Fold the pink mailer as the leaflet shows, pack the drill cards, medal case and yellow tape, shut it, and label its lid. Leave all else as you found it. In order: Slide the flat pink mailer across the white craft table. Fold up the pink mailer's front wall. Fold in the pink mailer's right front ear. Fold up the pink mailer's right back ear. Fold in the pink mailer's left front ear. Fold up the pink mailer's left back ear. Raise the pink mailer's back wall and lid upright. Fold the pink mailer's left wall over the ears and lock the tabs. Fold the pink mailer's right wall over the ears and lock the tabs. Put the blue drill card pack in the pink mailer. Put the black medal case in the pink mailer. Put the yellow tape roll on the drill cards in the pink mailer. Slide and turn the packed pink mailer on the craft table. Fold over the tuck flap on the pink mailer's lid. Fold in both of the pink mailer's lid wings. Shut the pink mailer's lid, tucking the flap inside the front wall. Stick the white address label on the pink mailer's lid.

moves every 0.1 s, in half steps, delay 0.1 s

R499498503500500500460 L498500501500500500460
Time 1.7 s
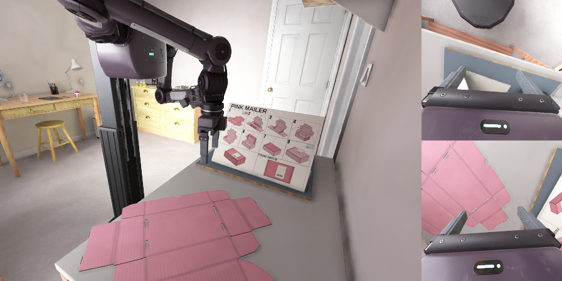C522 R503571391500600500527500596110e441474364 L502594490500600500527500596110e433552547

R490510514499500498460 L479498502500500500460
R477526527498500497460 L449496503499502498460
R462546544498500494500 L440496490494508484460
R452560558498500494500 L452496467488518467460
R449568568498504494460 L468496459484522462460
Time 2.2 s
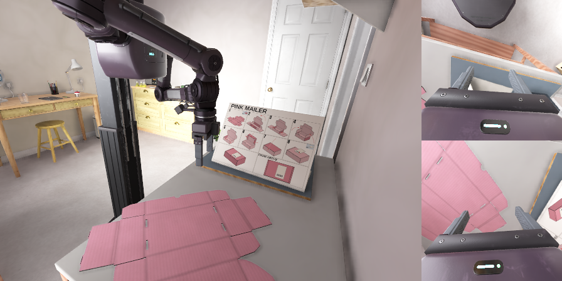C522 R497579398503600499527500596093e440476363 L493593488508600497531500595069e430551555

R454568574499508496460 L482496462485520467460
R462566583502518499460e537536519 L493500476490514478460
R469560590505530504460e553540532 L499500491496506491467
R479544579506534508460
R488526558506528508472
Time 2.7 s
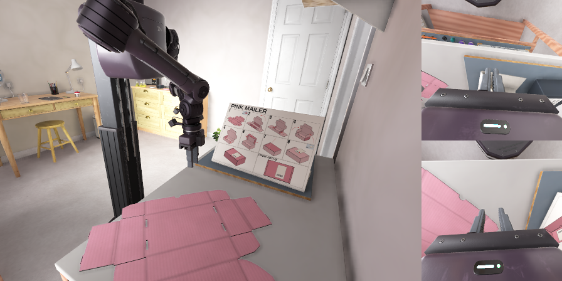C522 R487597420502600500543499590021e447487367 L490593481528595487543500590000e447545574

R493516543504524507500
R496514541503524505500e506546516
R497514543504522507500e476592514
R498514540504520507500e456618520
R497514536504520507500e447624533
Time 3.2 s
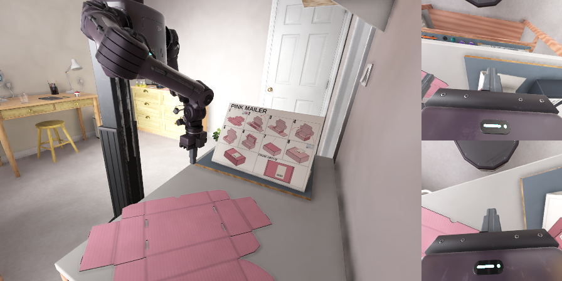C522 R486602432496600504563499578000e451501373 L489593481528595487543500590000e447545574

R497508524502516503500e459590532
R494504509501508502500e480540516
R499500503500502500500e496510505
hold
hold
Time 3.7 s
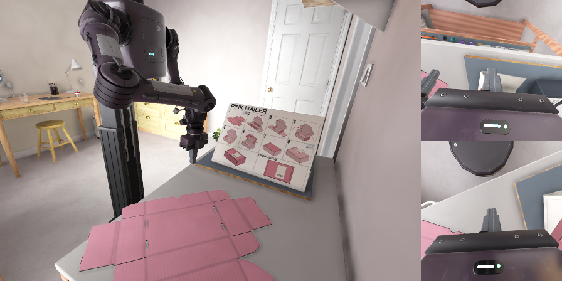C522 R486604436494600506570500571000e442520378 L489593481528595487543500590000e447545574

B500497496
B500490484
B499480469
B498471455
B497463444
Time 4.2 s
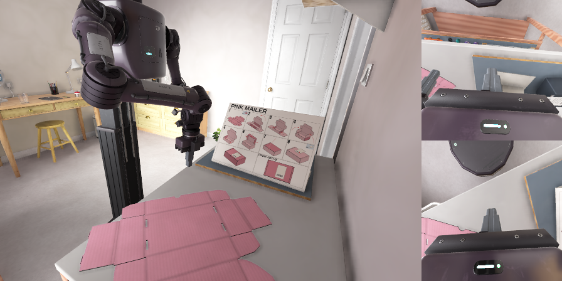C522 R481604427494600506574501567000e435520373 L487593471527595485549500587000e449545568

B496458435
B496455430
B496455430
B496457433
B496461439
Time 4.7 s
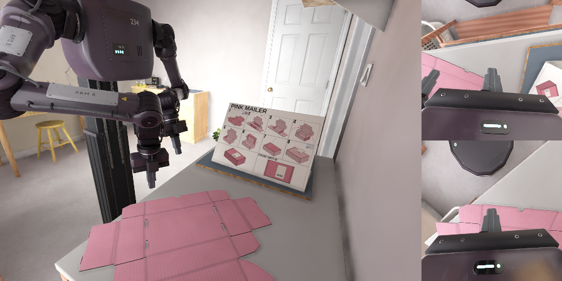C522 R451604388496600508589500546000e396520349 L469593429522595479569500572000e458545535

B497467448
B498475461
B499485475
B500494490
hold
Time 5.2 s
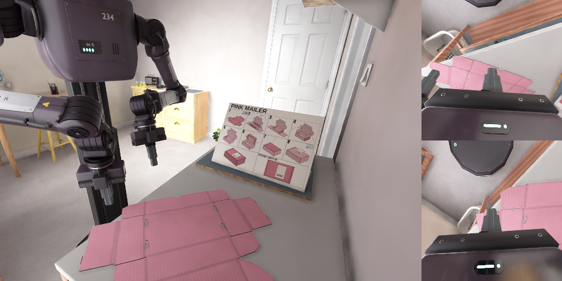C522 R429604369498600509595499532000e366520339 L453593408519595476579499561000e458545511

hold
hold
hold
hold
hold
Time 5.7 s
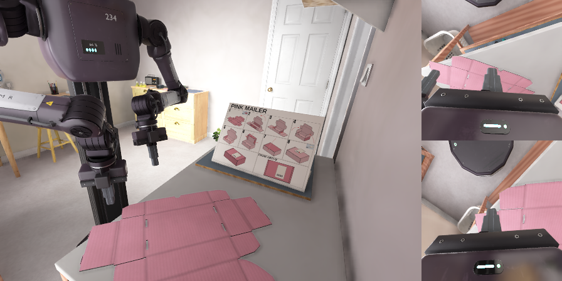C522 R430604370497600508595500532000e365520339 L454593408519595476579500561000e458545511

hold
hold
R499512502 L530502487495504497500
R499526502 L562506471491508495500
R498532503 L587510459488510493500
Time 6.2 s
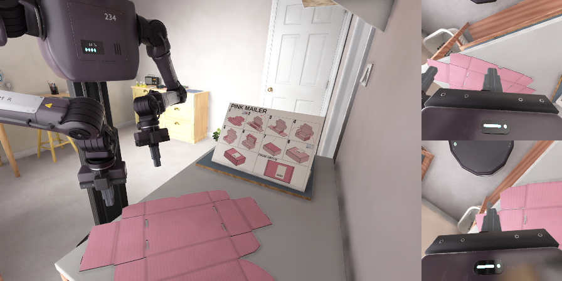C522 R430606370497600508595500532000e365520339 L459593406520594473581500559000e457545511

R498528503 L605512451484512491500
R499516502 L616512448483514490500
L618512449483514490500
R499500502 L616512448483514490500e510514441
L616510448482512492500e533508441
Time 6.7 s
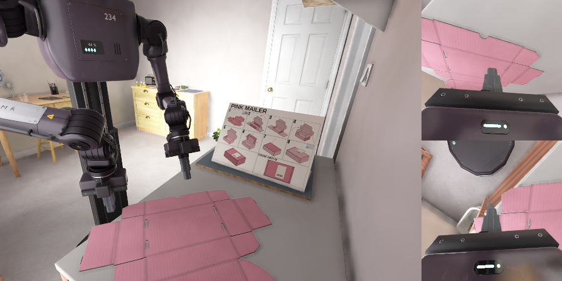C522 R430611370497600508595500532000e365522340 L488597392522588458587501549000e446550502

L617508446482512492500
L615508445483514490500
L617508446483514490500
R499498502 L614510447483514490500
L606518438484512491500
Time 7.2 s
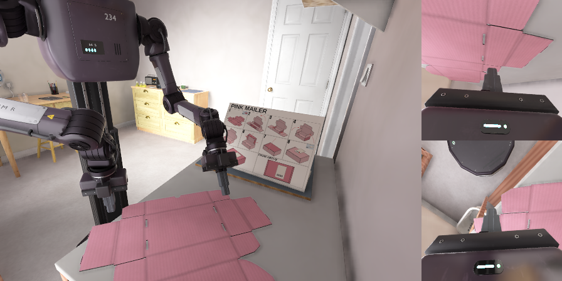C522 R430611370497600508595500532000e365522340 L520601377522578441593501537000e459550486

L592526430486508492500
L561532428
L533532441
L512518466
L503502490501500498500
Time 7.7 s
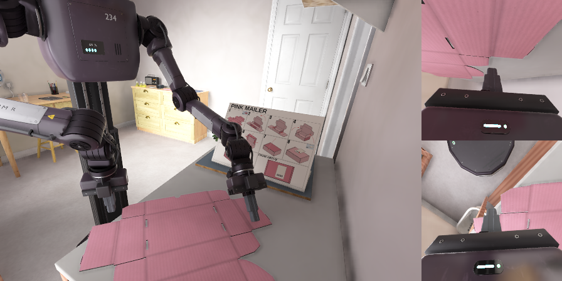C522 R430611370497600508595500532000e365522340 L538610360522572434595501532000e474541464

hold
hold
hold
hold
hold
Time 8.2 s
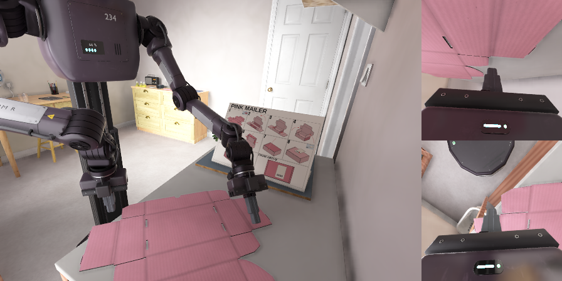C522 R430611370497600508595500532000e365522340 L538610359522572435595500532000e475540463

L498496503
hold
hold
hold
R507518499 L506518501
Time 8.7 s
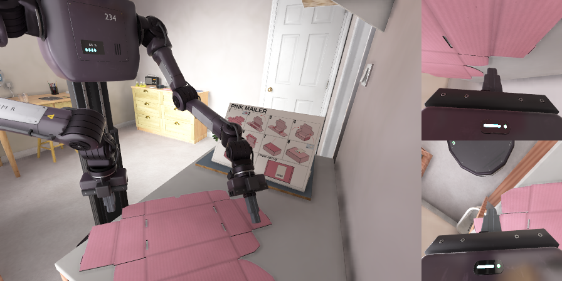C522 R430611370497600508595500532000e365522340 L538609360522572435595500532000e474540463

R514536499 L515534502498500499500
R511538497 L510534503
R504528497 L502526505
R500514500 L495512504
hold
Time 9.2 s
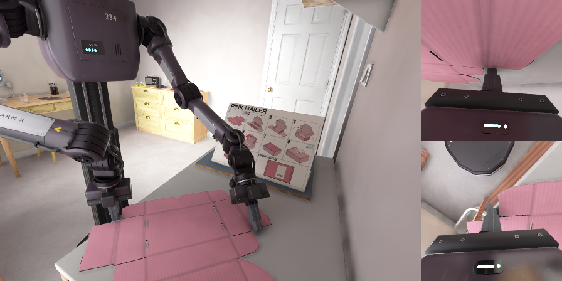C522 R432618369497600508595500532000e367525342 L540617360522572434595500532000e477537458

L496502503
hold
hold
R500502496 L494498506
R502498492 L492496510
R500498491500498500500 L494496515502498501500
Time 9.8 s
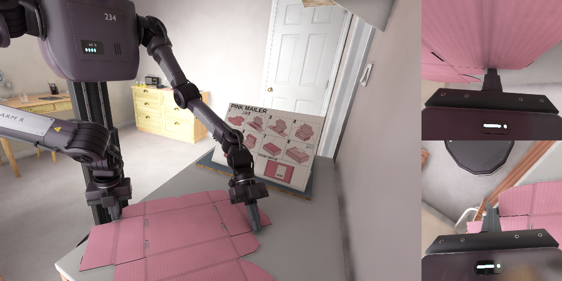C522 R432618369497600509595500532000e367525342 L540617360522572434595500532000e477537458

R496498495500494500500 L494496519503496502500
R490498492498490499500 L490498531508492502500
R485498489498488499500 L487500543511486504500
R484498489500484500500 L483500555515482506500
R484498489500480500500 L479500562517480507500
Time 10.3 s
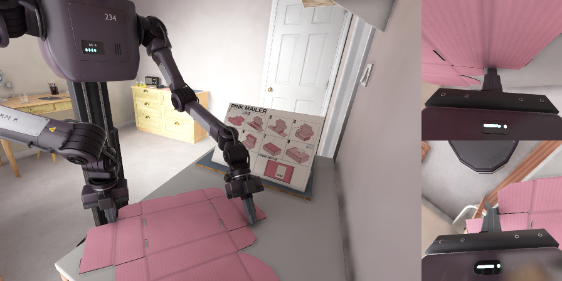C522 R431618366497600508592500540000e366523341 L538616368526577441592500540000e473542466

R484500484500478500500 L476500567516478509500
R484500484500476500500 L474500570516476509500
R486498483500476500500 L472502571517476510500
R489498482500476500500 L468502569516476511500
R491498483500478500500 L468502565516476513500
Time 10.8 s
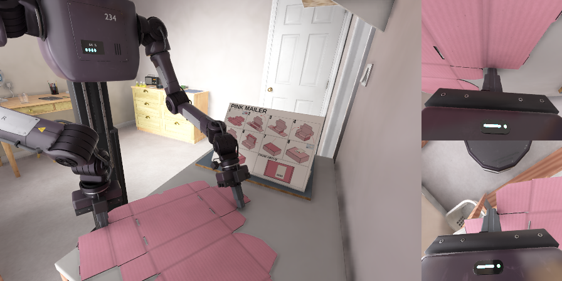C522 R427618361495600507581500559000e364521339 L531617386529587460581500559000e464548478

R493500487500480500500 L469500560514480512500
R494500490500482500500 L473500553513482510500
R495498493500484500500e507490495 L476502544510484508500
R498498495500488500500 L482500531506488506500
R499494497498494499500 L488496521504494505540
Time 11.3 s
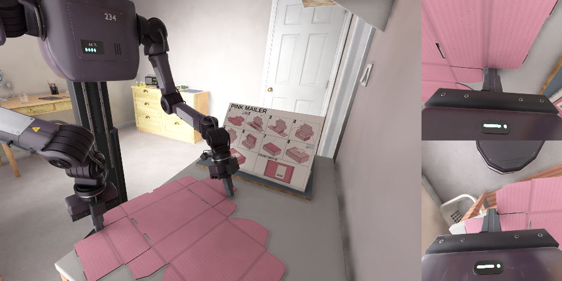C522 R425618358494600506569500572000e364519338 L523617401526593475569500572000e456551485

R496476507 L496476507503498504540
R496458519497500498500 L500458496502504501540
R508468551491500491500 L492466486504522500540
R521488585485500482500 L480484482509538500540
R529500608480500478500 L473496478512548500540
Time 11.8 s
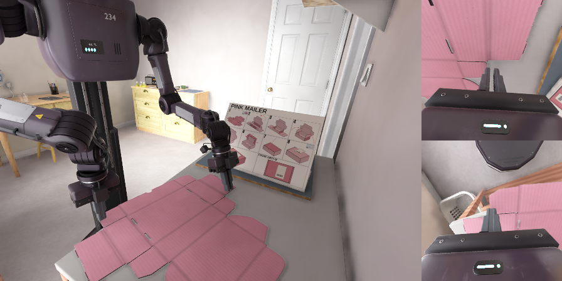C522 R427612365499600501568500573000e362518337 L521611400522595477576498565014e454551484

R533504617479500477500e540542531 L469500478513552501540
R535504618479500477500e553546541 L469502478513554501540
R532502614479500477500e550550553 L469502478513556501540
R528502598481500480500e531552559 L469500478513554501535
R520500575485500485500e515544552 L467500477513554501500
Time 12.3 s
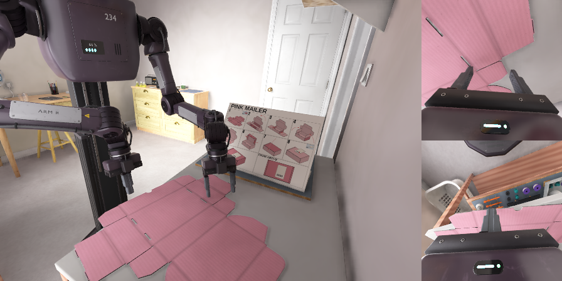C522 R436613396520596482568500573000e372530347 L513611394511597480598493520086e458550478

R508498539491500491500e506522526 L467500477513554501500
R500498512e502504505 L467500477515554502500
Re502498497 L469500478515554502500
L469500478513554501500
L468500480513554501500
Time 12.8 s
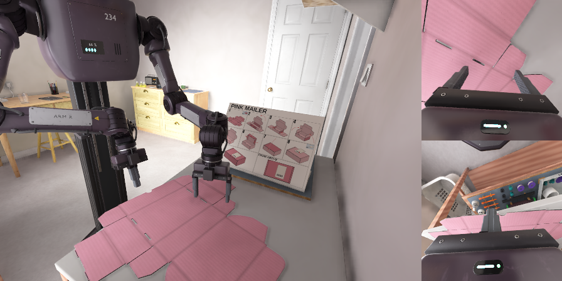C522 R438613403525594477568500573000e374536355 L505612387502599490594495467100e463547467

L471500482513552501500
L475498484511544501500
L481498489507532499500
L490498494504516500500
L496498500502506501500
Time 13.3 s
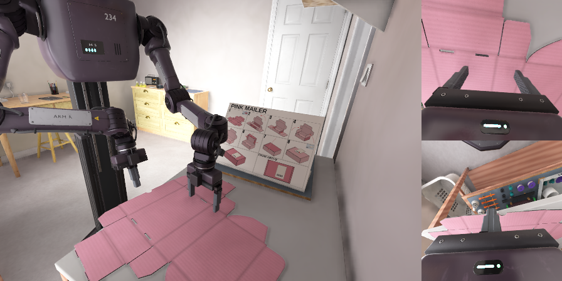C522 R438613403525594477568500573000e374536355 L499612383500600500574500433100e467542458

hold
hold
hold
hold
R499496502 L499494502
R499482502e500482500 L499480502e503480499
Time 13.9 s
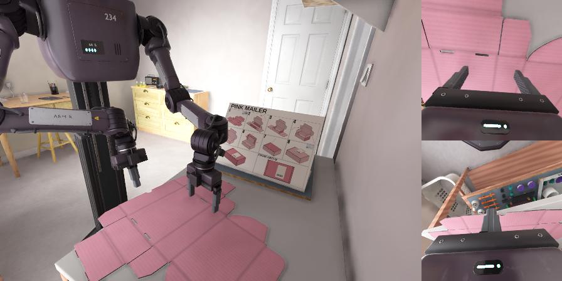C522 R438613403525594477568500573000e374536355 L499612383500600500573500432100e467542457

R499466502e501462498 L497466501e503462499
R499458502e504452497 L497458501e505454498
R497462501e504458497 L496462503e505458498
R499474502e503472499 L499472502e505470498
hold
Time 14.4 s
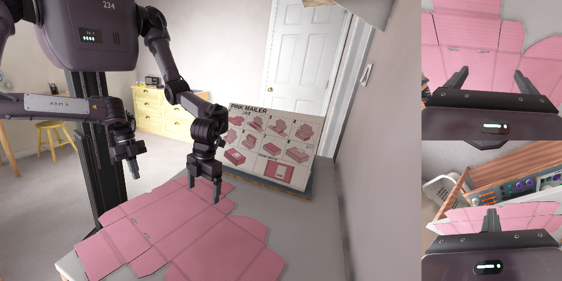C522 R438604403525594477568500573000e374527355 L498603383500600500573500432100e467534458

R500498500 L499498502
hold
hold
hold
R498528499 L497528498
R497560496 L494558494
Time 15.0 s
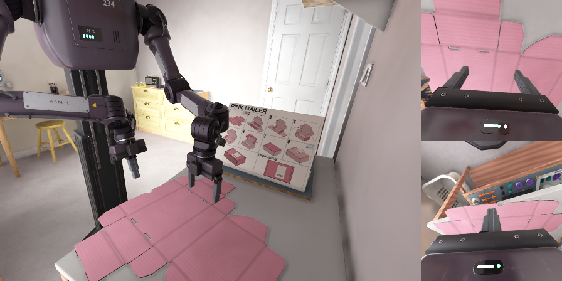C522 R438603403525594477568500573000e374526355 L499603383500600500573500432100e467532458

R502570492 L497564496
R504564489e537486500 L498554499
R506554490e532492504 L497542501498502499500
R508540490e522496505 L497530501
R510518490 L498514503
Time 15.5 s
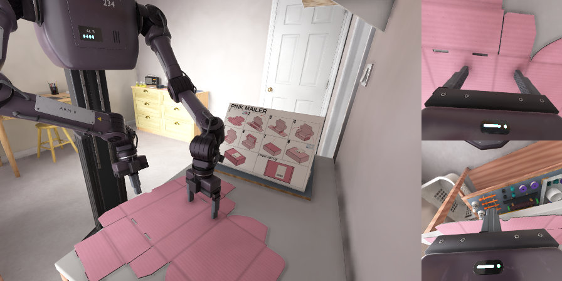C522 R439620401525594476568500573000e383522353 L498618381500600500573500432099e471530456

R514498487
R512480491
R507468495
R510458490
R516450484
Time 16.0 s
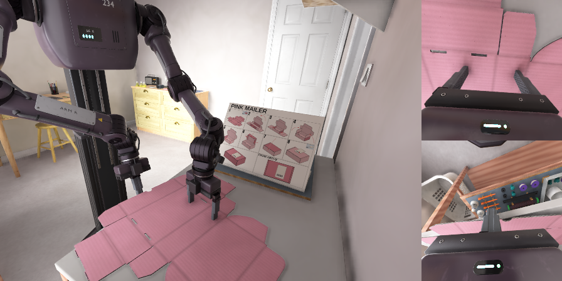C522 R441619399525594477568500573000e383521352 L498618381500600500573500431100e471530455

R526450478e494494490
R534454471e502492492 L494516506
R542462466e506490494
R544472463e508490493
R544484458e515488494
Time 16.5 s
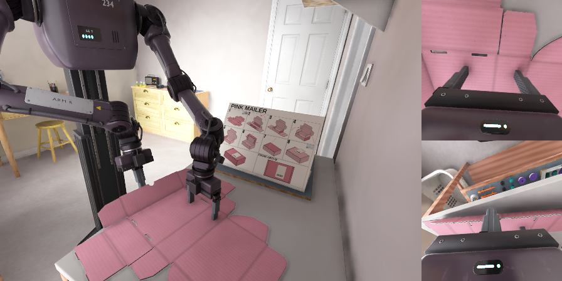C522 R447608393525594477568500573000e381520350 L498618381500600500573500432099e471529455

R545496456e517486494
R543506460e520488497
R538516464e521490500
R530522471
R522522478500502500500
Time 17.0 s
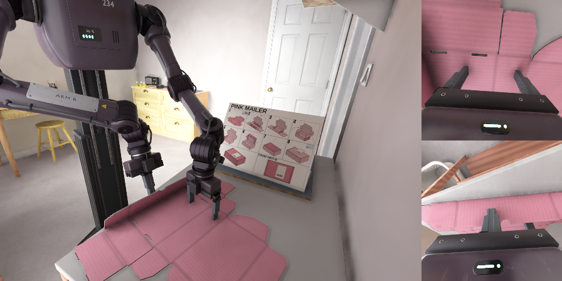C522 R458608383525594477568500573000e385517349 L498618381500600500573500432099e471529455

R513520484503500504500
R510520487505500507500
R509518489
R505512491
R496498500497502496500
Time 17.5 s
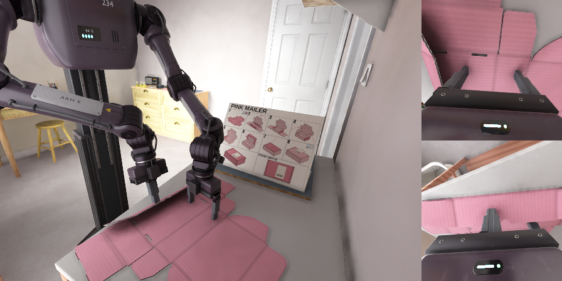C522 R461611381522596480568500573000e388517351 L498618381500600500573500432099e471529454

R484482512494502494500
R471474523494500494500
R465476531e484502496
R459486537e487506499
R460496539e486510504
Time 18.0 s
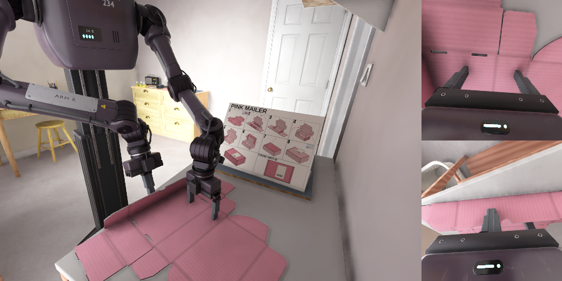C522 R456607385525594477568500573000e384518349 L498618381500600500573500432099e471529455

R462506536
R467512530
R479510521
hold
R499502502
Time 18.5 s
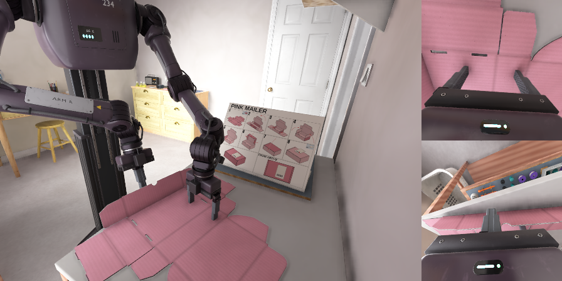C522 R447608393525594477568500573000e381520350 L498618381500600500573500432099e471529455

hold
hold
R490498492500490504500
R480498487500480509500
R471500482500474512500
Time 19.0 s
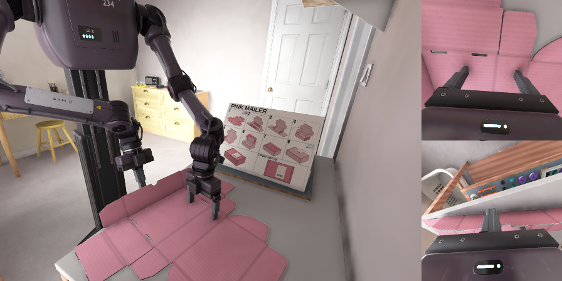C522 R446608393524594478566501575000e380520350 L498618381500600500573500432099e471529455

R471500479499470513500e497472473
R468502475499466513500
R468504471498466512500
R468510464495466509500
R471516458492466507500
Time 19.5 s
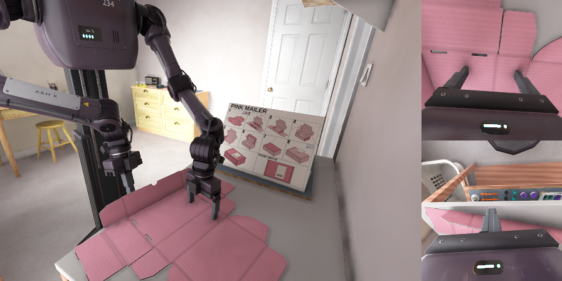C522 R438608387519597483541508591000e378513343 L498618381500600500573500432099e471529455

R470520456491466504500e490464474
R471520454491466504500
R471518454491466504500
R472518455491468504500
R488512452494478503500
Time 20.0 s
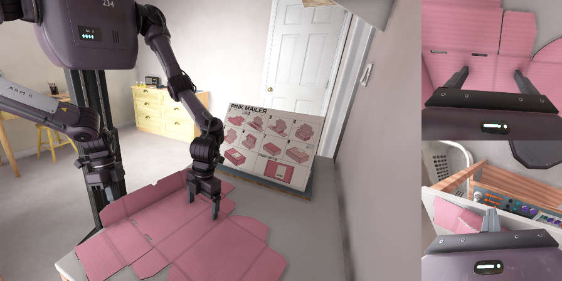C522 R429613374520596481509517598000e374504336 L498618381500600500573500432099e471529455

R504506447497488501500
R524498449498494499500e505480491
R539490455e516484495
R553482467501500503500e527490501 L496516507500500500500
R556480481504500505500e534494505
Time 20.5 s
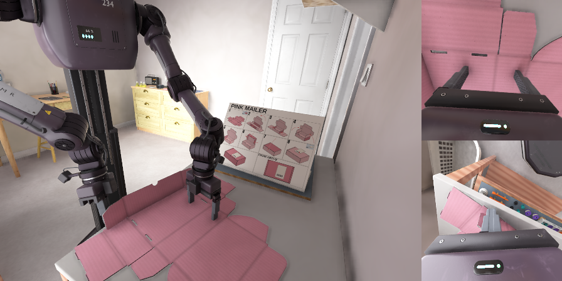C522 R432614361522596481497520598000e373498333 L498618381500600500573500432099e471529455

R559482496505500507500
R558486512508500511500
R557490529511500513500
R549494543512500511500
R536502554509500509500
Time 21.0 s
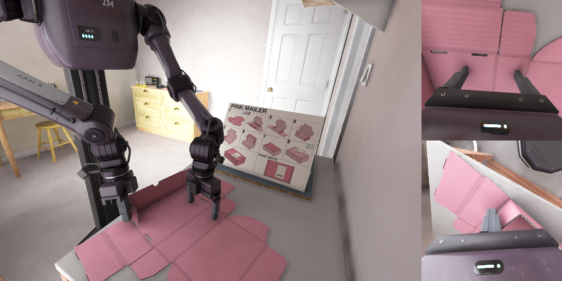C522 R447610361514598487496513599000e386499337 L498618381500600500573500432099e471529455

R521508560505502507500e547516531
R507514561
R497514555
R493510533
R498502508
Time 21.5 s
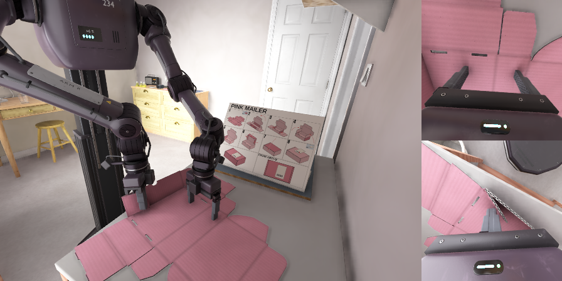C522 R452613376509599492496509600000e395503344 L498618381500600500573500432099e471530455

R503494479
R506488453
R498486442499500497500
R487490445497500496500
R480494454494500494500
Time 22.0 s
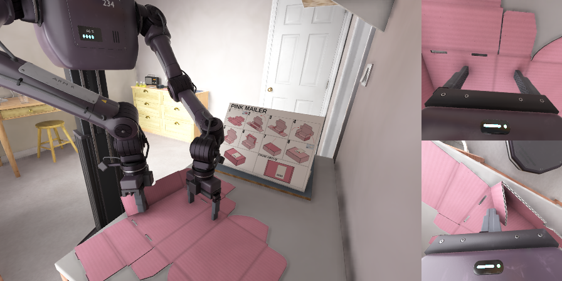C522 R452611369510599491496509600000e393501341 L498618381500600500573500432099e471530455

R477496464492500493500e471484479
R473500474492500493500e471486482
R473502478495500493500
R479504477497506496500
R489504471501512498500
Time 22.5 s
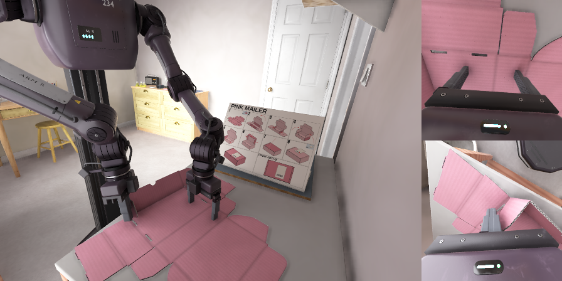C522 R446610360516598486497515599000e383498336 L498618381500600500573500432099e471529455

R504504463505520503500
R515502456509528505500
R519502453512532507500
R518502451511534509500
R518502451511534509500
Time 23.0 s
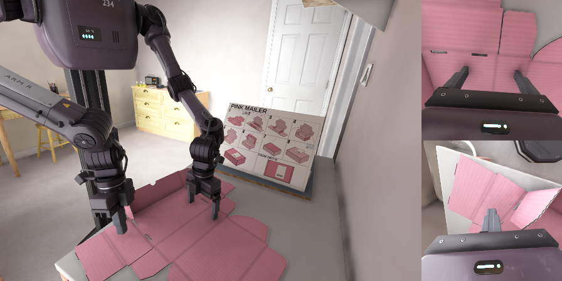C522 R447611349510599489517509598000e382499335 L498618381500600500573500432099e471529455

R520502452512532507500e532502513
R519502453510532506500
R522502453510534506500
R527508451509534505500
R532510451503534502500
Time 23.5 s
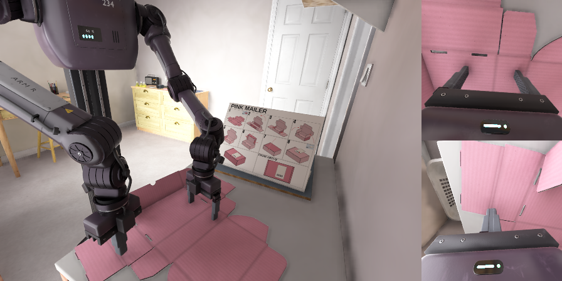C522 R452612335501600498547501588000e390500339 L498618381500600500573500432099e471530455

R532512458500530500500
R526512466499524502500
R514506483499514502500
hold
R498498499
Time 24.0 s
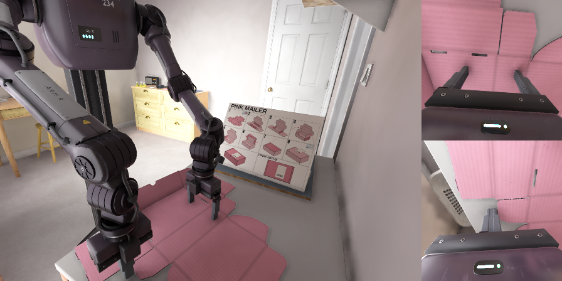C522 R460615325500600500567500574000e404504350 L498618381500600500573500432099e471530455

hold
R498500499
R498510499498500499500
R499520502
R504514509
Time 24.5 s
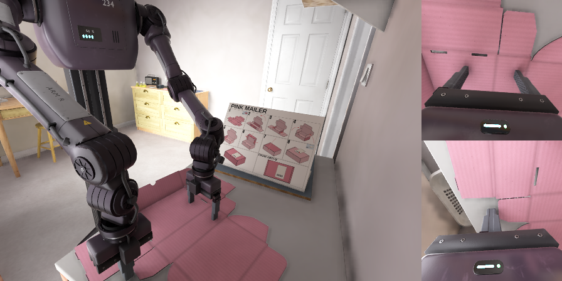C522 R459616325500600500567500574000e404505351 L498618381500600500573500432099e471530455

R508502514
R508490511
R503476506
R508462511
R512452516
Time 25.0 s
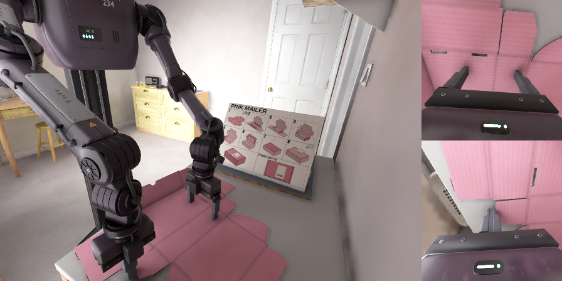C522 R461616326500600499567501574000e405505352 L498618381500600500573500432099e471530455

R519452524
R525456532
R531464538
R536474543503498499500
R538488546503486499500
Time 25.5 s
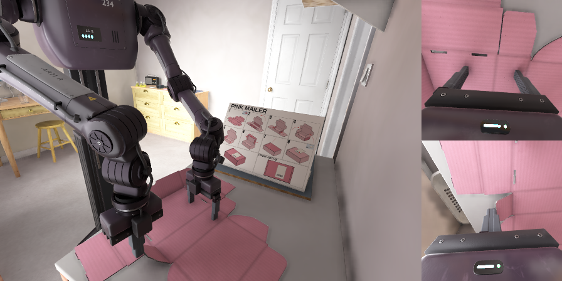C522 R465604331500600499567501574000e402499346 L498618381500600500573500432099e471529455

R536498543501472498500e535492524
R528502532500464500500
R521504523500462500500
R516508520500462500500
R514512519500462500500
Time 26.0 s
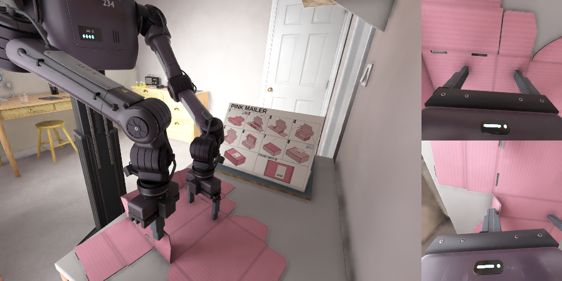C522 R474603341500600500547500588000e410498352 L498618381500600500573500432099e471530455

R516518520500464500500
R516520520500464500500
R514524519500462500500
R512532520500464500500
R507532516500472500500e533530589
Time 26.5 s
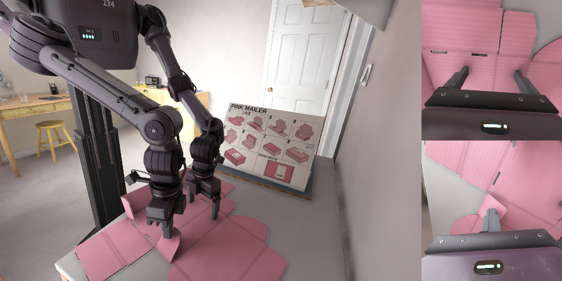C522 R478609345500600500513500599000e417500362 L498618381500600500573500432099e471530455

R510526510498478499500e520522564
R510524508498480499500e505516532
R499522506500484500500e497516517
Re497510510
R489500499e498492483
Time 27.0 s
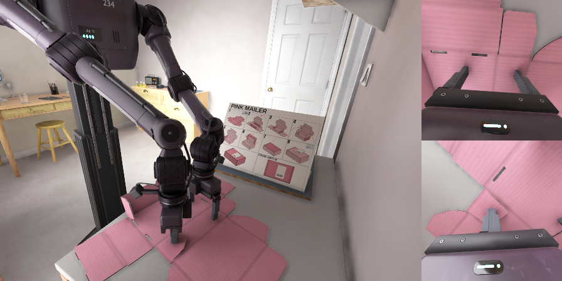C522 R481616348500600500491500600000e422505376 L498618381500600500573500432099e471529455

R483480493e495466440
R477460485
R478446474
R473452471
R473466474
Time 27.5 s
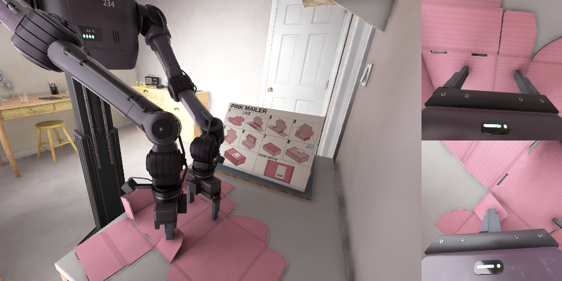C522 R478609345501600499490501600000e418496360 L498618381500600500573500432099e471529455

R476482477
R475490475
R475494475
R475498475
R481500480
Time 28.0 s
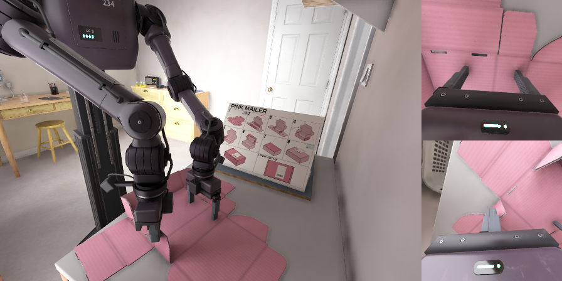C522 R471604338501600500490500600000e411491349 L498618381500600500573500432099e471529455

R491500491
hold
hold
R499500502
hold
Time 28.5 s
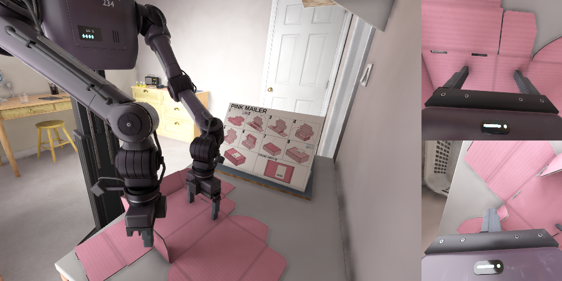C522 R469604335501600500490500600000e409490347 L498618381500600500573500432099e471529455

R499498502500498500540 L494512506500500500460
R499490506500490500540 L494488506500500500460
R498480512500482500540 L493458508500496500460
R496472520500474500540 L490432522497488498500
R493468526500470500540 L479430546495478497460
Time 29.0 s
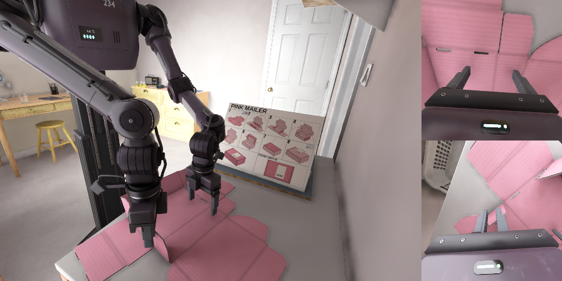C522 R469602337500600500481500598025e408488346 L498612381500600500575500433085e470531457

R495474529500468500540 L471444564495470497460
R503486531500466500540 L470460570496464495460
R508500532499466502539 L471470573496464495460
R511506534499466502500 L471472573493464496460
R511506534500466500500 L468476574493464496470
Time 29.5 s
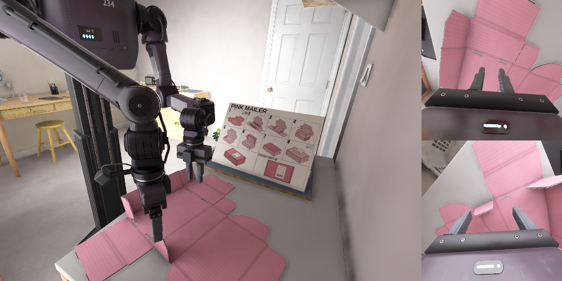C522 R470598345500600500451500587097e409483345 L490599399505600494591493458022e453541473

R508506534500466500500 L466484577491464495500
R508514534500468500500 L462498580489466491500
R509526533500470500500 L456510579485470489500
R506548522500480500500 L455518576484472491500e555446664
R502568508 L456520571484474491500e571426643
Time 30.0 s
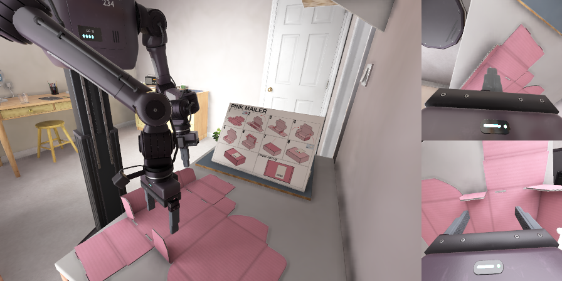C522 R473603353500600500427500569100e414485350 L480598419515598486598483490000e446540504

R499568502501498498500e505564537 L466536552486480492500e584428595
R498552499e500558532 L486560529488484493500
R497538498498500499500e501544531 L504572505493488496500
R495530497 L514568487
R497520501 L511546484498500499500
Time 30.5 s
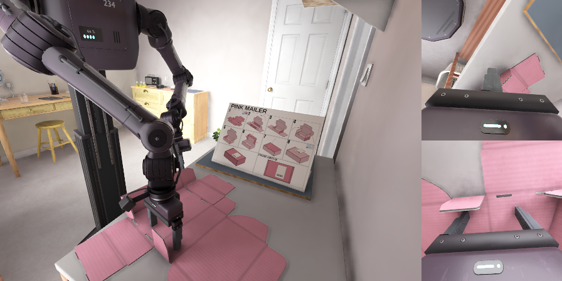C522 R473618354500600500426500567100e416499359 L476612428523595480597478507000e464526524

L505520491
L501504498
R496516500
hold
hold
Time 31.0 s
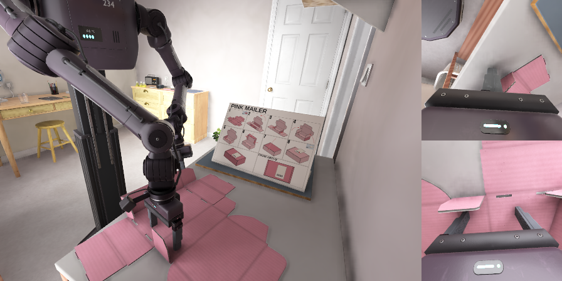C522 R473618354500600500426500567099e417500361 L477617427523595479597478507000e464528521

hold
hold
L497500496
hold
L499500497
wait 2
L523496492
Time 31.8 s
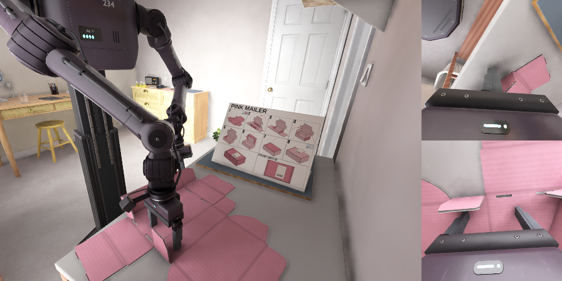C522 R473618354500600500426500567099e417500361 L477617426523595479597478507000e464529520

L545494484
L550488475
L543482464
L533476454502500501500
L520472447
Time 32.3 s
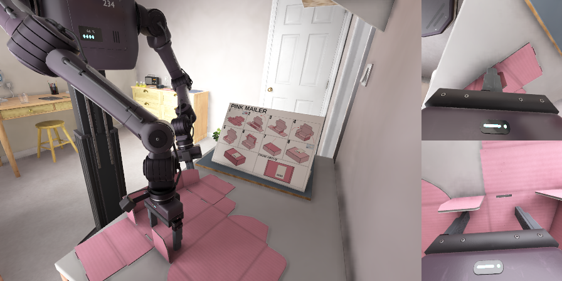C522 R473618354500600500426500567099e417500361 L488614420523595479597478507000e463531516

L507476442503500502500
L492482441504500505500
L475488442504500505500
L460494448503500504500
L449504460503500504500
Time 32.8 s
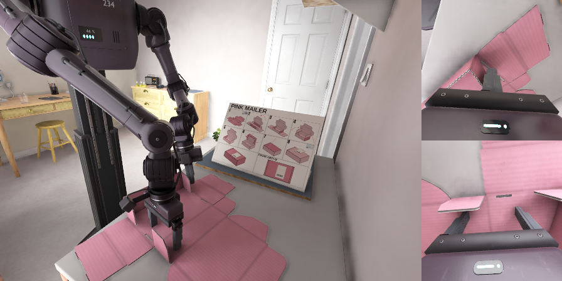C522 R473618354500600500426500567099e417500361 L486609405520596482598481506000e460538501

L444512473
L443518487502500501500
L448520499
L468512500
L494502499
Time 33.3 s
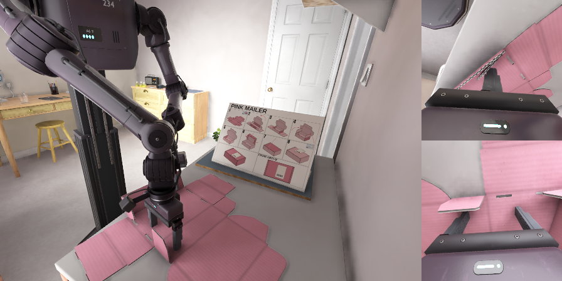C522 R473618354500600500426500567099e417500361 L473613401519597484598482506000e460539496

L520492497
L544484499
L554482510
L554486519498500499500
L544492524497500496500
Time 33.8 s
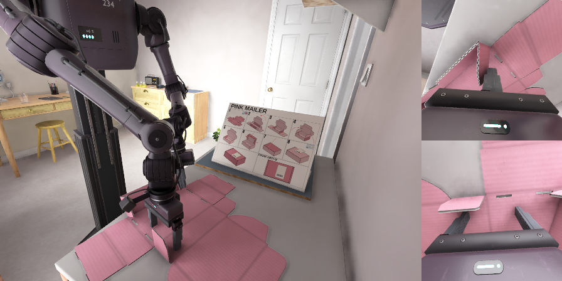C522 R473618354500600500426500567099e417500361 L482610402518597483598482506000e459539497

L533496527
L525500530497500496500
L520504530
L522506522499492502500
L529506509502486505500
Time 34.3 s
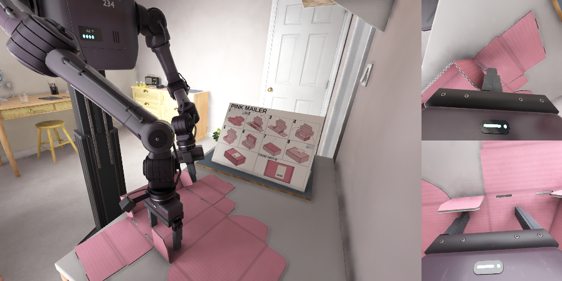C522 R473618354500600500426500567099e417500361 L490609410521596481598480507000e461537504

L539506496504478509500
L549504486507472513500
L550504484508468514500
L550504484508468514500
L550504484507468516500
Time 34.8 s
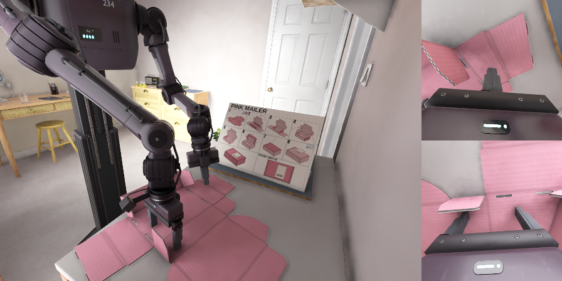C522 R473618354500600500426500567099e417500361 L502611408514599490595490530000e456541492

L551504483507468516500
L551504483508468514500
L551504483507468513500
L550508475504466509500
L551510471503466504500
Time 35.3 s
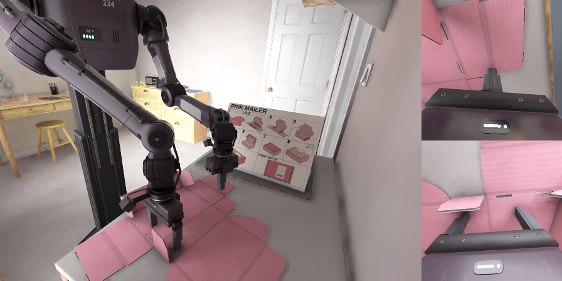C522 R473618354500600500426500567099e417500361 L516613403501600499582500557000e461539472

L547510473502468501500
L538510478500474500500
L521506487500486500500
hold
hold
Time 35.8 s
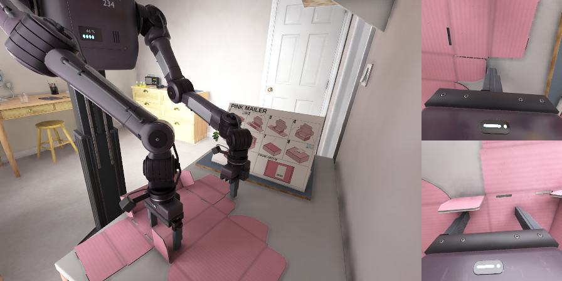C522 R473618354500600500426500567100e416500361 L526615398499600500567500574000e470533461

hold
hold
hold
L499514497
L497524496
L494516494
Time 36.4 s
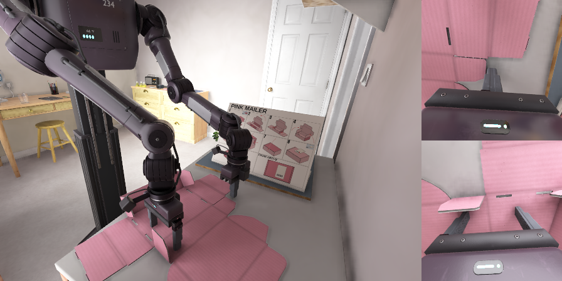C522 R473618354500600500426500567100e417500361 L526616398500600500568500574000e470532461

L490502490499500497500
L490490490
L491476491500500500500
L489464487
L483456481
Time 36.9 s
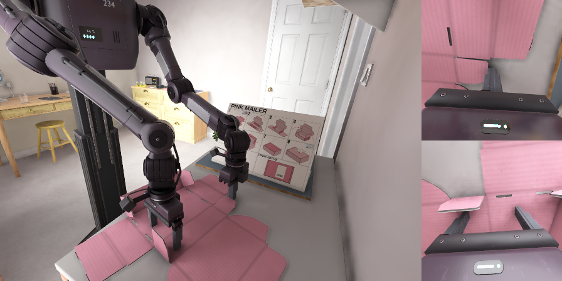C522 R473618354500600500426500567100e417500361 L525616397501600500567499574000e470533461

L477454476
L470458467
L464468462
L460476457499504502500
L460490457499514502500
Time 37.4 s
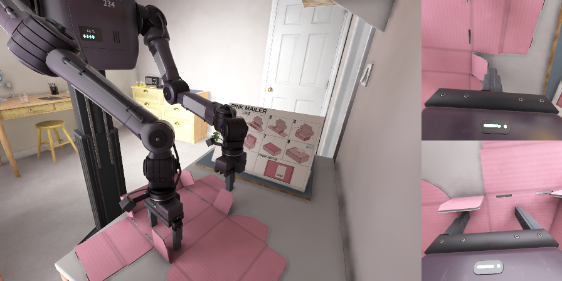C522 R473618354500600500426500567100e417500361 L520604391501600501567499574000e465534460

L466496463500526500500
L471504470500534500500
L479506477499538502500
L483510481499538502500
L483514481500538500500
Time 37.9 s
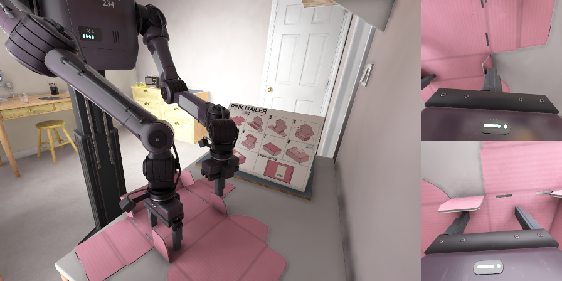C522 R473618354500600500426500567100e416500361 L511604382500600500583500555000e465533455

L483518481500538500500
L483518481500538500500
L482524483500538500500
L482530483500538500500
L484542484500536500500
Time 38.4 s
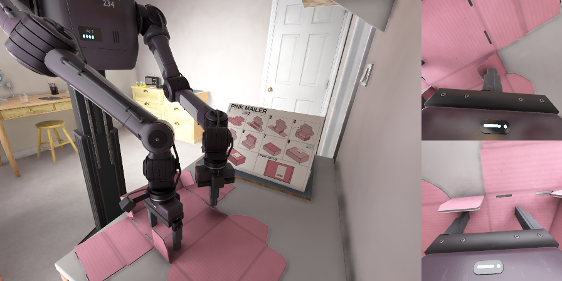C522 R473618354500600500426500567100e417500361 L507609377501600500598499522000e468530452

L487546486500532500500
L495530493500518500500
L497506498
L501488503499500502500
L508466511e505508519
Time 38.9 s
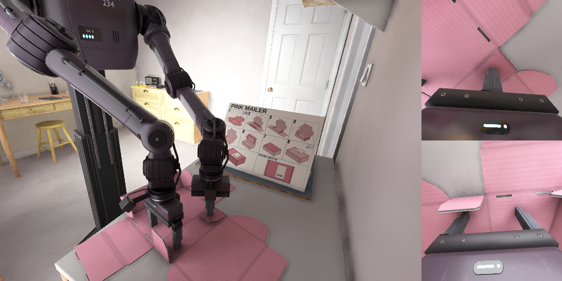C522 R473618354500600500426500567100e417500361 L504616374501600500600499500000e470525447

L518452521
L525454530
L526466531
L526478528
L523488524
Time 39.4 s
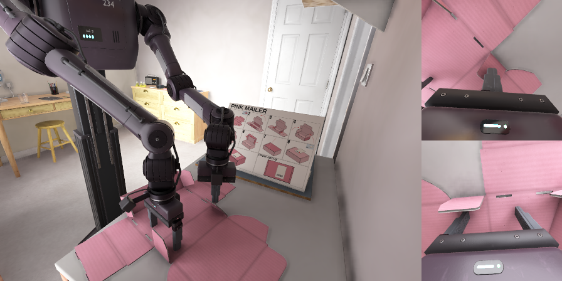C522 R473618354500600500426500567100e417500361 L509606380500600500600500499000e471529454

L521492523
L522496526
L521500523
L513500514
L504500505
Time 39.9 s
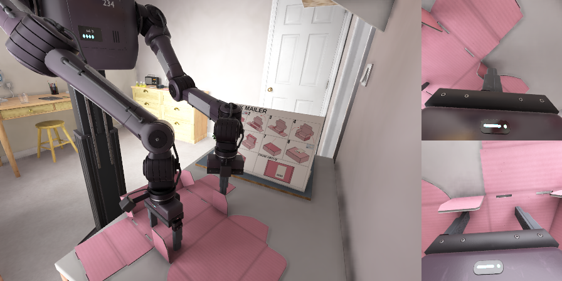C522 R473618354500600500426500567100e417500361 L515604386500600500600500500000e473530457

hold
hold
R490496513500500500481 L499494497500490500524
R483478530 L501488494500478500500
R472476558499500497500 L499482493500470500500
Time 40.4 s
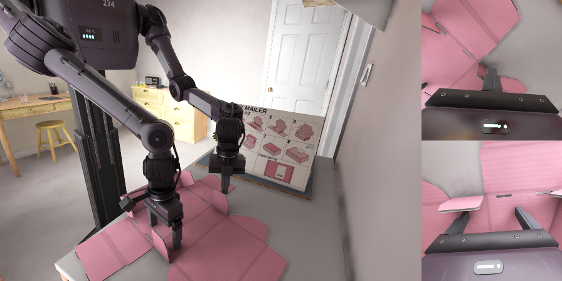C522 R473617355499600500426499567100e416499360 L516604387500600500600500503000e472530458

R461486582 L496478495500466500500
R463500578 L496478495499464497500
R473510556 L498480495499464497500
R488522530 L500486491500464500500
R497528510 L500492488500464500500
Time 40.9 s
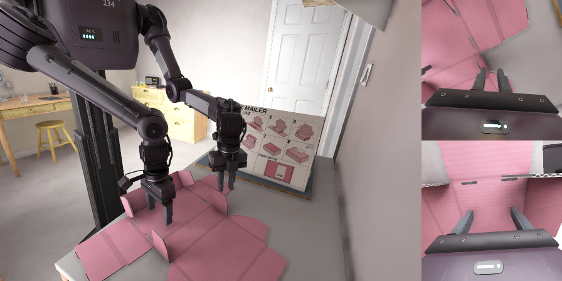C522 R465616371501600500426501567081e412497353 L517599385501600500594499534024e469531456

R497518501 L498496487500464500500
L493500484500464500500
L494504483500466500500
L495508484500466500500
L497520489500474500500
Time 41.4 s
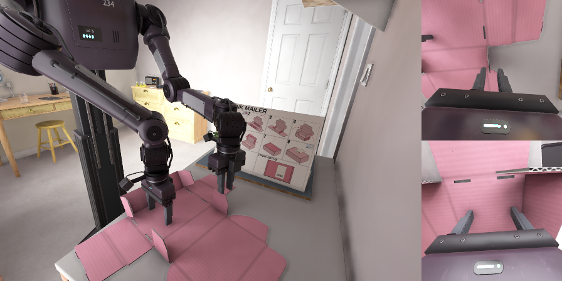C522 R465618373500600500426500567081e412499355 L516598381500600500577500564024e467531453

L497536494500484500500
L499548497
L500550500498498499500
L499530502
hold
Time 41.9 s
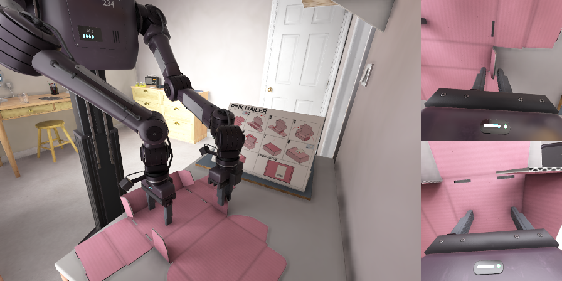C522 R465618373500600500426500567081e412499355 L516608379500600500567500574024e469529451

hold
R497514501 L499500502
hold
L500498500500500500497
hold
hold
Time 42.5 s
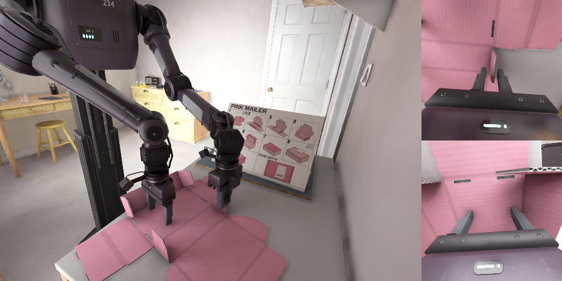C522 R465618373500600500426500567081e412499355 L516610379501600500567500574024e469529451

L499500502500500500497
L499500502500500500497
hold
L499500502500500500497
hold
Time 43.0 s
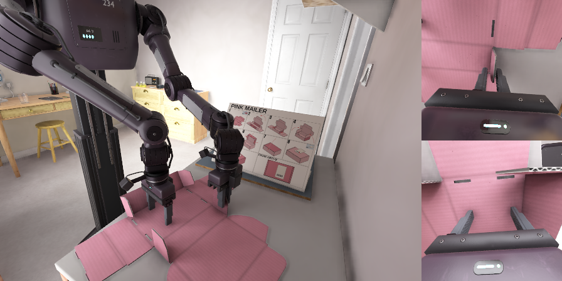C522 R465618373500600500426500567081e412499355 L516610379501600500567500574018e469529451

L500498500500500500497
hold
L498498499500500500497
L497500501
L499500502500500500497
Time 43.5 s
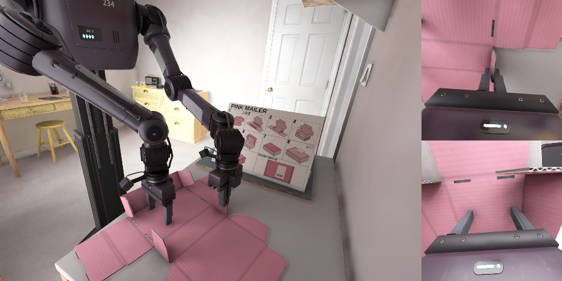C522 R465618373500600500426500567081e412499355 L516610379501600500567500574008e469528451

hold
hold
hold
L495494504499500497500
L486488508495500493500
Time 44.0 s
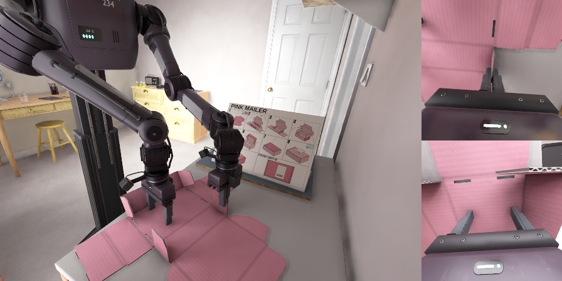C522 R465618373500600500426500567081e412499355 L515610379500600499567500574003e469529451

L479482513491500491500
L474480518491500491500
L473484519491500491500
L473488519491500491500
L470492520492502493500
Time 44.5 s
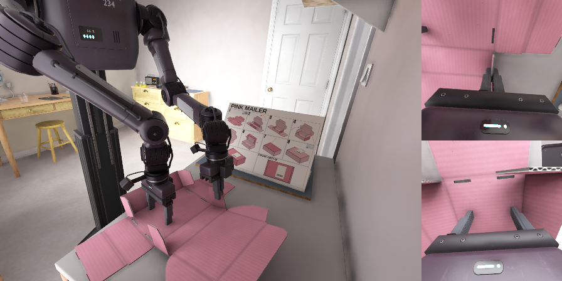C522 R465618373500600500426500567081e412499355 L511606383511599491567499574003e462536463

L468496521492502493500
L467500523492502493500
L467506523492502493500
L468510521492502493500
L468514521492502493500
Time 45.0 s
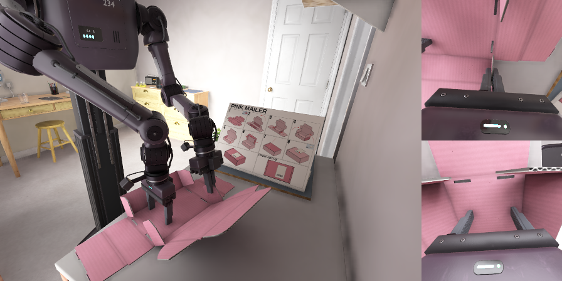C522 R465618373500600500425500567081e412499355 L505605388520596482567500575003e458540478

L469520519493504492500
L471524518493504492500e511494545
L471528518492502493500e513494542
Re505504507 L474530518492502493500
L479526513496502495500
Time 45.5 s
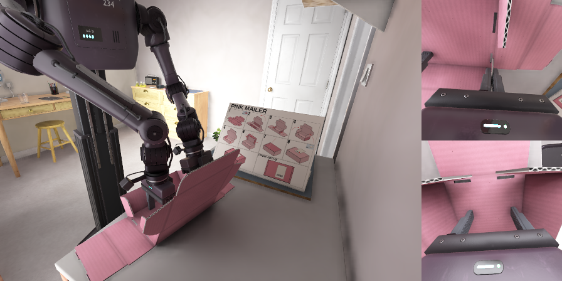C522 R465618373500600500425500567081e412499355 L500608393530592474567499575003e461539492

L485516506498502499500
L490510501
hold
hold
L492510502
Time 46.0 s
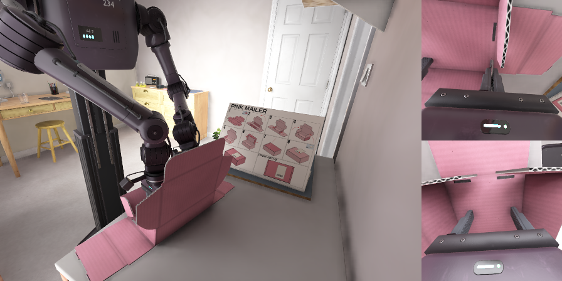C522 R465618373500600500425500567081e413498355 L498610395532591472567500575003e462539495

L490514506500500500500
L489518508
L490518506
L491514504
hold
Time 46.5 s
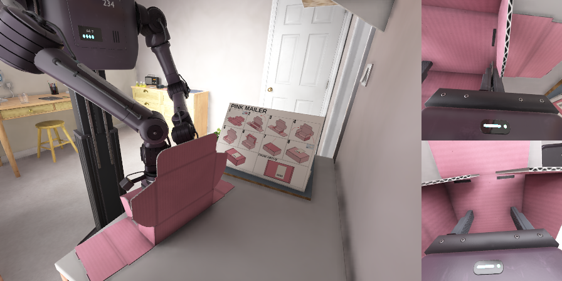C522 R465618373500600500425500567081e413498355 L497612396533590471566500575003e462538496

hold
L495508502
R497510498498504499460
R496484500496514495460 L498502499503500504500
R494452499494526490460 L499498497504500505500
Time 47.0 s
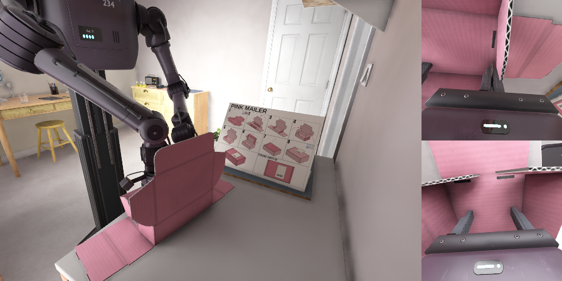C522 R465617373500600499427501568080e413498355 L497613396532590472566500575003e462538496

R490428497493538484500
R484426496495546481461
R480440495494552478500e454480456
R478454495495554476500e457490467
R481462494497552477500e457498471
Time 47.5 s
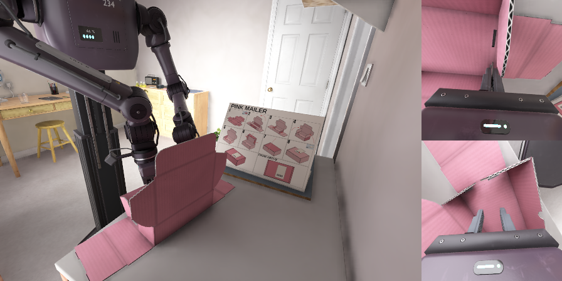C522 R462601372515598490461515591035e402492342 L497613395530591473566500575003e461539495

R480464491497552477500e460502478
R477464492495554476500
R476466494496554475500
R470478492499550472500
R466490490503548470500e447512484
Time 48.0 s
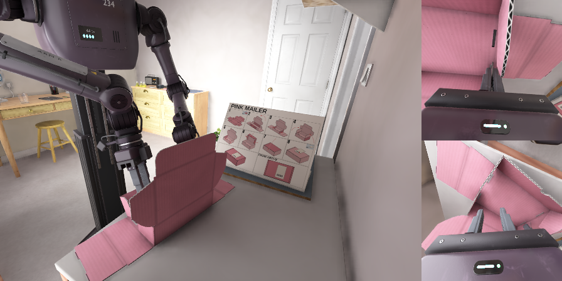C522 R456591370529593476514521597035e391493336 L497613395530591473566500575003e461539495

R461498492505548466500e444510485
R461502492505548466500e446508486
R461502492505544466500
R465506492504540468500
R481528489503528479500
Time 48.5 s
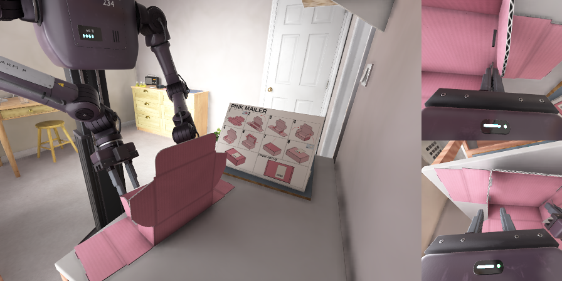C522 R446591367543583464559505581035e376495332 L497613395530591473566500575003e461539495

R501552487501514489500e536504509
R515566485e548512517
R519568486e541520521
R518568487e526532524
R516562488e508540523
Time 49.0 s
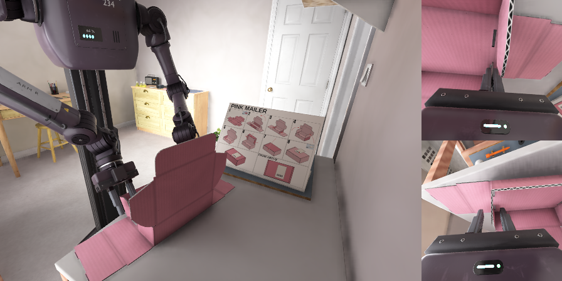C522 R448607363545580460567500575035e383497335 L497613395530591473566500575003e461539495

R515540485
R519516483 L499500502
R521502482
R520502481500500500490
R520502481
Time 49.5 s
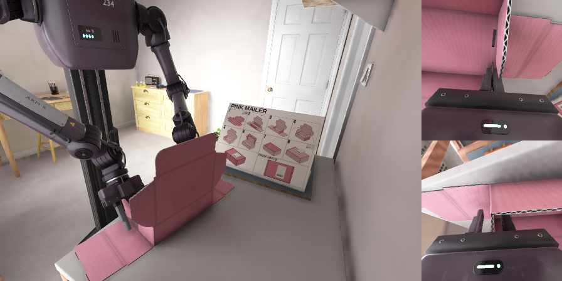C522 R453614358545580460566500575035e385503338 L497613395530591473566500575003e461539495

R519504486
R518506487
R516506493498500499475
R508504498
hold
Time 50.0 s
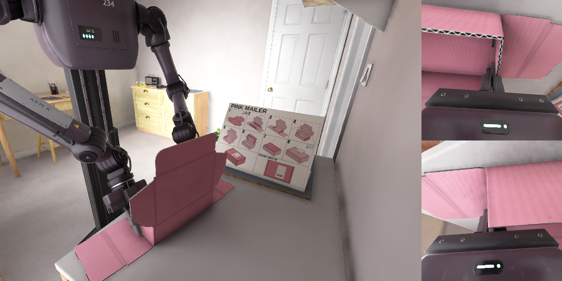C522 R458615354545580460566500575005e386504339 L497613395530591473566500575003e461539495

hold
hold
hold
L500500500500500500515
R497502501
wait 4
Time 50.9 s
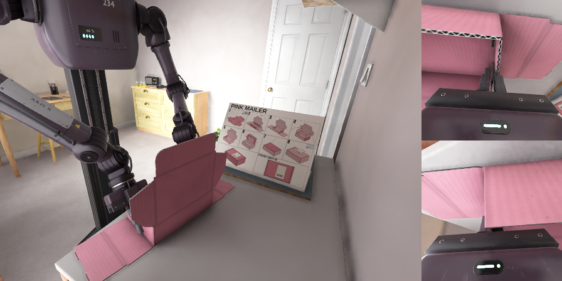C522 R459615354545580460567500575003e386504340 L497613395530592473566500575015e461539495

L496486503
L493464505
L491446509
L490440510
L505448519504500505482
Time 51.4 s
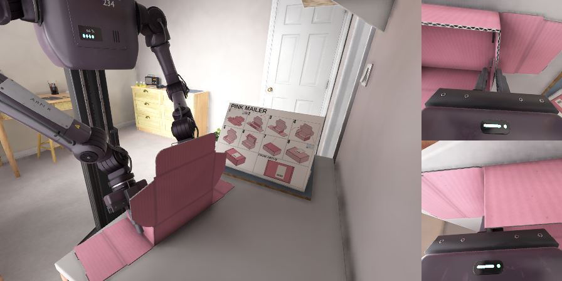C522 R459615354545579460566500575003e386504340 L496606396530591473566500575018e460538498

L534464533513500514500
L553484548519500520500
L560502561521500523500
L559516567520500522500
L553530569517500519500
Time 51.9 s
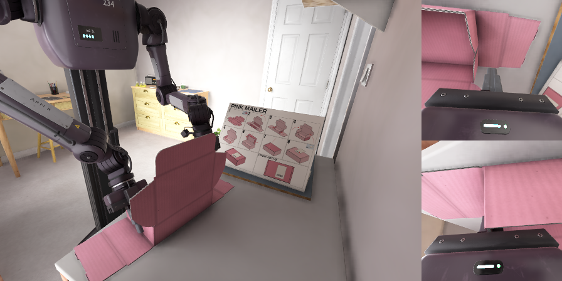C522 R459615354546579460566500575003e386504340 L506599407518597484567500575000e448542490

L553540569515500515500
L551542569515500515500
L542544560512500511500
L529548539508500507500
L515538522505500503500
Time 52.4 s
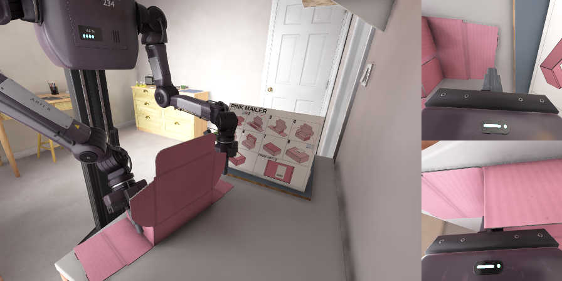C522 R459615354546579460566500575003e386504340 L519610424502600498567500574000e452542481

L506516510
hold
hold
hold
hold
L497506501
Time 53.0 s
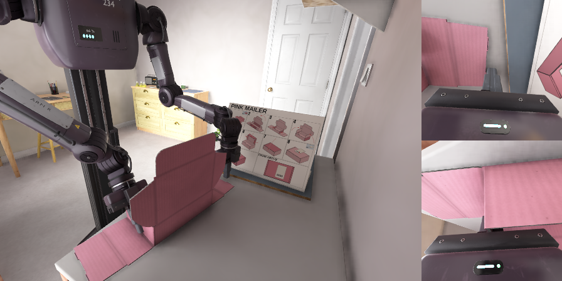C522 R459615354546579460566500575003e386504340 L521615427500600500567499574000e456541482

L496514503
L495518504499498502500
L495516504
L495508497
L492502493
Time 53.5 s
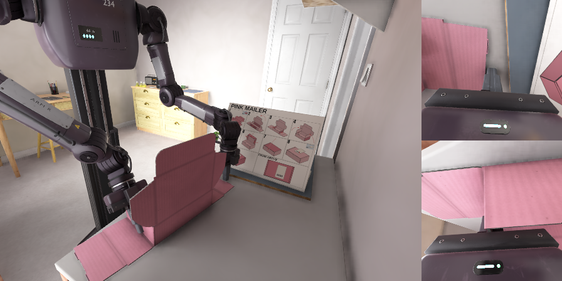C522 R459615354546579460566500575003e386504340 L521618428500600500566500575000e456541483

L489500491
L489498491
L492490493
R499502502 L492478493
L490466490
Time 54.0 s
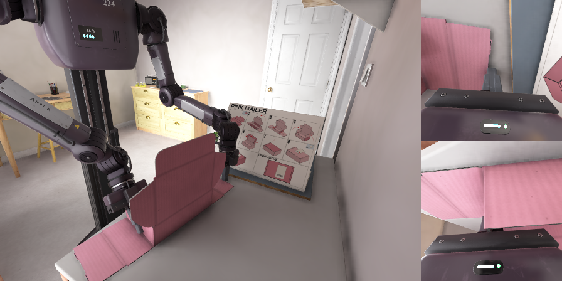C522 R459615354546579460566500575003e386504339 L520618427500600500566500575000e456541482

L484458484
L478458478
L473462474
L467472468
L461482462
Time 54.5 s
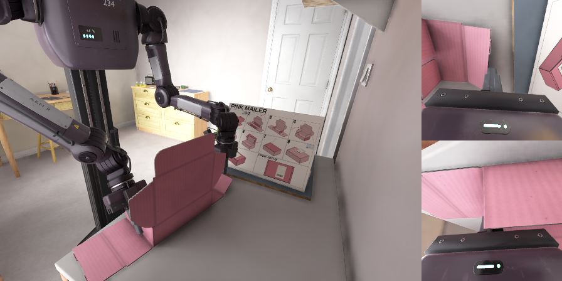C522 R458615354546579460566500575003e386504339 L517607423500600501566499575000e451542479

L456496455
L455510454
L467518465
L478528478
L493540496
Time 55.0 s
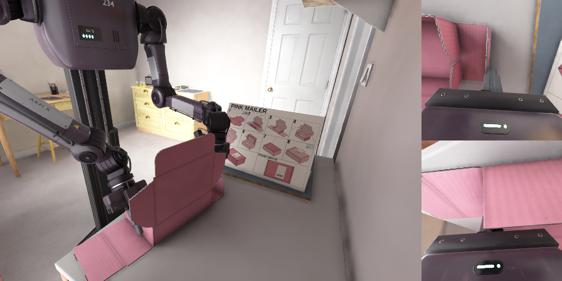C522 R458615354546579460566500575003e386504339 L508607413500600500566500575000e449542477

L505548507
L508544511
L506532510
L500512504
L494494499
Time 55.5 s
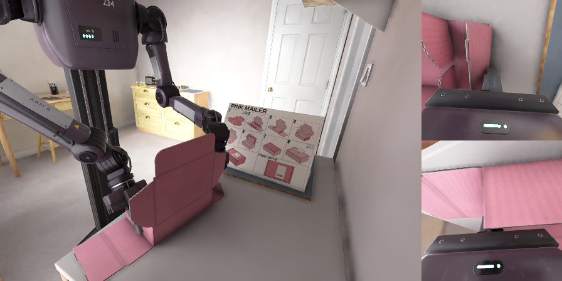C522 R458615354546579460566500575003e386504340 L509616414500600500566500575000e453542479

L490476492
L486464488
L482460483
L478462478
L473466474
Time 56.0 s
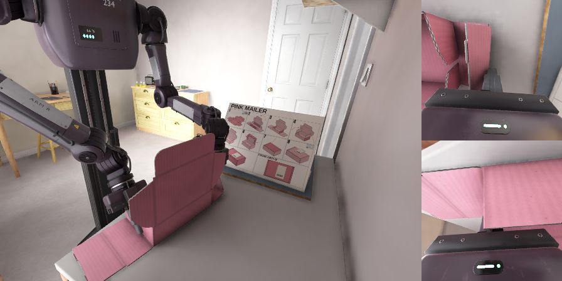C522 R458615354546579460566500575003e386504339 L507610413500600501566499575000e450542478

L473472474
L478484481
hold
L493504496
hold
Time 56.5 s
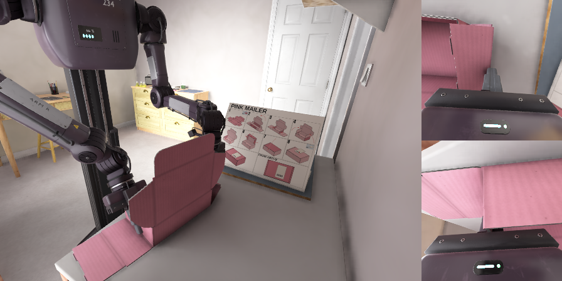C522 R458615354545580460566500575003e386504339 L504604408500600500566499575000e448542476

hold
hold
Le510500494
hold
Le517498494
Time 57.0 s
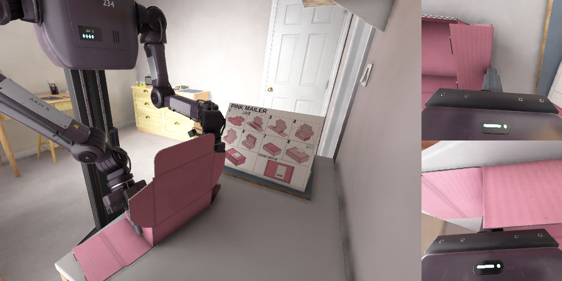C522 R458615354545580460566500575003e386504339 L504604408500600500566499575000e448542475

L493504496499500502540
L495504497499500502540e515496494
L495500497497500501540e509498496
L496498500497500501540
L496498500499500502540
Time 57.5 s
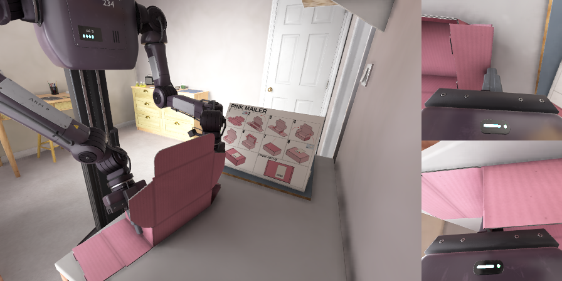C522 R458615354545580460566500575003e386504339 L504603408501600500566499575000e451542474

L495498497499502502540
L493500496499502502535
L492504493497500501500
L492506493496500500500
L498506495488500500500
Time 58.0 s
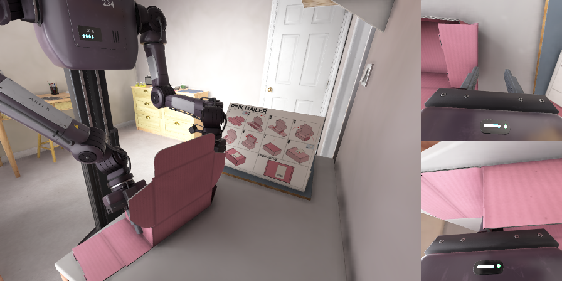C522 R458615354545580460566500575003e386504339 L504600409500600498566501575055e449542473

L503500495477498501500
L506492494468496500500
L508486493466496499500
L504486493466496499500
L497488494466494499500e476502526
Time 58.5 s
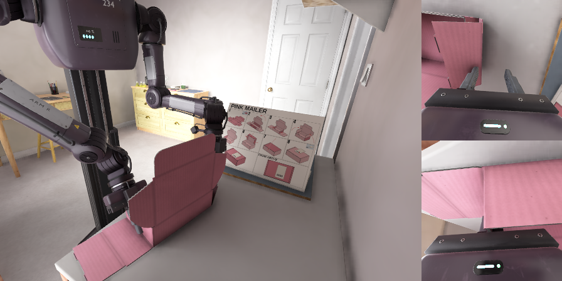C522 R458615354545580460567500574003e386504339 L505599406499596474565521573056e443543474

L489490491466492499500e476502535
L487494490466492499500
L484498487465490497500
L481500480466488495497
L476508477472490493500
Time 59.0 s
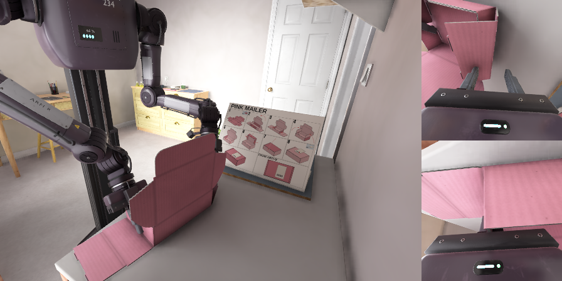C522 R459615354545580460566500575003e386504339 L502597403504583444560543568056e434543483

L475514475480492491500
L480514482490494494500
L490506492497496498500
hold
hold
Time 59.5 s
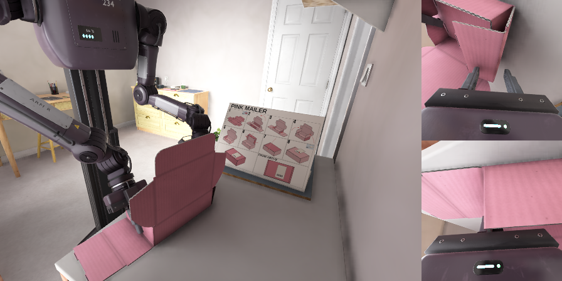C522 R458615354545579460566500575003e386504340 L498600399511575435558549566053e425542487

hold
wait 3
L493504496498498495495
L488506489497496489490
L484508487497496489500
L486508488503496490487
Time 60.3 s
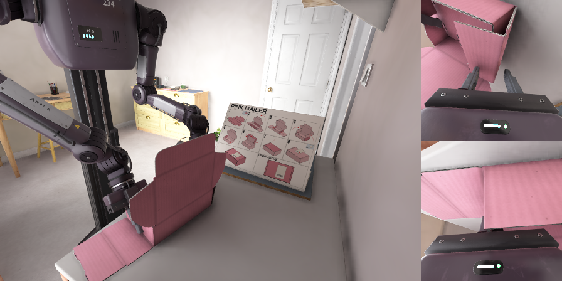C522 R458615354546579460566500575003e386504340 L497600397515574434559547566053e423542488

L490508490511498488500
L490508490518500485497
L492510493522500480500
L493512496523500479500
L496510500515500485500
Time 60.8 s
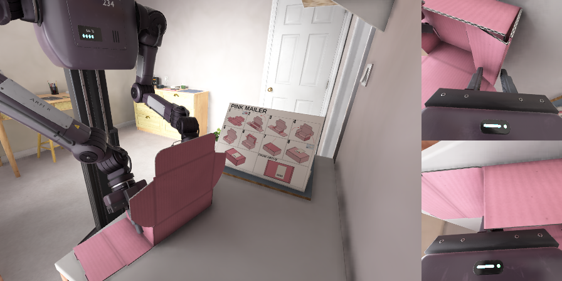C522 R458615354545579460566500575003e386504340 L494602394526578443563532571038e421541491

L498506503
hold
hold
L499510502512500491494
L499518502522500480500
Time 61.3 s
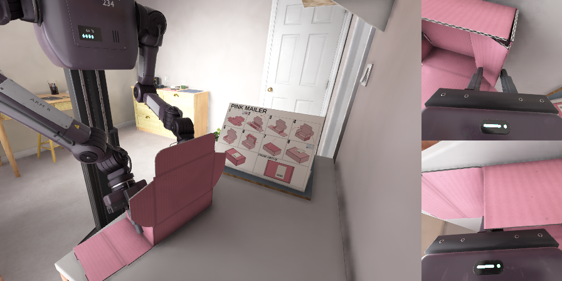C522 R458615354546579460566500575003e386504340 L494603394531579448565523573038e422541493

L503520504526500478493
L505520507525500480500
L507522508521498482500
L509524509515498485500
L508522511510500490500
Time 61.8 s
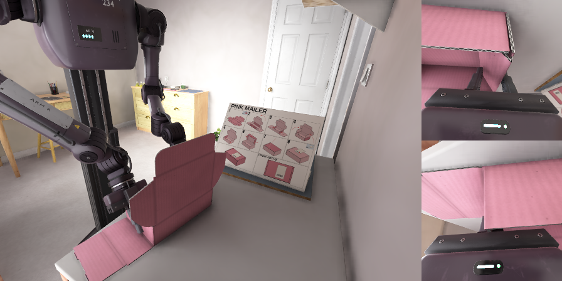C522 R458615354545579460566500575003e386504340 L494609395545582465566495575038e431543492

L508520511509500491500
L506516510
L505510507503498499493
hold
L504502505503500499493
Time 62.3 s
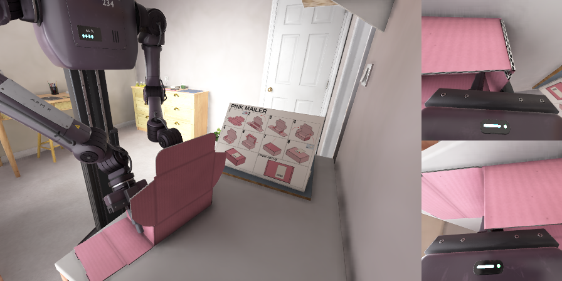C522 R459615355546579460566500575003e386504340 L495613396550581469566487574027e434543490

hold
L503502504501498498493
hold
hold
hold
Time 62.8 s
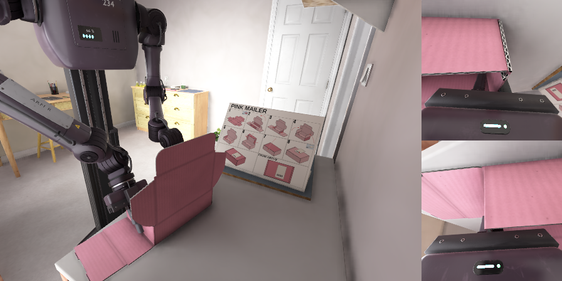C522 R459615355545580460566500575003e386504340 L496613397550581469566487574021e434543490

L501500503503500499493
hold
L500500500502498497490
L500500500502498497491
L498500499504498497492
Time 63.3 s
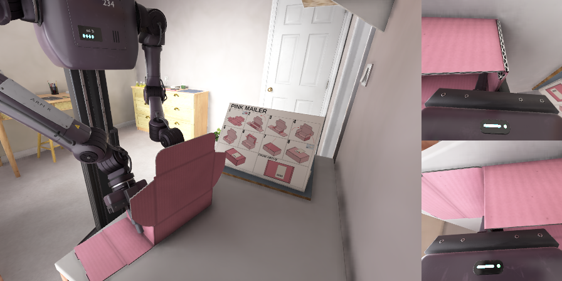C522 R459615355546580460566500575003e386504340 L496613397549581469566488574016e434543491

L498502499505498496492
L498502499505500496493
hold
L498500499505498496493
L500502500505498496493
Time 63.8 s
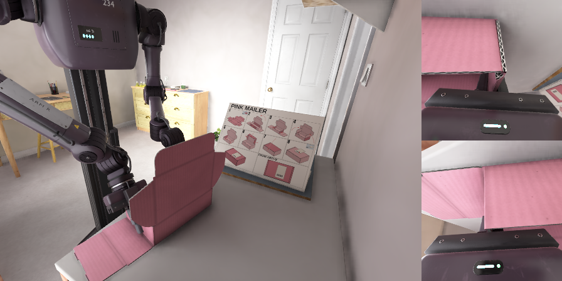C522 R458615354546580460566500575003e386504339 L496613397549582468567489574013e433543491

L500502500505498496494
hold
hold
hold
L500502500
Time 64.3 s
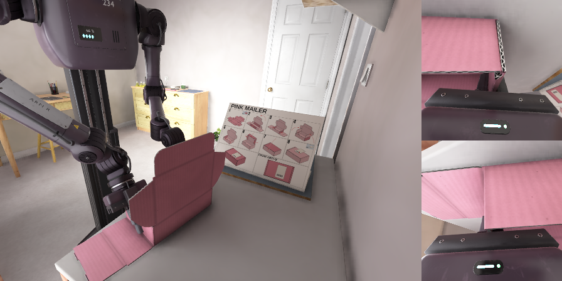C522 R458615354546580460566499575003e386504339 L496613397548582468567490574012e433543491

hold
hold
L500510500506498494507
L500518500
L499524502
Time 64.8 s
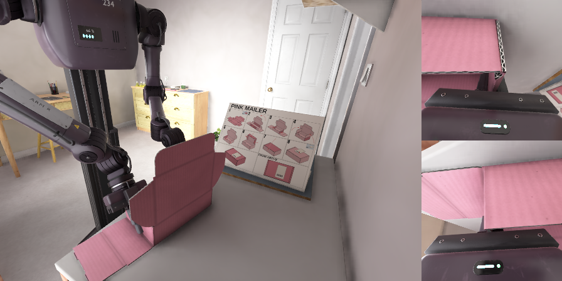C522 R458615354545580460566500575003e386504340 L496613397548582468567490574012e433543491

L499532502
L499538502506498494507
L497542501505498496507
L497540501505500496507
L497534501502500497507
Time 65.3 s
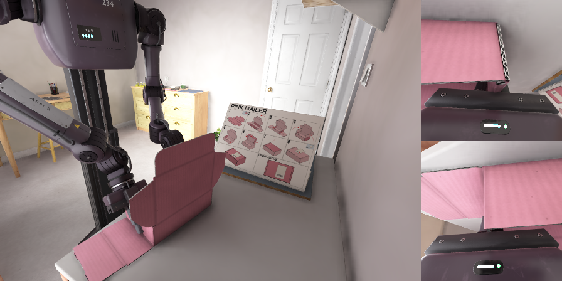C522 R458615354545580460566500575003e386504340 L496615397549582470566488574016e434543489

hold
hold
hold
hold
hold
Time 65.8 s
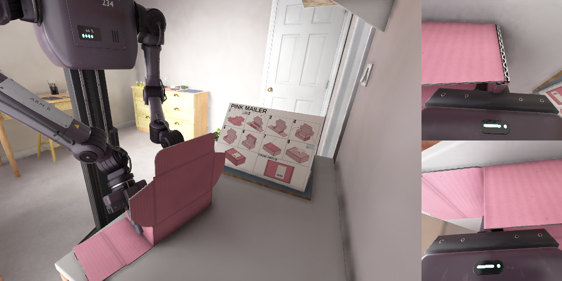C522 R458615354545580460566500575003e386504340 L496615397549582470566488574016e434543489

R501500503500500500518 L498526499497500498490
L497520498493500501500
R499500502 L497516496489500503500
R497498501 L497510496488502505500
R496494503 L497504496490502501496
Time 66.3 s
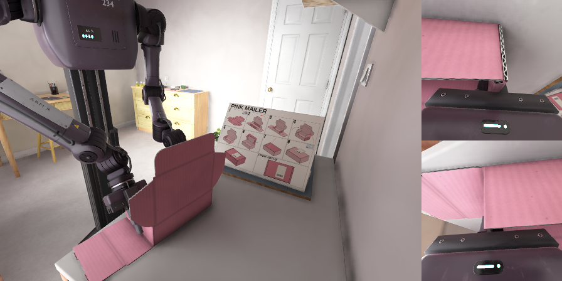C522 R458615354545580460566500575009e386504340 L496615397544583467566496575011e433543490

R493486505e498492495 L499500497490500497500
R492472507e497484489 L499498497493500496500
R490458506e488478484
R488436509e475472479 L500500500
R486422508501500503480e464470475
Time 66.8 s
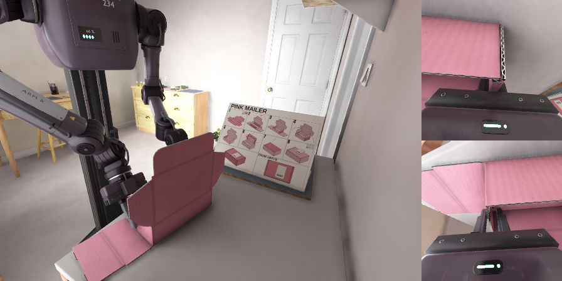C522 R456608356545580460566500575021e384501337 L495615396542583463566500575009e431543492

R482444488509500512500e454480479 L500502500
R478474465517500519500e454486484 L500504500
R475492454521500523500e470484488
R474500451522500526500
R473506450522502526500
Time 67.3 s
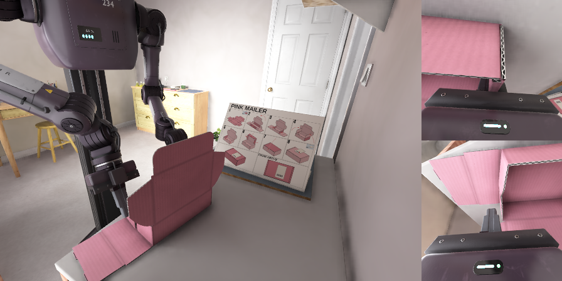C522 R451597349533590471566500575000e373494331 L495615396542583463566500575009e431543492

R465512448522502526500
R454522447522500526500
R443534443521500523500
R436544442520500522500e502502501
R439546445518500521500e511506504
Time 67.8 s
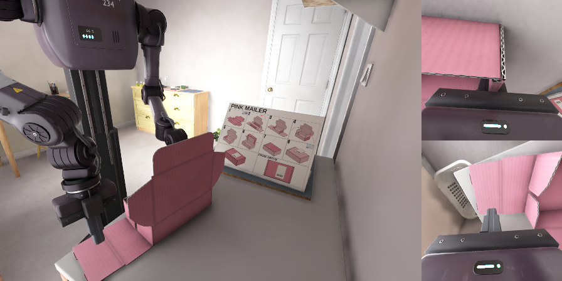C522 R438604333510599491567500575000e370492330 L495615396542583463566500575009e431543492

R456546460512500516500e520516509
R471546477507500508500e521522512
R486530492
hold
R501498503500500500500
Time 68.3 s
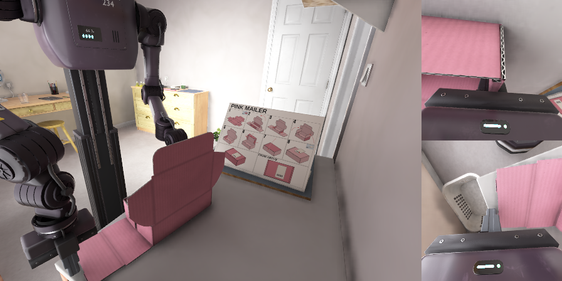C522 R430615325501600500566500575000e373496332 L495615396542583463566500575009e431543492

hold
hold
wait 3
R500498504
hold
hold
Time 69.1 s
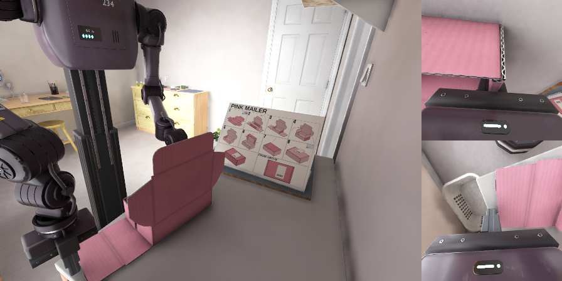C522 R430614325501600500566500575000e373496332 L495615396542583463566500575009e431543492

hold
R499506502
R496514503
R496518503
R497516501
R502508505
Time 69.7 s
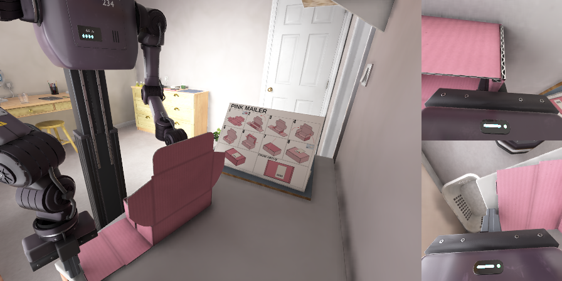C522 R429617326500600500566500575000e374497333 L495615396542583463566500575009e431543491

R505502507
R506500510
R508498511
R508490511
R503476506
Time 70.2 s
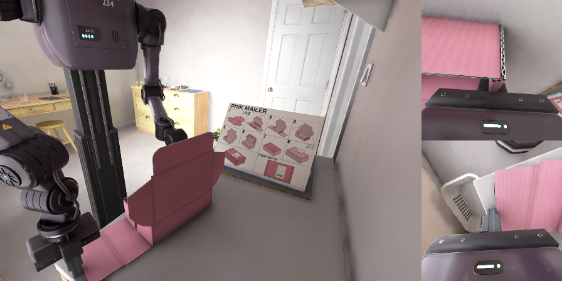C522 R430618327500600500566500575000e375498333 L495615396542583463566500575009e431543491

R508464511500500500500
R512458516
R520458522
R525460530
R532468536e519488499
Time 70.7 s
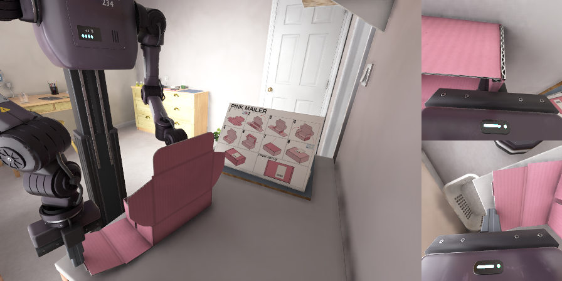C522 R432610328499600499567501574000e373494332 L495615396542583464566499575009e431543492

R535478540
R540490547
R541506553
R532520541
R522528526
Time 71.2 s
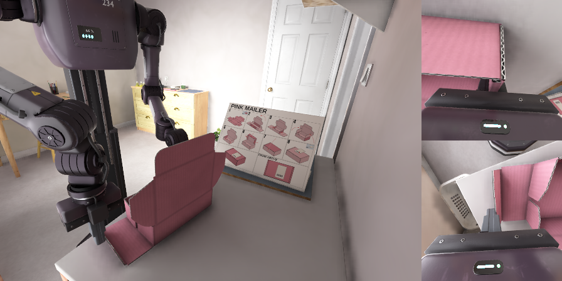C522 R440605338500600500566501575000e380494333 L496615397542583464566499575009e431543491

R505540507
R491548495
R489544491
R492532493
R497510501
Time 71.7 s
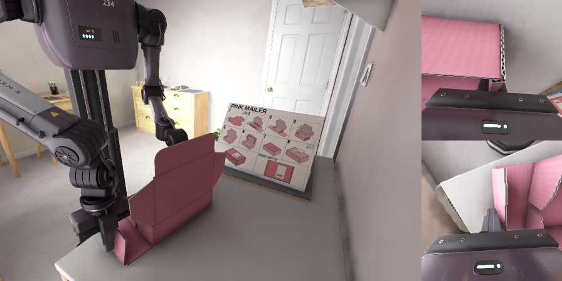C522 R442615340500600500567500575000e383500336 L496615397542583464566499575009e431543492

R503486504e505488496
R507470508
R509464512
R514462517
R518462521
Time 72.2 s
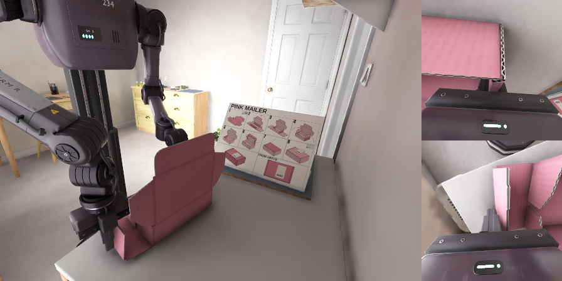C522 R442612340500600499567501575000e383498335 L495615397542583464566499575009e431543492

R522464526
R526468528
R520480522
hold
R506502510
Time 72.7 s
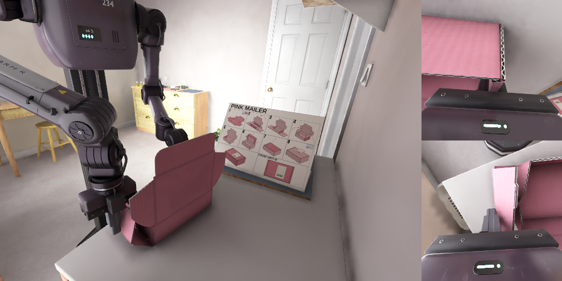C522 R446604344499600499567501575000e385495335 L496615397542583464566499575009e431543492

hold
R505502507501500498540
R503500506501500498540
R503498506501500498540
R502496505501500498540
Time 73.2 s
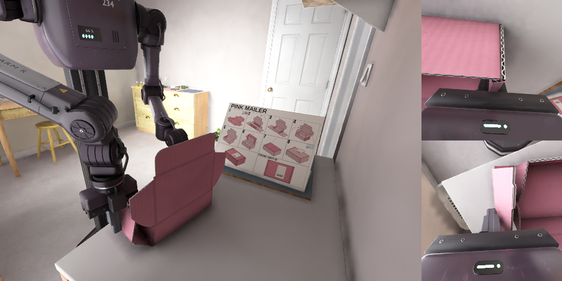C522 R446604344499600499567501575000e385495335 L496615397542583464566499575009e431543492

R502496505501500498540
R503496506503500499540
R506500510503500499536
R508504511502500497500 L498502495495502497500
R507506508501500494500
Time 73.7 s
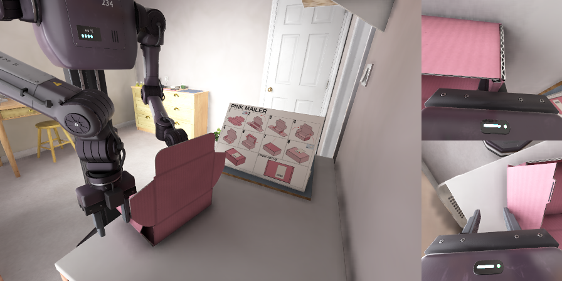C522 R446601344500600500567500575055e384493334 L496615397542583464566499575009e431543491

R505496498501502482500
R506484494502502471500
R505482491505504466500
R506482494506504464500e427490487
R508486502503504465500
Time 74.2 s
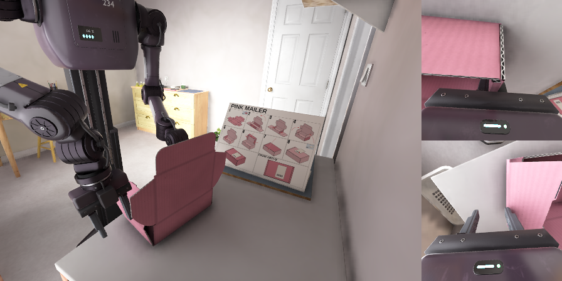C522 R448599343522597503566483573056e371493331 L496615396542583463566500575009e431543492

R510490510503506465500
R510492515503506465500
R511496518502508467500
R515500522501510466500
R519504524500510468500
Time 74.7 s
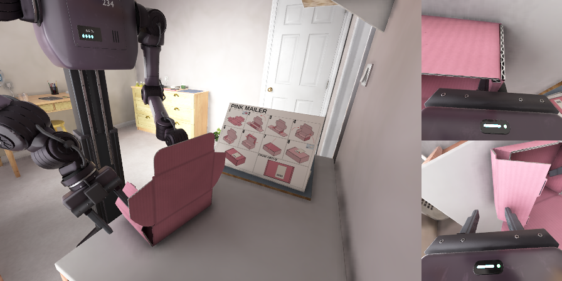C522 R451597346552585503562460568056e354494331 L496615396542583463567500575009e431543492

R520510525496510475500
R522516526494508483500
R514512519496504491500
R504504509
R500500504500500500500
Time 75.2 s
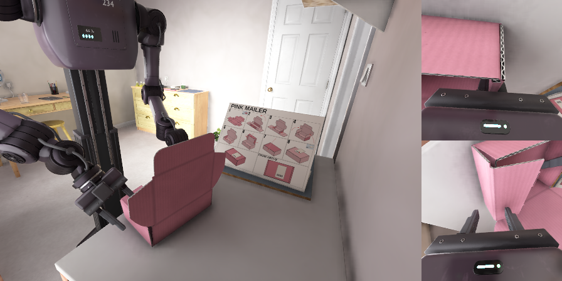C522 R455600351566575496558452565056e352501334 L496615396542583463567500574009e431543492

hold
R500502504500500500492
R504504509495502497500
R508506514490504497487
R511506518489504499500
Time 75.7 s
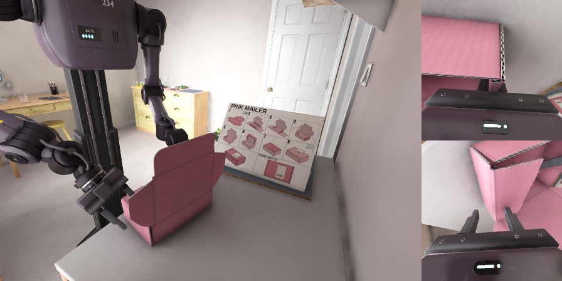C522 R456600352568573494558452565054e352502334 L496615396542583463567500574009e431543492

R509508517489502503494e526512503
R508510514485502510500
R508512514481500517497
R508512511478500522500
R503512506477500521500
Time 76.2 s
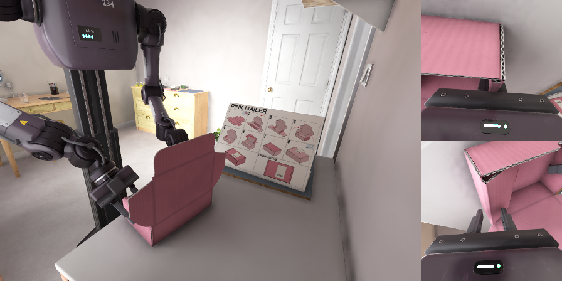C522 R459602356562577483563465570038e358505336 L496615396542583463567500575009e431543492

R501508503483500514500
hold
hold
R498510499489500512494
R498518499478500522500e544514511
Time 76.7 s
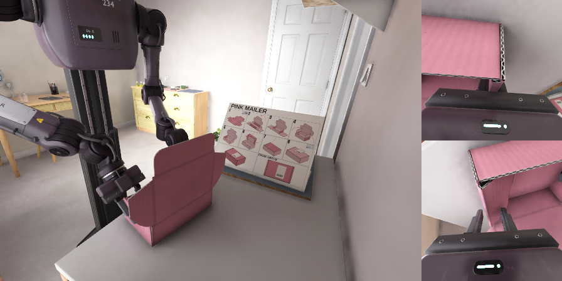C522 R459604356555580474565479573038e363507337 L496615396542583463567500575009e431543492

R498520499473500524493
R496520495474500522500
R492522493480500519500
R491522491486502513493
R491522491488500509500
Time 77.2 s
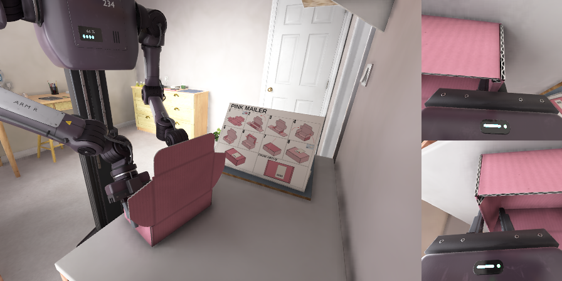C522 R459609356540582458566506575026e373512341 L495615396541583463567500574009e431543492

R486524488490500510493
R490518490
R494512494498500503493
hold
hold
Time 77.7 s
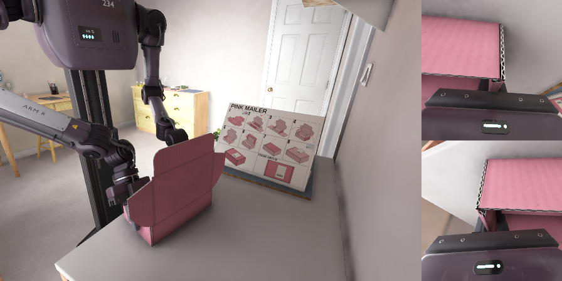C522 R457612354536581454566513574017e376514343 L495615396541583463567500574009e431543491

R495508497498502503493
hold
hold
R497506498
R497506498496500503494
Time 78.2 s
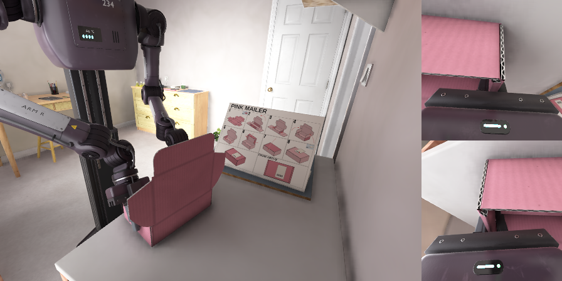C522 R457612354536581454566512574015e375514343 L495615396541583463567500574009e431543492

R497506498496500503504
hold
R497506498495502504504
hold
R497508498495502504507
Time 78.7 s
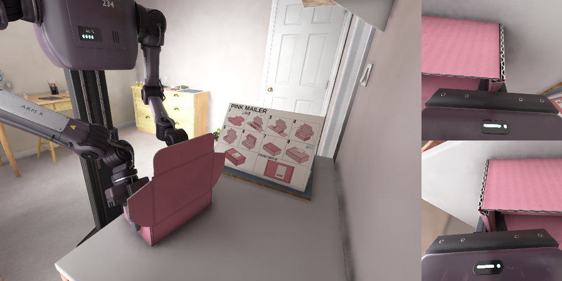C522 R457612354537581455566512574014e375513342 L495615396541583463567500574009e431543492

R497516498
R497524498
R497532498495502504507
R496534500497500505507
R496538500
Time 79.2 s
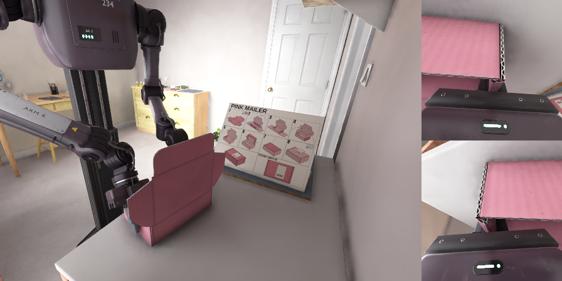C522 R457614354536581454566512574016e376514343 L495615396541583463567500574009e431543491

R498538499496500503507e522510514
R498536499496500500507e521506512
Re517506510
hold
hold
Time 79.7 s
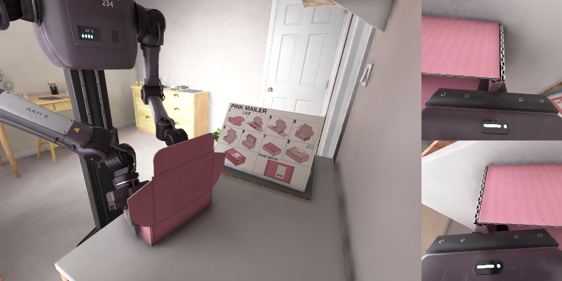C522 R457615354534582455566513574017e377515344 L495615396542583463567500575009e432543491

hold
hold
hold
hold
hold
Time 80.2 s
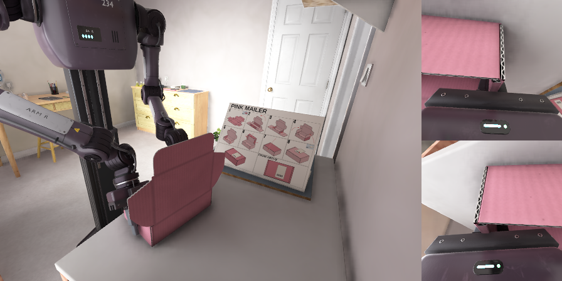C522 R457615354534583455566513574017e377515344 L495615396542583463567500575009e432543491

R499528497493498496490 L500504500497500496515
hold
hold
hold
R499528497492498498492
R499528497489498499493
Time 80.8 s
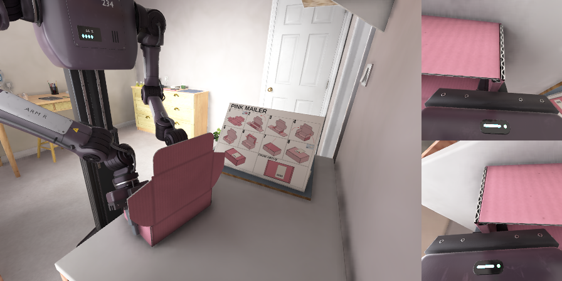C522 R457616354535583456566511574015e376515344 L495615396542583463567500575017e432543491

R499528497489498499493 L500504500497500498500
R499522497493500496500 L500484500
R500512500498500492500 L498456499
R499502502502498488500 L500426500
R501490503503498486494 L502408505499500497540
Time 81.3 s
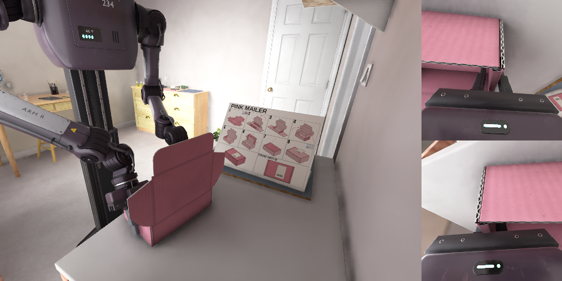C522 R457615354536584459567507574013e375514343 L495611396542582462566500575024e431543493

R497474496500500488494 L514406519500500496540
R496456491497502494495 L532416536504498493540
R490460469497512496495e483480486 L547426551505498491540
R480480438497522498495e481486489 L556432556503498490540
R474494428498526499500e478494495 L559438558504498489539
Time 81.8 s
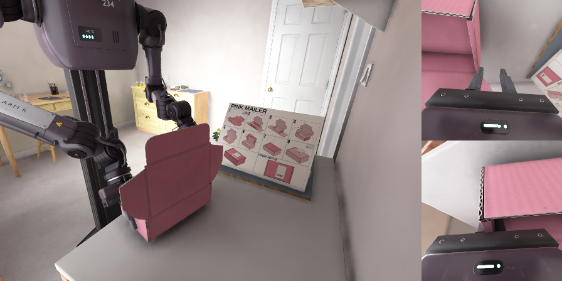C522 R456609351541582460570500571009e370510339 L502587403547581464566495575042e434541501

R475500438501524498500 L557438557506496490500
R483500461500514500500 L557436557506496490500
L556438559504498489500
L557438562504498489500
R498500503501500498500 L555438561504496489500
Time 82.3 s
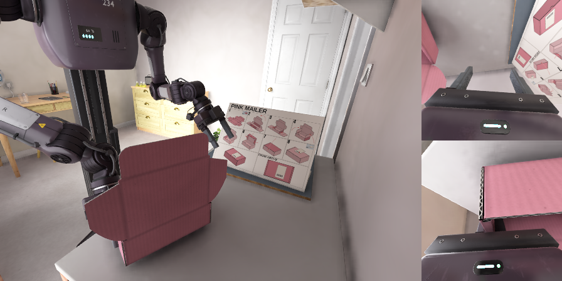C522 R451608337533582453581501559009e365509338 L518570418555577469563486576081e436539509

L557436557504496489500
R499500502 L557436557506498490500
L557436557506498490500
L556436559506496490500
L556436559504496489500
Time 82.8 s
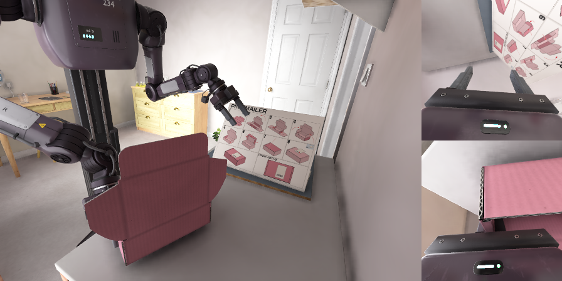C522 R451608338534582454581500559009e365509338 L534552434563573474560476576081e433540504

L556436559504498489500
L550442553505498491500
L542450544505498491500
L527468529
L510488515499498497500
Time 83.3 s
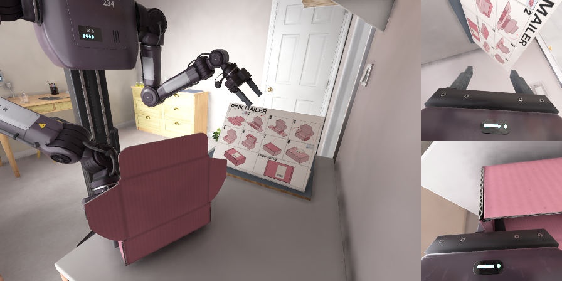C522 R451608338534582454581500559009e365509338 L548536448570568478556467576081e435543485

hold
hold
hold
hold
hold
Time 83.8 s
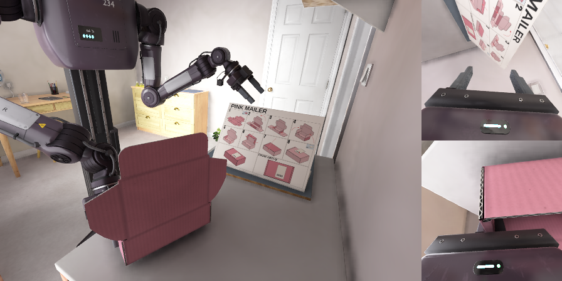C522 R451608338534582454581500559009e365509338 L550535450571567478555467577081e435543484

R498498499 L500500504
hold
hold
hold
B500501499
B497506497
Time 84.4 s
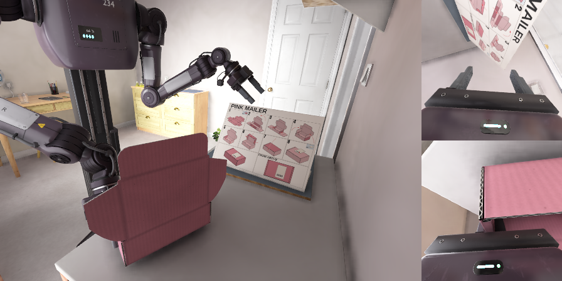C522 R451608337534582454581500559009e365509338 L550535450571567478555467577081e435543483

B494515492
L499498506500500500500 B490525486
R501496510 L500500512 B486534481
B483542478
B481549474
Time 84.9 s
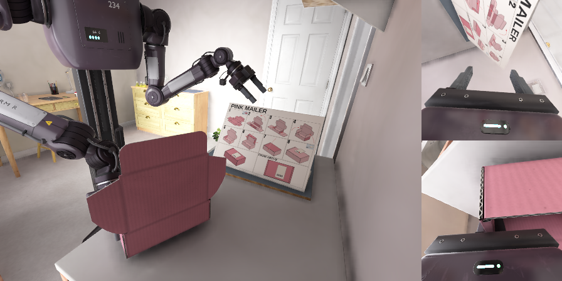C522 R450609345532582453583500556009e364509349 L553535453570567476557466574081e440543491

B479555471
B477559468
B476561467
B476562466
B476562467
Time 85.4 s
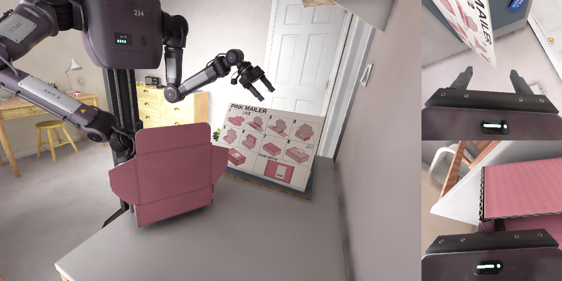C522 R450608369526582449589500546009e365509382 L565535465567567468566466568081e457543516

B477560467
B478557469
B480553471
B482547475
B484539479
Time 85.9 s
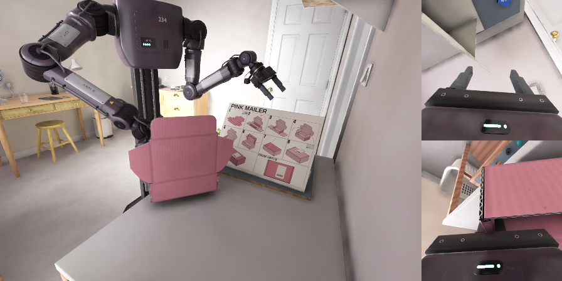C522 R454608394520582446594500535009e371509417 L579535475563567460573467559081e478543538

B487531483
B491522487
B495513493
hold
hold
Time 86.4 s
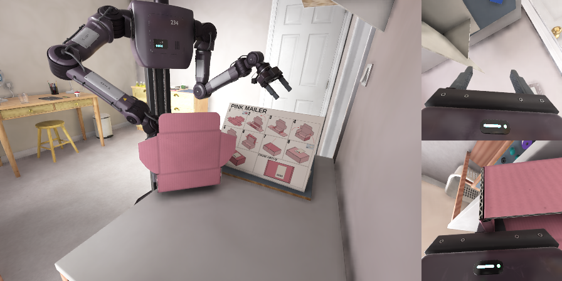C522 R456608405517582445596500529009e375509434 L587535480560567456577467555081e489543549

hold
hold
hold
hold
hold
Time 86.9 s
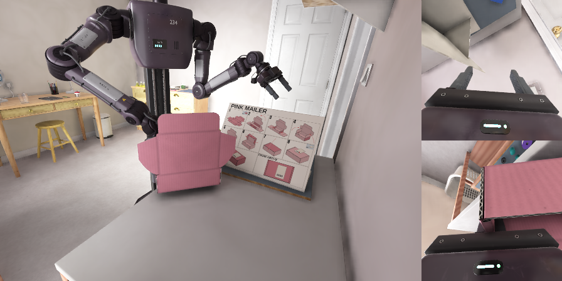C522 R456608405517582445596500529009e375509433 L586535479560567457577466555081e489543548

hold
hold
hold
E504500
E524498
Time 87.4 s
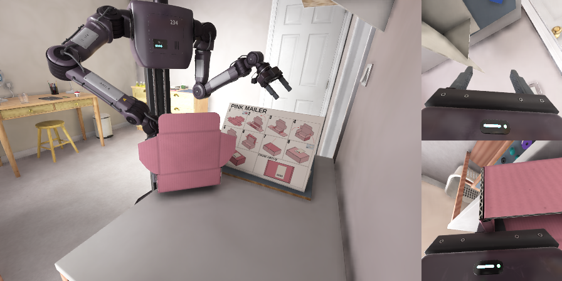C522 R456608405517582445596500529009e375509434 L586535479560567457577466555081e489543548

E555495
E586491
E605489
E606489
E586492
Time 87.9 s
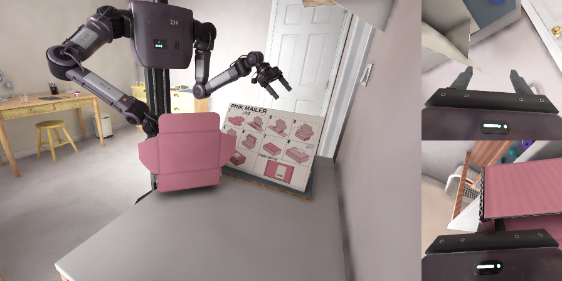C522 R456608405517582445596500529009e375509434 L586535479560567457577466555081e489543548

E553495
hold
hold
hold
hold
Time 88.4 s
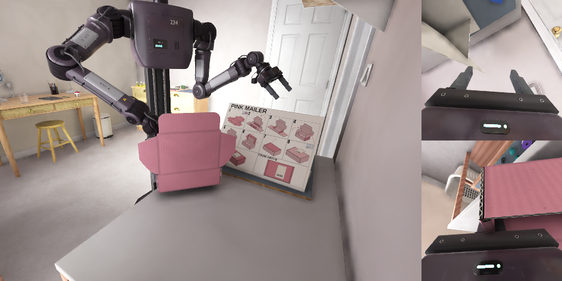C522 R456608405517582445596500529009e375509434 L586535479560567457577466555081e489543548

hold
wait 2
Le513500507
hold
Le521500513
Le525500514
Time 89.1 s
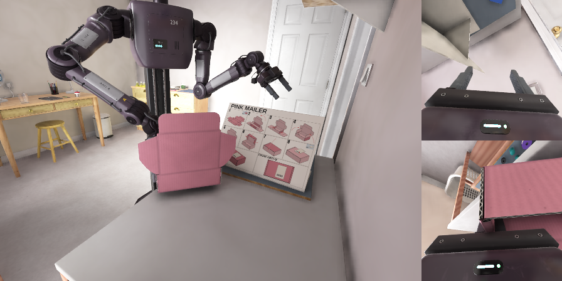C522 R456608405517582445596500529009e375509434 L586535479560567457577466555081e490543549

Le525498514
Le525498511
Le528498511
Le530498510
Le531496511
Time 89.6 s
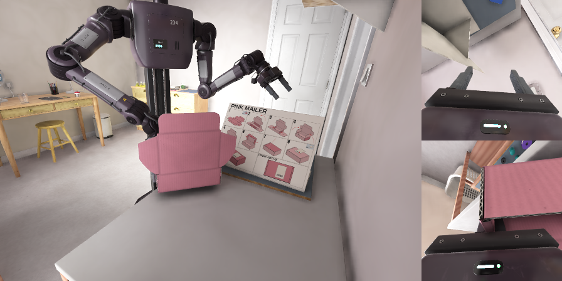C522 R456608405517582445596500529009e375509434 L586535479561567457576466555081e496543554

Le534494514
Le537492517
Le538490519
Le541488521
Le547486524
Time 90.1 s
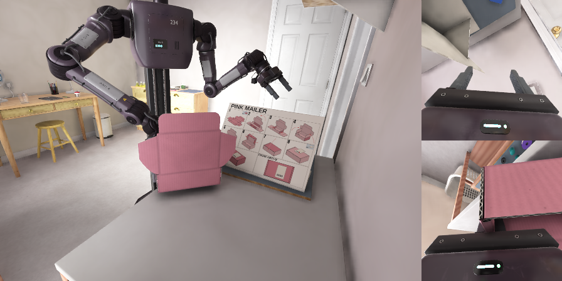C522 R456608405517582445596500529009e375509434 L586535479561567457576466555081e505541559

Le549482527
Le551476531
Le552470536
Le555466538
Le559460540
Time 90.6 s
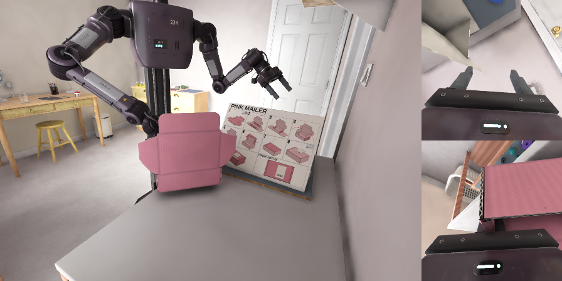C522 R456608405517582445596500529009e375509434 L586535479561567457576466555081e517535568

Le559452540
L499500504e556446540
R499510499 L508508514501504504500e538456538
R500524497 L525522528503510508500
R500528497500498500500 L542540543503518514500
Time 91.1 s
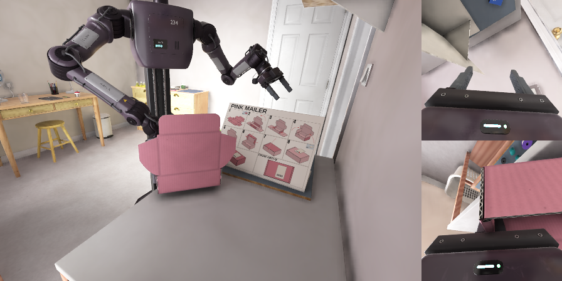C522 R456610405517582445596500529009e375509434 L588537481558568456578467553081e531523579

R499524499500498500515 L556558551503526517500
R499514501 L562570545501526516500
L564580533499520513500
L554590523499512516500
L541600516501506521500
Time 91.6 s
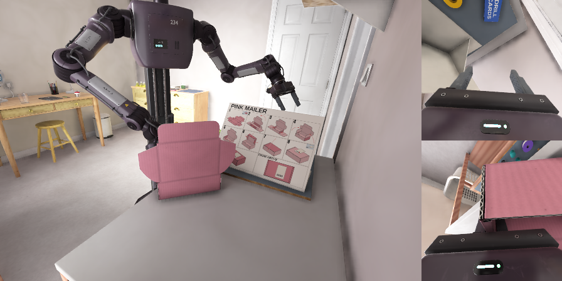C522 R456614405517582446595500530021e378511434 L604556492538576447591479535081e530520585

L531606514506502525500
L523608514508500528500
R496480499 L516610513514498526500
R496452499 L508610509521498518500
R493420501e465472490 L503596506523500511500
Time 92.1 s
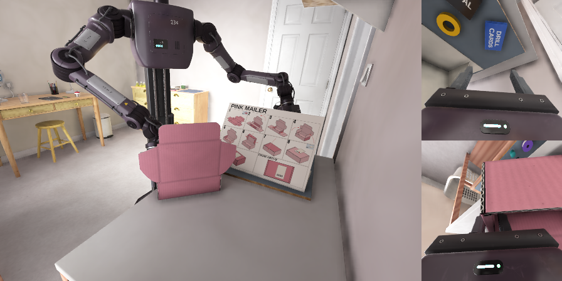C522 R456612405517582446595500530024e377511434 L612586495517587453594499533081e539519574

R482402507e453466493 L499576504520500509500
R453412521e436462501 L496544504513498504500
R419440535e419454510 L494514503
R399460543e414448518 L494500503503500500500
R394468546e414444527
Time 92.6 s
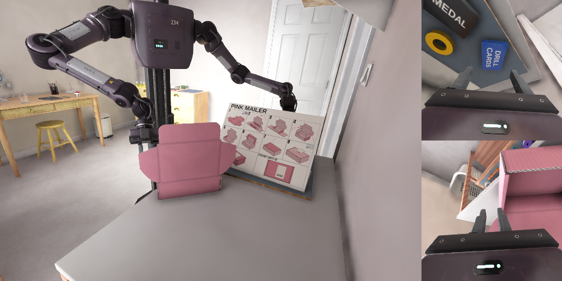C522 R444591410517582445595500530024e361501434 L612601496513593464594500534081e544519564

R406476542e426448528 L499496501
R426480534
R455488520
R482496507
hold
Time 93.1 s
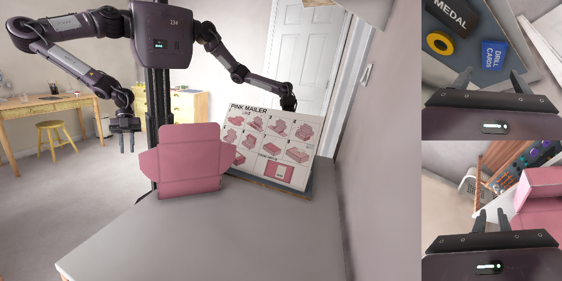C522 R425586418517582445595500530024e343488441 L612600496512593465594500533081e544519563

hold
hold
hold
R494500503
R494500503 L496496501
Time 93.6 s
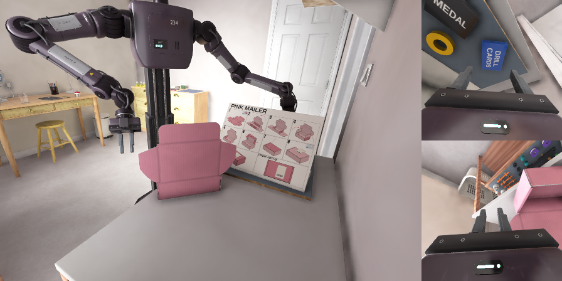C522 R425586418517582445595500530024e342488441 L612600496512593465594500533081e544519563

hold
R497500503
hold
hold
L499518499
L500538497
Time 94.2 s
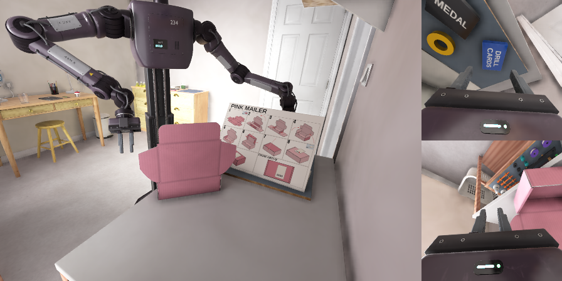C522 R425586418517582445595500530024e342488441 L612601496512593465594500533081e544519563

R497500500 L500544497
L501540499499500499500
L499536501
L497532503
L496518501
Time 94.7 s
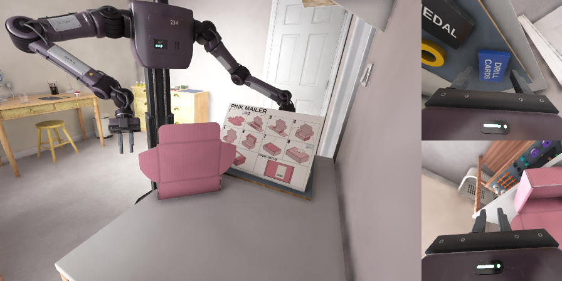C522 R425586418517582445595500530024e342488441 L613612495512593464594500533081e544520557

L497504500
hold
L499498501500500500495
hold
hold
hold
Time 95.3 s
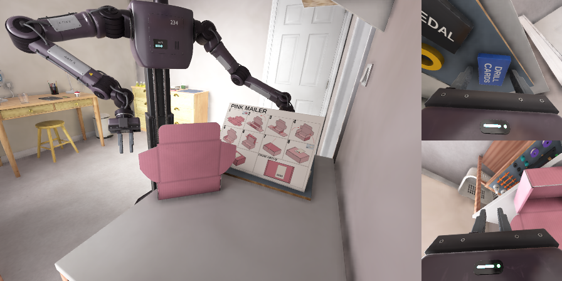C522 R425586418517582445595500530024e342488441 L613614495512593464594500533081e544521555

L497496503500500500495
hold
L499498501500500500495
hold
L497498500500500500495
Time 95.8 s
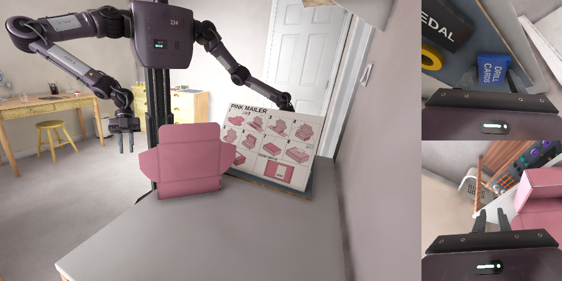C522 R425586418517582445595500530024e342488441 L613614495512593464594500533066e544521555

hold
L497496500500500500495
hold
L497498500500500500495
hold
hold
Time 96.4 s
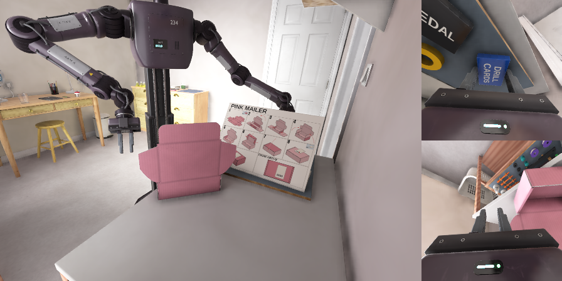C522 R425586418517582445595500530024e342488441 L613614495512593465594500533057e544521555

hold
L497466503499500499500
L497430503
L496398501490500496500
L489382497484500493500
L473378487483496489500e470502566
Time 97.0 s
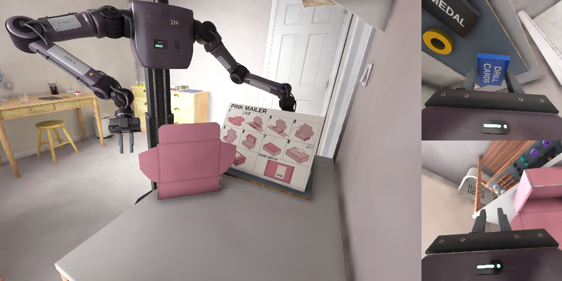C522 R425586418517582445595500530024e342488442 L612598495515591460594499534057e543519564

L459382476485494484500
L448388470485494482500
L444390466486492480500
L442392464487492482500
L441392466486492483500
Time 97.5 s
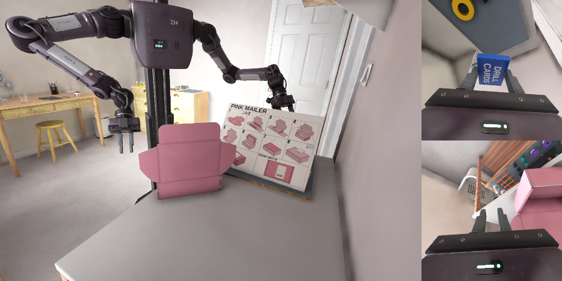C522 R425586418517582445595500530024e342488441 L600567488532581450591489540057e533521580

L436394464485492484500
L431400464484494487500
L424406460484496490500
L417416456484496493500
L407436449484498499500
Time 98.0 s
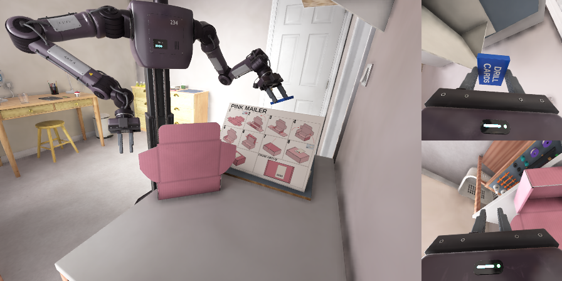C522 R425586418517582445595500530024e342488441 L582540477544569442586484548057e527524583

L400460442487500504500
L397486436491502508500
L397510433494504511500
L396530435501506513500
L397542439506508511500
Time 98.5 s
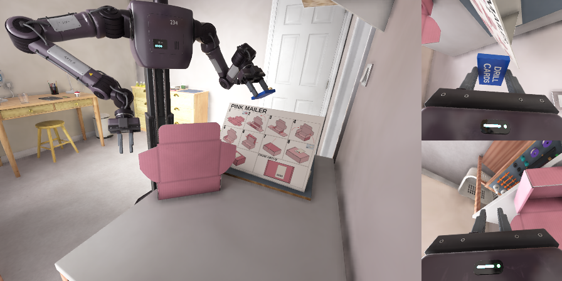C522 R425586418517582445595500530024e342488441 L554535460540566437587494548057e528529572

L400550444508510511500
L400558447511510511500
L401560449513508510500
L404562449513508510500
L405564450513510510500
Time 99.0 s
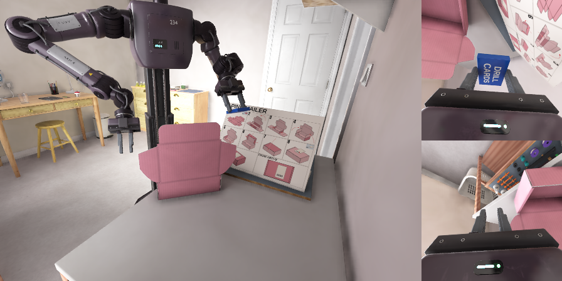C522 R424586418517582445595500530024e342488441 L527550444528576441591498541057e526534556

L404564452514510511500
L403564450514510511500
L403562450513510510500
L404562452514508509500e482498422
L405562450514506509500
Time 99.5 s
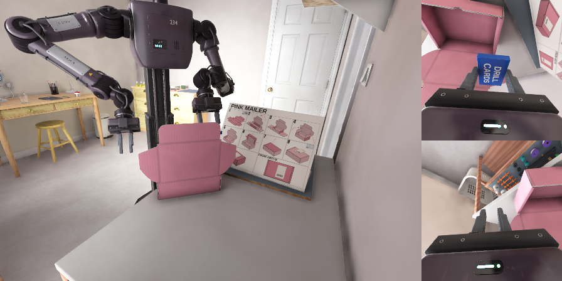C522 R424586418517582445595500530024e342488441 L501568430516585451594501533057e522536539

L405560450514506506500
L407560452513506504500
L417564456511504503500
L431568462510502501500
L456572473507500501500
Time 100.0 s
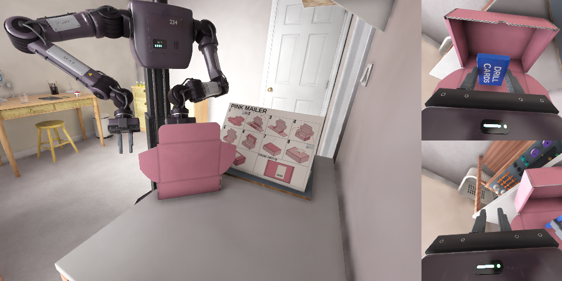C522 R424586418517582445595500530024e342488441 L476586416512592462596500529057e512534517

L480576483
L497580492
L504580493
L506570494
L503556497
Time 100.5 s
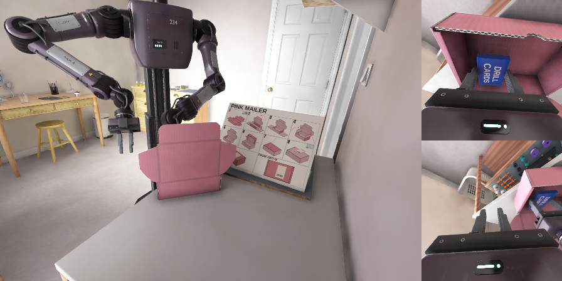C522 R425586418517582445595500530024e342488441 L472608411511593464596500529057e506530507

L500540500
L500526503500500500510
L501512504
hold
hold
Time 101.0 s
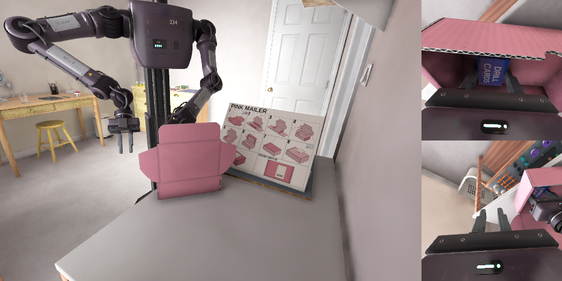C522 R424586418517582445595500530024e342488441 L472616410511593464596500529057e502529504

hold
hold
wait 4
L504500504
L506500503
L503498503
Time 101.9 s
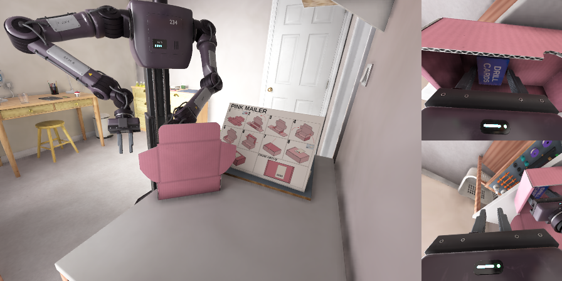C522 R424586418517582445595500530024e342488441 L472616411511593464596500529067e503529505

Le503494492
hold
L501494501
L499470507
L499438513
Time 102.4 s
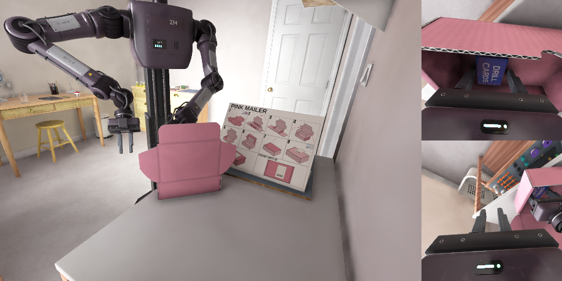C522 R424586418517582445595500530024e342488441 L473616410511593464596500529067e504529504

L500406517
L507386521499498501500
L534394534494492500500
L563410547492486500500
L583422555490484499500
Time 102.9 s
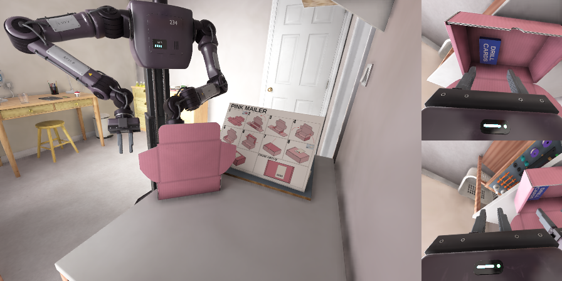C522 R424586418517582445595500530024e342488441 L475592416512592462595501532067e511533514

L593428560489482500500
L595432561489480500500
L592432561489480497500
L592434561489480497500
L595436561489480497500
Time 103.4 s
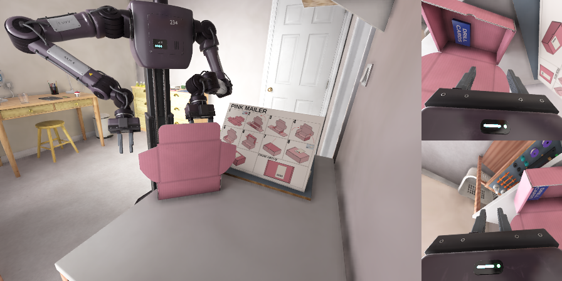C522 R425586418517582445595500530024e342488441 L499572431519587455588504547067e519537537

L597438561490478496500
L599438563490476496500
L600438564489476494500e473506547
L600440564490476493500e469506537
L600442564492476491500
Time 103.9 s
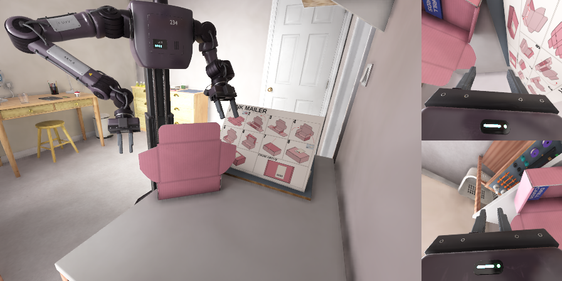C522 R424586418517582445595500530024e342488441 L525554447532581451577507563067e514539555

L599442565492476494500
L599446568492474494500
L600454573493474493500
L602466580497474494500
L599486585500474497500e452508472
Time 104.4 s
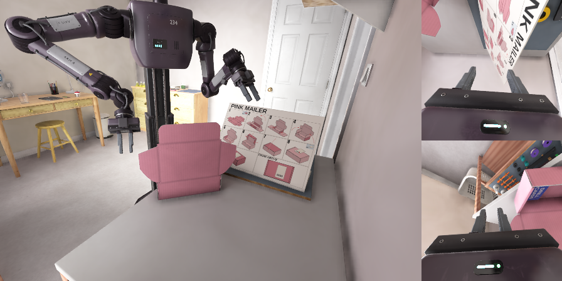C522 R424586418517582445595500530024e342488441 L552539465548575454562508578067e499542559

L589516589503476500500e472502489
L579546591507480504500e490498518
L563572587510482507500e510490555
L551590579511484509500
L545600574511486511500
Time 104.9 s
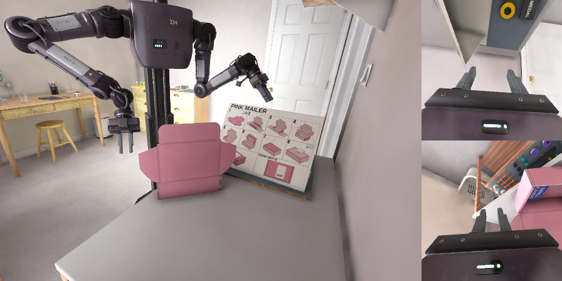C522 R424586418517582445595500530024e342488441 L575547488554578468545505589067e491542560

L538606569511488514500
L532608564511490517500
L528608560511490523500
L521612547511492526500
L511618531511494528500
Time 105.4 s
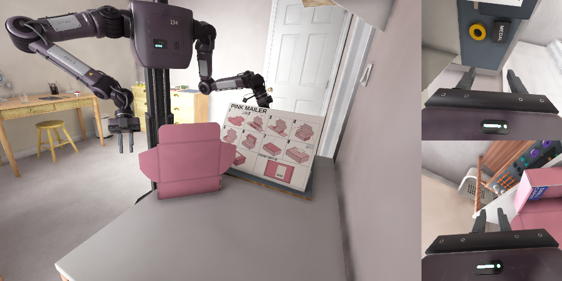C522 R425586418517582445595500530024e342488441 L585576507544588483534501594067e496539571

L506604517511498525500
L500582506507500521500e537502478
L497546500504500513500
hold
L496498501
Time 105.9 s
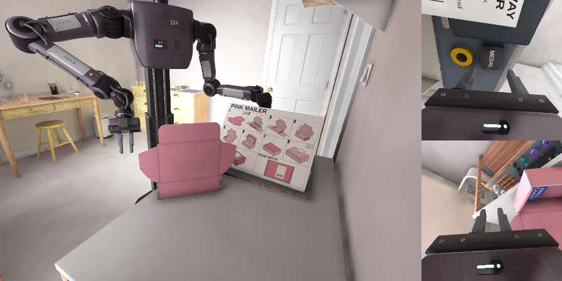C522 R425586418517582445595500530024e342488441 L587601510525596491532500595067e504540565

hold
hold
hold
L500500500
L499500499
hold
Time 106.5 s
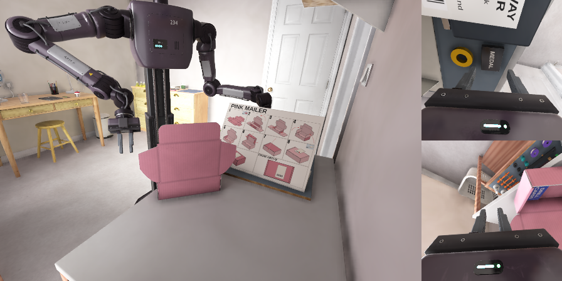C522 R425586418517582445595500530024e342488441 L587601510525597492532500595067e504540565

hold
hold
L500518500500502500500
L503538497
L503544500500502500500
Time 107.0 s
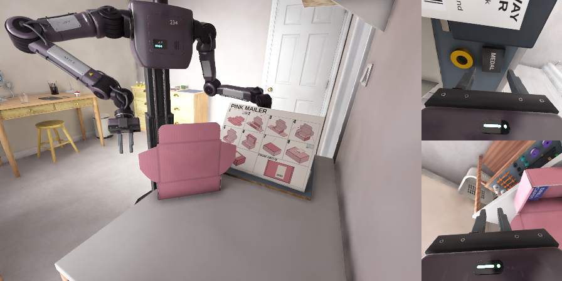C522 R424586418517582445595500530024e342488441 L587604510524597491533500594067e504540566

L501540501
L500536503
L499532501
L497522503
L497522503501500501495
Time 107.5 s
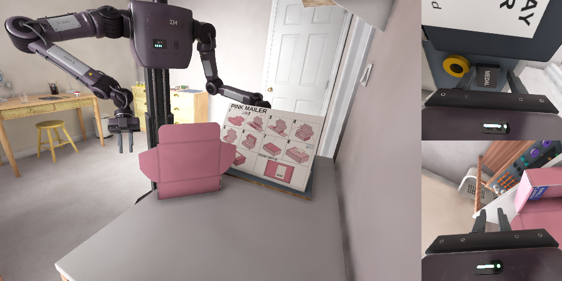C522 R424586418517582445595500530024e342488441 L587612509525596490533501594067e508538568

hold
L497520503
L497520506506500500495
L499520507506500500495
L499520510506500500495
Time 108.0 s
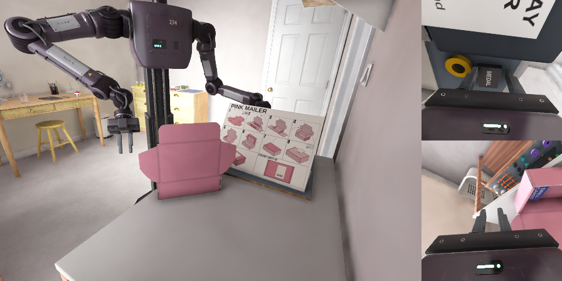C522 R424586418517582445595500530024e342488441 L587612508525596489534502594057e508539568

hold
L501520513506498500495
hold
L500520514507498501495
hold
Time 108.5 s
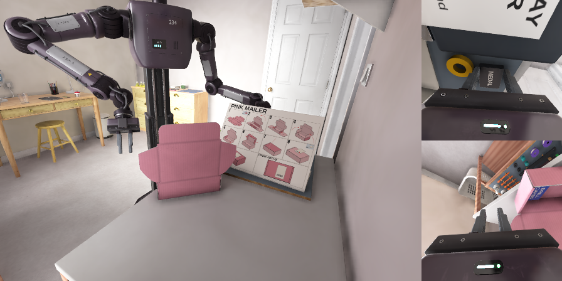C522 R424586418517582445595500530024e342488441 L587612508525596488534503594051e508539568

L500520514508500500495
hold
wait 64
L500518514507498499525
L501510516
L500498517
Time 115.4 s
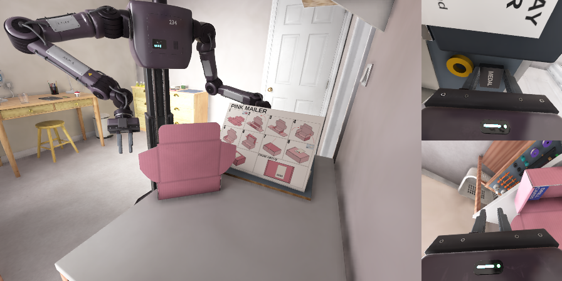C522 R424586418517582445595500530024e342488441 L587612508525596488534503594051e508539568

L500486514507500501500
L500478508
L500482506
L497492503
hold
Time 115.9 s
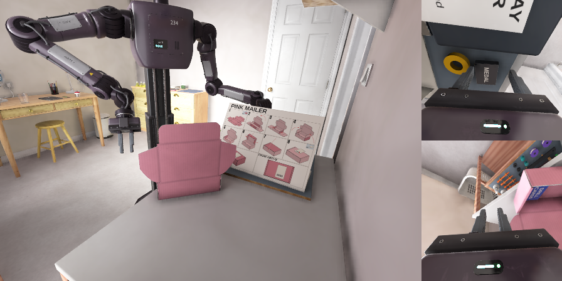C522 R425586418517582445595500530024e342488441 L588609511524597491534500594076e506539568

hold
hold
L517500492
L531500480500498500500
L537500475
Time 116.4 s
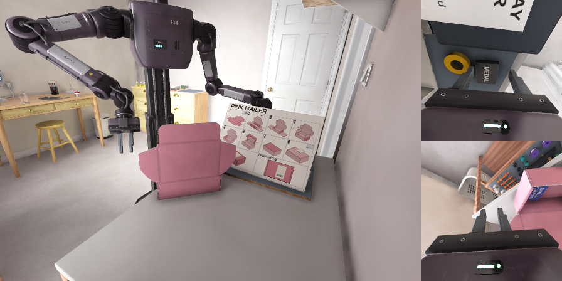C522 R425586418517582445595500530024e342488441 L589608510524597491534500594076e508539567

L535504476499498499500
L521512485499498499500
L507518496
L500522500
L499522501
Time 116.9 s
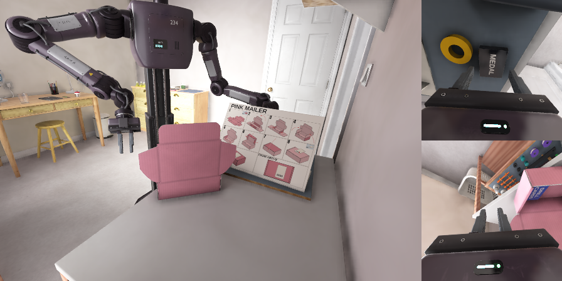C522 R425586418517582445595500530024e342488441 L596611505525597492532500595076e515538562

L497514500
hold
hold
L499498501500500500495
hold
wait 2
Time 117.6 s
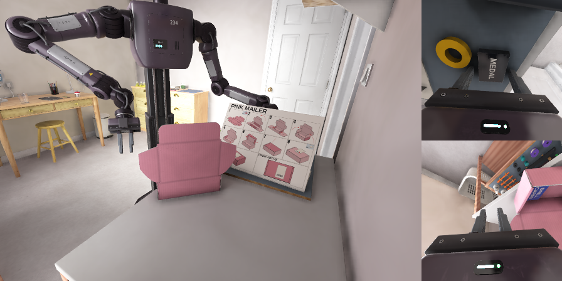C522 R425586418517582445595500530024e342488441 L596614504525597492532500595076e516538562

L499500501
L499500501500500500495
hold
L499498501500500500495
hold
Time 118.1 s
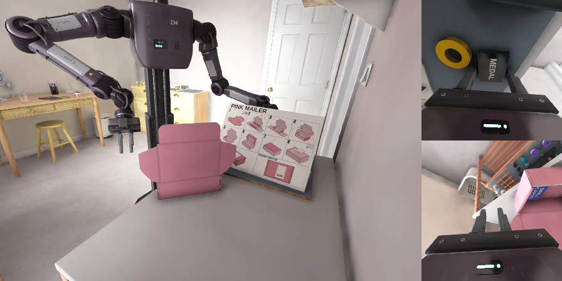C522 R425586418517582445595500530024e342488441 L596614504525597492532500595066e516538562

L499498501500500500495
hold
L499498501500500500495
hold
hold
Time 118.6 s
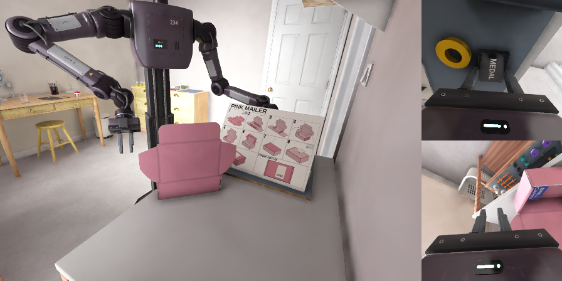C522 R425586418517582445595500530024e342488441 L596614504524597492532500595054e516538562

hold
L499498501500500500495
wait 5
L497498503
hold
hold
hold
L500468500
L499434499499500499500
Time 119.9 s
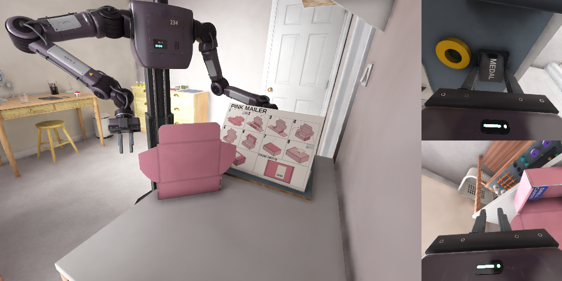C522 R425586418517582445595500530024e342488441 L596614505524597492532500595054e515538562

L496404499496500490500
L494386497494500483500
L489378486492502480500e469506508
L482380476489504480500
L477384469487504479500
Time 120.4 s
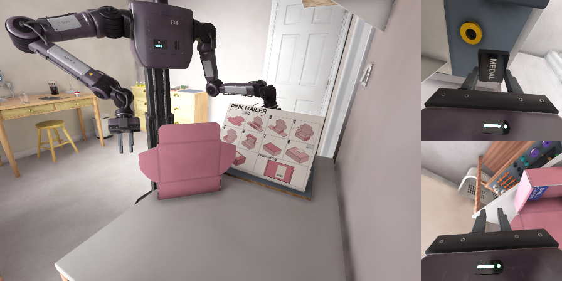C522 R425586418517582445595500530024e342488441 L594585502537592486533501594054e508540563

L475386463487504479500
L470386459487508479500
L465388456487512479500
L461392452487514479500
L458396446487516482500
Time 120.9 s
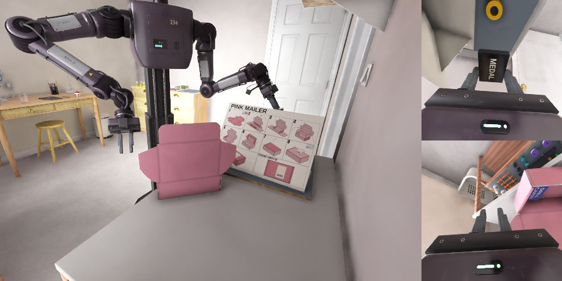C522 R425586418517582445595500530024e342488441 L586554491552581472541505591054e499542560

L451404439487520482500
L442414433489524483500
L431432428490526487500
L421454420492526494500
L413490420496526501500
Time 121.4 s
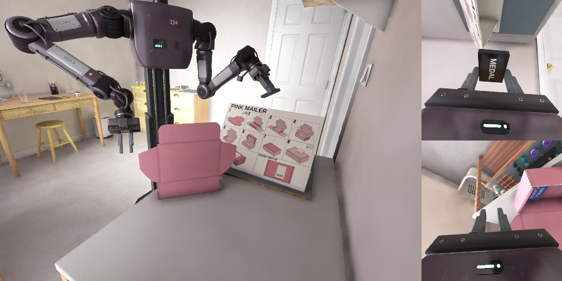C522 R424586418517582445595500530024e342488441 L570532472556569453559506580054e495543552

L408522425501526507500e523498500
L408546433510524510500
L408558442514524511500
L408568447517522514500
L408572453518522513500
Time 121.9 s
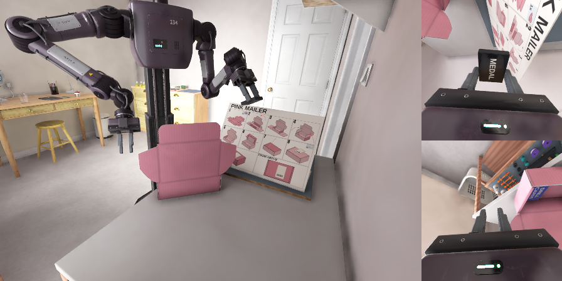C522 R425586418517582445595500530024e342488441 L545541453539576447576506565054e501543551

L408574456520522511500
L410574457520520511500
L411574456520520511500
L414572456518520510500
L414572456520520509500
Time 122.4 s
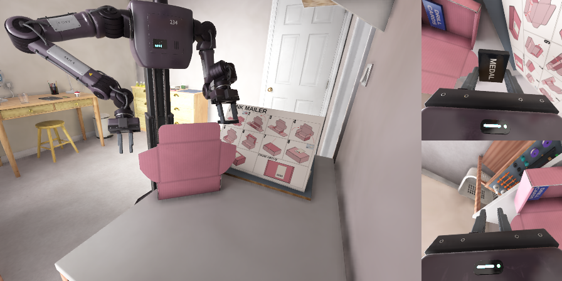C522 R424586418517582445595500530024e342488441 L520561440521588458586504550054e503542544

L415572454518520507500
L417572453517520506500
L422574456516518504500
L431574459514516503500e514480432
L446576469511514503500
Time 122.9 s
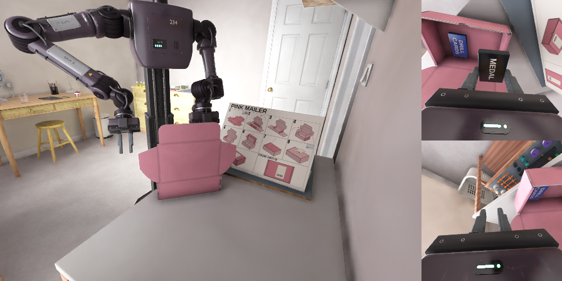C522 R424586418517582445595500530024e342488441 L497582426510595471594501534054e505540529

L468576481507508501500
L484578493501504501500
L497578500
L501578504499500501500
L503566503
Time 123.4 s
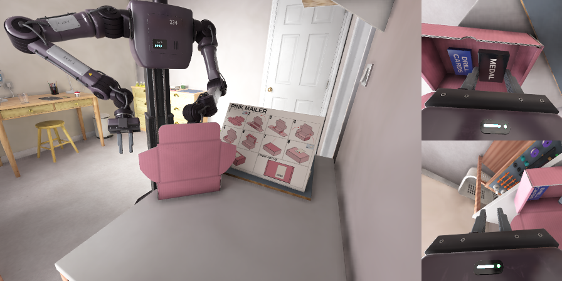C522 R424586418517582445595500530024e342488441 L491605422508597475596499529054e510536520

L503550503
L501536501
L500526503500500500510
L500512503
hold
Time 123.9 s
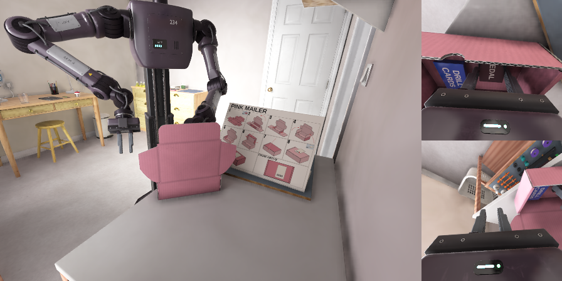C522 R424586418517582445595500530024e342488441 L491617422508597475596500529054e510534517

L500498503
hold
hold
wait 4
L503498503
L504498504
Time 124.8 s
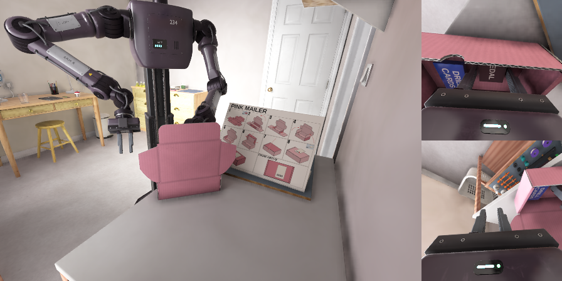C522 R424586418517582445595500530024e342488441 L491617422508597475596500529064e510534517

hold
hold
hold
L500468503
L500434503
L501406504e501504513
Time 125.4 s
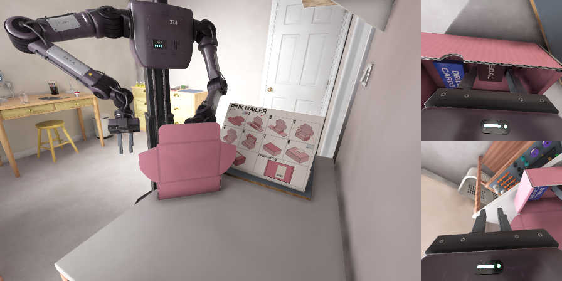C522 R424586418517582445595500530024e342488441 L491614423508597475596500529064e511535518

L507390507497500500516
L531390517489496497500
L554398528482492496500
L569406538476490496500
L576410543472488494500
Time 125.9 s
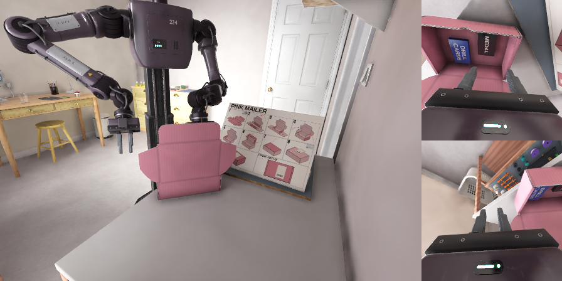C522 R424586418517582445595500530024e342488441 L497586426510594468595501532066e512538528

L580414544472486494500
L580416544475486494500
L583418544477484494500
L585422546477480494500e518488558
L587426548482478496500e505494548
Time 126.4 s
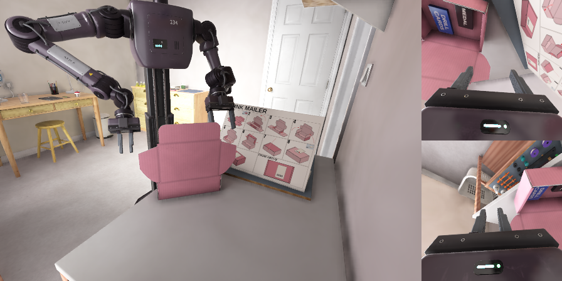C522 R424586418517582445595500530024e342488441 L519563437520583448590505543080e519538549

L592430553486474494500e480504534
L595436556490472496500e456516515
L596440557492470497500e441520494
L596446563493470496500e435520480
L594454570496472496500e434520470
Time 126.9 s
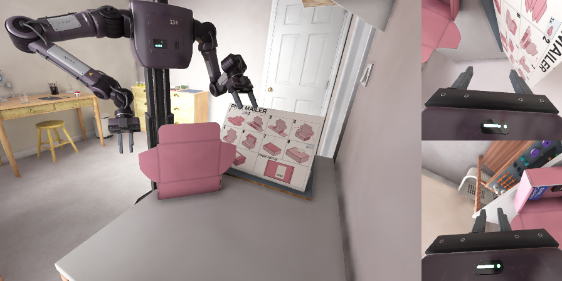C522 R424586418517582445595500530024e342488441 L544544451537574444577509563080e511540557

L593464580499472496500e439514462
L590474585501474496500e455508463
L586494589504478496500e477504486
L582518591507480496500e504498521
L568552585511484500500e536490585
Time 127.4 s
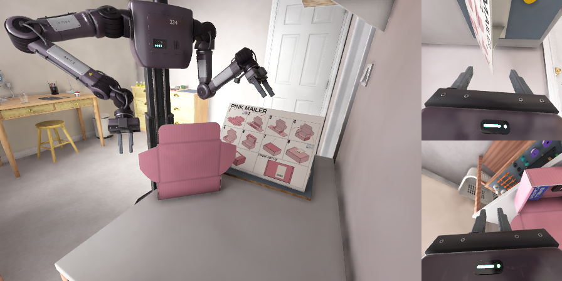C522 R424586418517582445595500530024e342488441 L569537473552572454560506579080e495543549

L551578574511488503500
L532598552510494507500
L518614535511496511500
L506622520510496513500
L499624510510498516500
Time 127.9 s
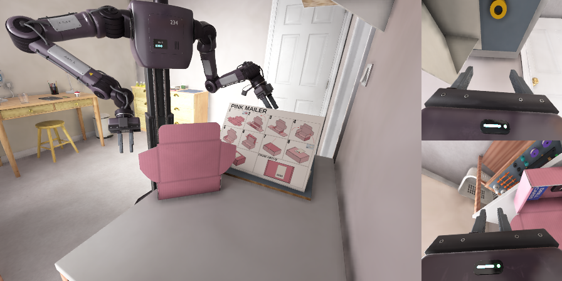C522 R425586419517582445595500530024e342488441 L582559490553579467552500585080e507535578

L497624506511498517500
L497620503513498521500
L497610503513500524500e517516455
L496600501511502523500e519514453
L499582501507500513500
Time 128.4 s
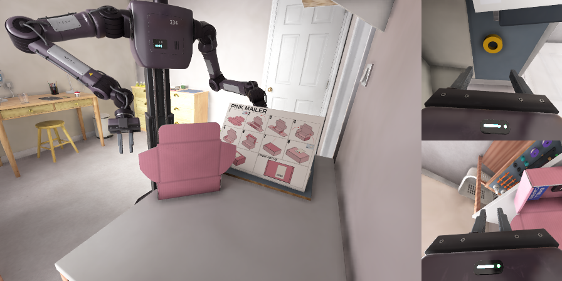C522 R425586418517582445595500530024e342488441 L582593491538590478551500586080e513534576

L497562500
L499530504
L497508503
hold
hold
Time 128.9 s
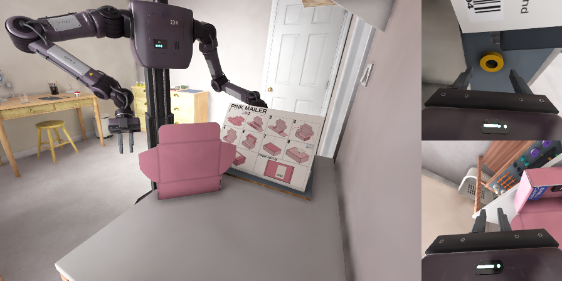C522 R425586418517582445595500530024e342488441 L582607491533593481551500586080e516534573

hold
hold
hold
L497498500
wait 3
L499512501
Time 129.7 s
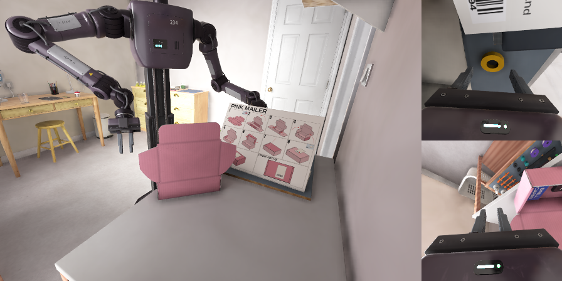C522 R425586418517582445595500530024e342488441 L581607491533593481551500586080e516534573

L499528501
L499534501
L499530501500500500500
L499518501
hold
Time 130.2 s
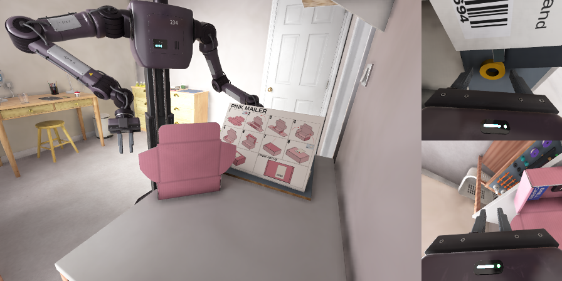C522 R425586418517582445595500530024e342488441 L581613491532593481551500586080e517534572

hold
L499498501500500500495
hold
hold
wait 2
L499498501500500500495
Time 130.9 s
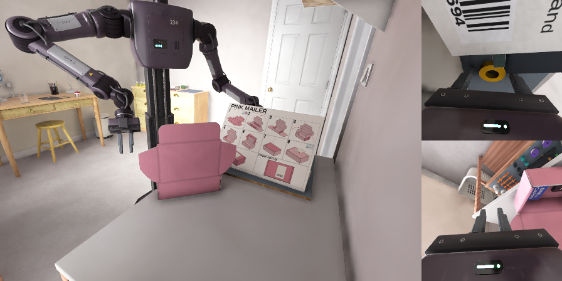C522 R425586418517582445595500530024e342488441 L581614491532593481551500586074e517534572

hold
L499498501500500500495
hold
L499498501500500500495
hold
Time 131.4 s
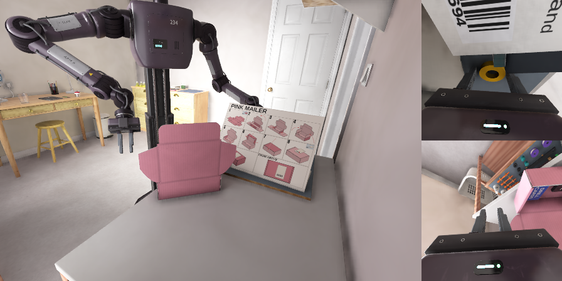C522 R425586418517582445595500530024e342488441 L581614491532593481551500586064e517534572

L500498500500500500495
hold
L499500501500502500495
hold
L499500504500500500495
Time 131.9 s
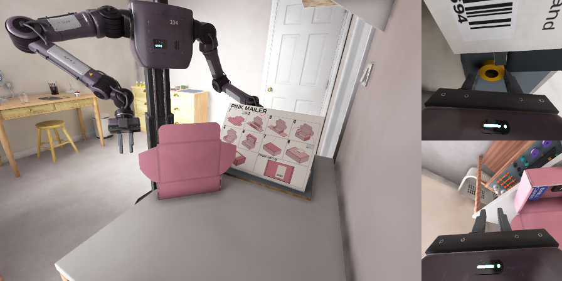C522 R425586418517582445595500530024e342488441 L581614490532593481551500586052e517534572

hold
hold
hold
hold
L500468500
L500432500499500499500
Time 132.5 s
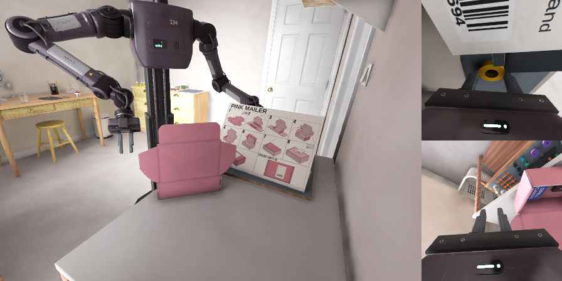C522 R425586418517582445595500530024e342488441 L581613491532593481551500586052e517534572

L501400501494500491500
L501384501492500486500
L506374500492500483500
L510372496492500483500e489500506
L513374493490502484500e489510489
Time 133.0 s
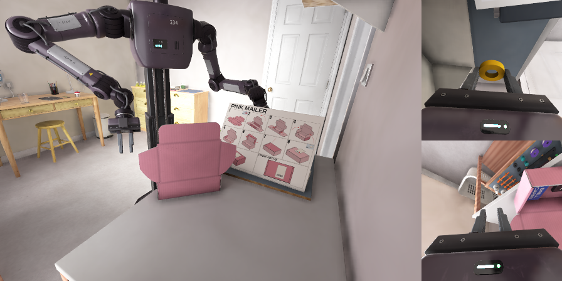C522 R424586418517582445595500530024e342488441 L582584490542587475552500586052e512534577

L513374490490504484500
L503376483489504486500
L489378475489502486500
L469386460487504487500
L451396447486506489500
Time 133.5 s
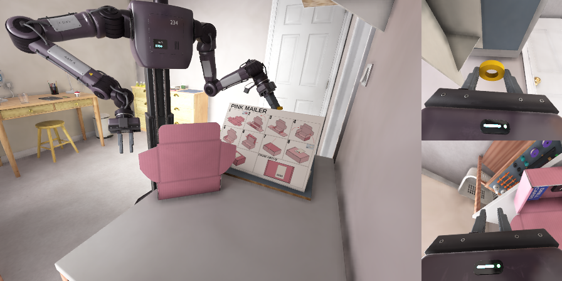C522 R425586418517582445595500530024e342488441 L582550485553578465554501584052e505540564

L434416436486508491500
L421438429487512496500
L411470425490518499500
L407500423496520501500
L407530426500522506500
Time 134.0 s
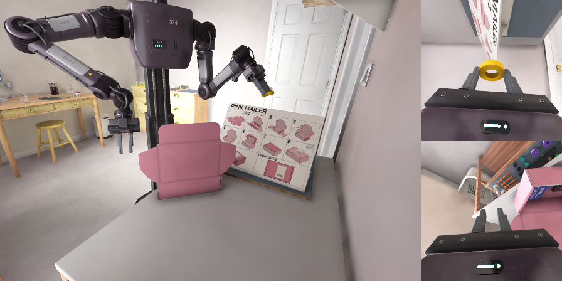C522 R424586418517582445595500530024e342488441 L561534466552571452563506577052e497543548

L407550429503522508500e588480531
L404558435504522510500e590474517
L403560439506520509500e578472496
L400560442507518510500e562478478
L400558444508518509500
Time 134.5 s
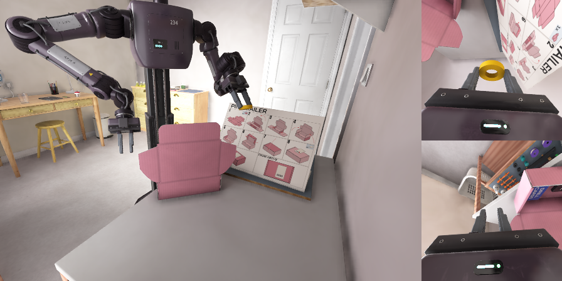C522 R425586418517582445595500530024e342488441 L535547447538575446576508564052e519537555

L398556446508516509500
L398558449510516507500
L400558450511518506500
L400558450511520506500
L400560450514520506500
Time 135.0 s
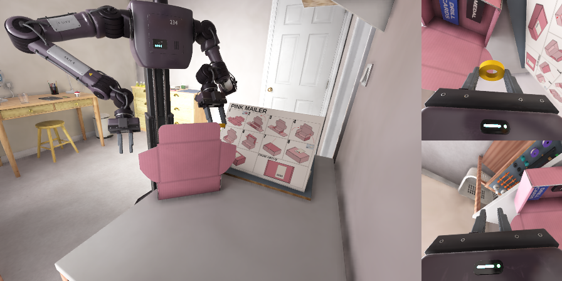C522 R424586418517582445595500530024e342488441 L508562432525582449585507552052e526534541

L401560452517520503500
L401558452518522501500e457494414
L403560453518522501500
L412564457516520501500
L427566466513516501500
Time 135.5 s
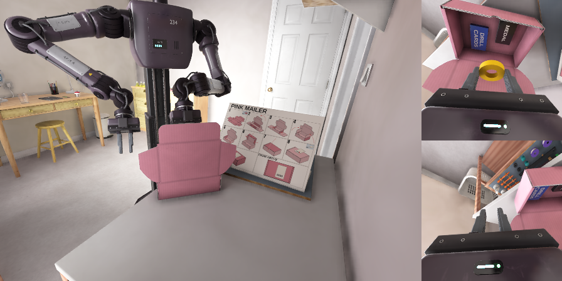C522 R424586418517582445595500530024e342488441 L480579418514590460593502536052e515533519

L455572474510510501500
L482578484504506501500
L499582490
L506580494
L507568496
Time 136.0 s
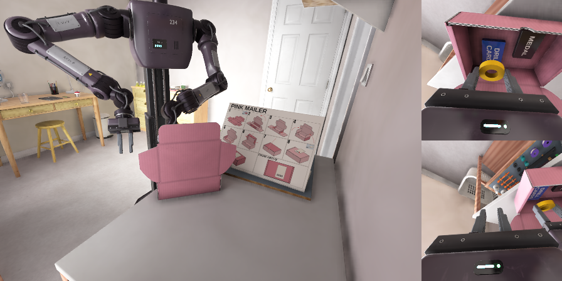C522 R424586418517582445595500530024e342488441 L472600412511593464596500529052e509529507

L504556499
L503540500
L503526503500500500513
L500512503
hold
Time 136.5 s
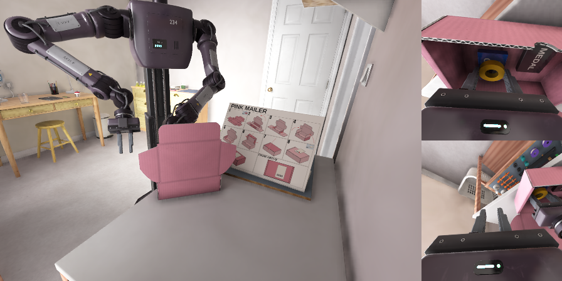C522 R424586418517582445595500530024e342488441 L472613411511593464596500529052e506528504

hold
L503498503
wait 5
L501498504
L503498506e503494494
hold
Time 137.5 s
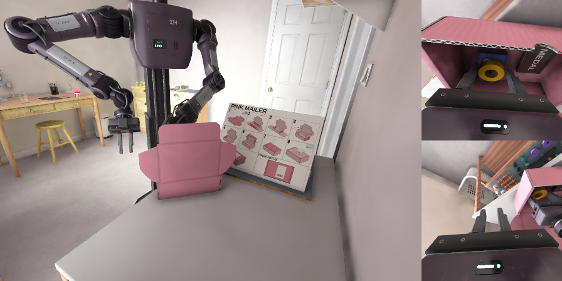C522 R424586418517582445595500530024e342488441 L473613411511593464596500529065e506528504

hold
hold
L497468506
L497436511
L499408516
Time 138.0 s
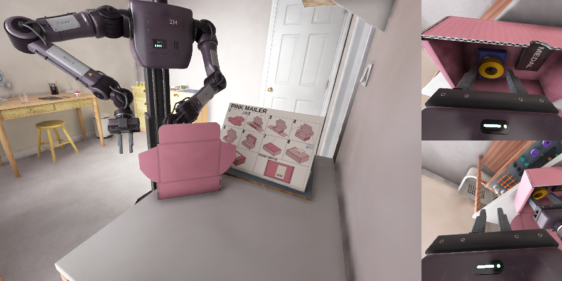C522 R424586418517582445595500530024e342488441 L472608412511593464596500529065e507528504

L503392517500506497485
L514394520497520492500
L528406523493536484500e535500519
L537418526493546479500e545494517
R506500500500500500506 L541426524493552479500e547490516
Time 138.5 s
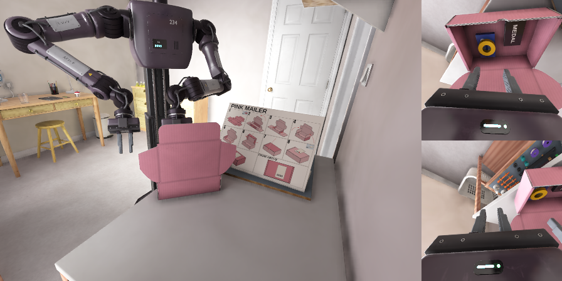C522 R424586418517582445595500530024e342488441 L476582416511590459599493510050e515530511

R525504492 L541434524494552477500
R551510480 L538438521493552476486
R575518471 L534446514493552473500
R593524464 L531454509494550472500
R599526461e591554472 L527460507494548472500
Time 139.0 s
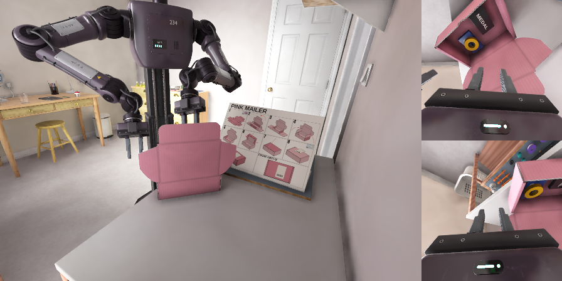C522 R437589412517582445595500530030e350494437 L486565421508585448588470464036e528526516

R591528464500502500494e589546479 L524462504494548472500
R567536473 L523464506494548472500
R537550489 L523464506494548472500
R514558497 L520464506494548472500
R503560500 L518464504494548472500
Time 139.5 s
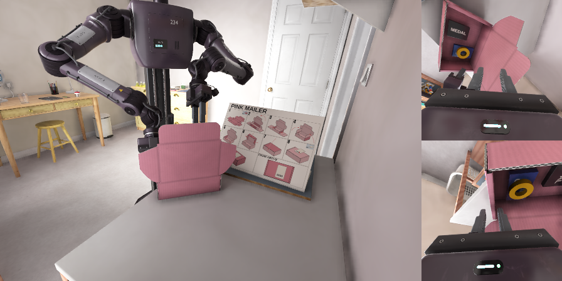C522 R455601405516582445596500529024e370506433 L493556422505580440552447433036e541515517

R497560503e530516502 L517470503496540476500
R499552504499500499476 L514478503497530483500
R501530501 L508486503497516492500
hold
hold
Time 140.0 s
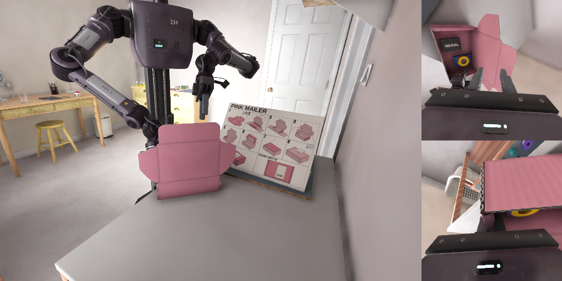C522 R456612405517582445596500529009e377510434 L496549422501577437523438425036e549508520

R496504501
R497486503
R497468503
R500468500
R497484503
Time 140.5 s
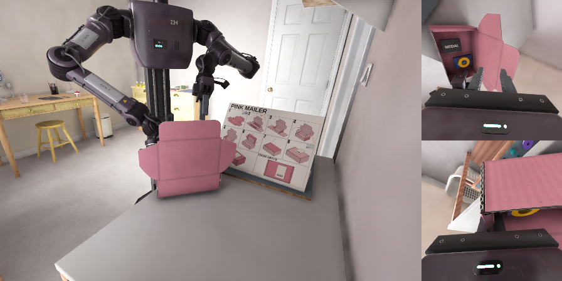C522 R456609405516582445596500529009e375510434 L496550422501578437523439425036e549508520

R499494504
hold
hold
hold
R503496503 L499500501
R503496503
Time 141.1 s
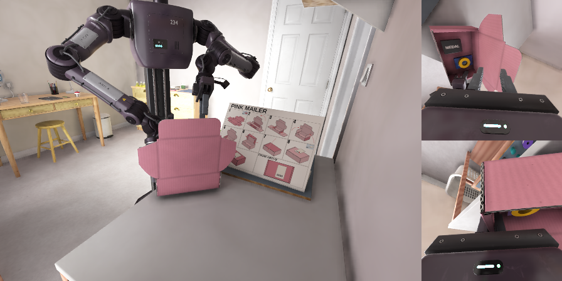C522 R455608405516582445596501529009e374509434 L496550422501578437523438425036e549508520

R503496503
hold
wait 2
B500498502
B501492507
B503483514
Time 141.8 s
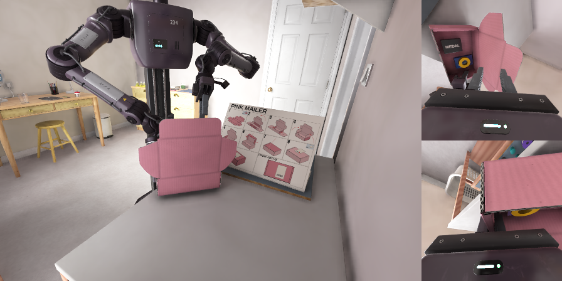C522 R456608405516582445596501529009e375509433 L496550422501578437523438425036e549508520

B505474521
B507466528
R494500497 B509459535
B510453540
B511449544
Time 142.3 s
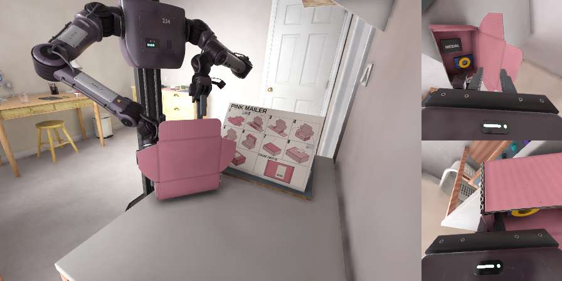C522 R456608397521582446593501538009e372509419 L494550418506578437530438427036e538508520

B512445547
B513441550
B514439552
B514439553
B514441551
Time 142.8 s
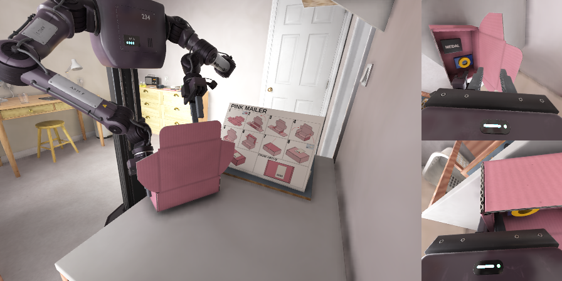C522 R458608382531582451584501554009e372509388 L492550410518577439543438434036e516508518

B513443549
B512446547
L500498504 B511450543
B509456538
B508462532
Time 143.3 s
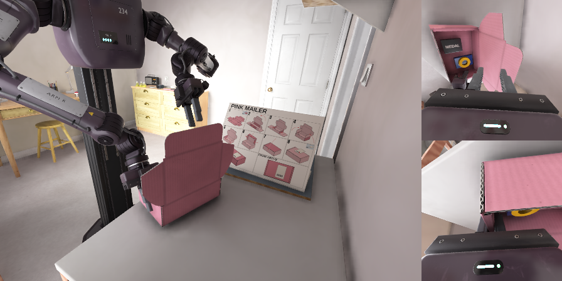C522 R463608367539582458573500569009e377509357 L491550401529578444554438443036e495508512

B506469526
B504477519
B502487512
B501495505
hold
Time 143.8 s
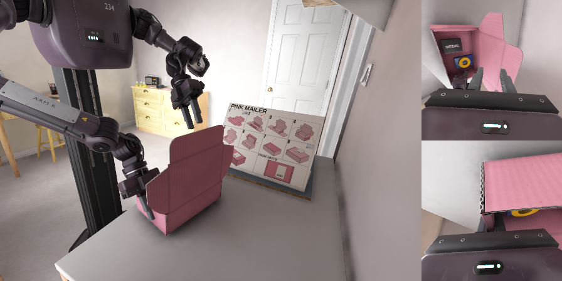C522 R466608360543582462566500575009e382509343 L491550396534578447559439448036e485508508

hold
hold
hold
R509500521501492498500 L497498521500494500500
R520502543501482498500 L496498546500486500500
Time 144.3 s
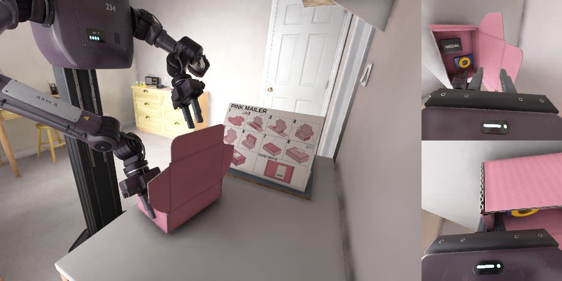C522 R466608361543582462566501575009e382509343 L491550397534578447559438448036e485508508

R527500555500478500500 L499498558500482500500
R527502553500480500500 L503498557500482502500
R519510537501486498500 L516494543503484505500
R508518519501492498500e521504511 L530488524507488511500
R503522505 L539484499509492512500e521474468
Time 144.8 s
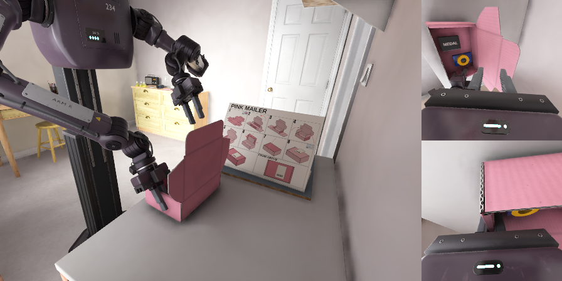C522 R472610373549582469553501585009e388511346 L493549410540579453567440457036e484508515

R500520500 L540484485509496512500e527464459
R496514499 L538486479509500512500e530456460
L537486481509500512500e527456465
L524490488
hold
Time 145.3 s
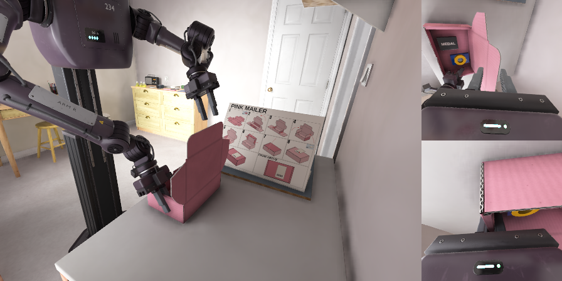C522 R474612373550581470552499586009e390511347 L503546406531586461575452455036e490498506

hold
hold
R496508499 L506518490e503494497
R497506497 L514536482e505490495
L518542479
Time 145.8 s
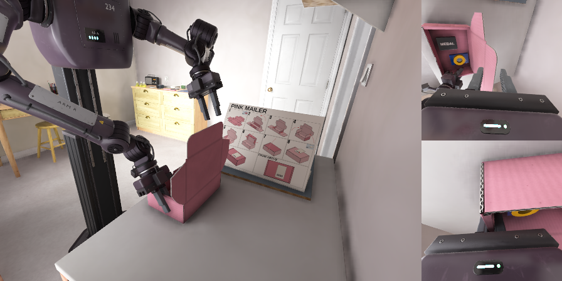C522 R474613373550581470552500586009e390511347 L505547405531587461576453455036e491497505

L512540483500500500464
L497526497
L484510510
L479502515
L477502516
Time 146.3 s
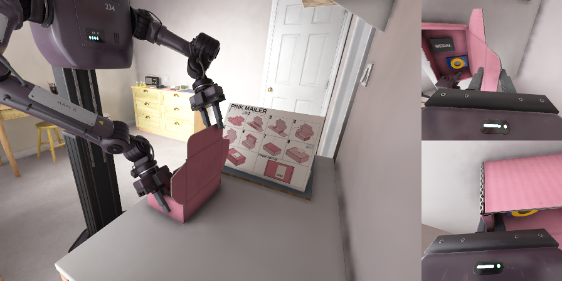C522 R474612373550581470551499586009e390511347 L506555403531587461576453455028e490499504

L477504516
R496504499 L481502515
L481500515
L479500517
L479500517
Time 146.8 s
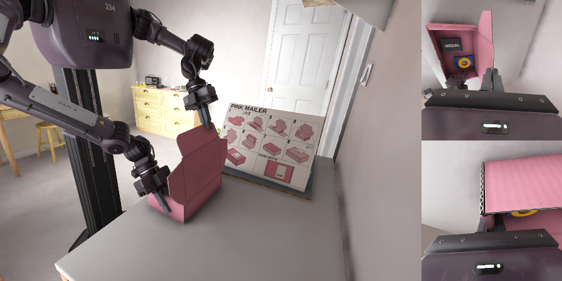C522 R474612373550581470552499586009e390511347 L501556406530587462576454454002e489500507

L481502517497500497500
L486502511491502490500
L492504508487502480500
L495504505483502473500
L495504503481500470500e490492556
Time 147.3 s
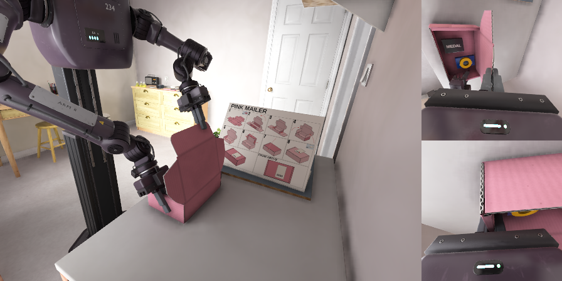C522 R474612373550581470551499586009e390511347 L496557409537583457572446457002e488501514

L500504500481500472500
L503504497483500473500e509468521
L507504494484500475500
L511506493484500475500
L515506492484500475500
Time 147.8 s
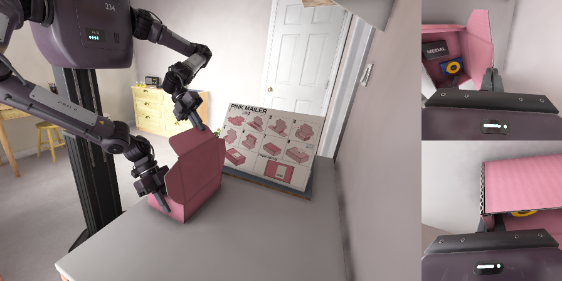C522 R474612373550581470552500586009e390511347 L496559409555563446555424467002e488496522

L522508489483498473500
L533510482483498469500
L542514476482498467500e493540436
L547520473483498469500e476566458
L549526474483498469500e467574463
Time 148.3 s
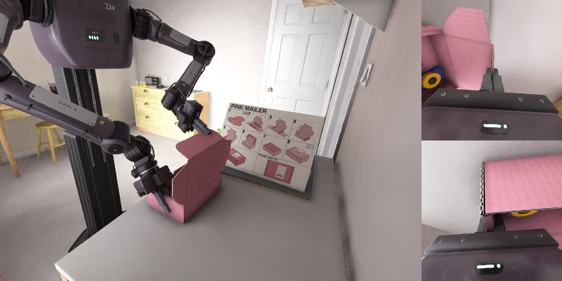C522 R474613373550581470552500585009e390511347 L503561405569537437532407481002e491496507

L551534472483498471500
L553542471483498473500
L553548471486498475500
L547552475489498478500e438570447
L540552478490498484500e427570449
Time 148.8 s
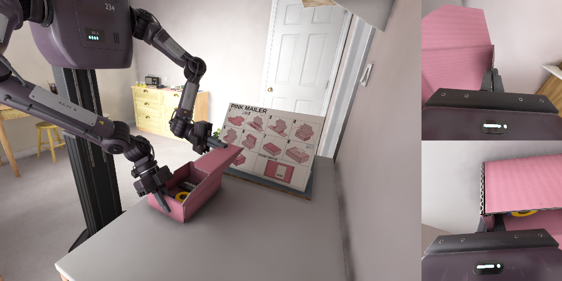C522 R474613373550581470552500585009e390511347 L517570397574504433504400498002e480514494

L529548485493496489500e429556449
L521538491496496493500e433544452
L515534492497498495500
L511528495499498496500
hold
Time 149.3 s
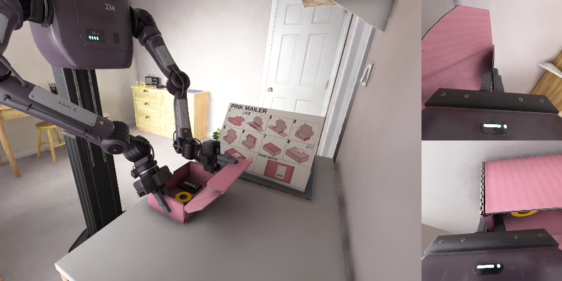C522 R474612373550581470552500586009e390511347 L525581392574490434492401506002e462528480

L497500505
L488486509501498506500
L480474513503498505500
L475466516504500507500
L464458523504500509500
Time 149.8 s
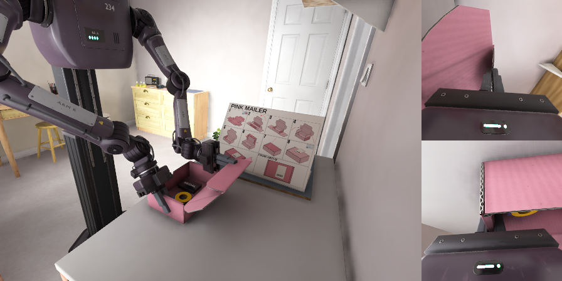C522 R474613373550581470551500586009e390511347 L524579393575492434493400504002e465527484

L453452529504500509500
L444452534507502511500
L439458537507502511500
L435468540504502509500e506494560
L434476542504502507500e484514561
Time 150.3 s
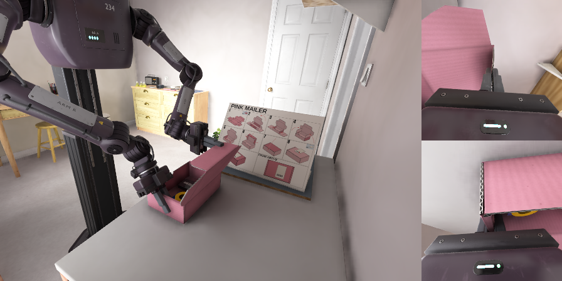C522 R474613373551581470551499586009e390511347 L511567401576503435502400499002e477518500

L435486540e472524554
L441496536500500500500e463528544
L446502533497500497500e461530534
L455506529497500497500e465524525
L475504516e481512515
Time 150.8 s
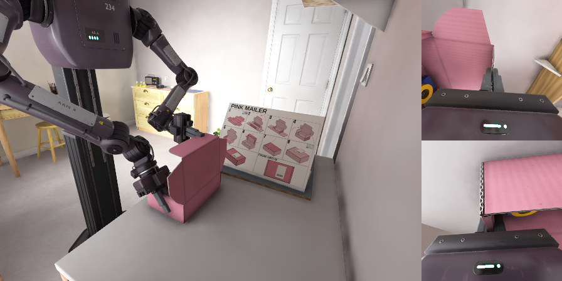C522 R474613373551581470551499586009e390511347 L495564410575504435504400498002e470525513

hold
hold
R496506499499500504515 L500498502500500500522
L499498502
hold
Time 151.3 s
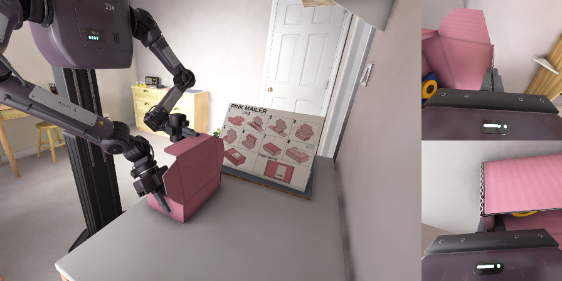C522 R474613373551581470551500586009e390511347 L492565412575504434504400498002e467526514

hold
hold
hold
R498490500 L491498504
R498464500 L471492517504500507500e488502527
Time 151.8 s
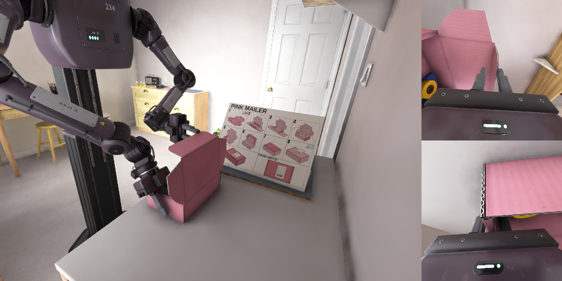C522 R473613373549582470551501586024e390512348 L492565412575504434503400498024e467526515

R498434500500498500506 L458490532510500516506e480498556
R495412497497490503500 L479498550517502529500e491474584
R494410491493478506500 L511510563522504540500e517438599
R496436482489462507500 L536518566523506546500
R498466476488452509500 L548522563525506546500
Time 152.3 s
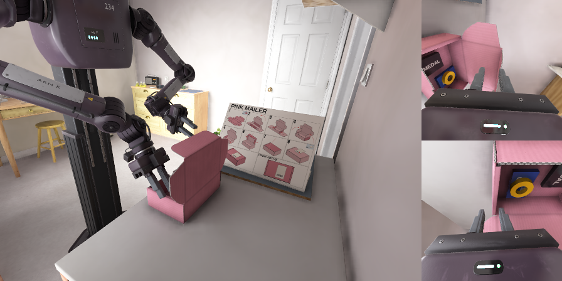C522 R473594371551582473541505591030e385504341 L489565424569532435528405484030e466520531

R496480476488454509500 L549522550524506542500
R495482479490458509500 L542518539521504538500
R493484479490460509500 L538518530519504537500
R493484479489462507500e495468487 L541520517518504535500
R494484481489462507500e495468487 L545522510521502536500
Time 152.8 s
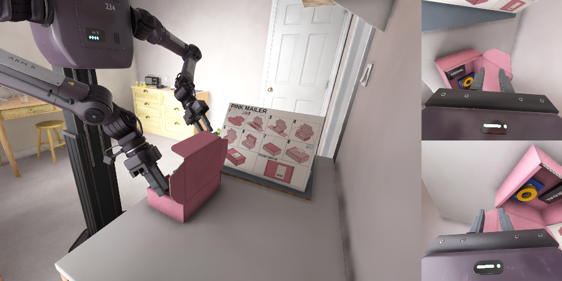C522 R472589365552584486499517598030e380494334 L502571435549566443558427465030e473496548

R495482479490458509500e495468489 L548524505522502540500
R494480475488450509500 L556526503523504546500
R491478469486446509500 L554524504523504546500
R489480472486446511500 L542518505521502538500
R489478472484446512500 L526512504517502527500
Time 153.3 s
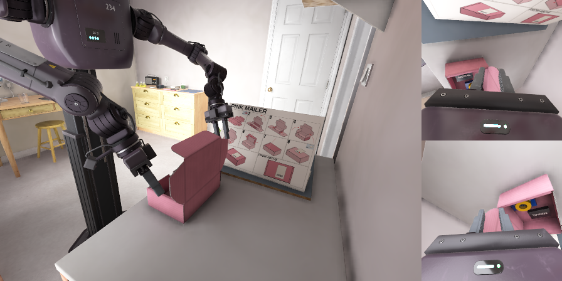C522 R471584358549587499455526585030e377484331 L517577436517589457579461453030e482495537

R490476474484444510500
R490478474486450509500e512470497
R491482479490458509500e514474499
R492488485493472506500e515482501
R497494495497488503500e511494502
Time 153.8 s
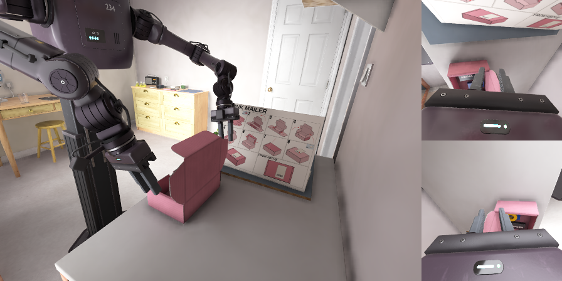C522 R469579351539592508420529552030e378477330 L520578436510592462582471450030e485495530

hold
hold
R498498500
hold
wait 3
R516504500 L509504484
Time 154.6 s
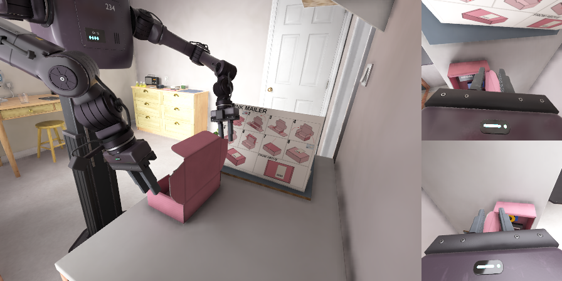C522 R468578351538592508418529550030e378476330 L520578436510592462582471450030e485495530

R535508502500498500500 L515508468
R541508509 L511508460500498500500
R535506519 L499506461
R525502527 L487500464
R515498529 L481496472
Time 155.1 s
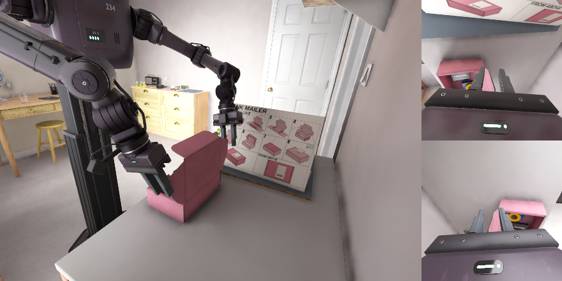C522 R477580352538592509418529549030e387478332 L522581428510592462582471451030e487498522

R507496521e508522506 L486496485
Re493536504
Re484544504 L498500500e504496491
Re483546506
R498500500e483546508
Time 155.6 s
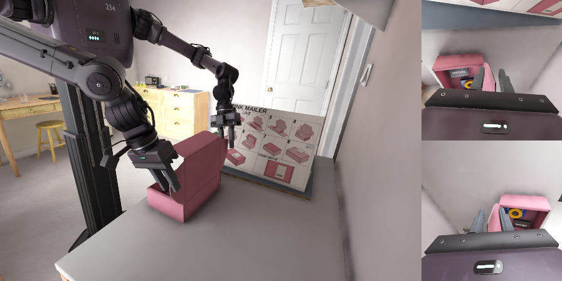C522 R479580357538592509418529549030e386484333 L520580424510592462582471451030e488499519

Re490544511
Re489544513
Re489546515
Re491546516
Re492544518
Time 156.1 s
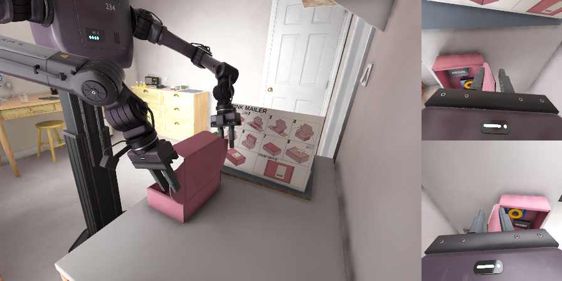C522 R479580356538592509418529549030e382496336 L520580424510592462582471451030e488498519

Re493544522
Re495544524
Re496546526
Re499546529
Re499544533
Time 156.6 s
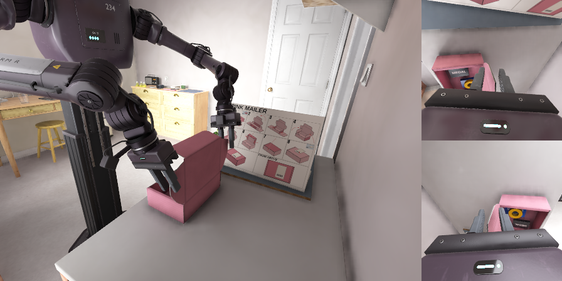C522 R479580356538592509418529549030e378509341 L520581424510592462582471451030e488498519

Re500544535
Re503542538
R499498502500500500470e505542540 L498498500500500500470
R497500503e504526526 L495498503
R491502504e501506506 L491500506500500502500
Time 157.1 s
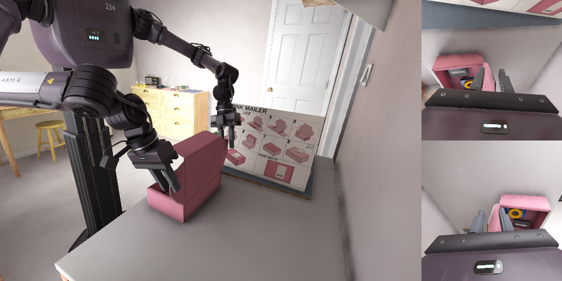C522 R479580356538592509418529549030e378520351 L520580424510592462582471451030e488498519

R489498507e499496496 L489500507
R487500507500500502500 L489500507
R491498506 L489498507500500502500
R489500507500500502500 L489498507
R487500507 L489498507502500501500
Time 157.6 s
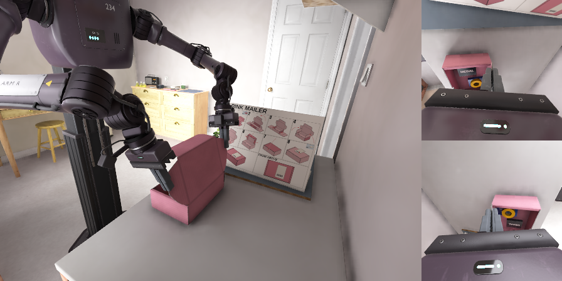C522 R477581358537592509418528549002e376521351 L518581425509592462583472451002e487498521

R487500507500500502500 L489498505
R489500507 L489500507
R489500507500500502500 L487500507500500502500
R488500509504510499500 L487500505499490502500
R488502509505524497500 L485500506495476503500
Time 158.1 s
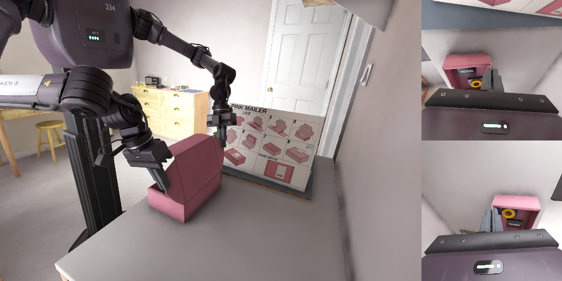C522 R475581359536593510417526550002e375522351 L515581427507593463583474451002e487498522

R486502511507532494500 L483502506493468504500
R485502514507536494500 L481502505493466504500
R487504515509536494500 L481502505493464506500
R489504515509536494500 L480504503491462506500
R491504516509536494500 L482504500491462506500
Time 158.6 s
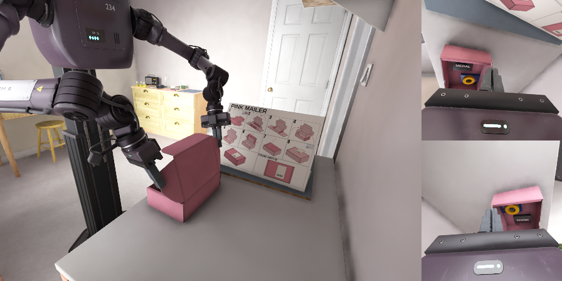C522 R471582362542591505436525573002e367525354 L511582429514591460594475477002e484501528

R491502516509536494500 L481502498491464506500
R494502518509536494500 L481502498491464506500
R494502518507536494500e480524536 L479502497491464506500
R494502518507538494500 L479502497491464506500
R494502520509538494500 L481502496491464506500
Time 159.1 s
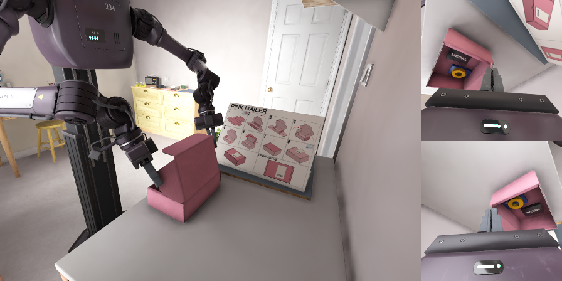C522 R469583366546589497466521592002e360530360 L507583429524588460597480513002e480504531

R496502517509536494500 L480502492493464506500e496514491
R498502517507536494500 L482502492493464506500
R500502518507536494500 L481502490491464506500
R500500518506536492500 L482502492491464506500
R498500519506536492500 L481500490491466504500
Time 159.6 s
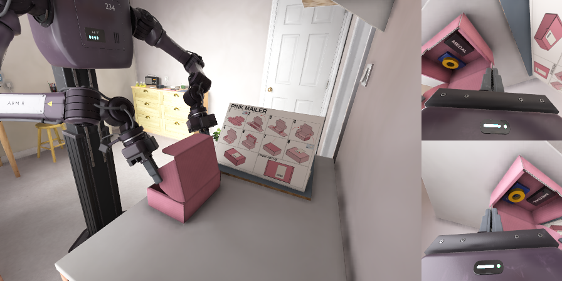C522 R468584370547587488501514599002e355533367 L502584427533587463587487547002e477508530

R500502518506536492500 L481500490491466504500
R502502518506536492500 L483502490491464504500
R502502516506536492500 L485502487491464504500
R504502516506534490500 L485502487489466505500
R504502518506534490500 L485502487488466503500e492520481
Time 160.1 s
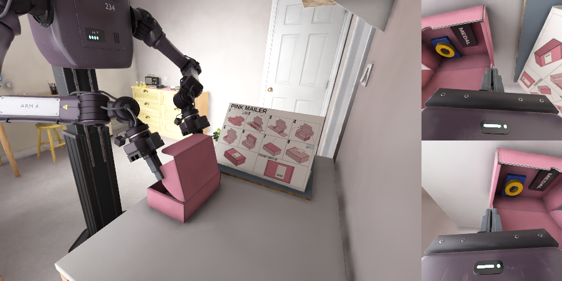C522 R469585375547585477535505593002e355534368 L498585424542585469566495575002e474515527

R502506518501528485500 L483506490487472497500e506502488
R496512517493518479500 L482512494483482488500
R490518511488510474500 L482516500483492479500
R487520507486502475500 L482518504484498477500
R489520505484500477500 L485520506487502478500
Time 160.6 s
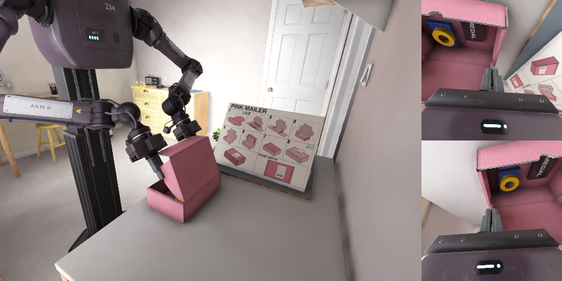C522 R469588379554577466556498583002e362527357 L495587423556577468547502588002e477513523

R491522506484500475500e532506505 L487522507486502476500
R491526506481500472500e528518522 L488526509483502473500
R491526506481500472500 L490528509483502471500
R493526504481500472500 L491528506483500471500e472546424
R495518503485500479500 L493518504487500478500e465546457
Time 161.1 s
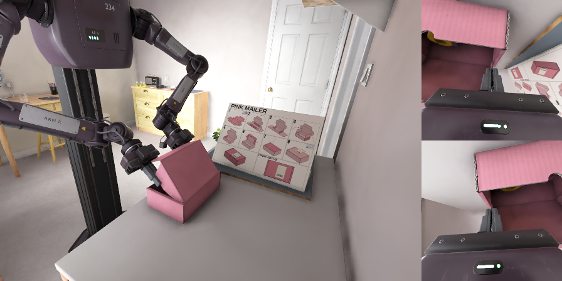C522 R466594381571555456555496583002e369528358 L492594424572555458548504588002e483511504

R495506503 L493508504495502489500
hold
hold
hold
hold
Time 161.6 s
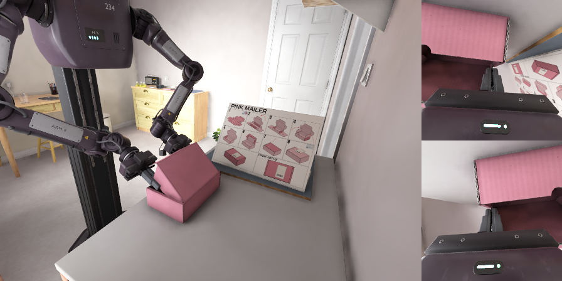C522 R465597381576545453554497584002e370531363 L492597425577546455548504587002e479516498

R500498500
hold
hold
R500498500500502500518
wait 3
L498498500
hold
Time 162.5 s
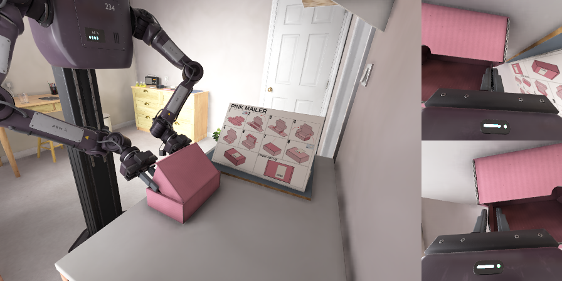C522 R466597381575545453555496584020e370531363 L491597425577546455548504587002e479517498

hold
R482490512
R459476526
R446468525497490507500e458492485
R445466509496478517500e445468451
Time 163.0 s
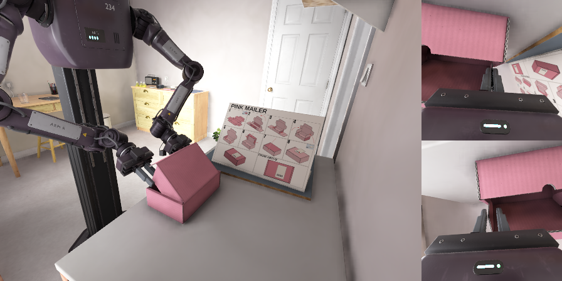C522 R460593385575546453554497584020e369531363 L491597425577546455549504587002e479516498

R454472488496466528500
R469480472496460534500
R476482467494458536500
R481482470496458536500
R485480479498460533540
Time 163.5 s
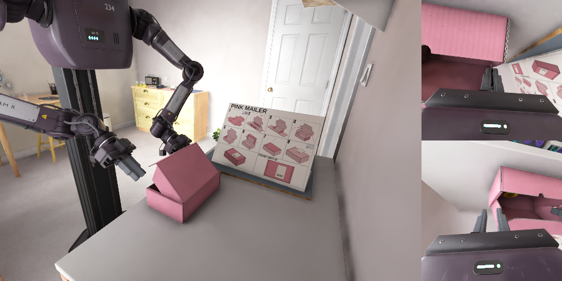C522 R451587379572565476522512597020e355513344 L491597425577546455549504587002e479516498

R498474492497462531540
R509466504497464530540
R517462510497464530540e538466479
R519462510497464531540e567468478
R519458510495462532540e582476483
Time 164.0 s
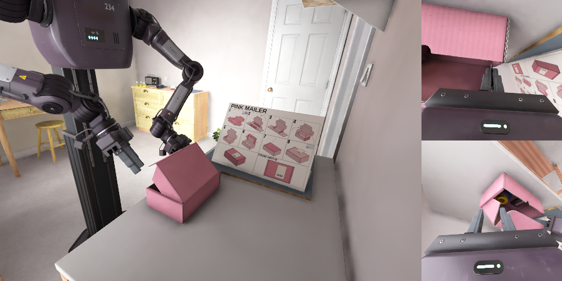C522 R452579379556583496482516597043e353497335 L491596425577546455549504587002e479516498

R521452511496460536528e594486490
R526452514495456538500e615484500
R535464529493454539500e639482515
R545482545493454539500e658474533
R558500564492454537500e676458558
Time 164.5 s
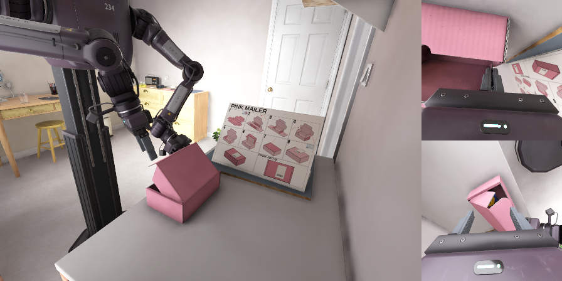C522 R459569384524597509441508580078e380491333 L491597425577546455549504587002e479516498

R562512574489454533500e676450584
R557518569488458529500e653448600
R546522555491466525497e613460599
R524530533495480514497e568482572
R506540515499492502497e531496538
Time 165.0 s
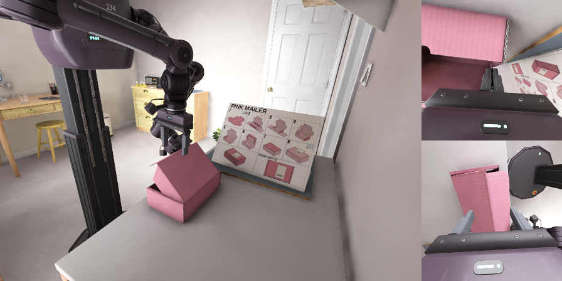C522 R474574400494600504416493553078e421479355 L492597425577546455549504587002e479517498

R495546503500498500497e510510518
R494542499
R496524501
hold
R498500500
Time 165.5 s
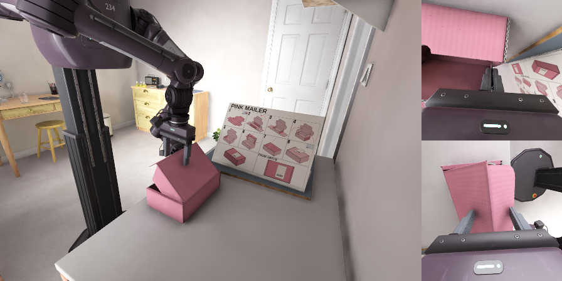C522 R474583401493600503415492551075e425481361 L492597425577546455549504587002e479516498

hold
L498498500498500500518
hold
hold
hold
hold
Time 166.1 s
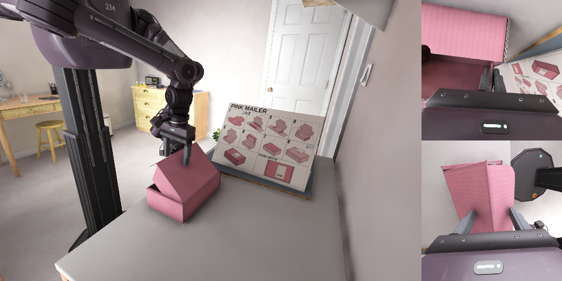C522 R474583401493600503415492551075e425481361 L492597425577546455548504587014e479516498

hold
L490496502
L469484516e491510506
L453472529502502501510e482520537
L462472540512506507500e496502569
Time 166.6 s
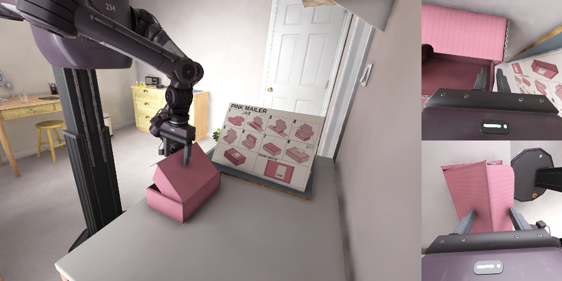C522 R474583401493600503415492551075e425481361 L489595426577546455549505587020e478517499

R496500501499500496491 L481478543522510513500e515472583
R496506501493500487500 L497484540524512517500e523450591
R498514499487500478484 L506488536525514519500e518442596
R498516499483500473500 L508490533525514521500
R496516501483500473490 L508490533525514521500
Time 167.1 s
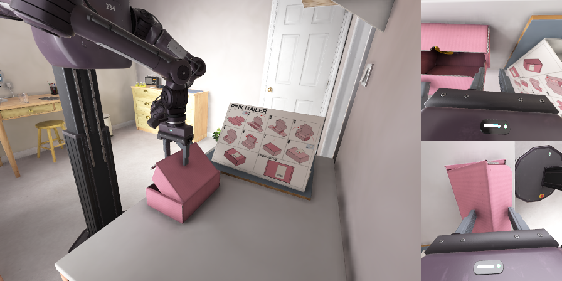C522 R475584401502600498414503552062e424481359 L485590437566563458557496582030e481510521

R498514500486500475500 L506490534525514519500
R498512499486500475500 L505490532524514517500e477470567
R500512498486500476500 L505492532524514517500
R500512498487500478500 L504494534525514519500
R500512498490500482500 L506492534523512517500
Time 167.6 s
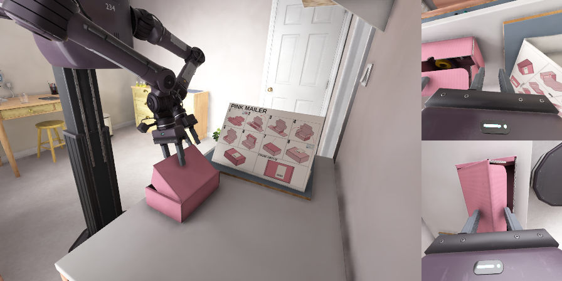C522 R474588401526595484419530549052e423484358 L488587445549581468568488573030e477499540

R498510499493500487500 L505494532522510515500
R496510499493500489500 L503496522517508512500
R496512499493500489500 L500498510
R494514499493500489500e507508513
R494514501491500490500 L496500499
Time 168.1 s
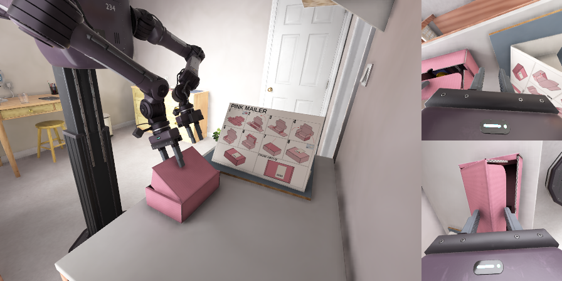C522 R474591402538589477424545547053e423486359 L490586452536590478575486565030e477497542

R494516501491500490500
R494516501493498489500
R494514501496498491500
hold
R496502499
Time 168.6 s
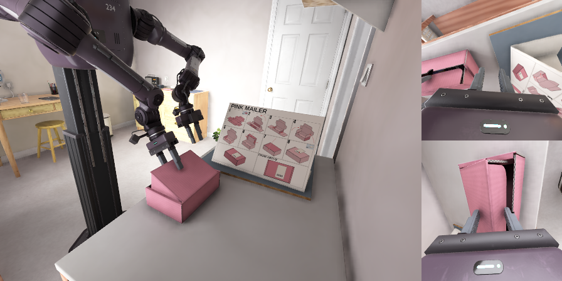C522 R473595402547583471429556543053e424489362 L490586452536591478575486565030e478497541

hold
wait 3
L496498499
L495498497
hold
hold
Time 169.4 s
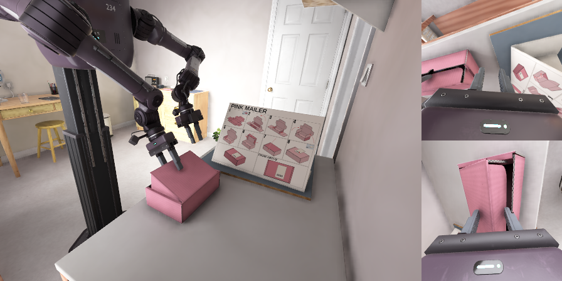C522 R473595402548583471429556543053e424490362 L489586452536591478575486565030e478497541

hold
R492504502507502513504
R489508505514502524510
R487510505517500529500
R487508505517500531500
R491506504517500529500e500496498
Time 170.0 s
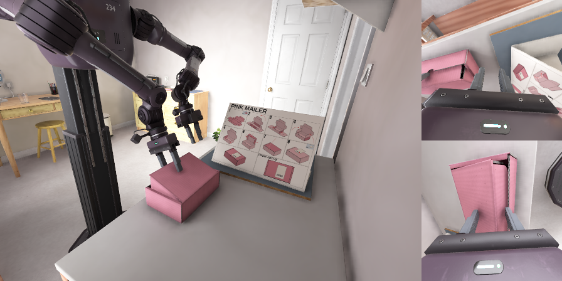C522 R471596403535591478422541547063e423489361 L489586452536591478575486565030e478497541

R491510504519500528500e502496501
R491514504519500528500
R492514502517500527500
R494518501513500522500
R496520501509500514500
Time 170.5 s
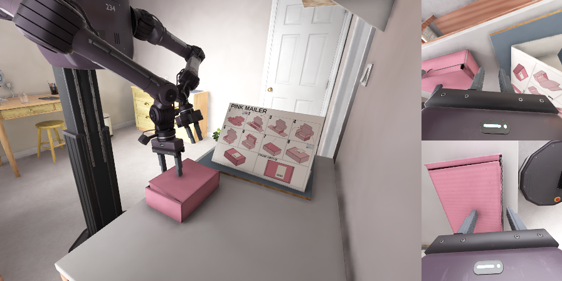C522 R470599404510599494415512551063e423489361 L489586452536591478575486565030e478497541

R496512501
hold
hold
Le494508501
Le483520506
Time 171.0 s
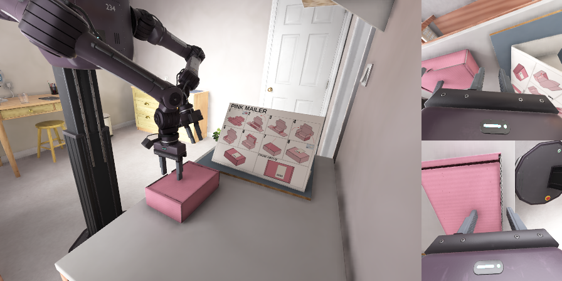C522 R469601404504600498414504552063e423491362 L489586452536591478575486565030e478497541

Le476528510
Le472532511
R496502501500500502500 Le469532509
Le467532510
Le465534508
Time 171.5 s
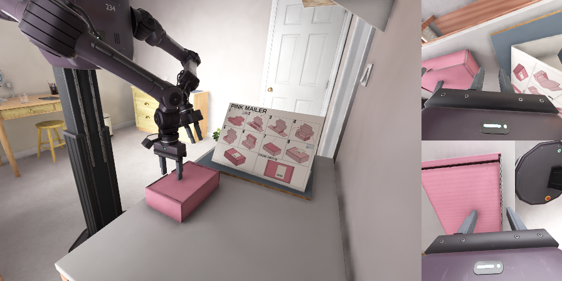C522 R469601404503600497415504552063e424491362 L489586452536591478575486565030e471504544

Le463536507
Le460534505
Le458536504
Le455536500
Le451538499
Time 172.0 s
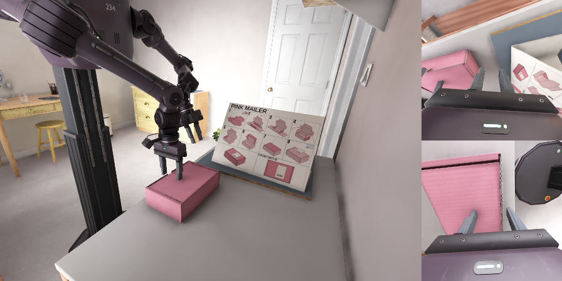C522 R469601404503600497415504552063e424491362 L489586452536591478575486565030e460513547

L498498499e448538496
Le445538494
Le444536490
Le442534489
Le441532485
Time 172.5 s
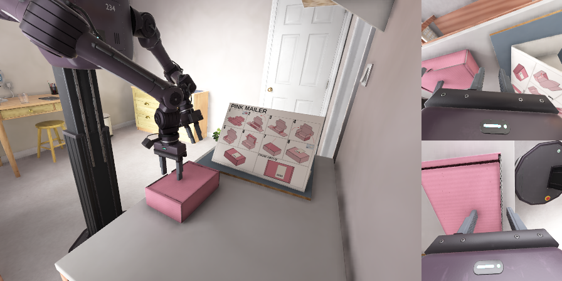C522 R469601404503600497415504552063e424491362 L489586452536591478575486565030e445523546

Le443530483
Le444528480
Le444524478
Le445522476
Le451518474
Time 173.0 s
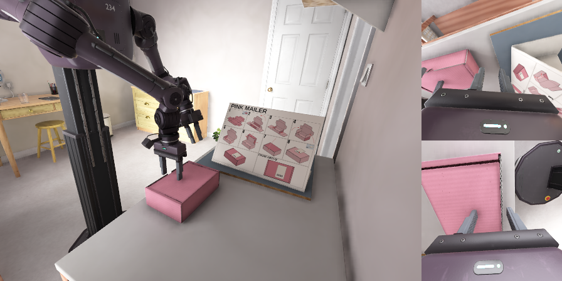C522 R469601404503600497415504552063e424491362 L489586452536591478575486565030e429530542

Le453516474
Le457514473
Le459514473
Le461512472
Le463510472
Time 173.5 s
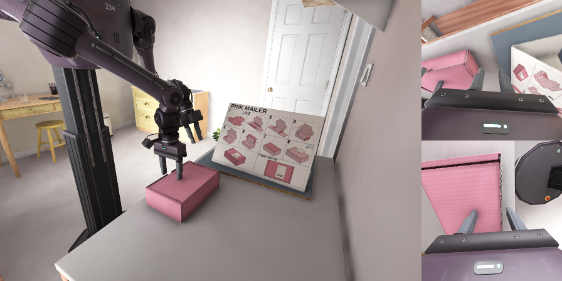C522 R469601404503600497415504552063e424491362 L489586452536591478575486565030e415534536

Le466508469
R496498499500500500467 L499500504501500498496e475504481
R497474497500502500500 L508502527505500486500e519484539
R498452490500508500500 L518502551511498475500e567460593
R498456472501522498500 L523504573515496468500e594442605
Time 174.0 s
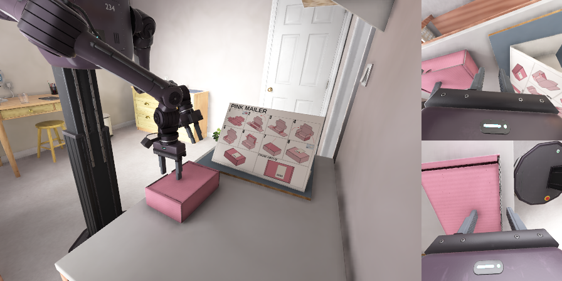C522 R469600404503600498415504552063e423490361 L490586454539590479574482565030e409534534

R494476450501536498500 L526506586518496461500e591440583
R495484433501546496500 L532506593521494456500e567454550
R493486426501552496500 L537504598522492452500e536474522
R491484424501554496500 L543500595523492449500e511496504
R491484424501554496500 L549496587523492449500
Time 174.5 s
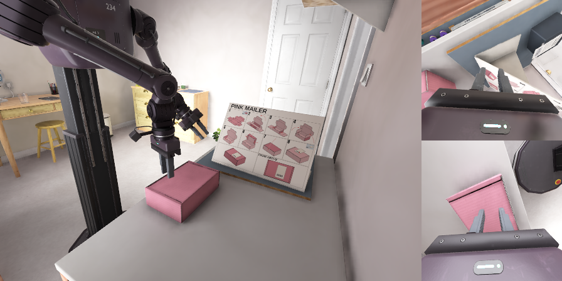C522 R469592390505600497438505579030e415486351 L499588477570571495558447561026e428521553

R493484426501554496500 L555494578523492449500
R493486428501554496500 L559494566522492452500
R495486433501548496500 L561498551518494461500
R494488446501538498500 L562504537512496473500
R494494466501524498500 L561510525507498484500
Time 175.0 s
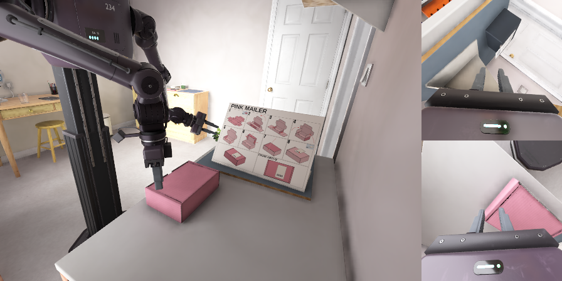C522 R467588370507600495484506599030e404485342 L514587497593534511525417549026e428525549

L561514515
L558514509
R499498502 L553514508
L538510505
L515504503
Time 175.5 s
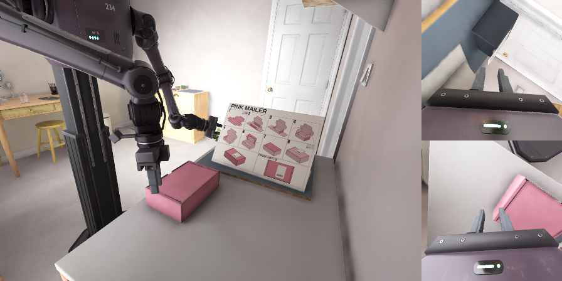C522 R467587366508600495495505600030e401485340 L531591501596527512518414547026e434528544

hold
hold
hold
hold
hold
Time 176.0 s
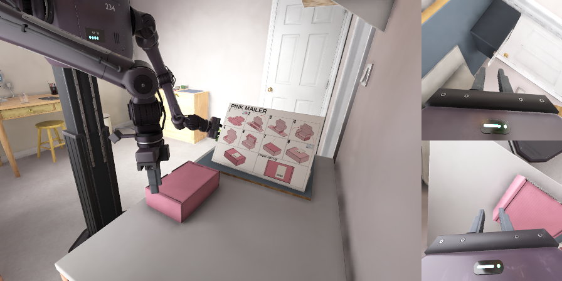C522 R467587366508600495495505600030e401485340 L533592502595527512518414547026e435528543

R498500499 L500498500
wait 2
L500498500
L510502500
L521506501
L527508502
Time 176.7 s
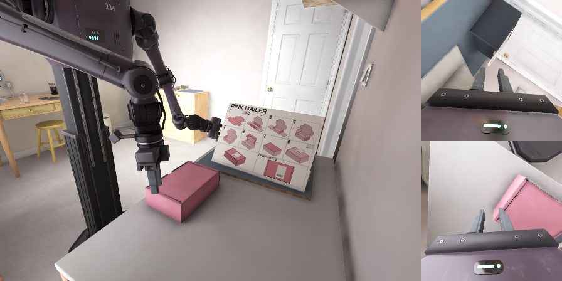C522 R467587366508600495495505600030e401485340 L535592502595527512518414547026e435529543

L527508502502500500500
L528506504
L528506504
L528506504
L524506505
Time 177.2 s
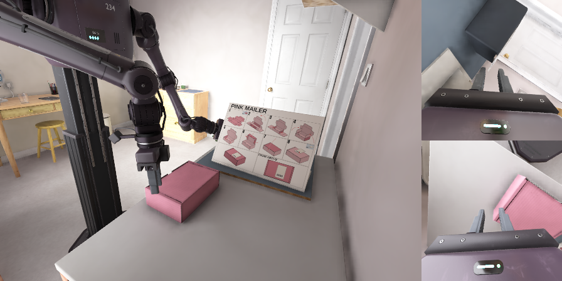C522 R467587366508600495495505600030e401485340 L543595502596526513518413546026e439530539

L516496507
L506488509
L499490506e510494506
hold
hold
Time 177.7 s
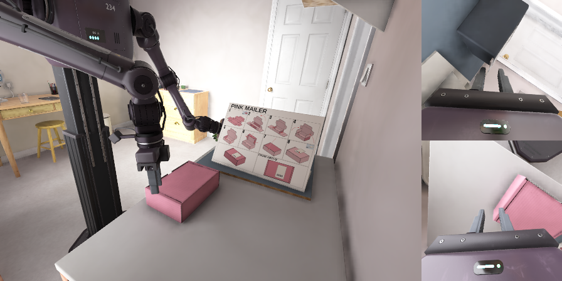C522 R467587366508600495495505600030e401485340 L547594504596527513518413546026e441529539

L498498499500500500474
hold
hold
hold
hold
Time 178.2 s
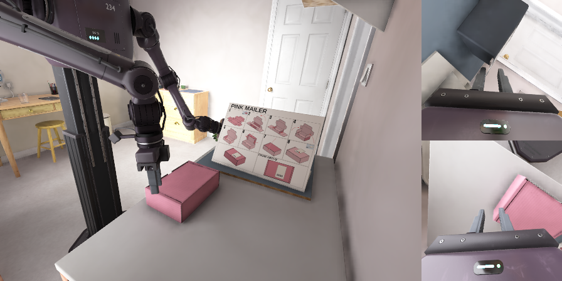C522 R467587366508600495495505600030e401485340 L547594504596527513518413546018e441529539

hold
R498500500
hold
L498504499498500500500
hold
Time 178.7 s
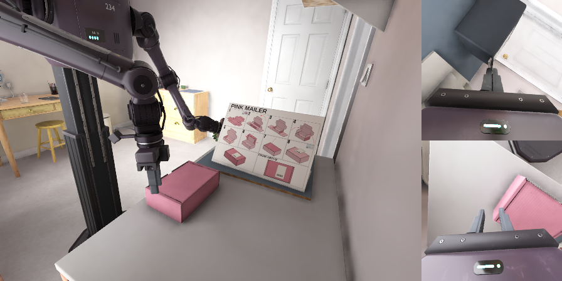C522 R467587366508600495495505600030e402485340 L547594504596526513517413546000e441529539

hold
L499486506
L504466516
L508452527496500501500
L509450531494500501500
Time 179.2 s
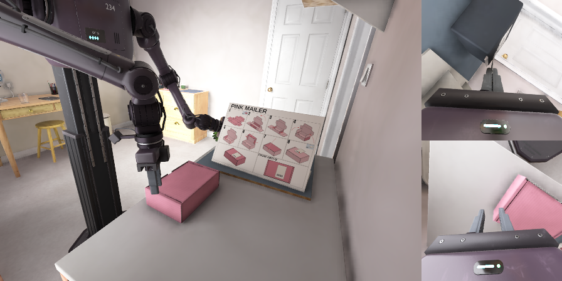C522 R467588366507600495495505600030e401485340 L548590506596526513518413547000e441527542

L508446533493500504500
L511438537489500505500
L510424545486500503500
L499418549488504503500
L453440538492512502500e512384567
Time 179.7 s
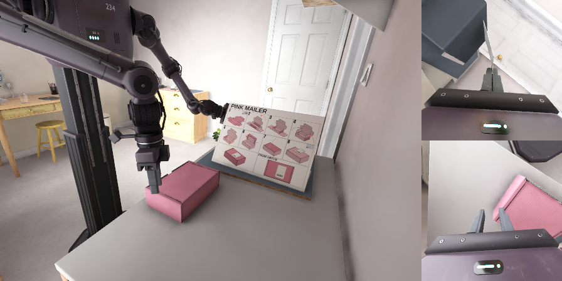C522 R467587366508600495495505600030e401485340 L551574516595531511520418554000e442513557

L405470522496520501500e508384553
L379494508498526500500e507412531
L372504497500530498500e510436516
L373510482501536498500e521462501
L375516467501542496500e514484499
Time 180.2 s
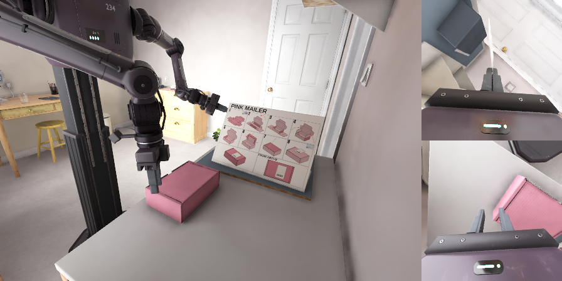C522 R466587366508600495495505600030e401485340 L527567521594533490533421552000e446485570

L382518454501546496500
L383520439501550496500
L387520422501556496500
L396516405501558496500e500512498
Re507494503 L411512391501560498500
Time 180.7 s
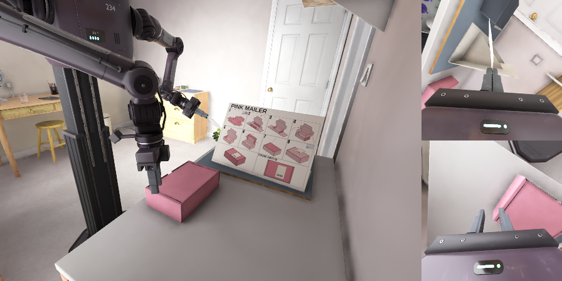C522 R467587366508600495495505600030e401485340 L496573506581531450551420533000e445484570

L425510382500560498500
L436506377500558498500
L444504373501556496500
L455500371501552496500
L470496370500548498500
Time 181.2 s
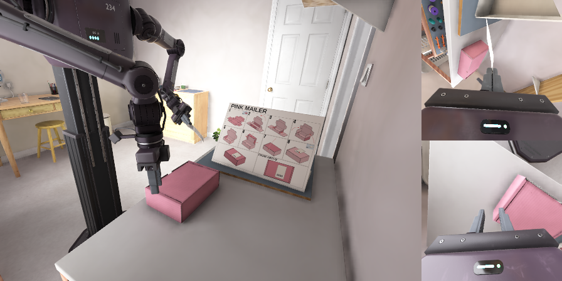C522 R467587366507600495495505600030e402485340 L477575475545530416559419502000e448487568

L484494370500544498500
L492494370501540498500
L499494371501538498500
L501494370501534498500
L505498372501526498500
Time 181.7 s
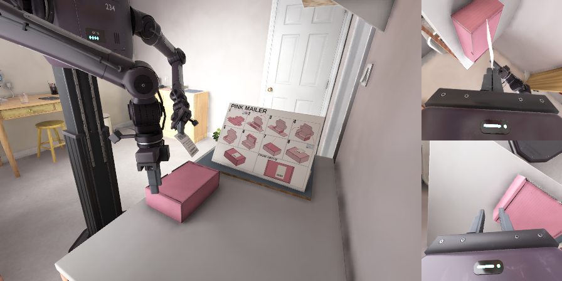C522 R467587366507600495495506600030e402485340 L473575440510530405554419480000e450502561

L505502373500520498500
L508506377500514498500
L507512390500510498500
L501530424500506498500
L495546462499502496500
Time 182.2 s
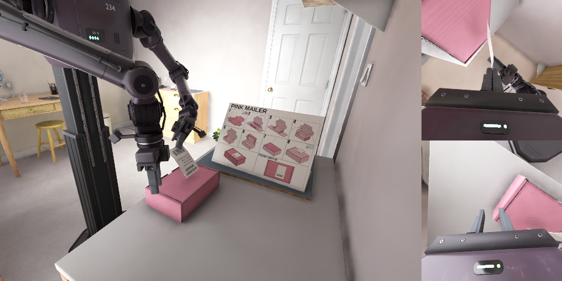C522 R467587366508600495495505600030e402485340 L475576407494530405549418471000e456523539

L492552492499500494500
L489550505497500495500
L486546509497500495500
L486538509497500495500
L489522507
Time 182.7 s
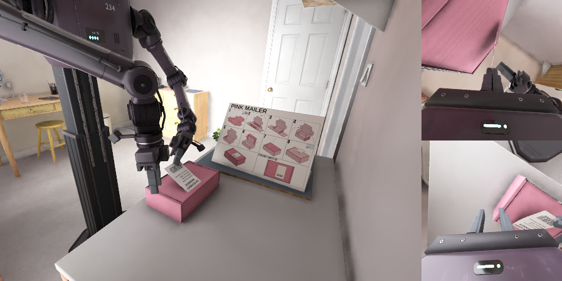C522 R466587366508600495495505600030e402485340 L473590403494528404545415472000e454529530

hold
hold
hold
hold
R518504523500500502500 L499504502500500498500
R540508546503500503500 L499510502
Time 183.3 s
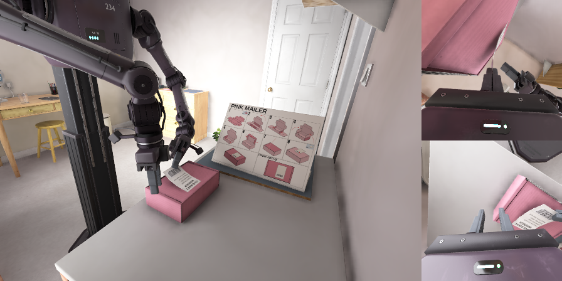C522 R467587366508600495495505600030e402485340 L472593403494527404544414473000e453530530

R554512565503500505500 L499514504500498498500
R562514574504500507500 L499512504
R565516577504500507500 L497508505500500498500
R560518572503500505500
R537534551503500503500
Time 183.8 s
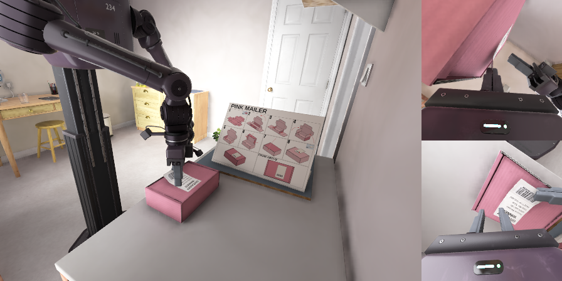C522 R482591382502600498494502600030e419490356 L472596404495527404543414474000e452531529

R514544525e529522555
R502542508500500500500
R500528498 L498498499500500500514
R496514499
L498496499
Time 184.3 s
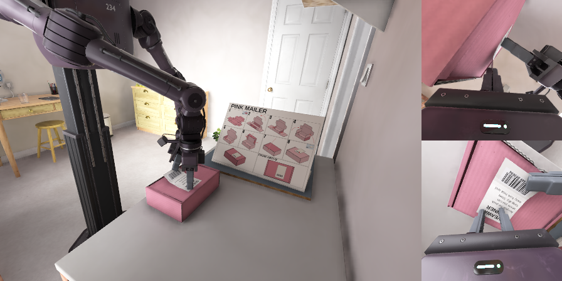C522 R488600390500600500494500600030e426495369 L472596404495527404543413474000e452531529

hold
L498496499
L498496499
L500494498
hold
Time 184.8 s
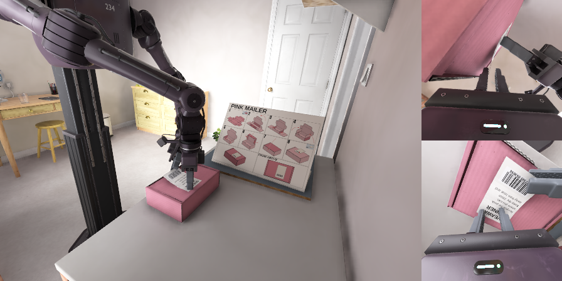C522 R488600390500600500494500600030e426495369 L471595404495527404543413474014e452530529

L499496502
L494490518
L487484534
L483480543
R492508500 L483478543
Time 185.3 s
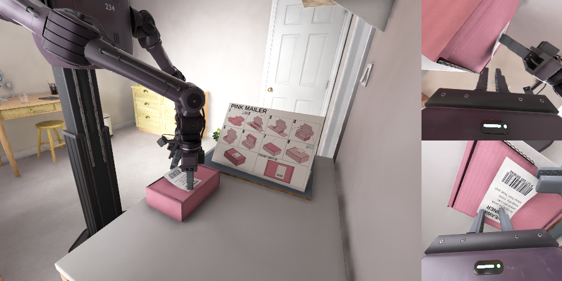C522 R488600390500600500494500600030e426495369 L470593408495527404543413474014e452529533

R479496507 L485476549
R465484516 L486472557
R460486522 L485466569
R460498522 L483462578
R472514513 L486466571
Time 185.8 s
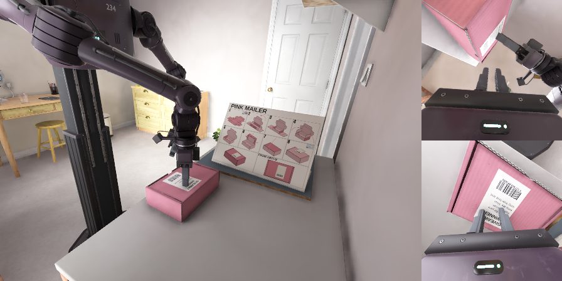C522 R483599393500600499494501600030e423495364 L467586423495527404543414473014e450519548

R491520504 L490472556
R498514499 L495484530
R496508501
R483496508
R467484518
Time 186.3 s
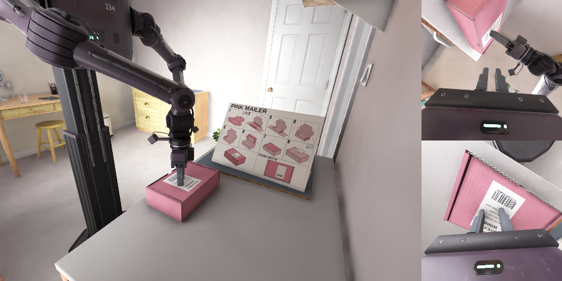C522 R479601395500600499495501600030e422496364 L465580436495527404543413474014e450508557

R462486521
R462498521
R475514514e498504500
R489520505
R498514499
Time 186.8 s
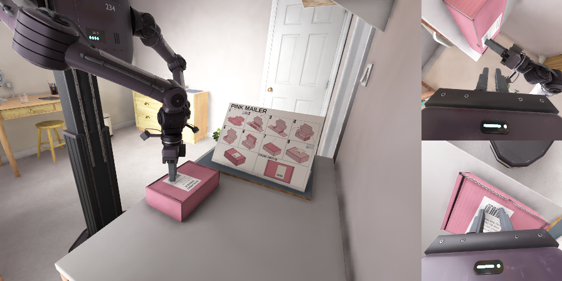C522 R471600400500600499494501600030e419497360 L465580435495527404543413474014e450509557

hold
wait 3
L500500498
hold
L500500500
hold
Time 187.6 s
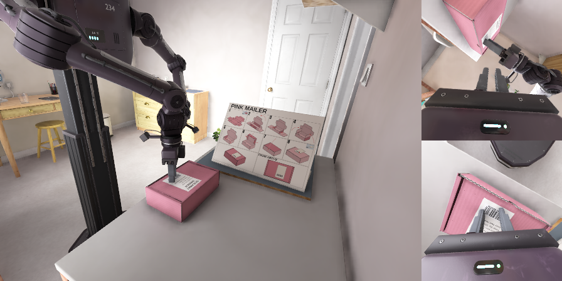C522 R471601400500600499495501600030e420497361 L465580435495527404543413474014e451509557

hold
R498482499 L491488523500500500516
R495454495502500500510 L484478545
R480440474499504494500 L480470554
R460444450495508487500 L477472553
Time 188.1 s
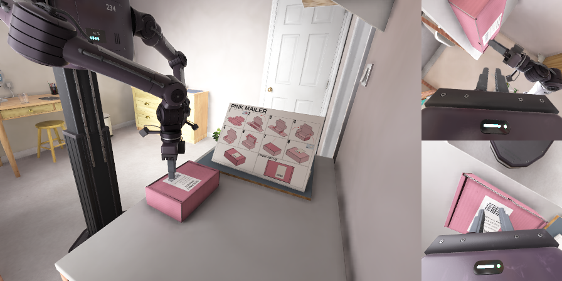C522 R471595399501600499495501600030e419495358 L464577442495527404543414474016e451504560

R445458433492512483500 L483482531
R441470423492514483500e425474433
R441478421492512483500e418474439
R445476424492512483500e414476446
R450480436492512485500e418480457
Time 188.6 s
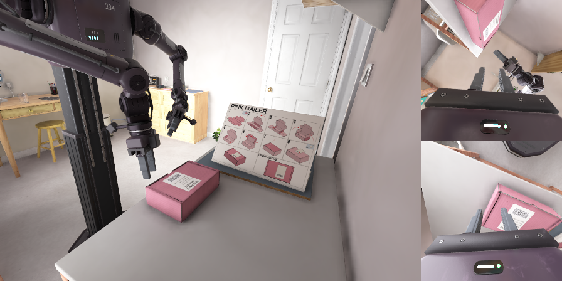C522 R456585380516598491507508599040e400487340 L461574447495527404543413474030e452496563

R459482448493510487500e432484471
R475490471e463488484
Re491498496
hold
R500500500
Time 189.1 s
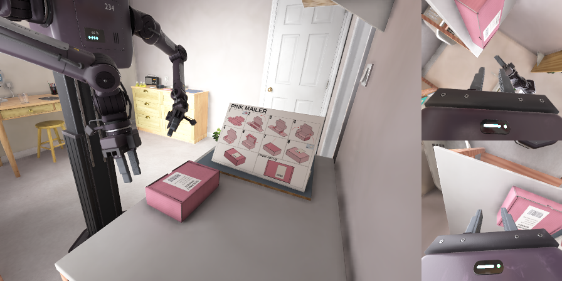C522 R449582371522597486513511598040e385484333 L461574447495527404543413474030e452496563

hold
L496498501
R496498499 L494498501
R496498499 L495498503
hold
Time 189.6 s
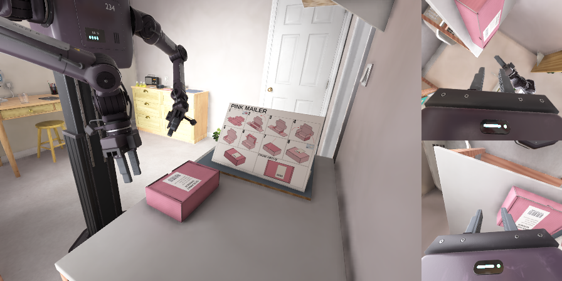C522 R449582370522597486513511598040e385484333 L461574448495527404543413474030e452496563

hold
hold
hold
hold
hold
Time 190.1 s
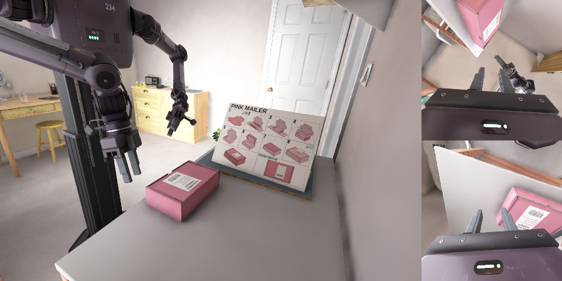C522 R449582370522597486513511598040e385484333 L461574448495527404543413474030e452496564

hold
hold
hold
hold
hold
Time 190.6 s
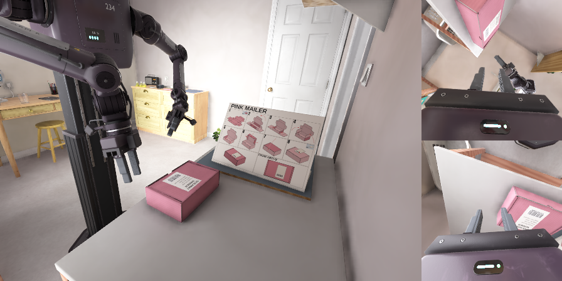C522 R449582370522597486513511598040e385484333 L461574448495527404543413474030e452496564

done
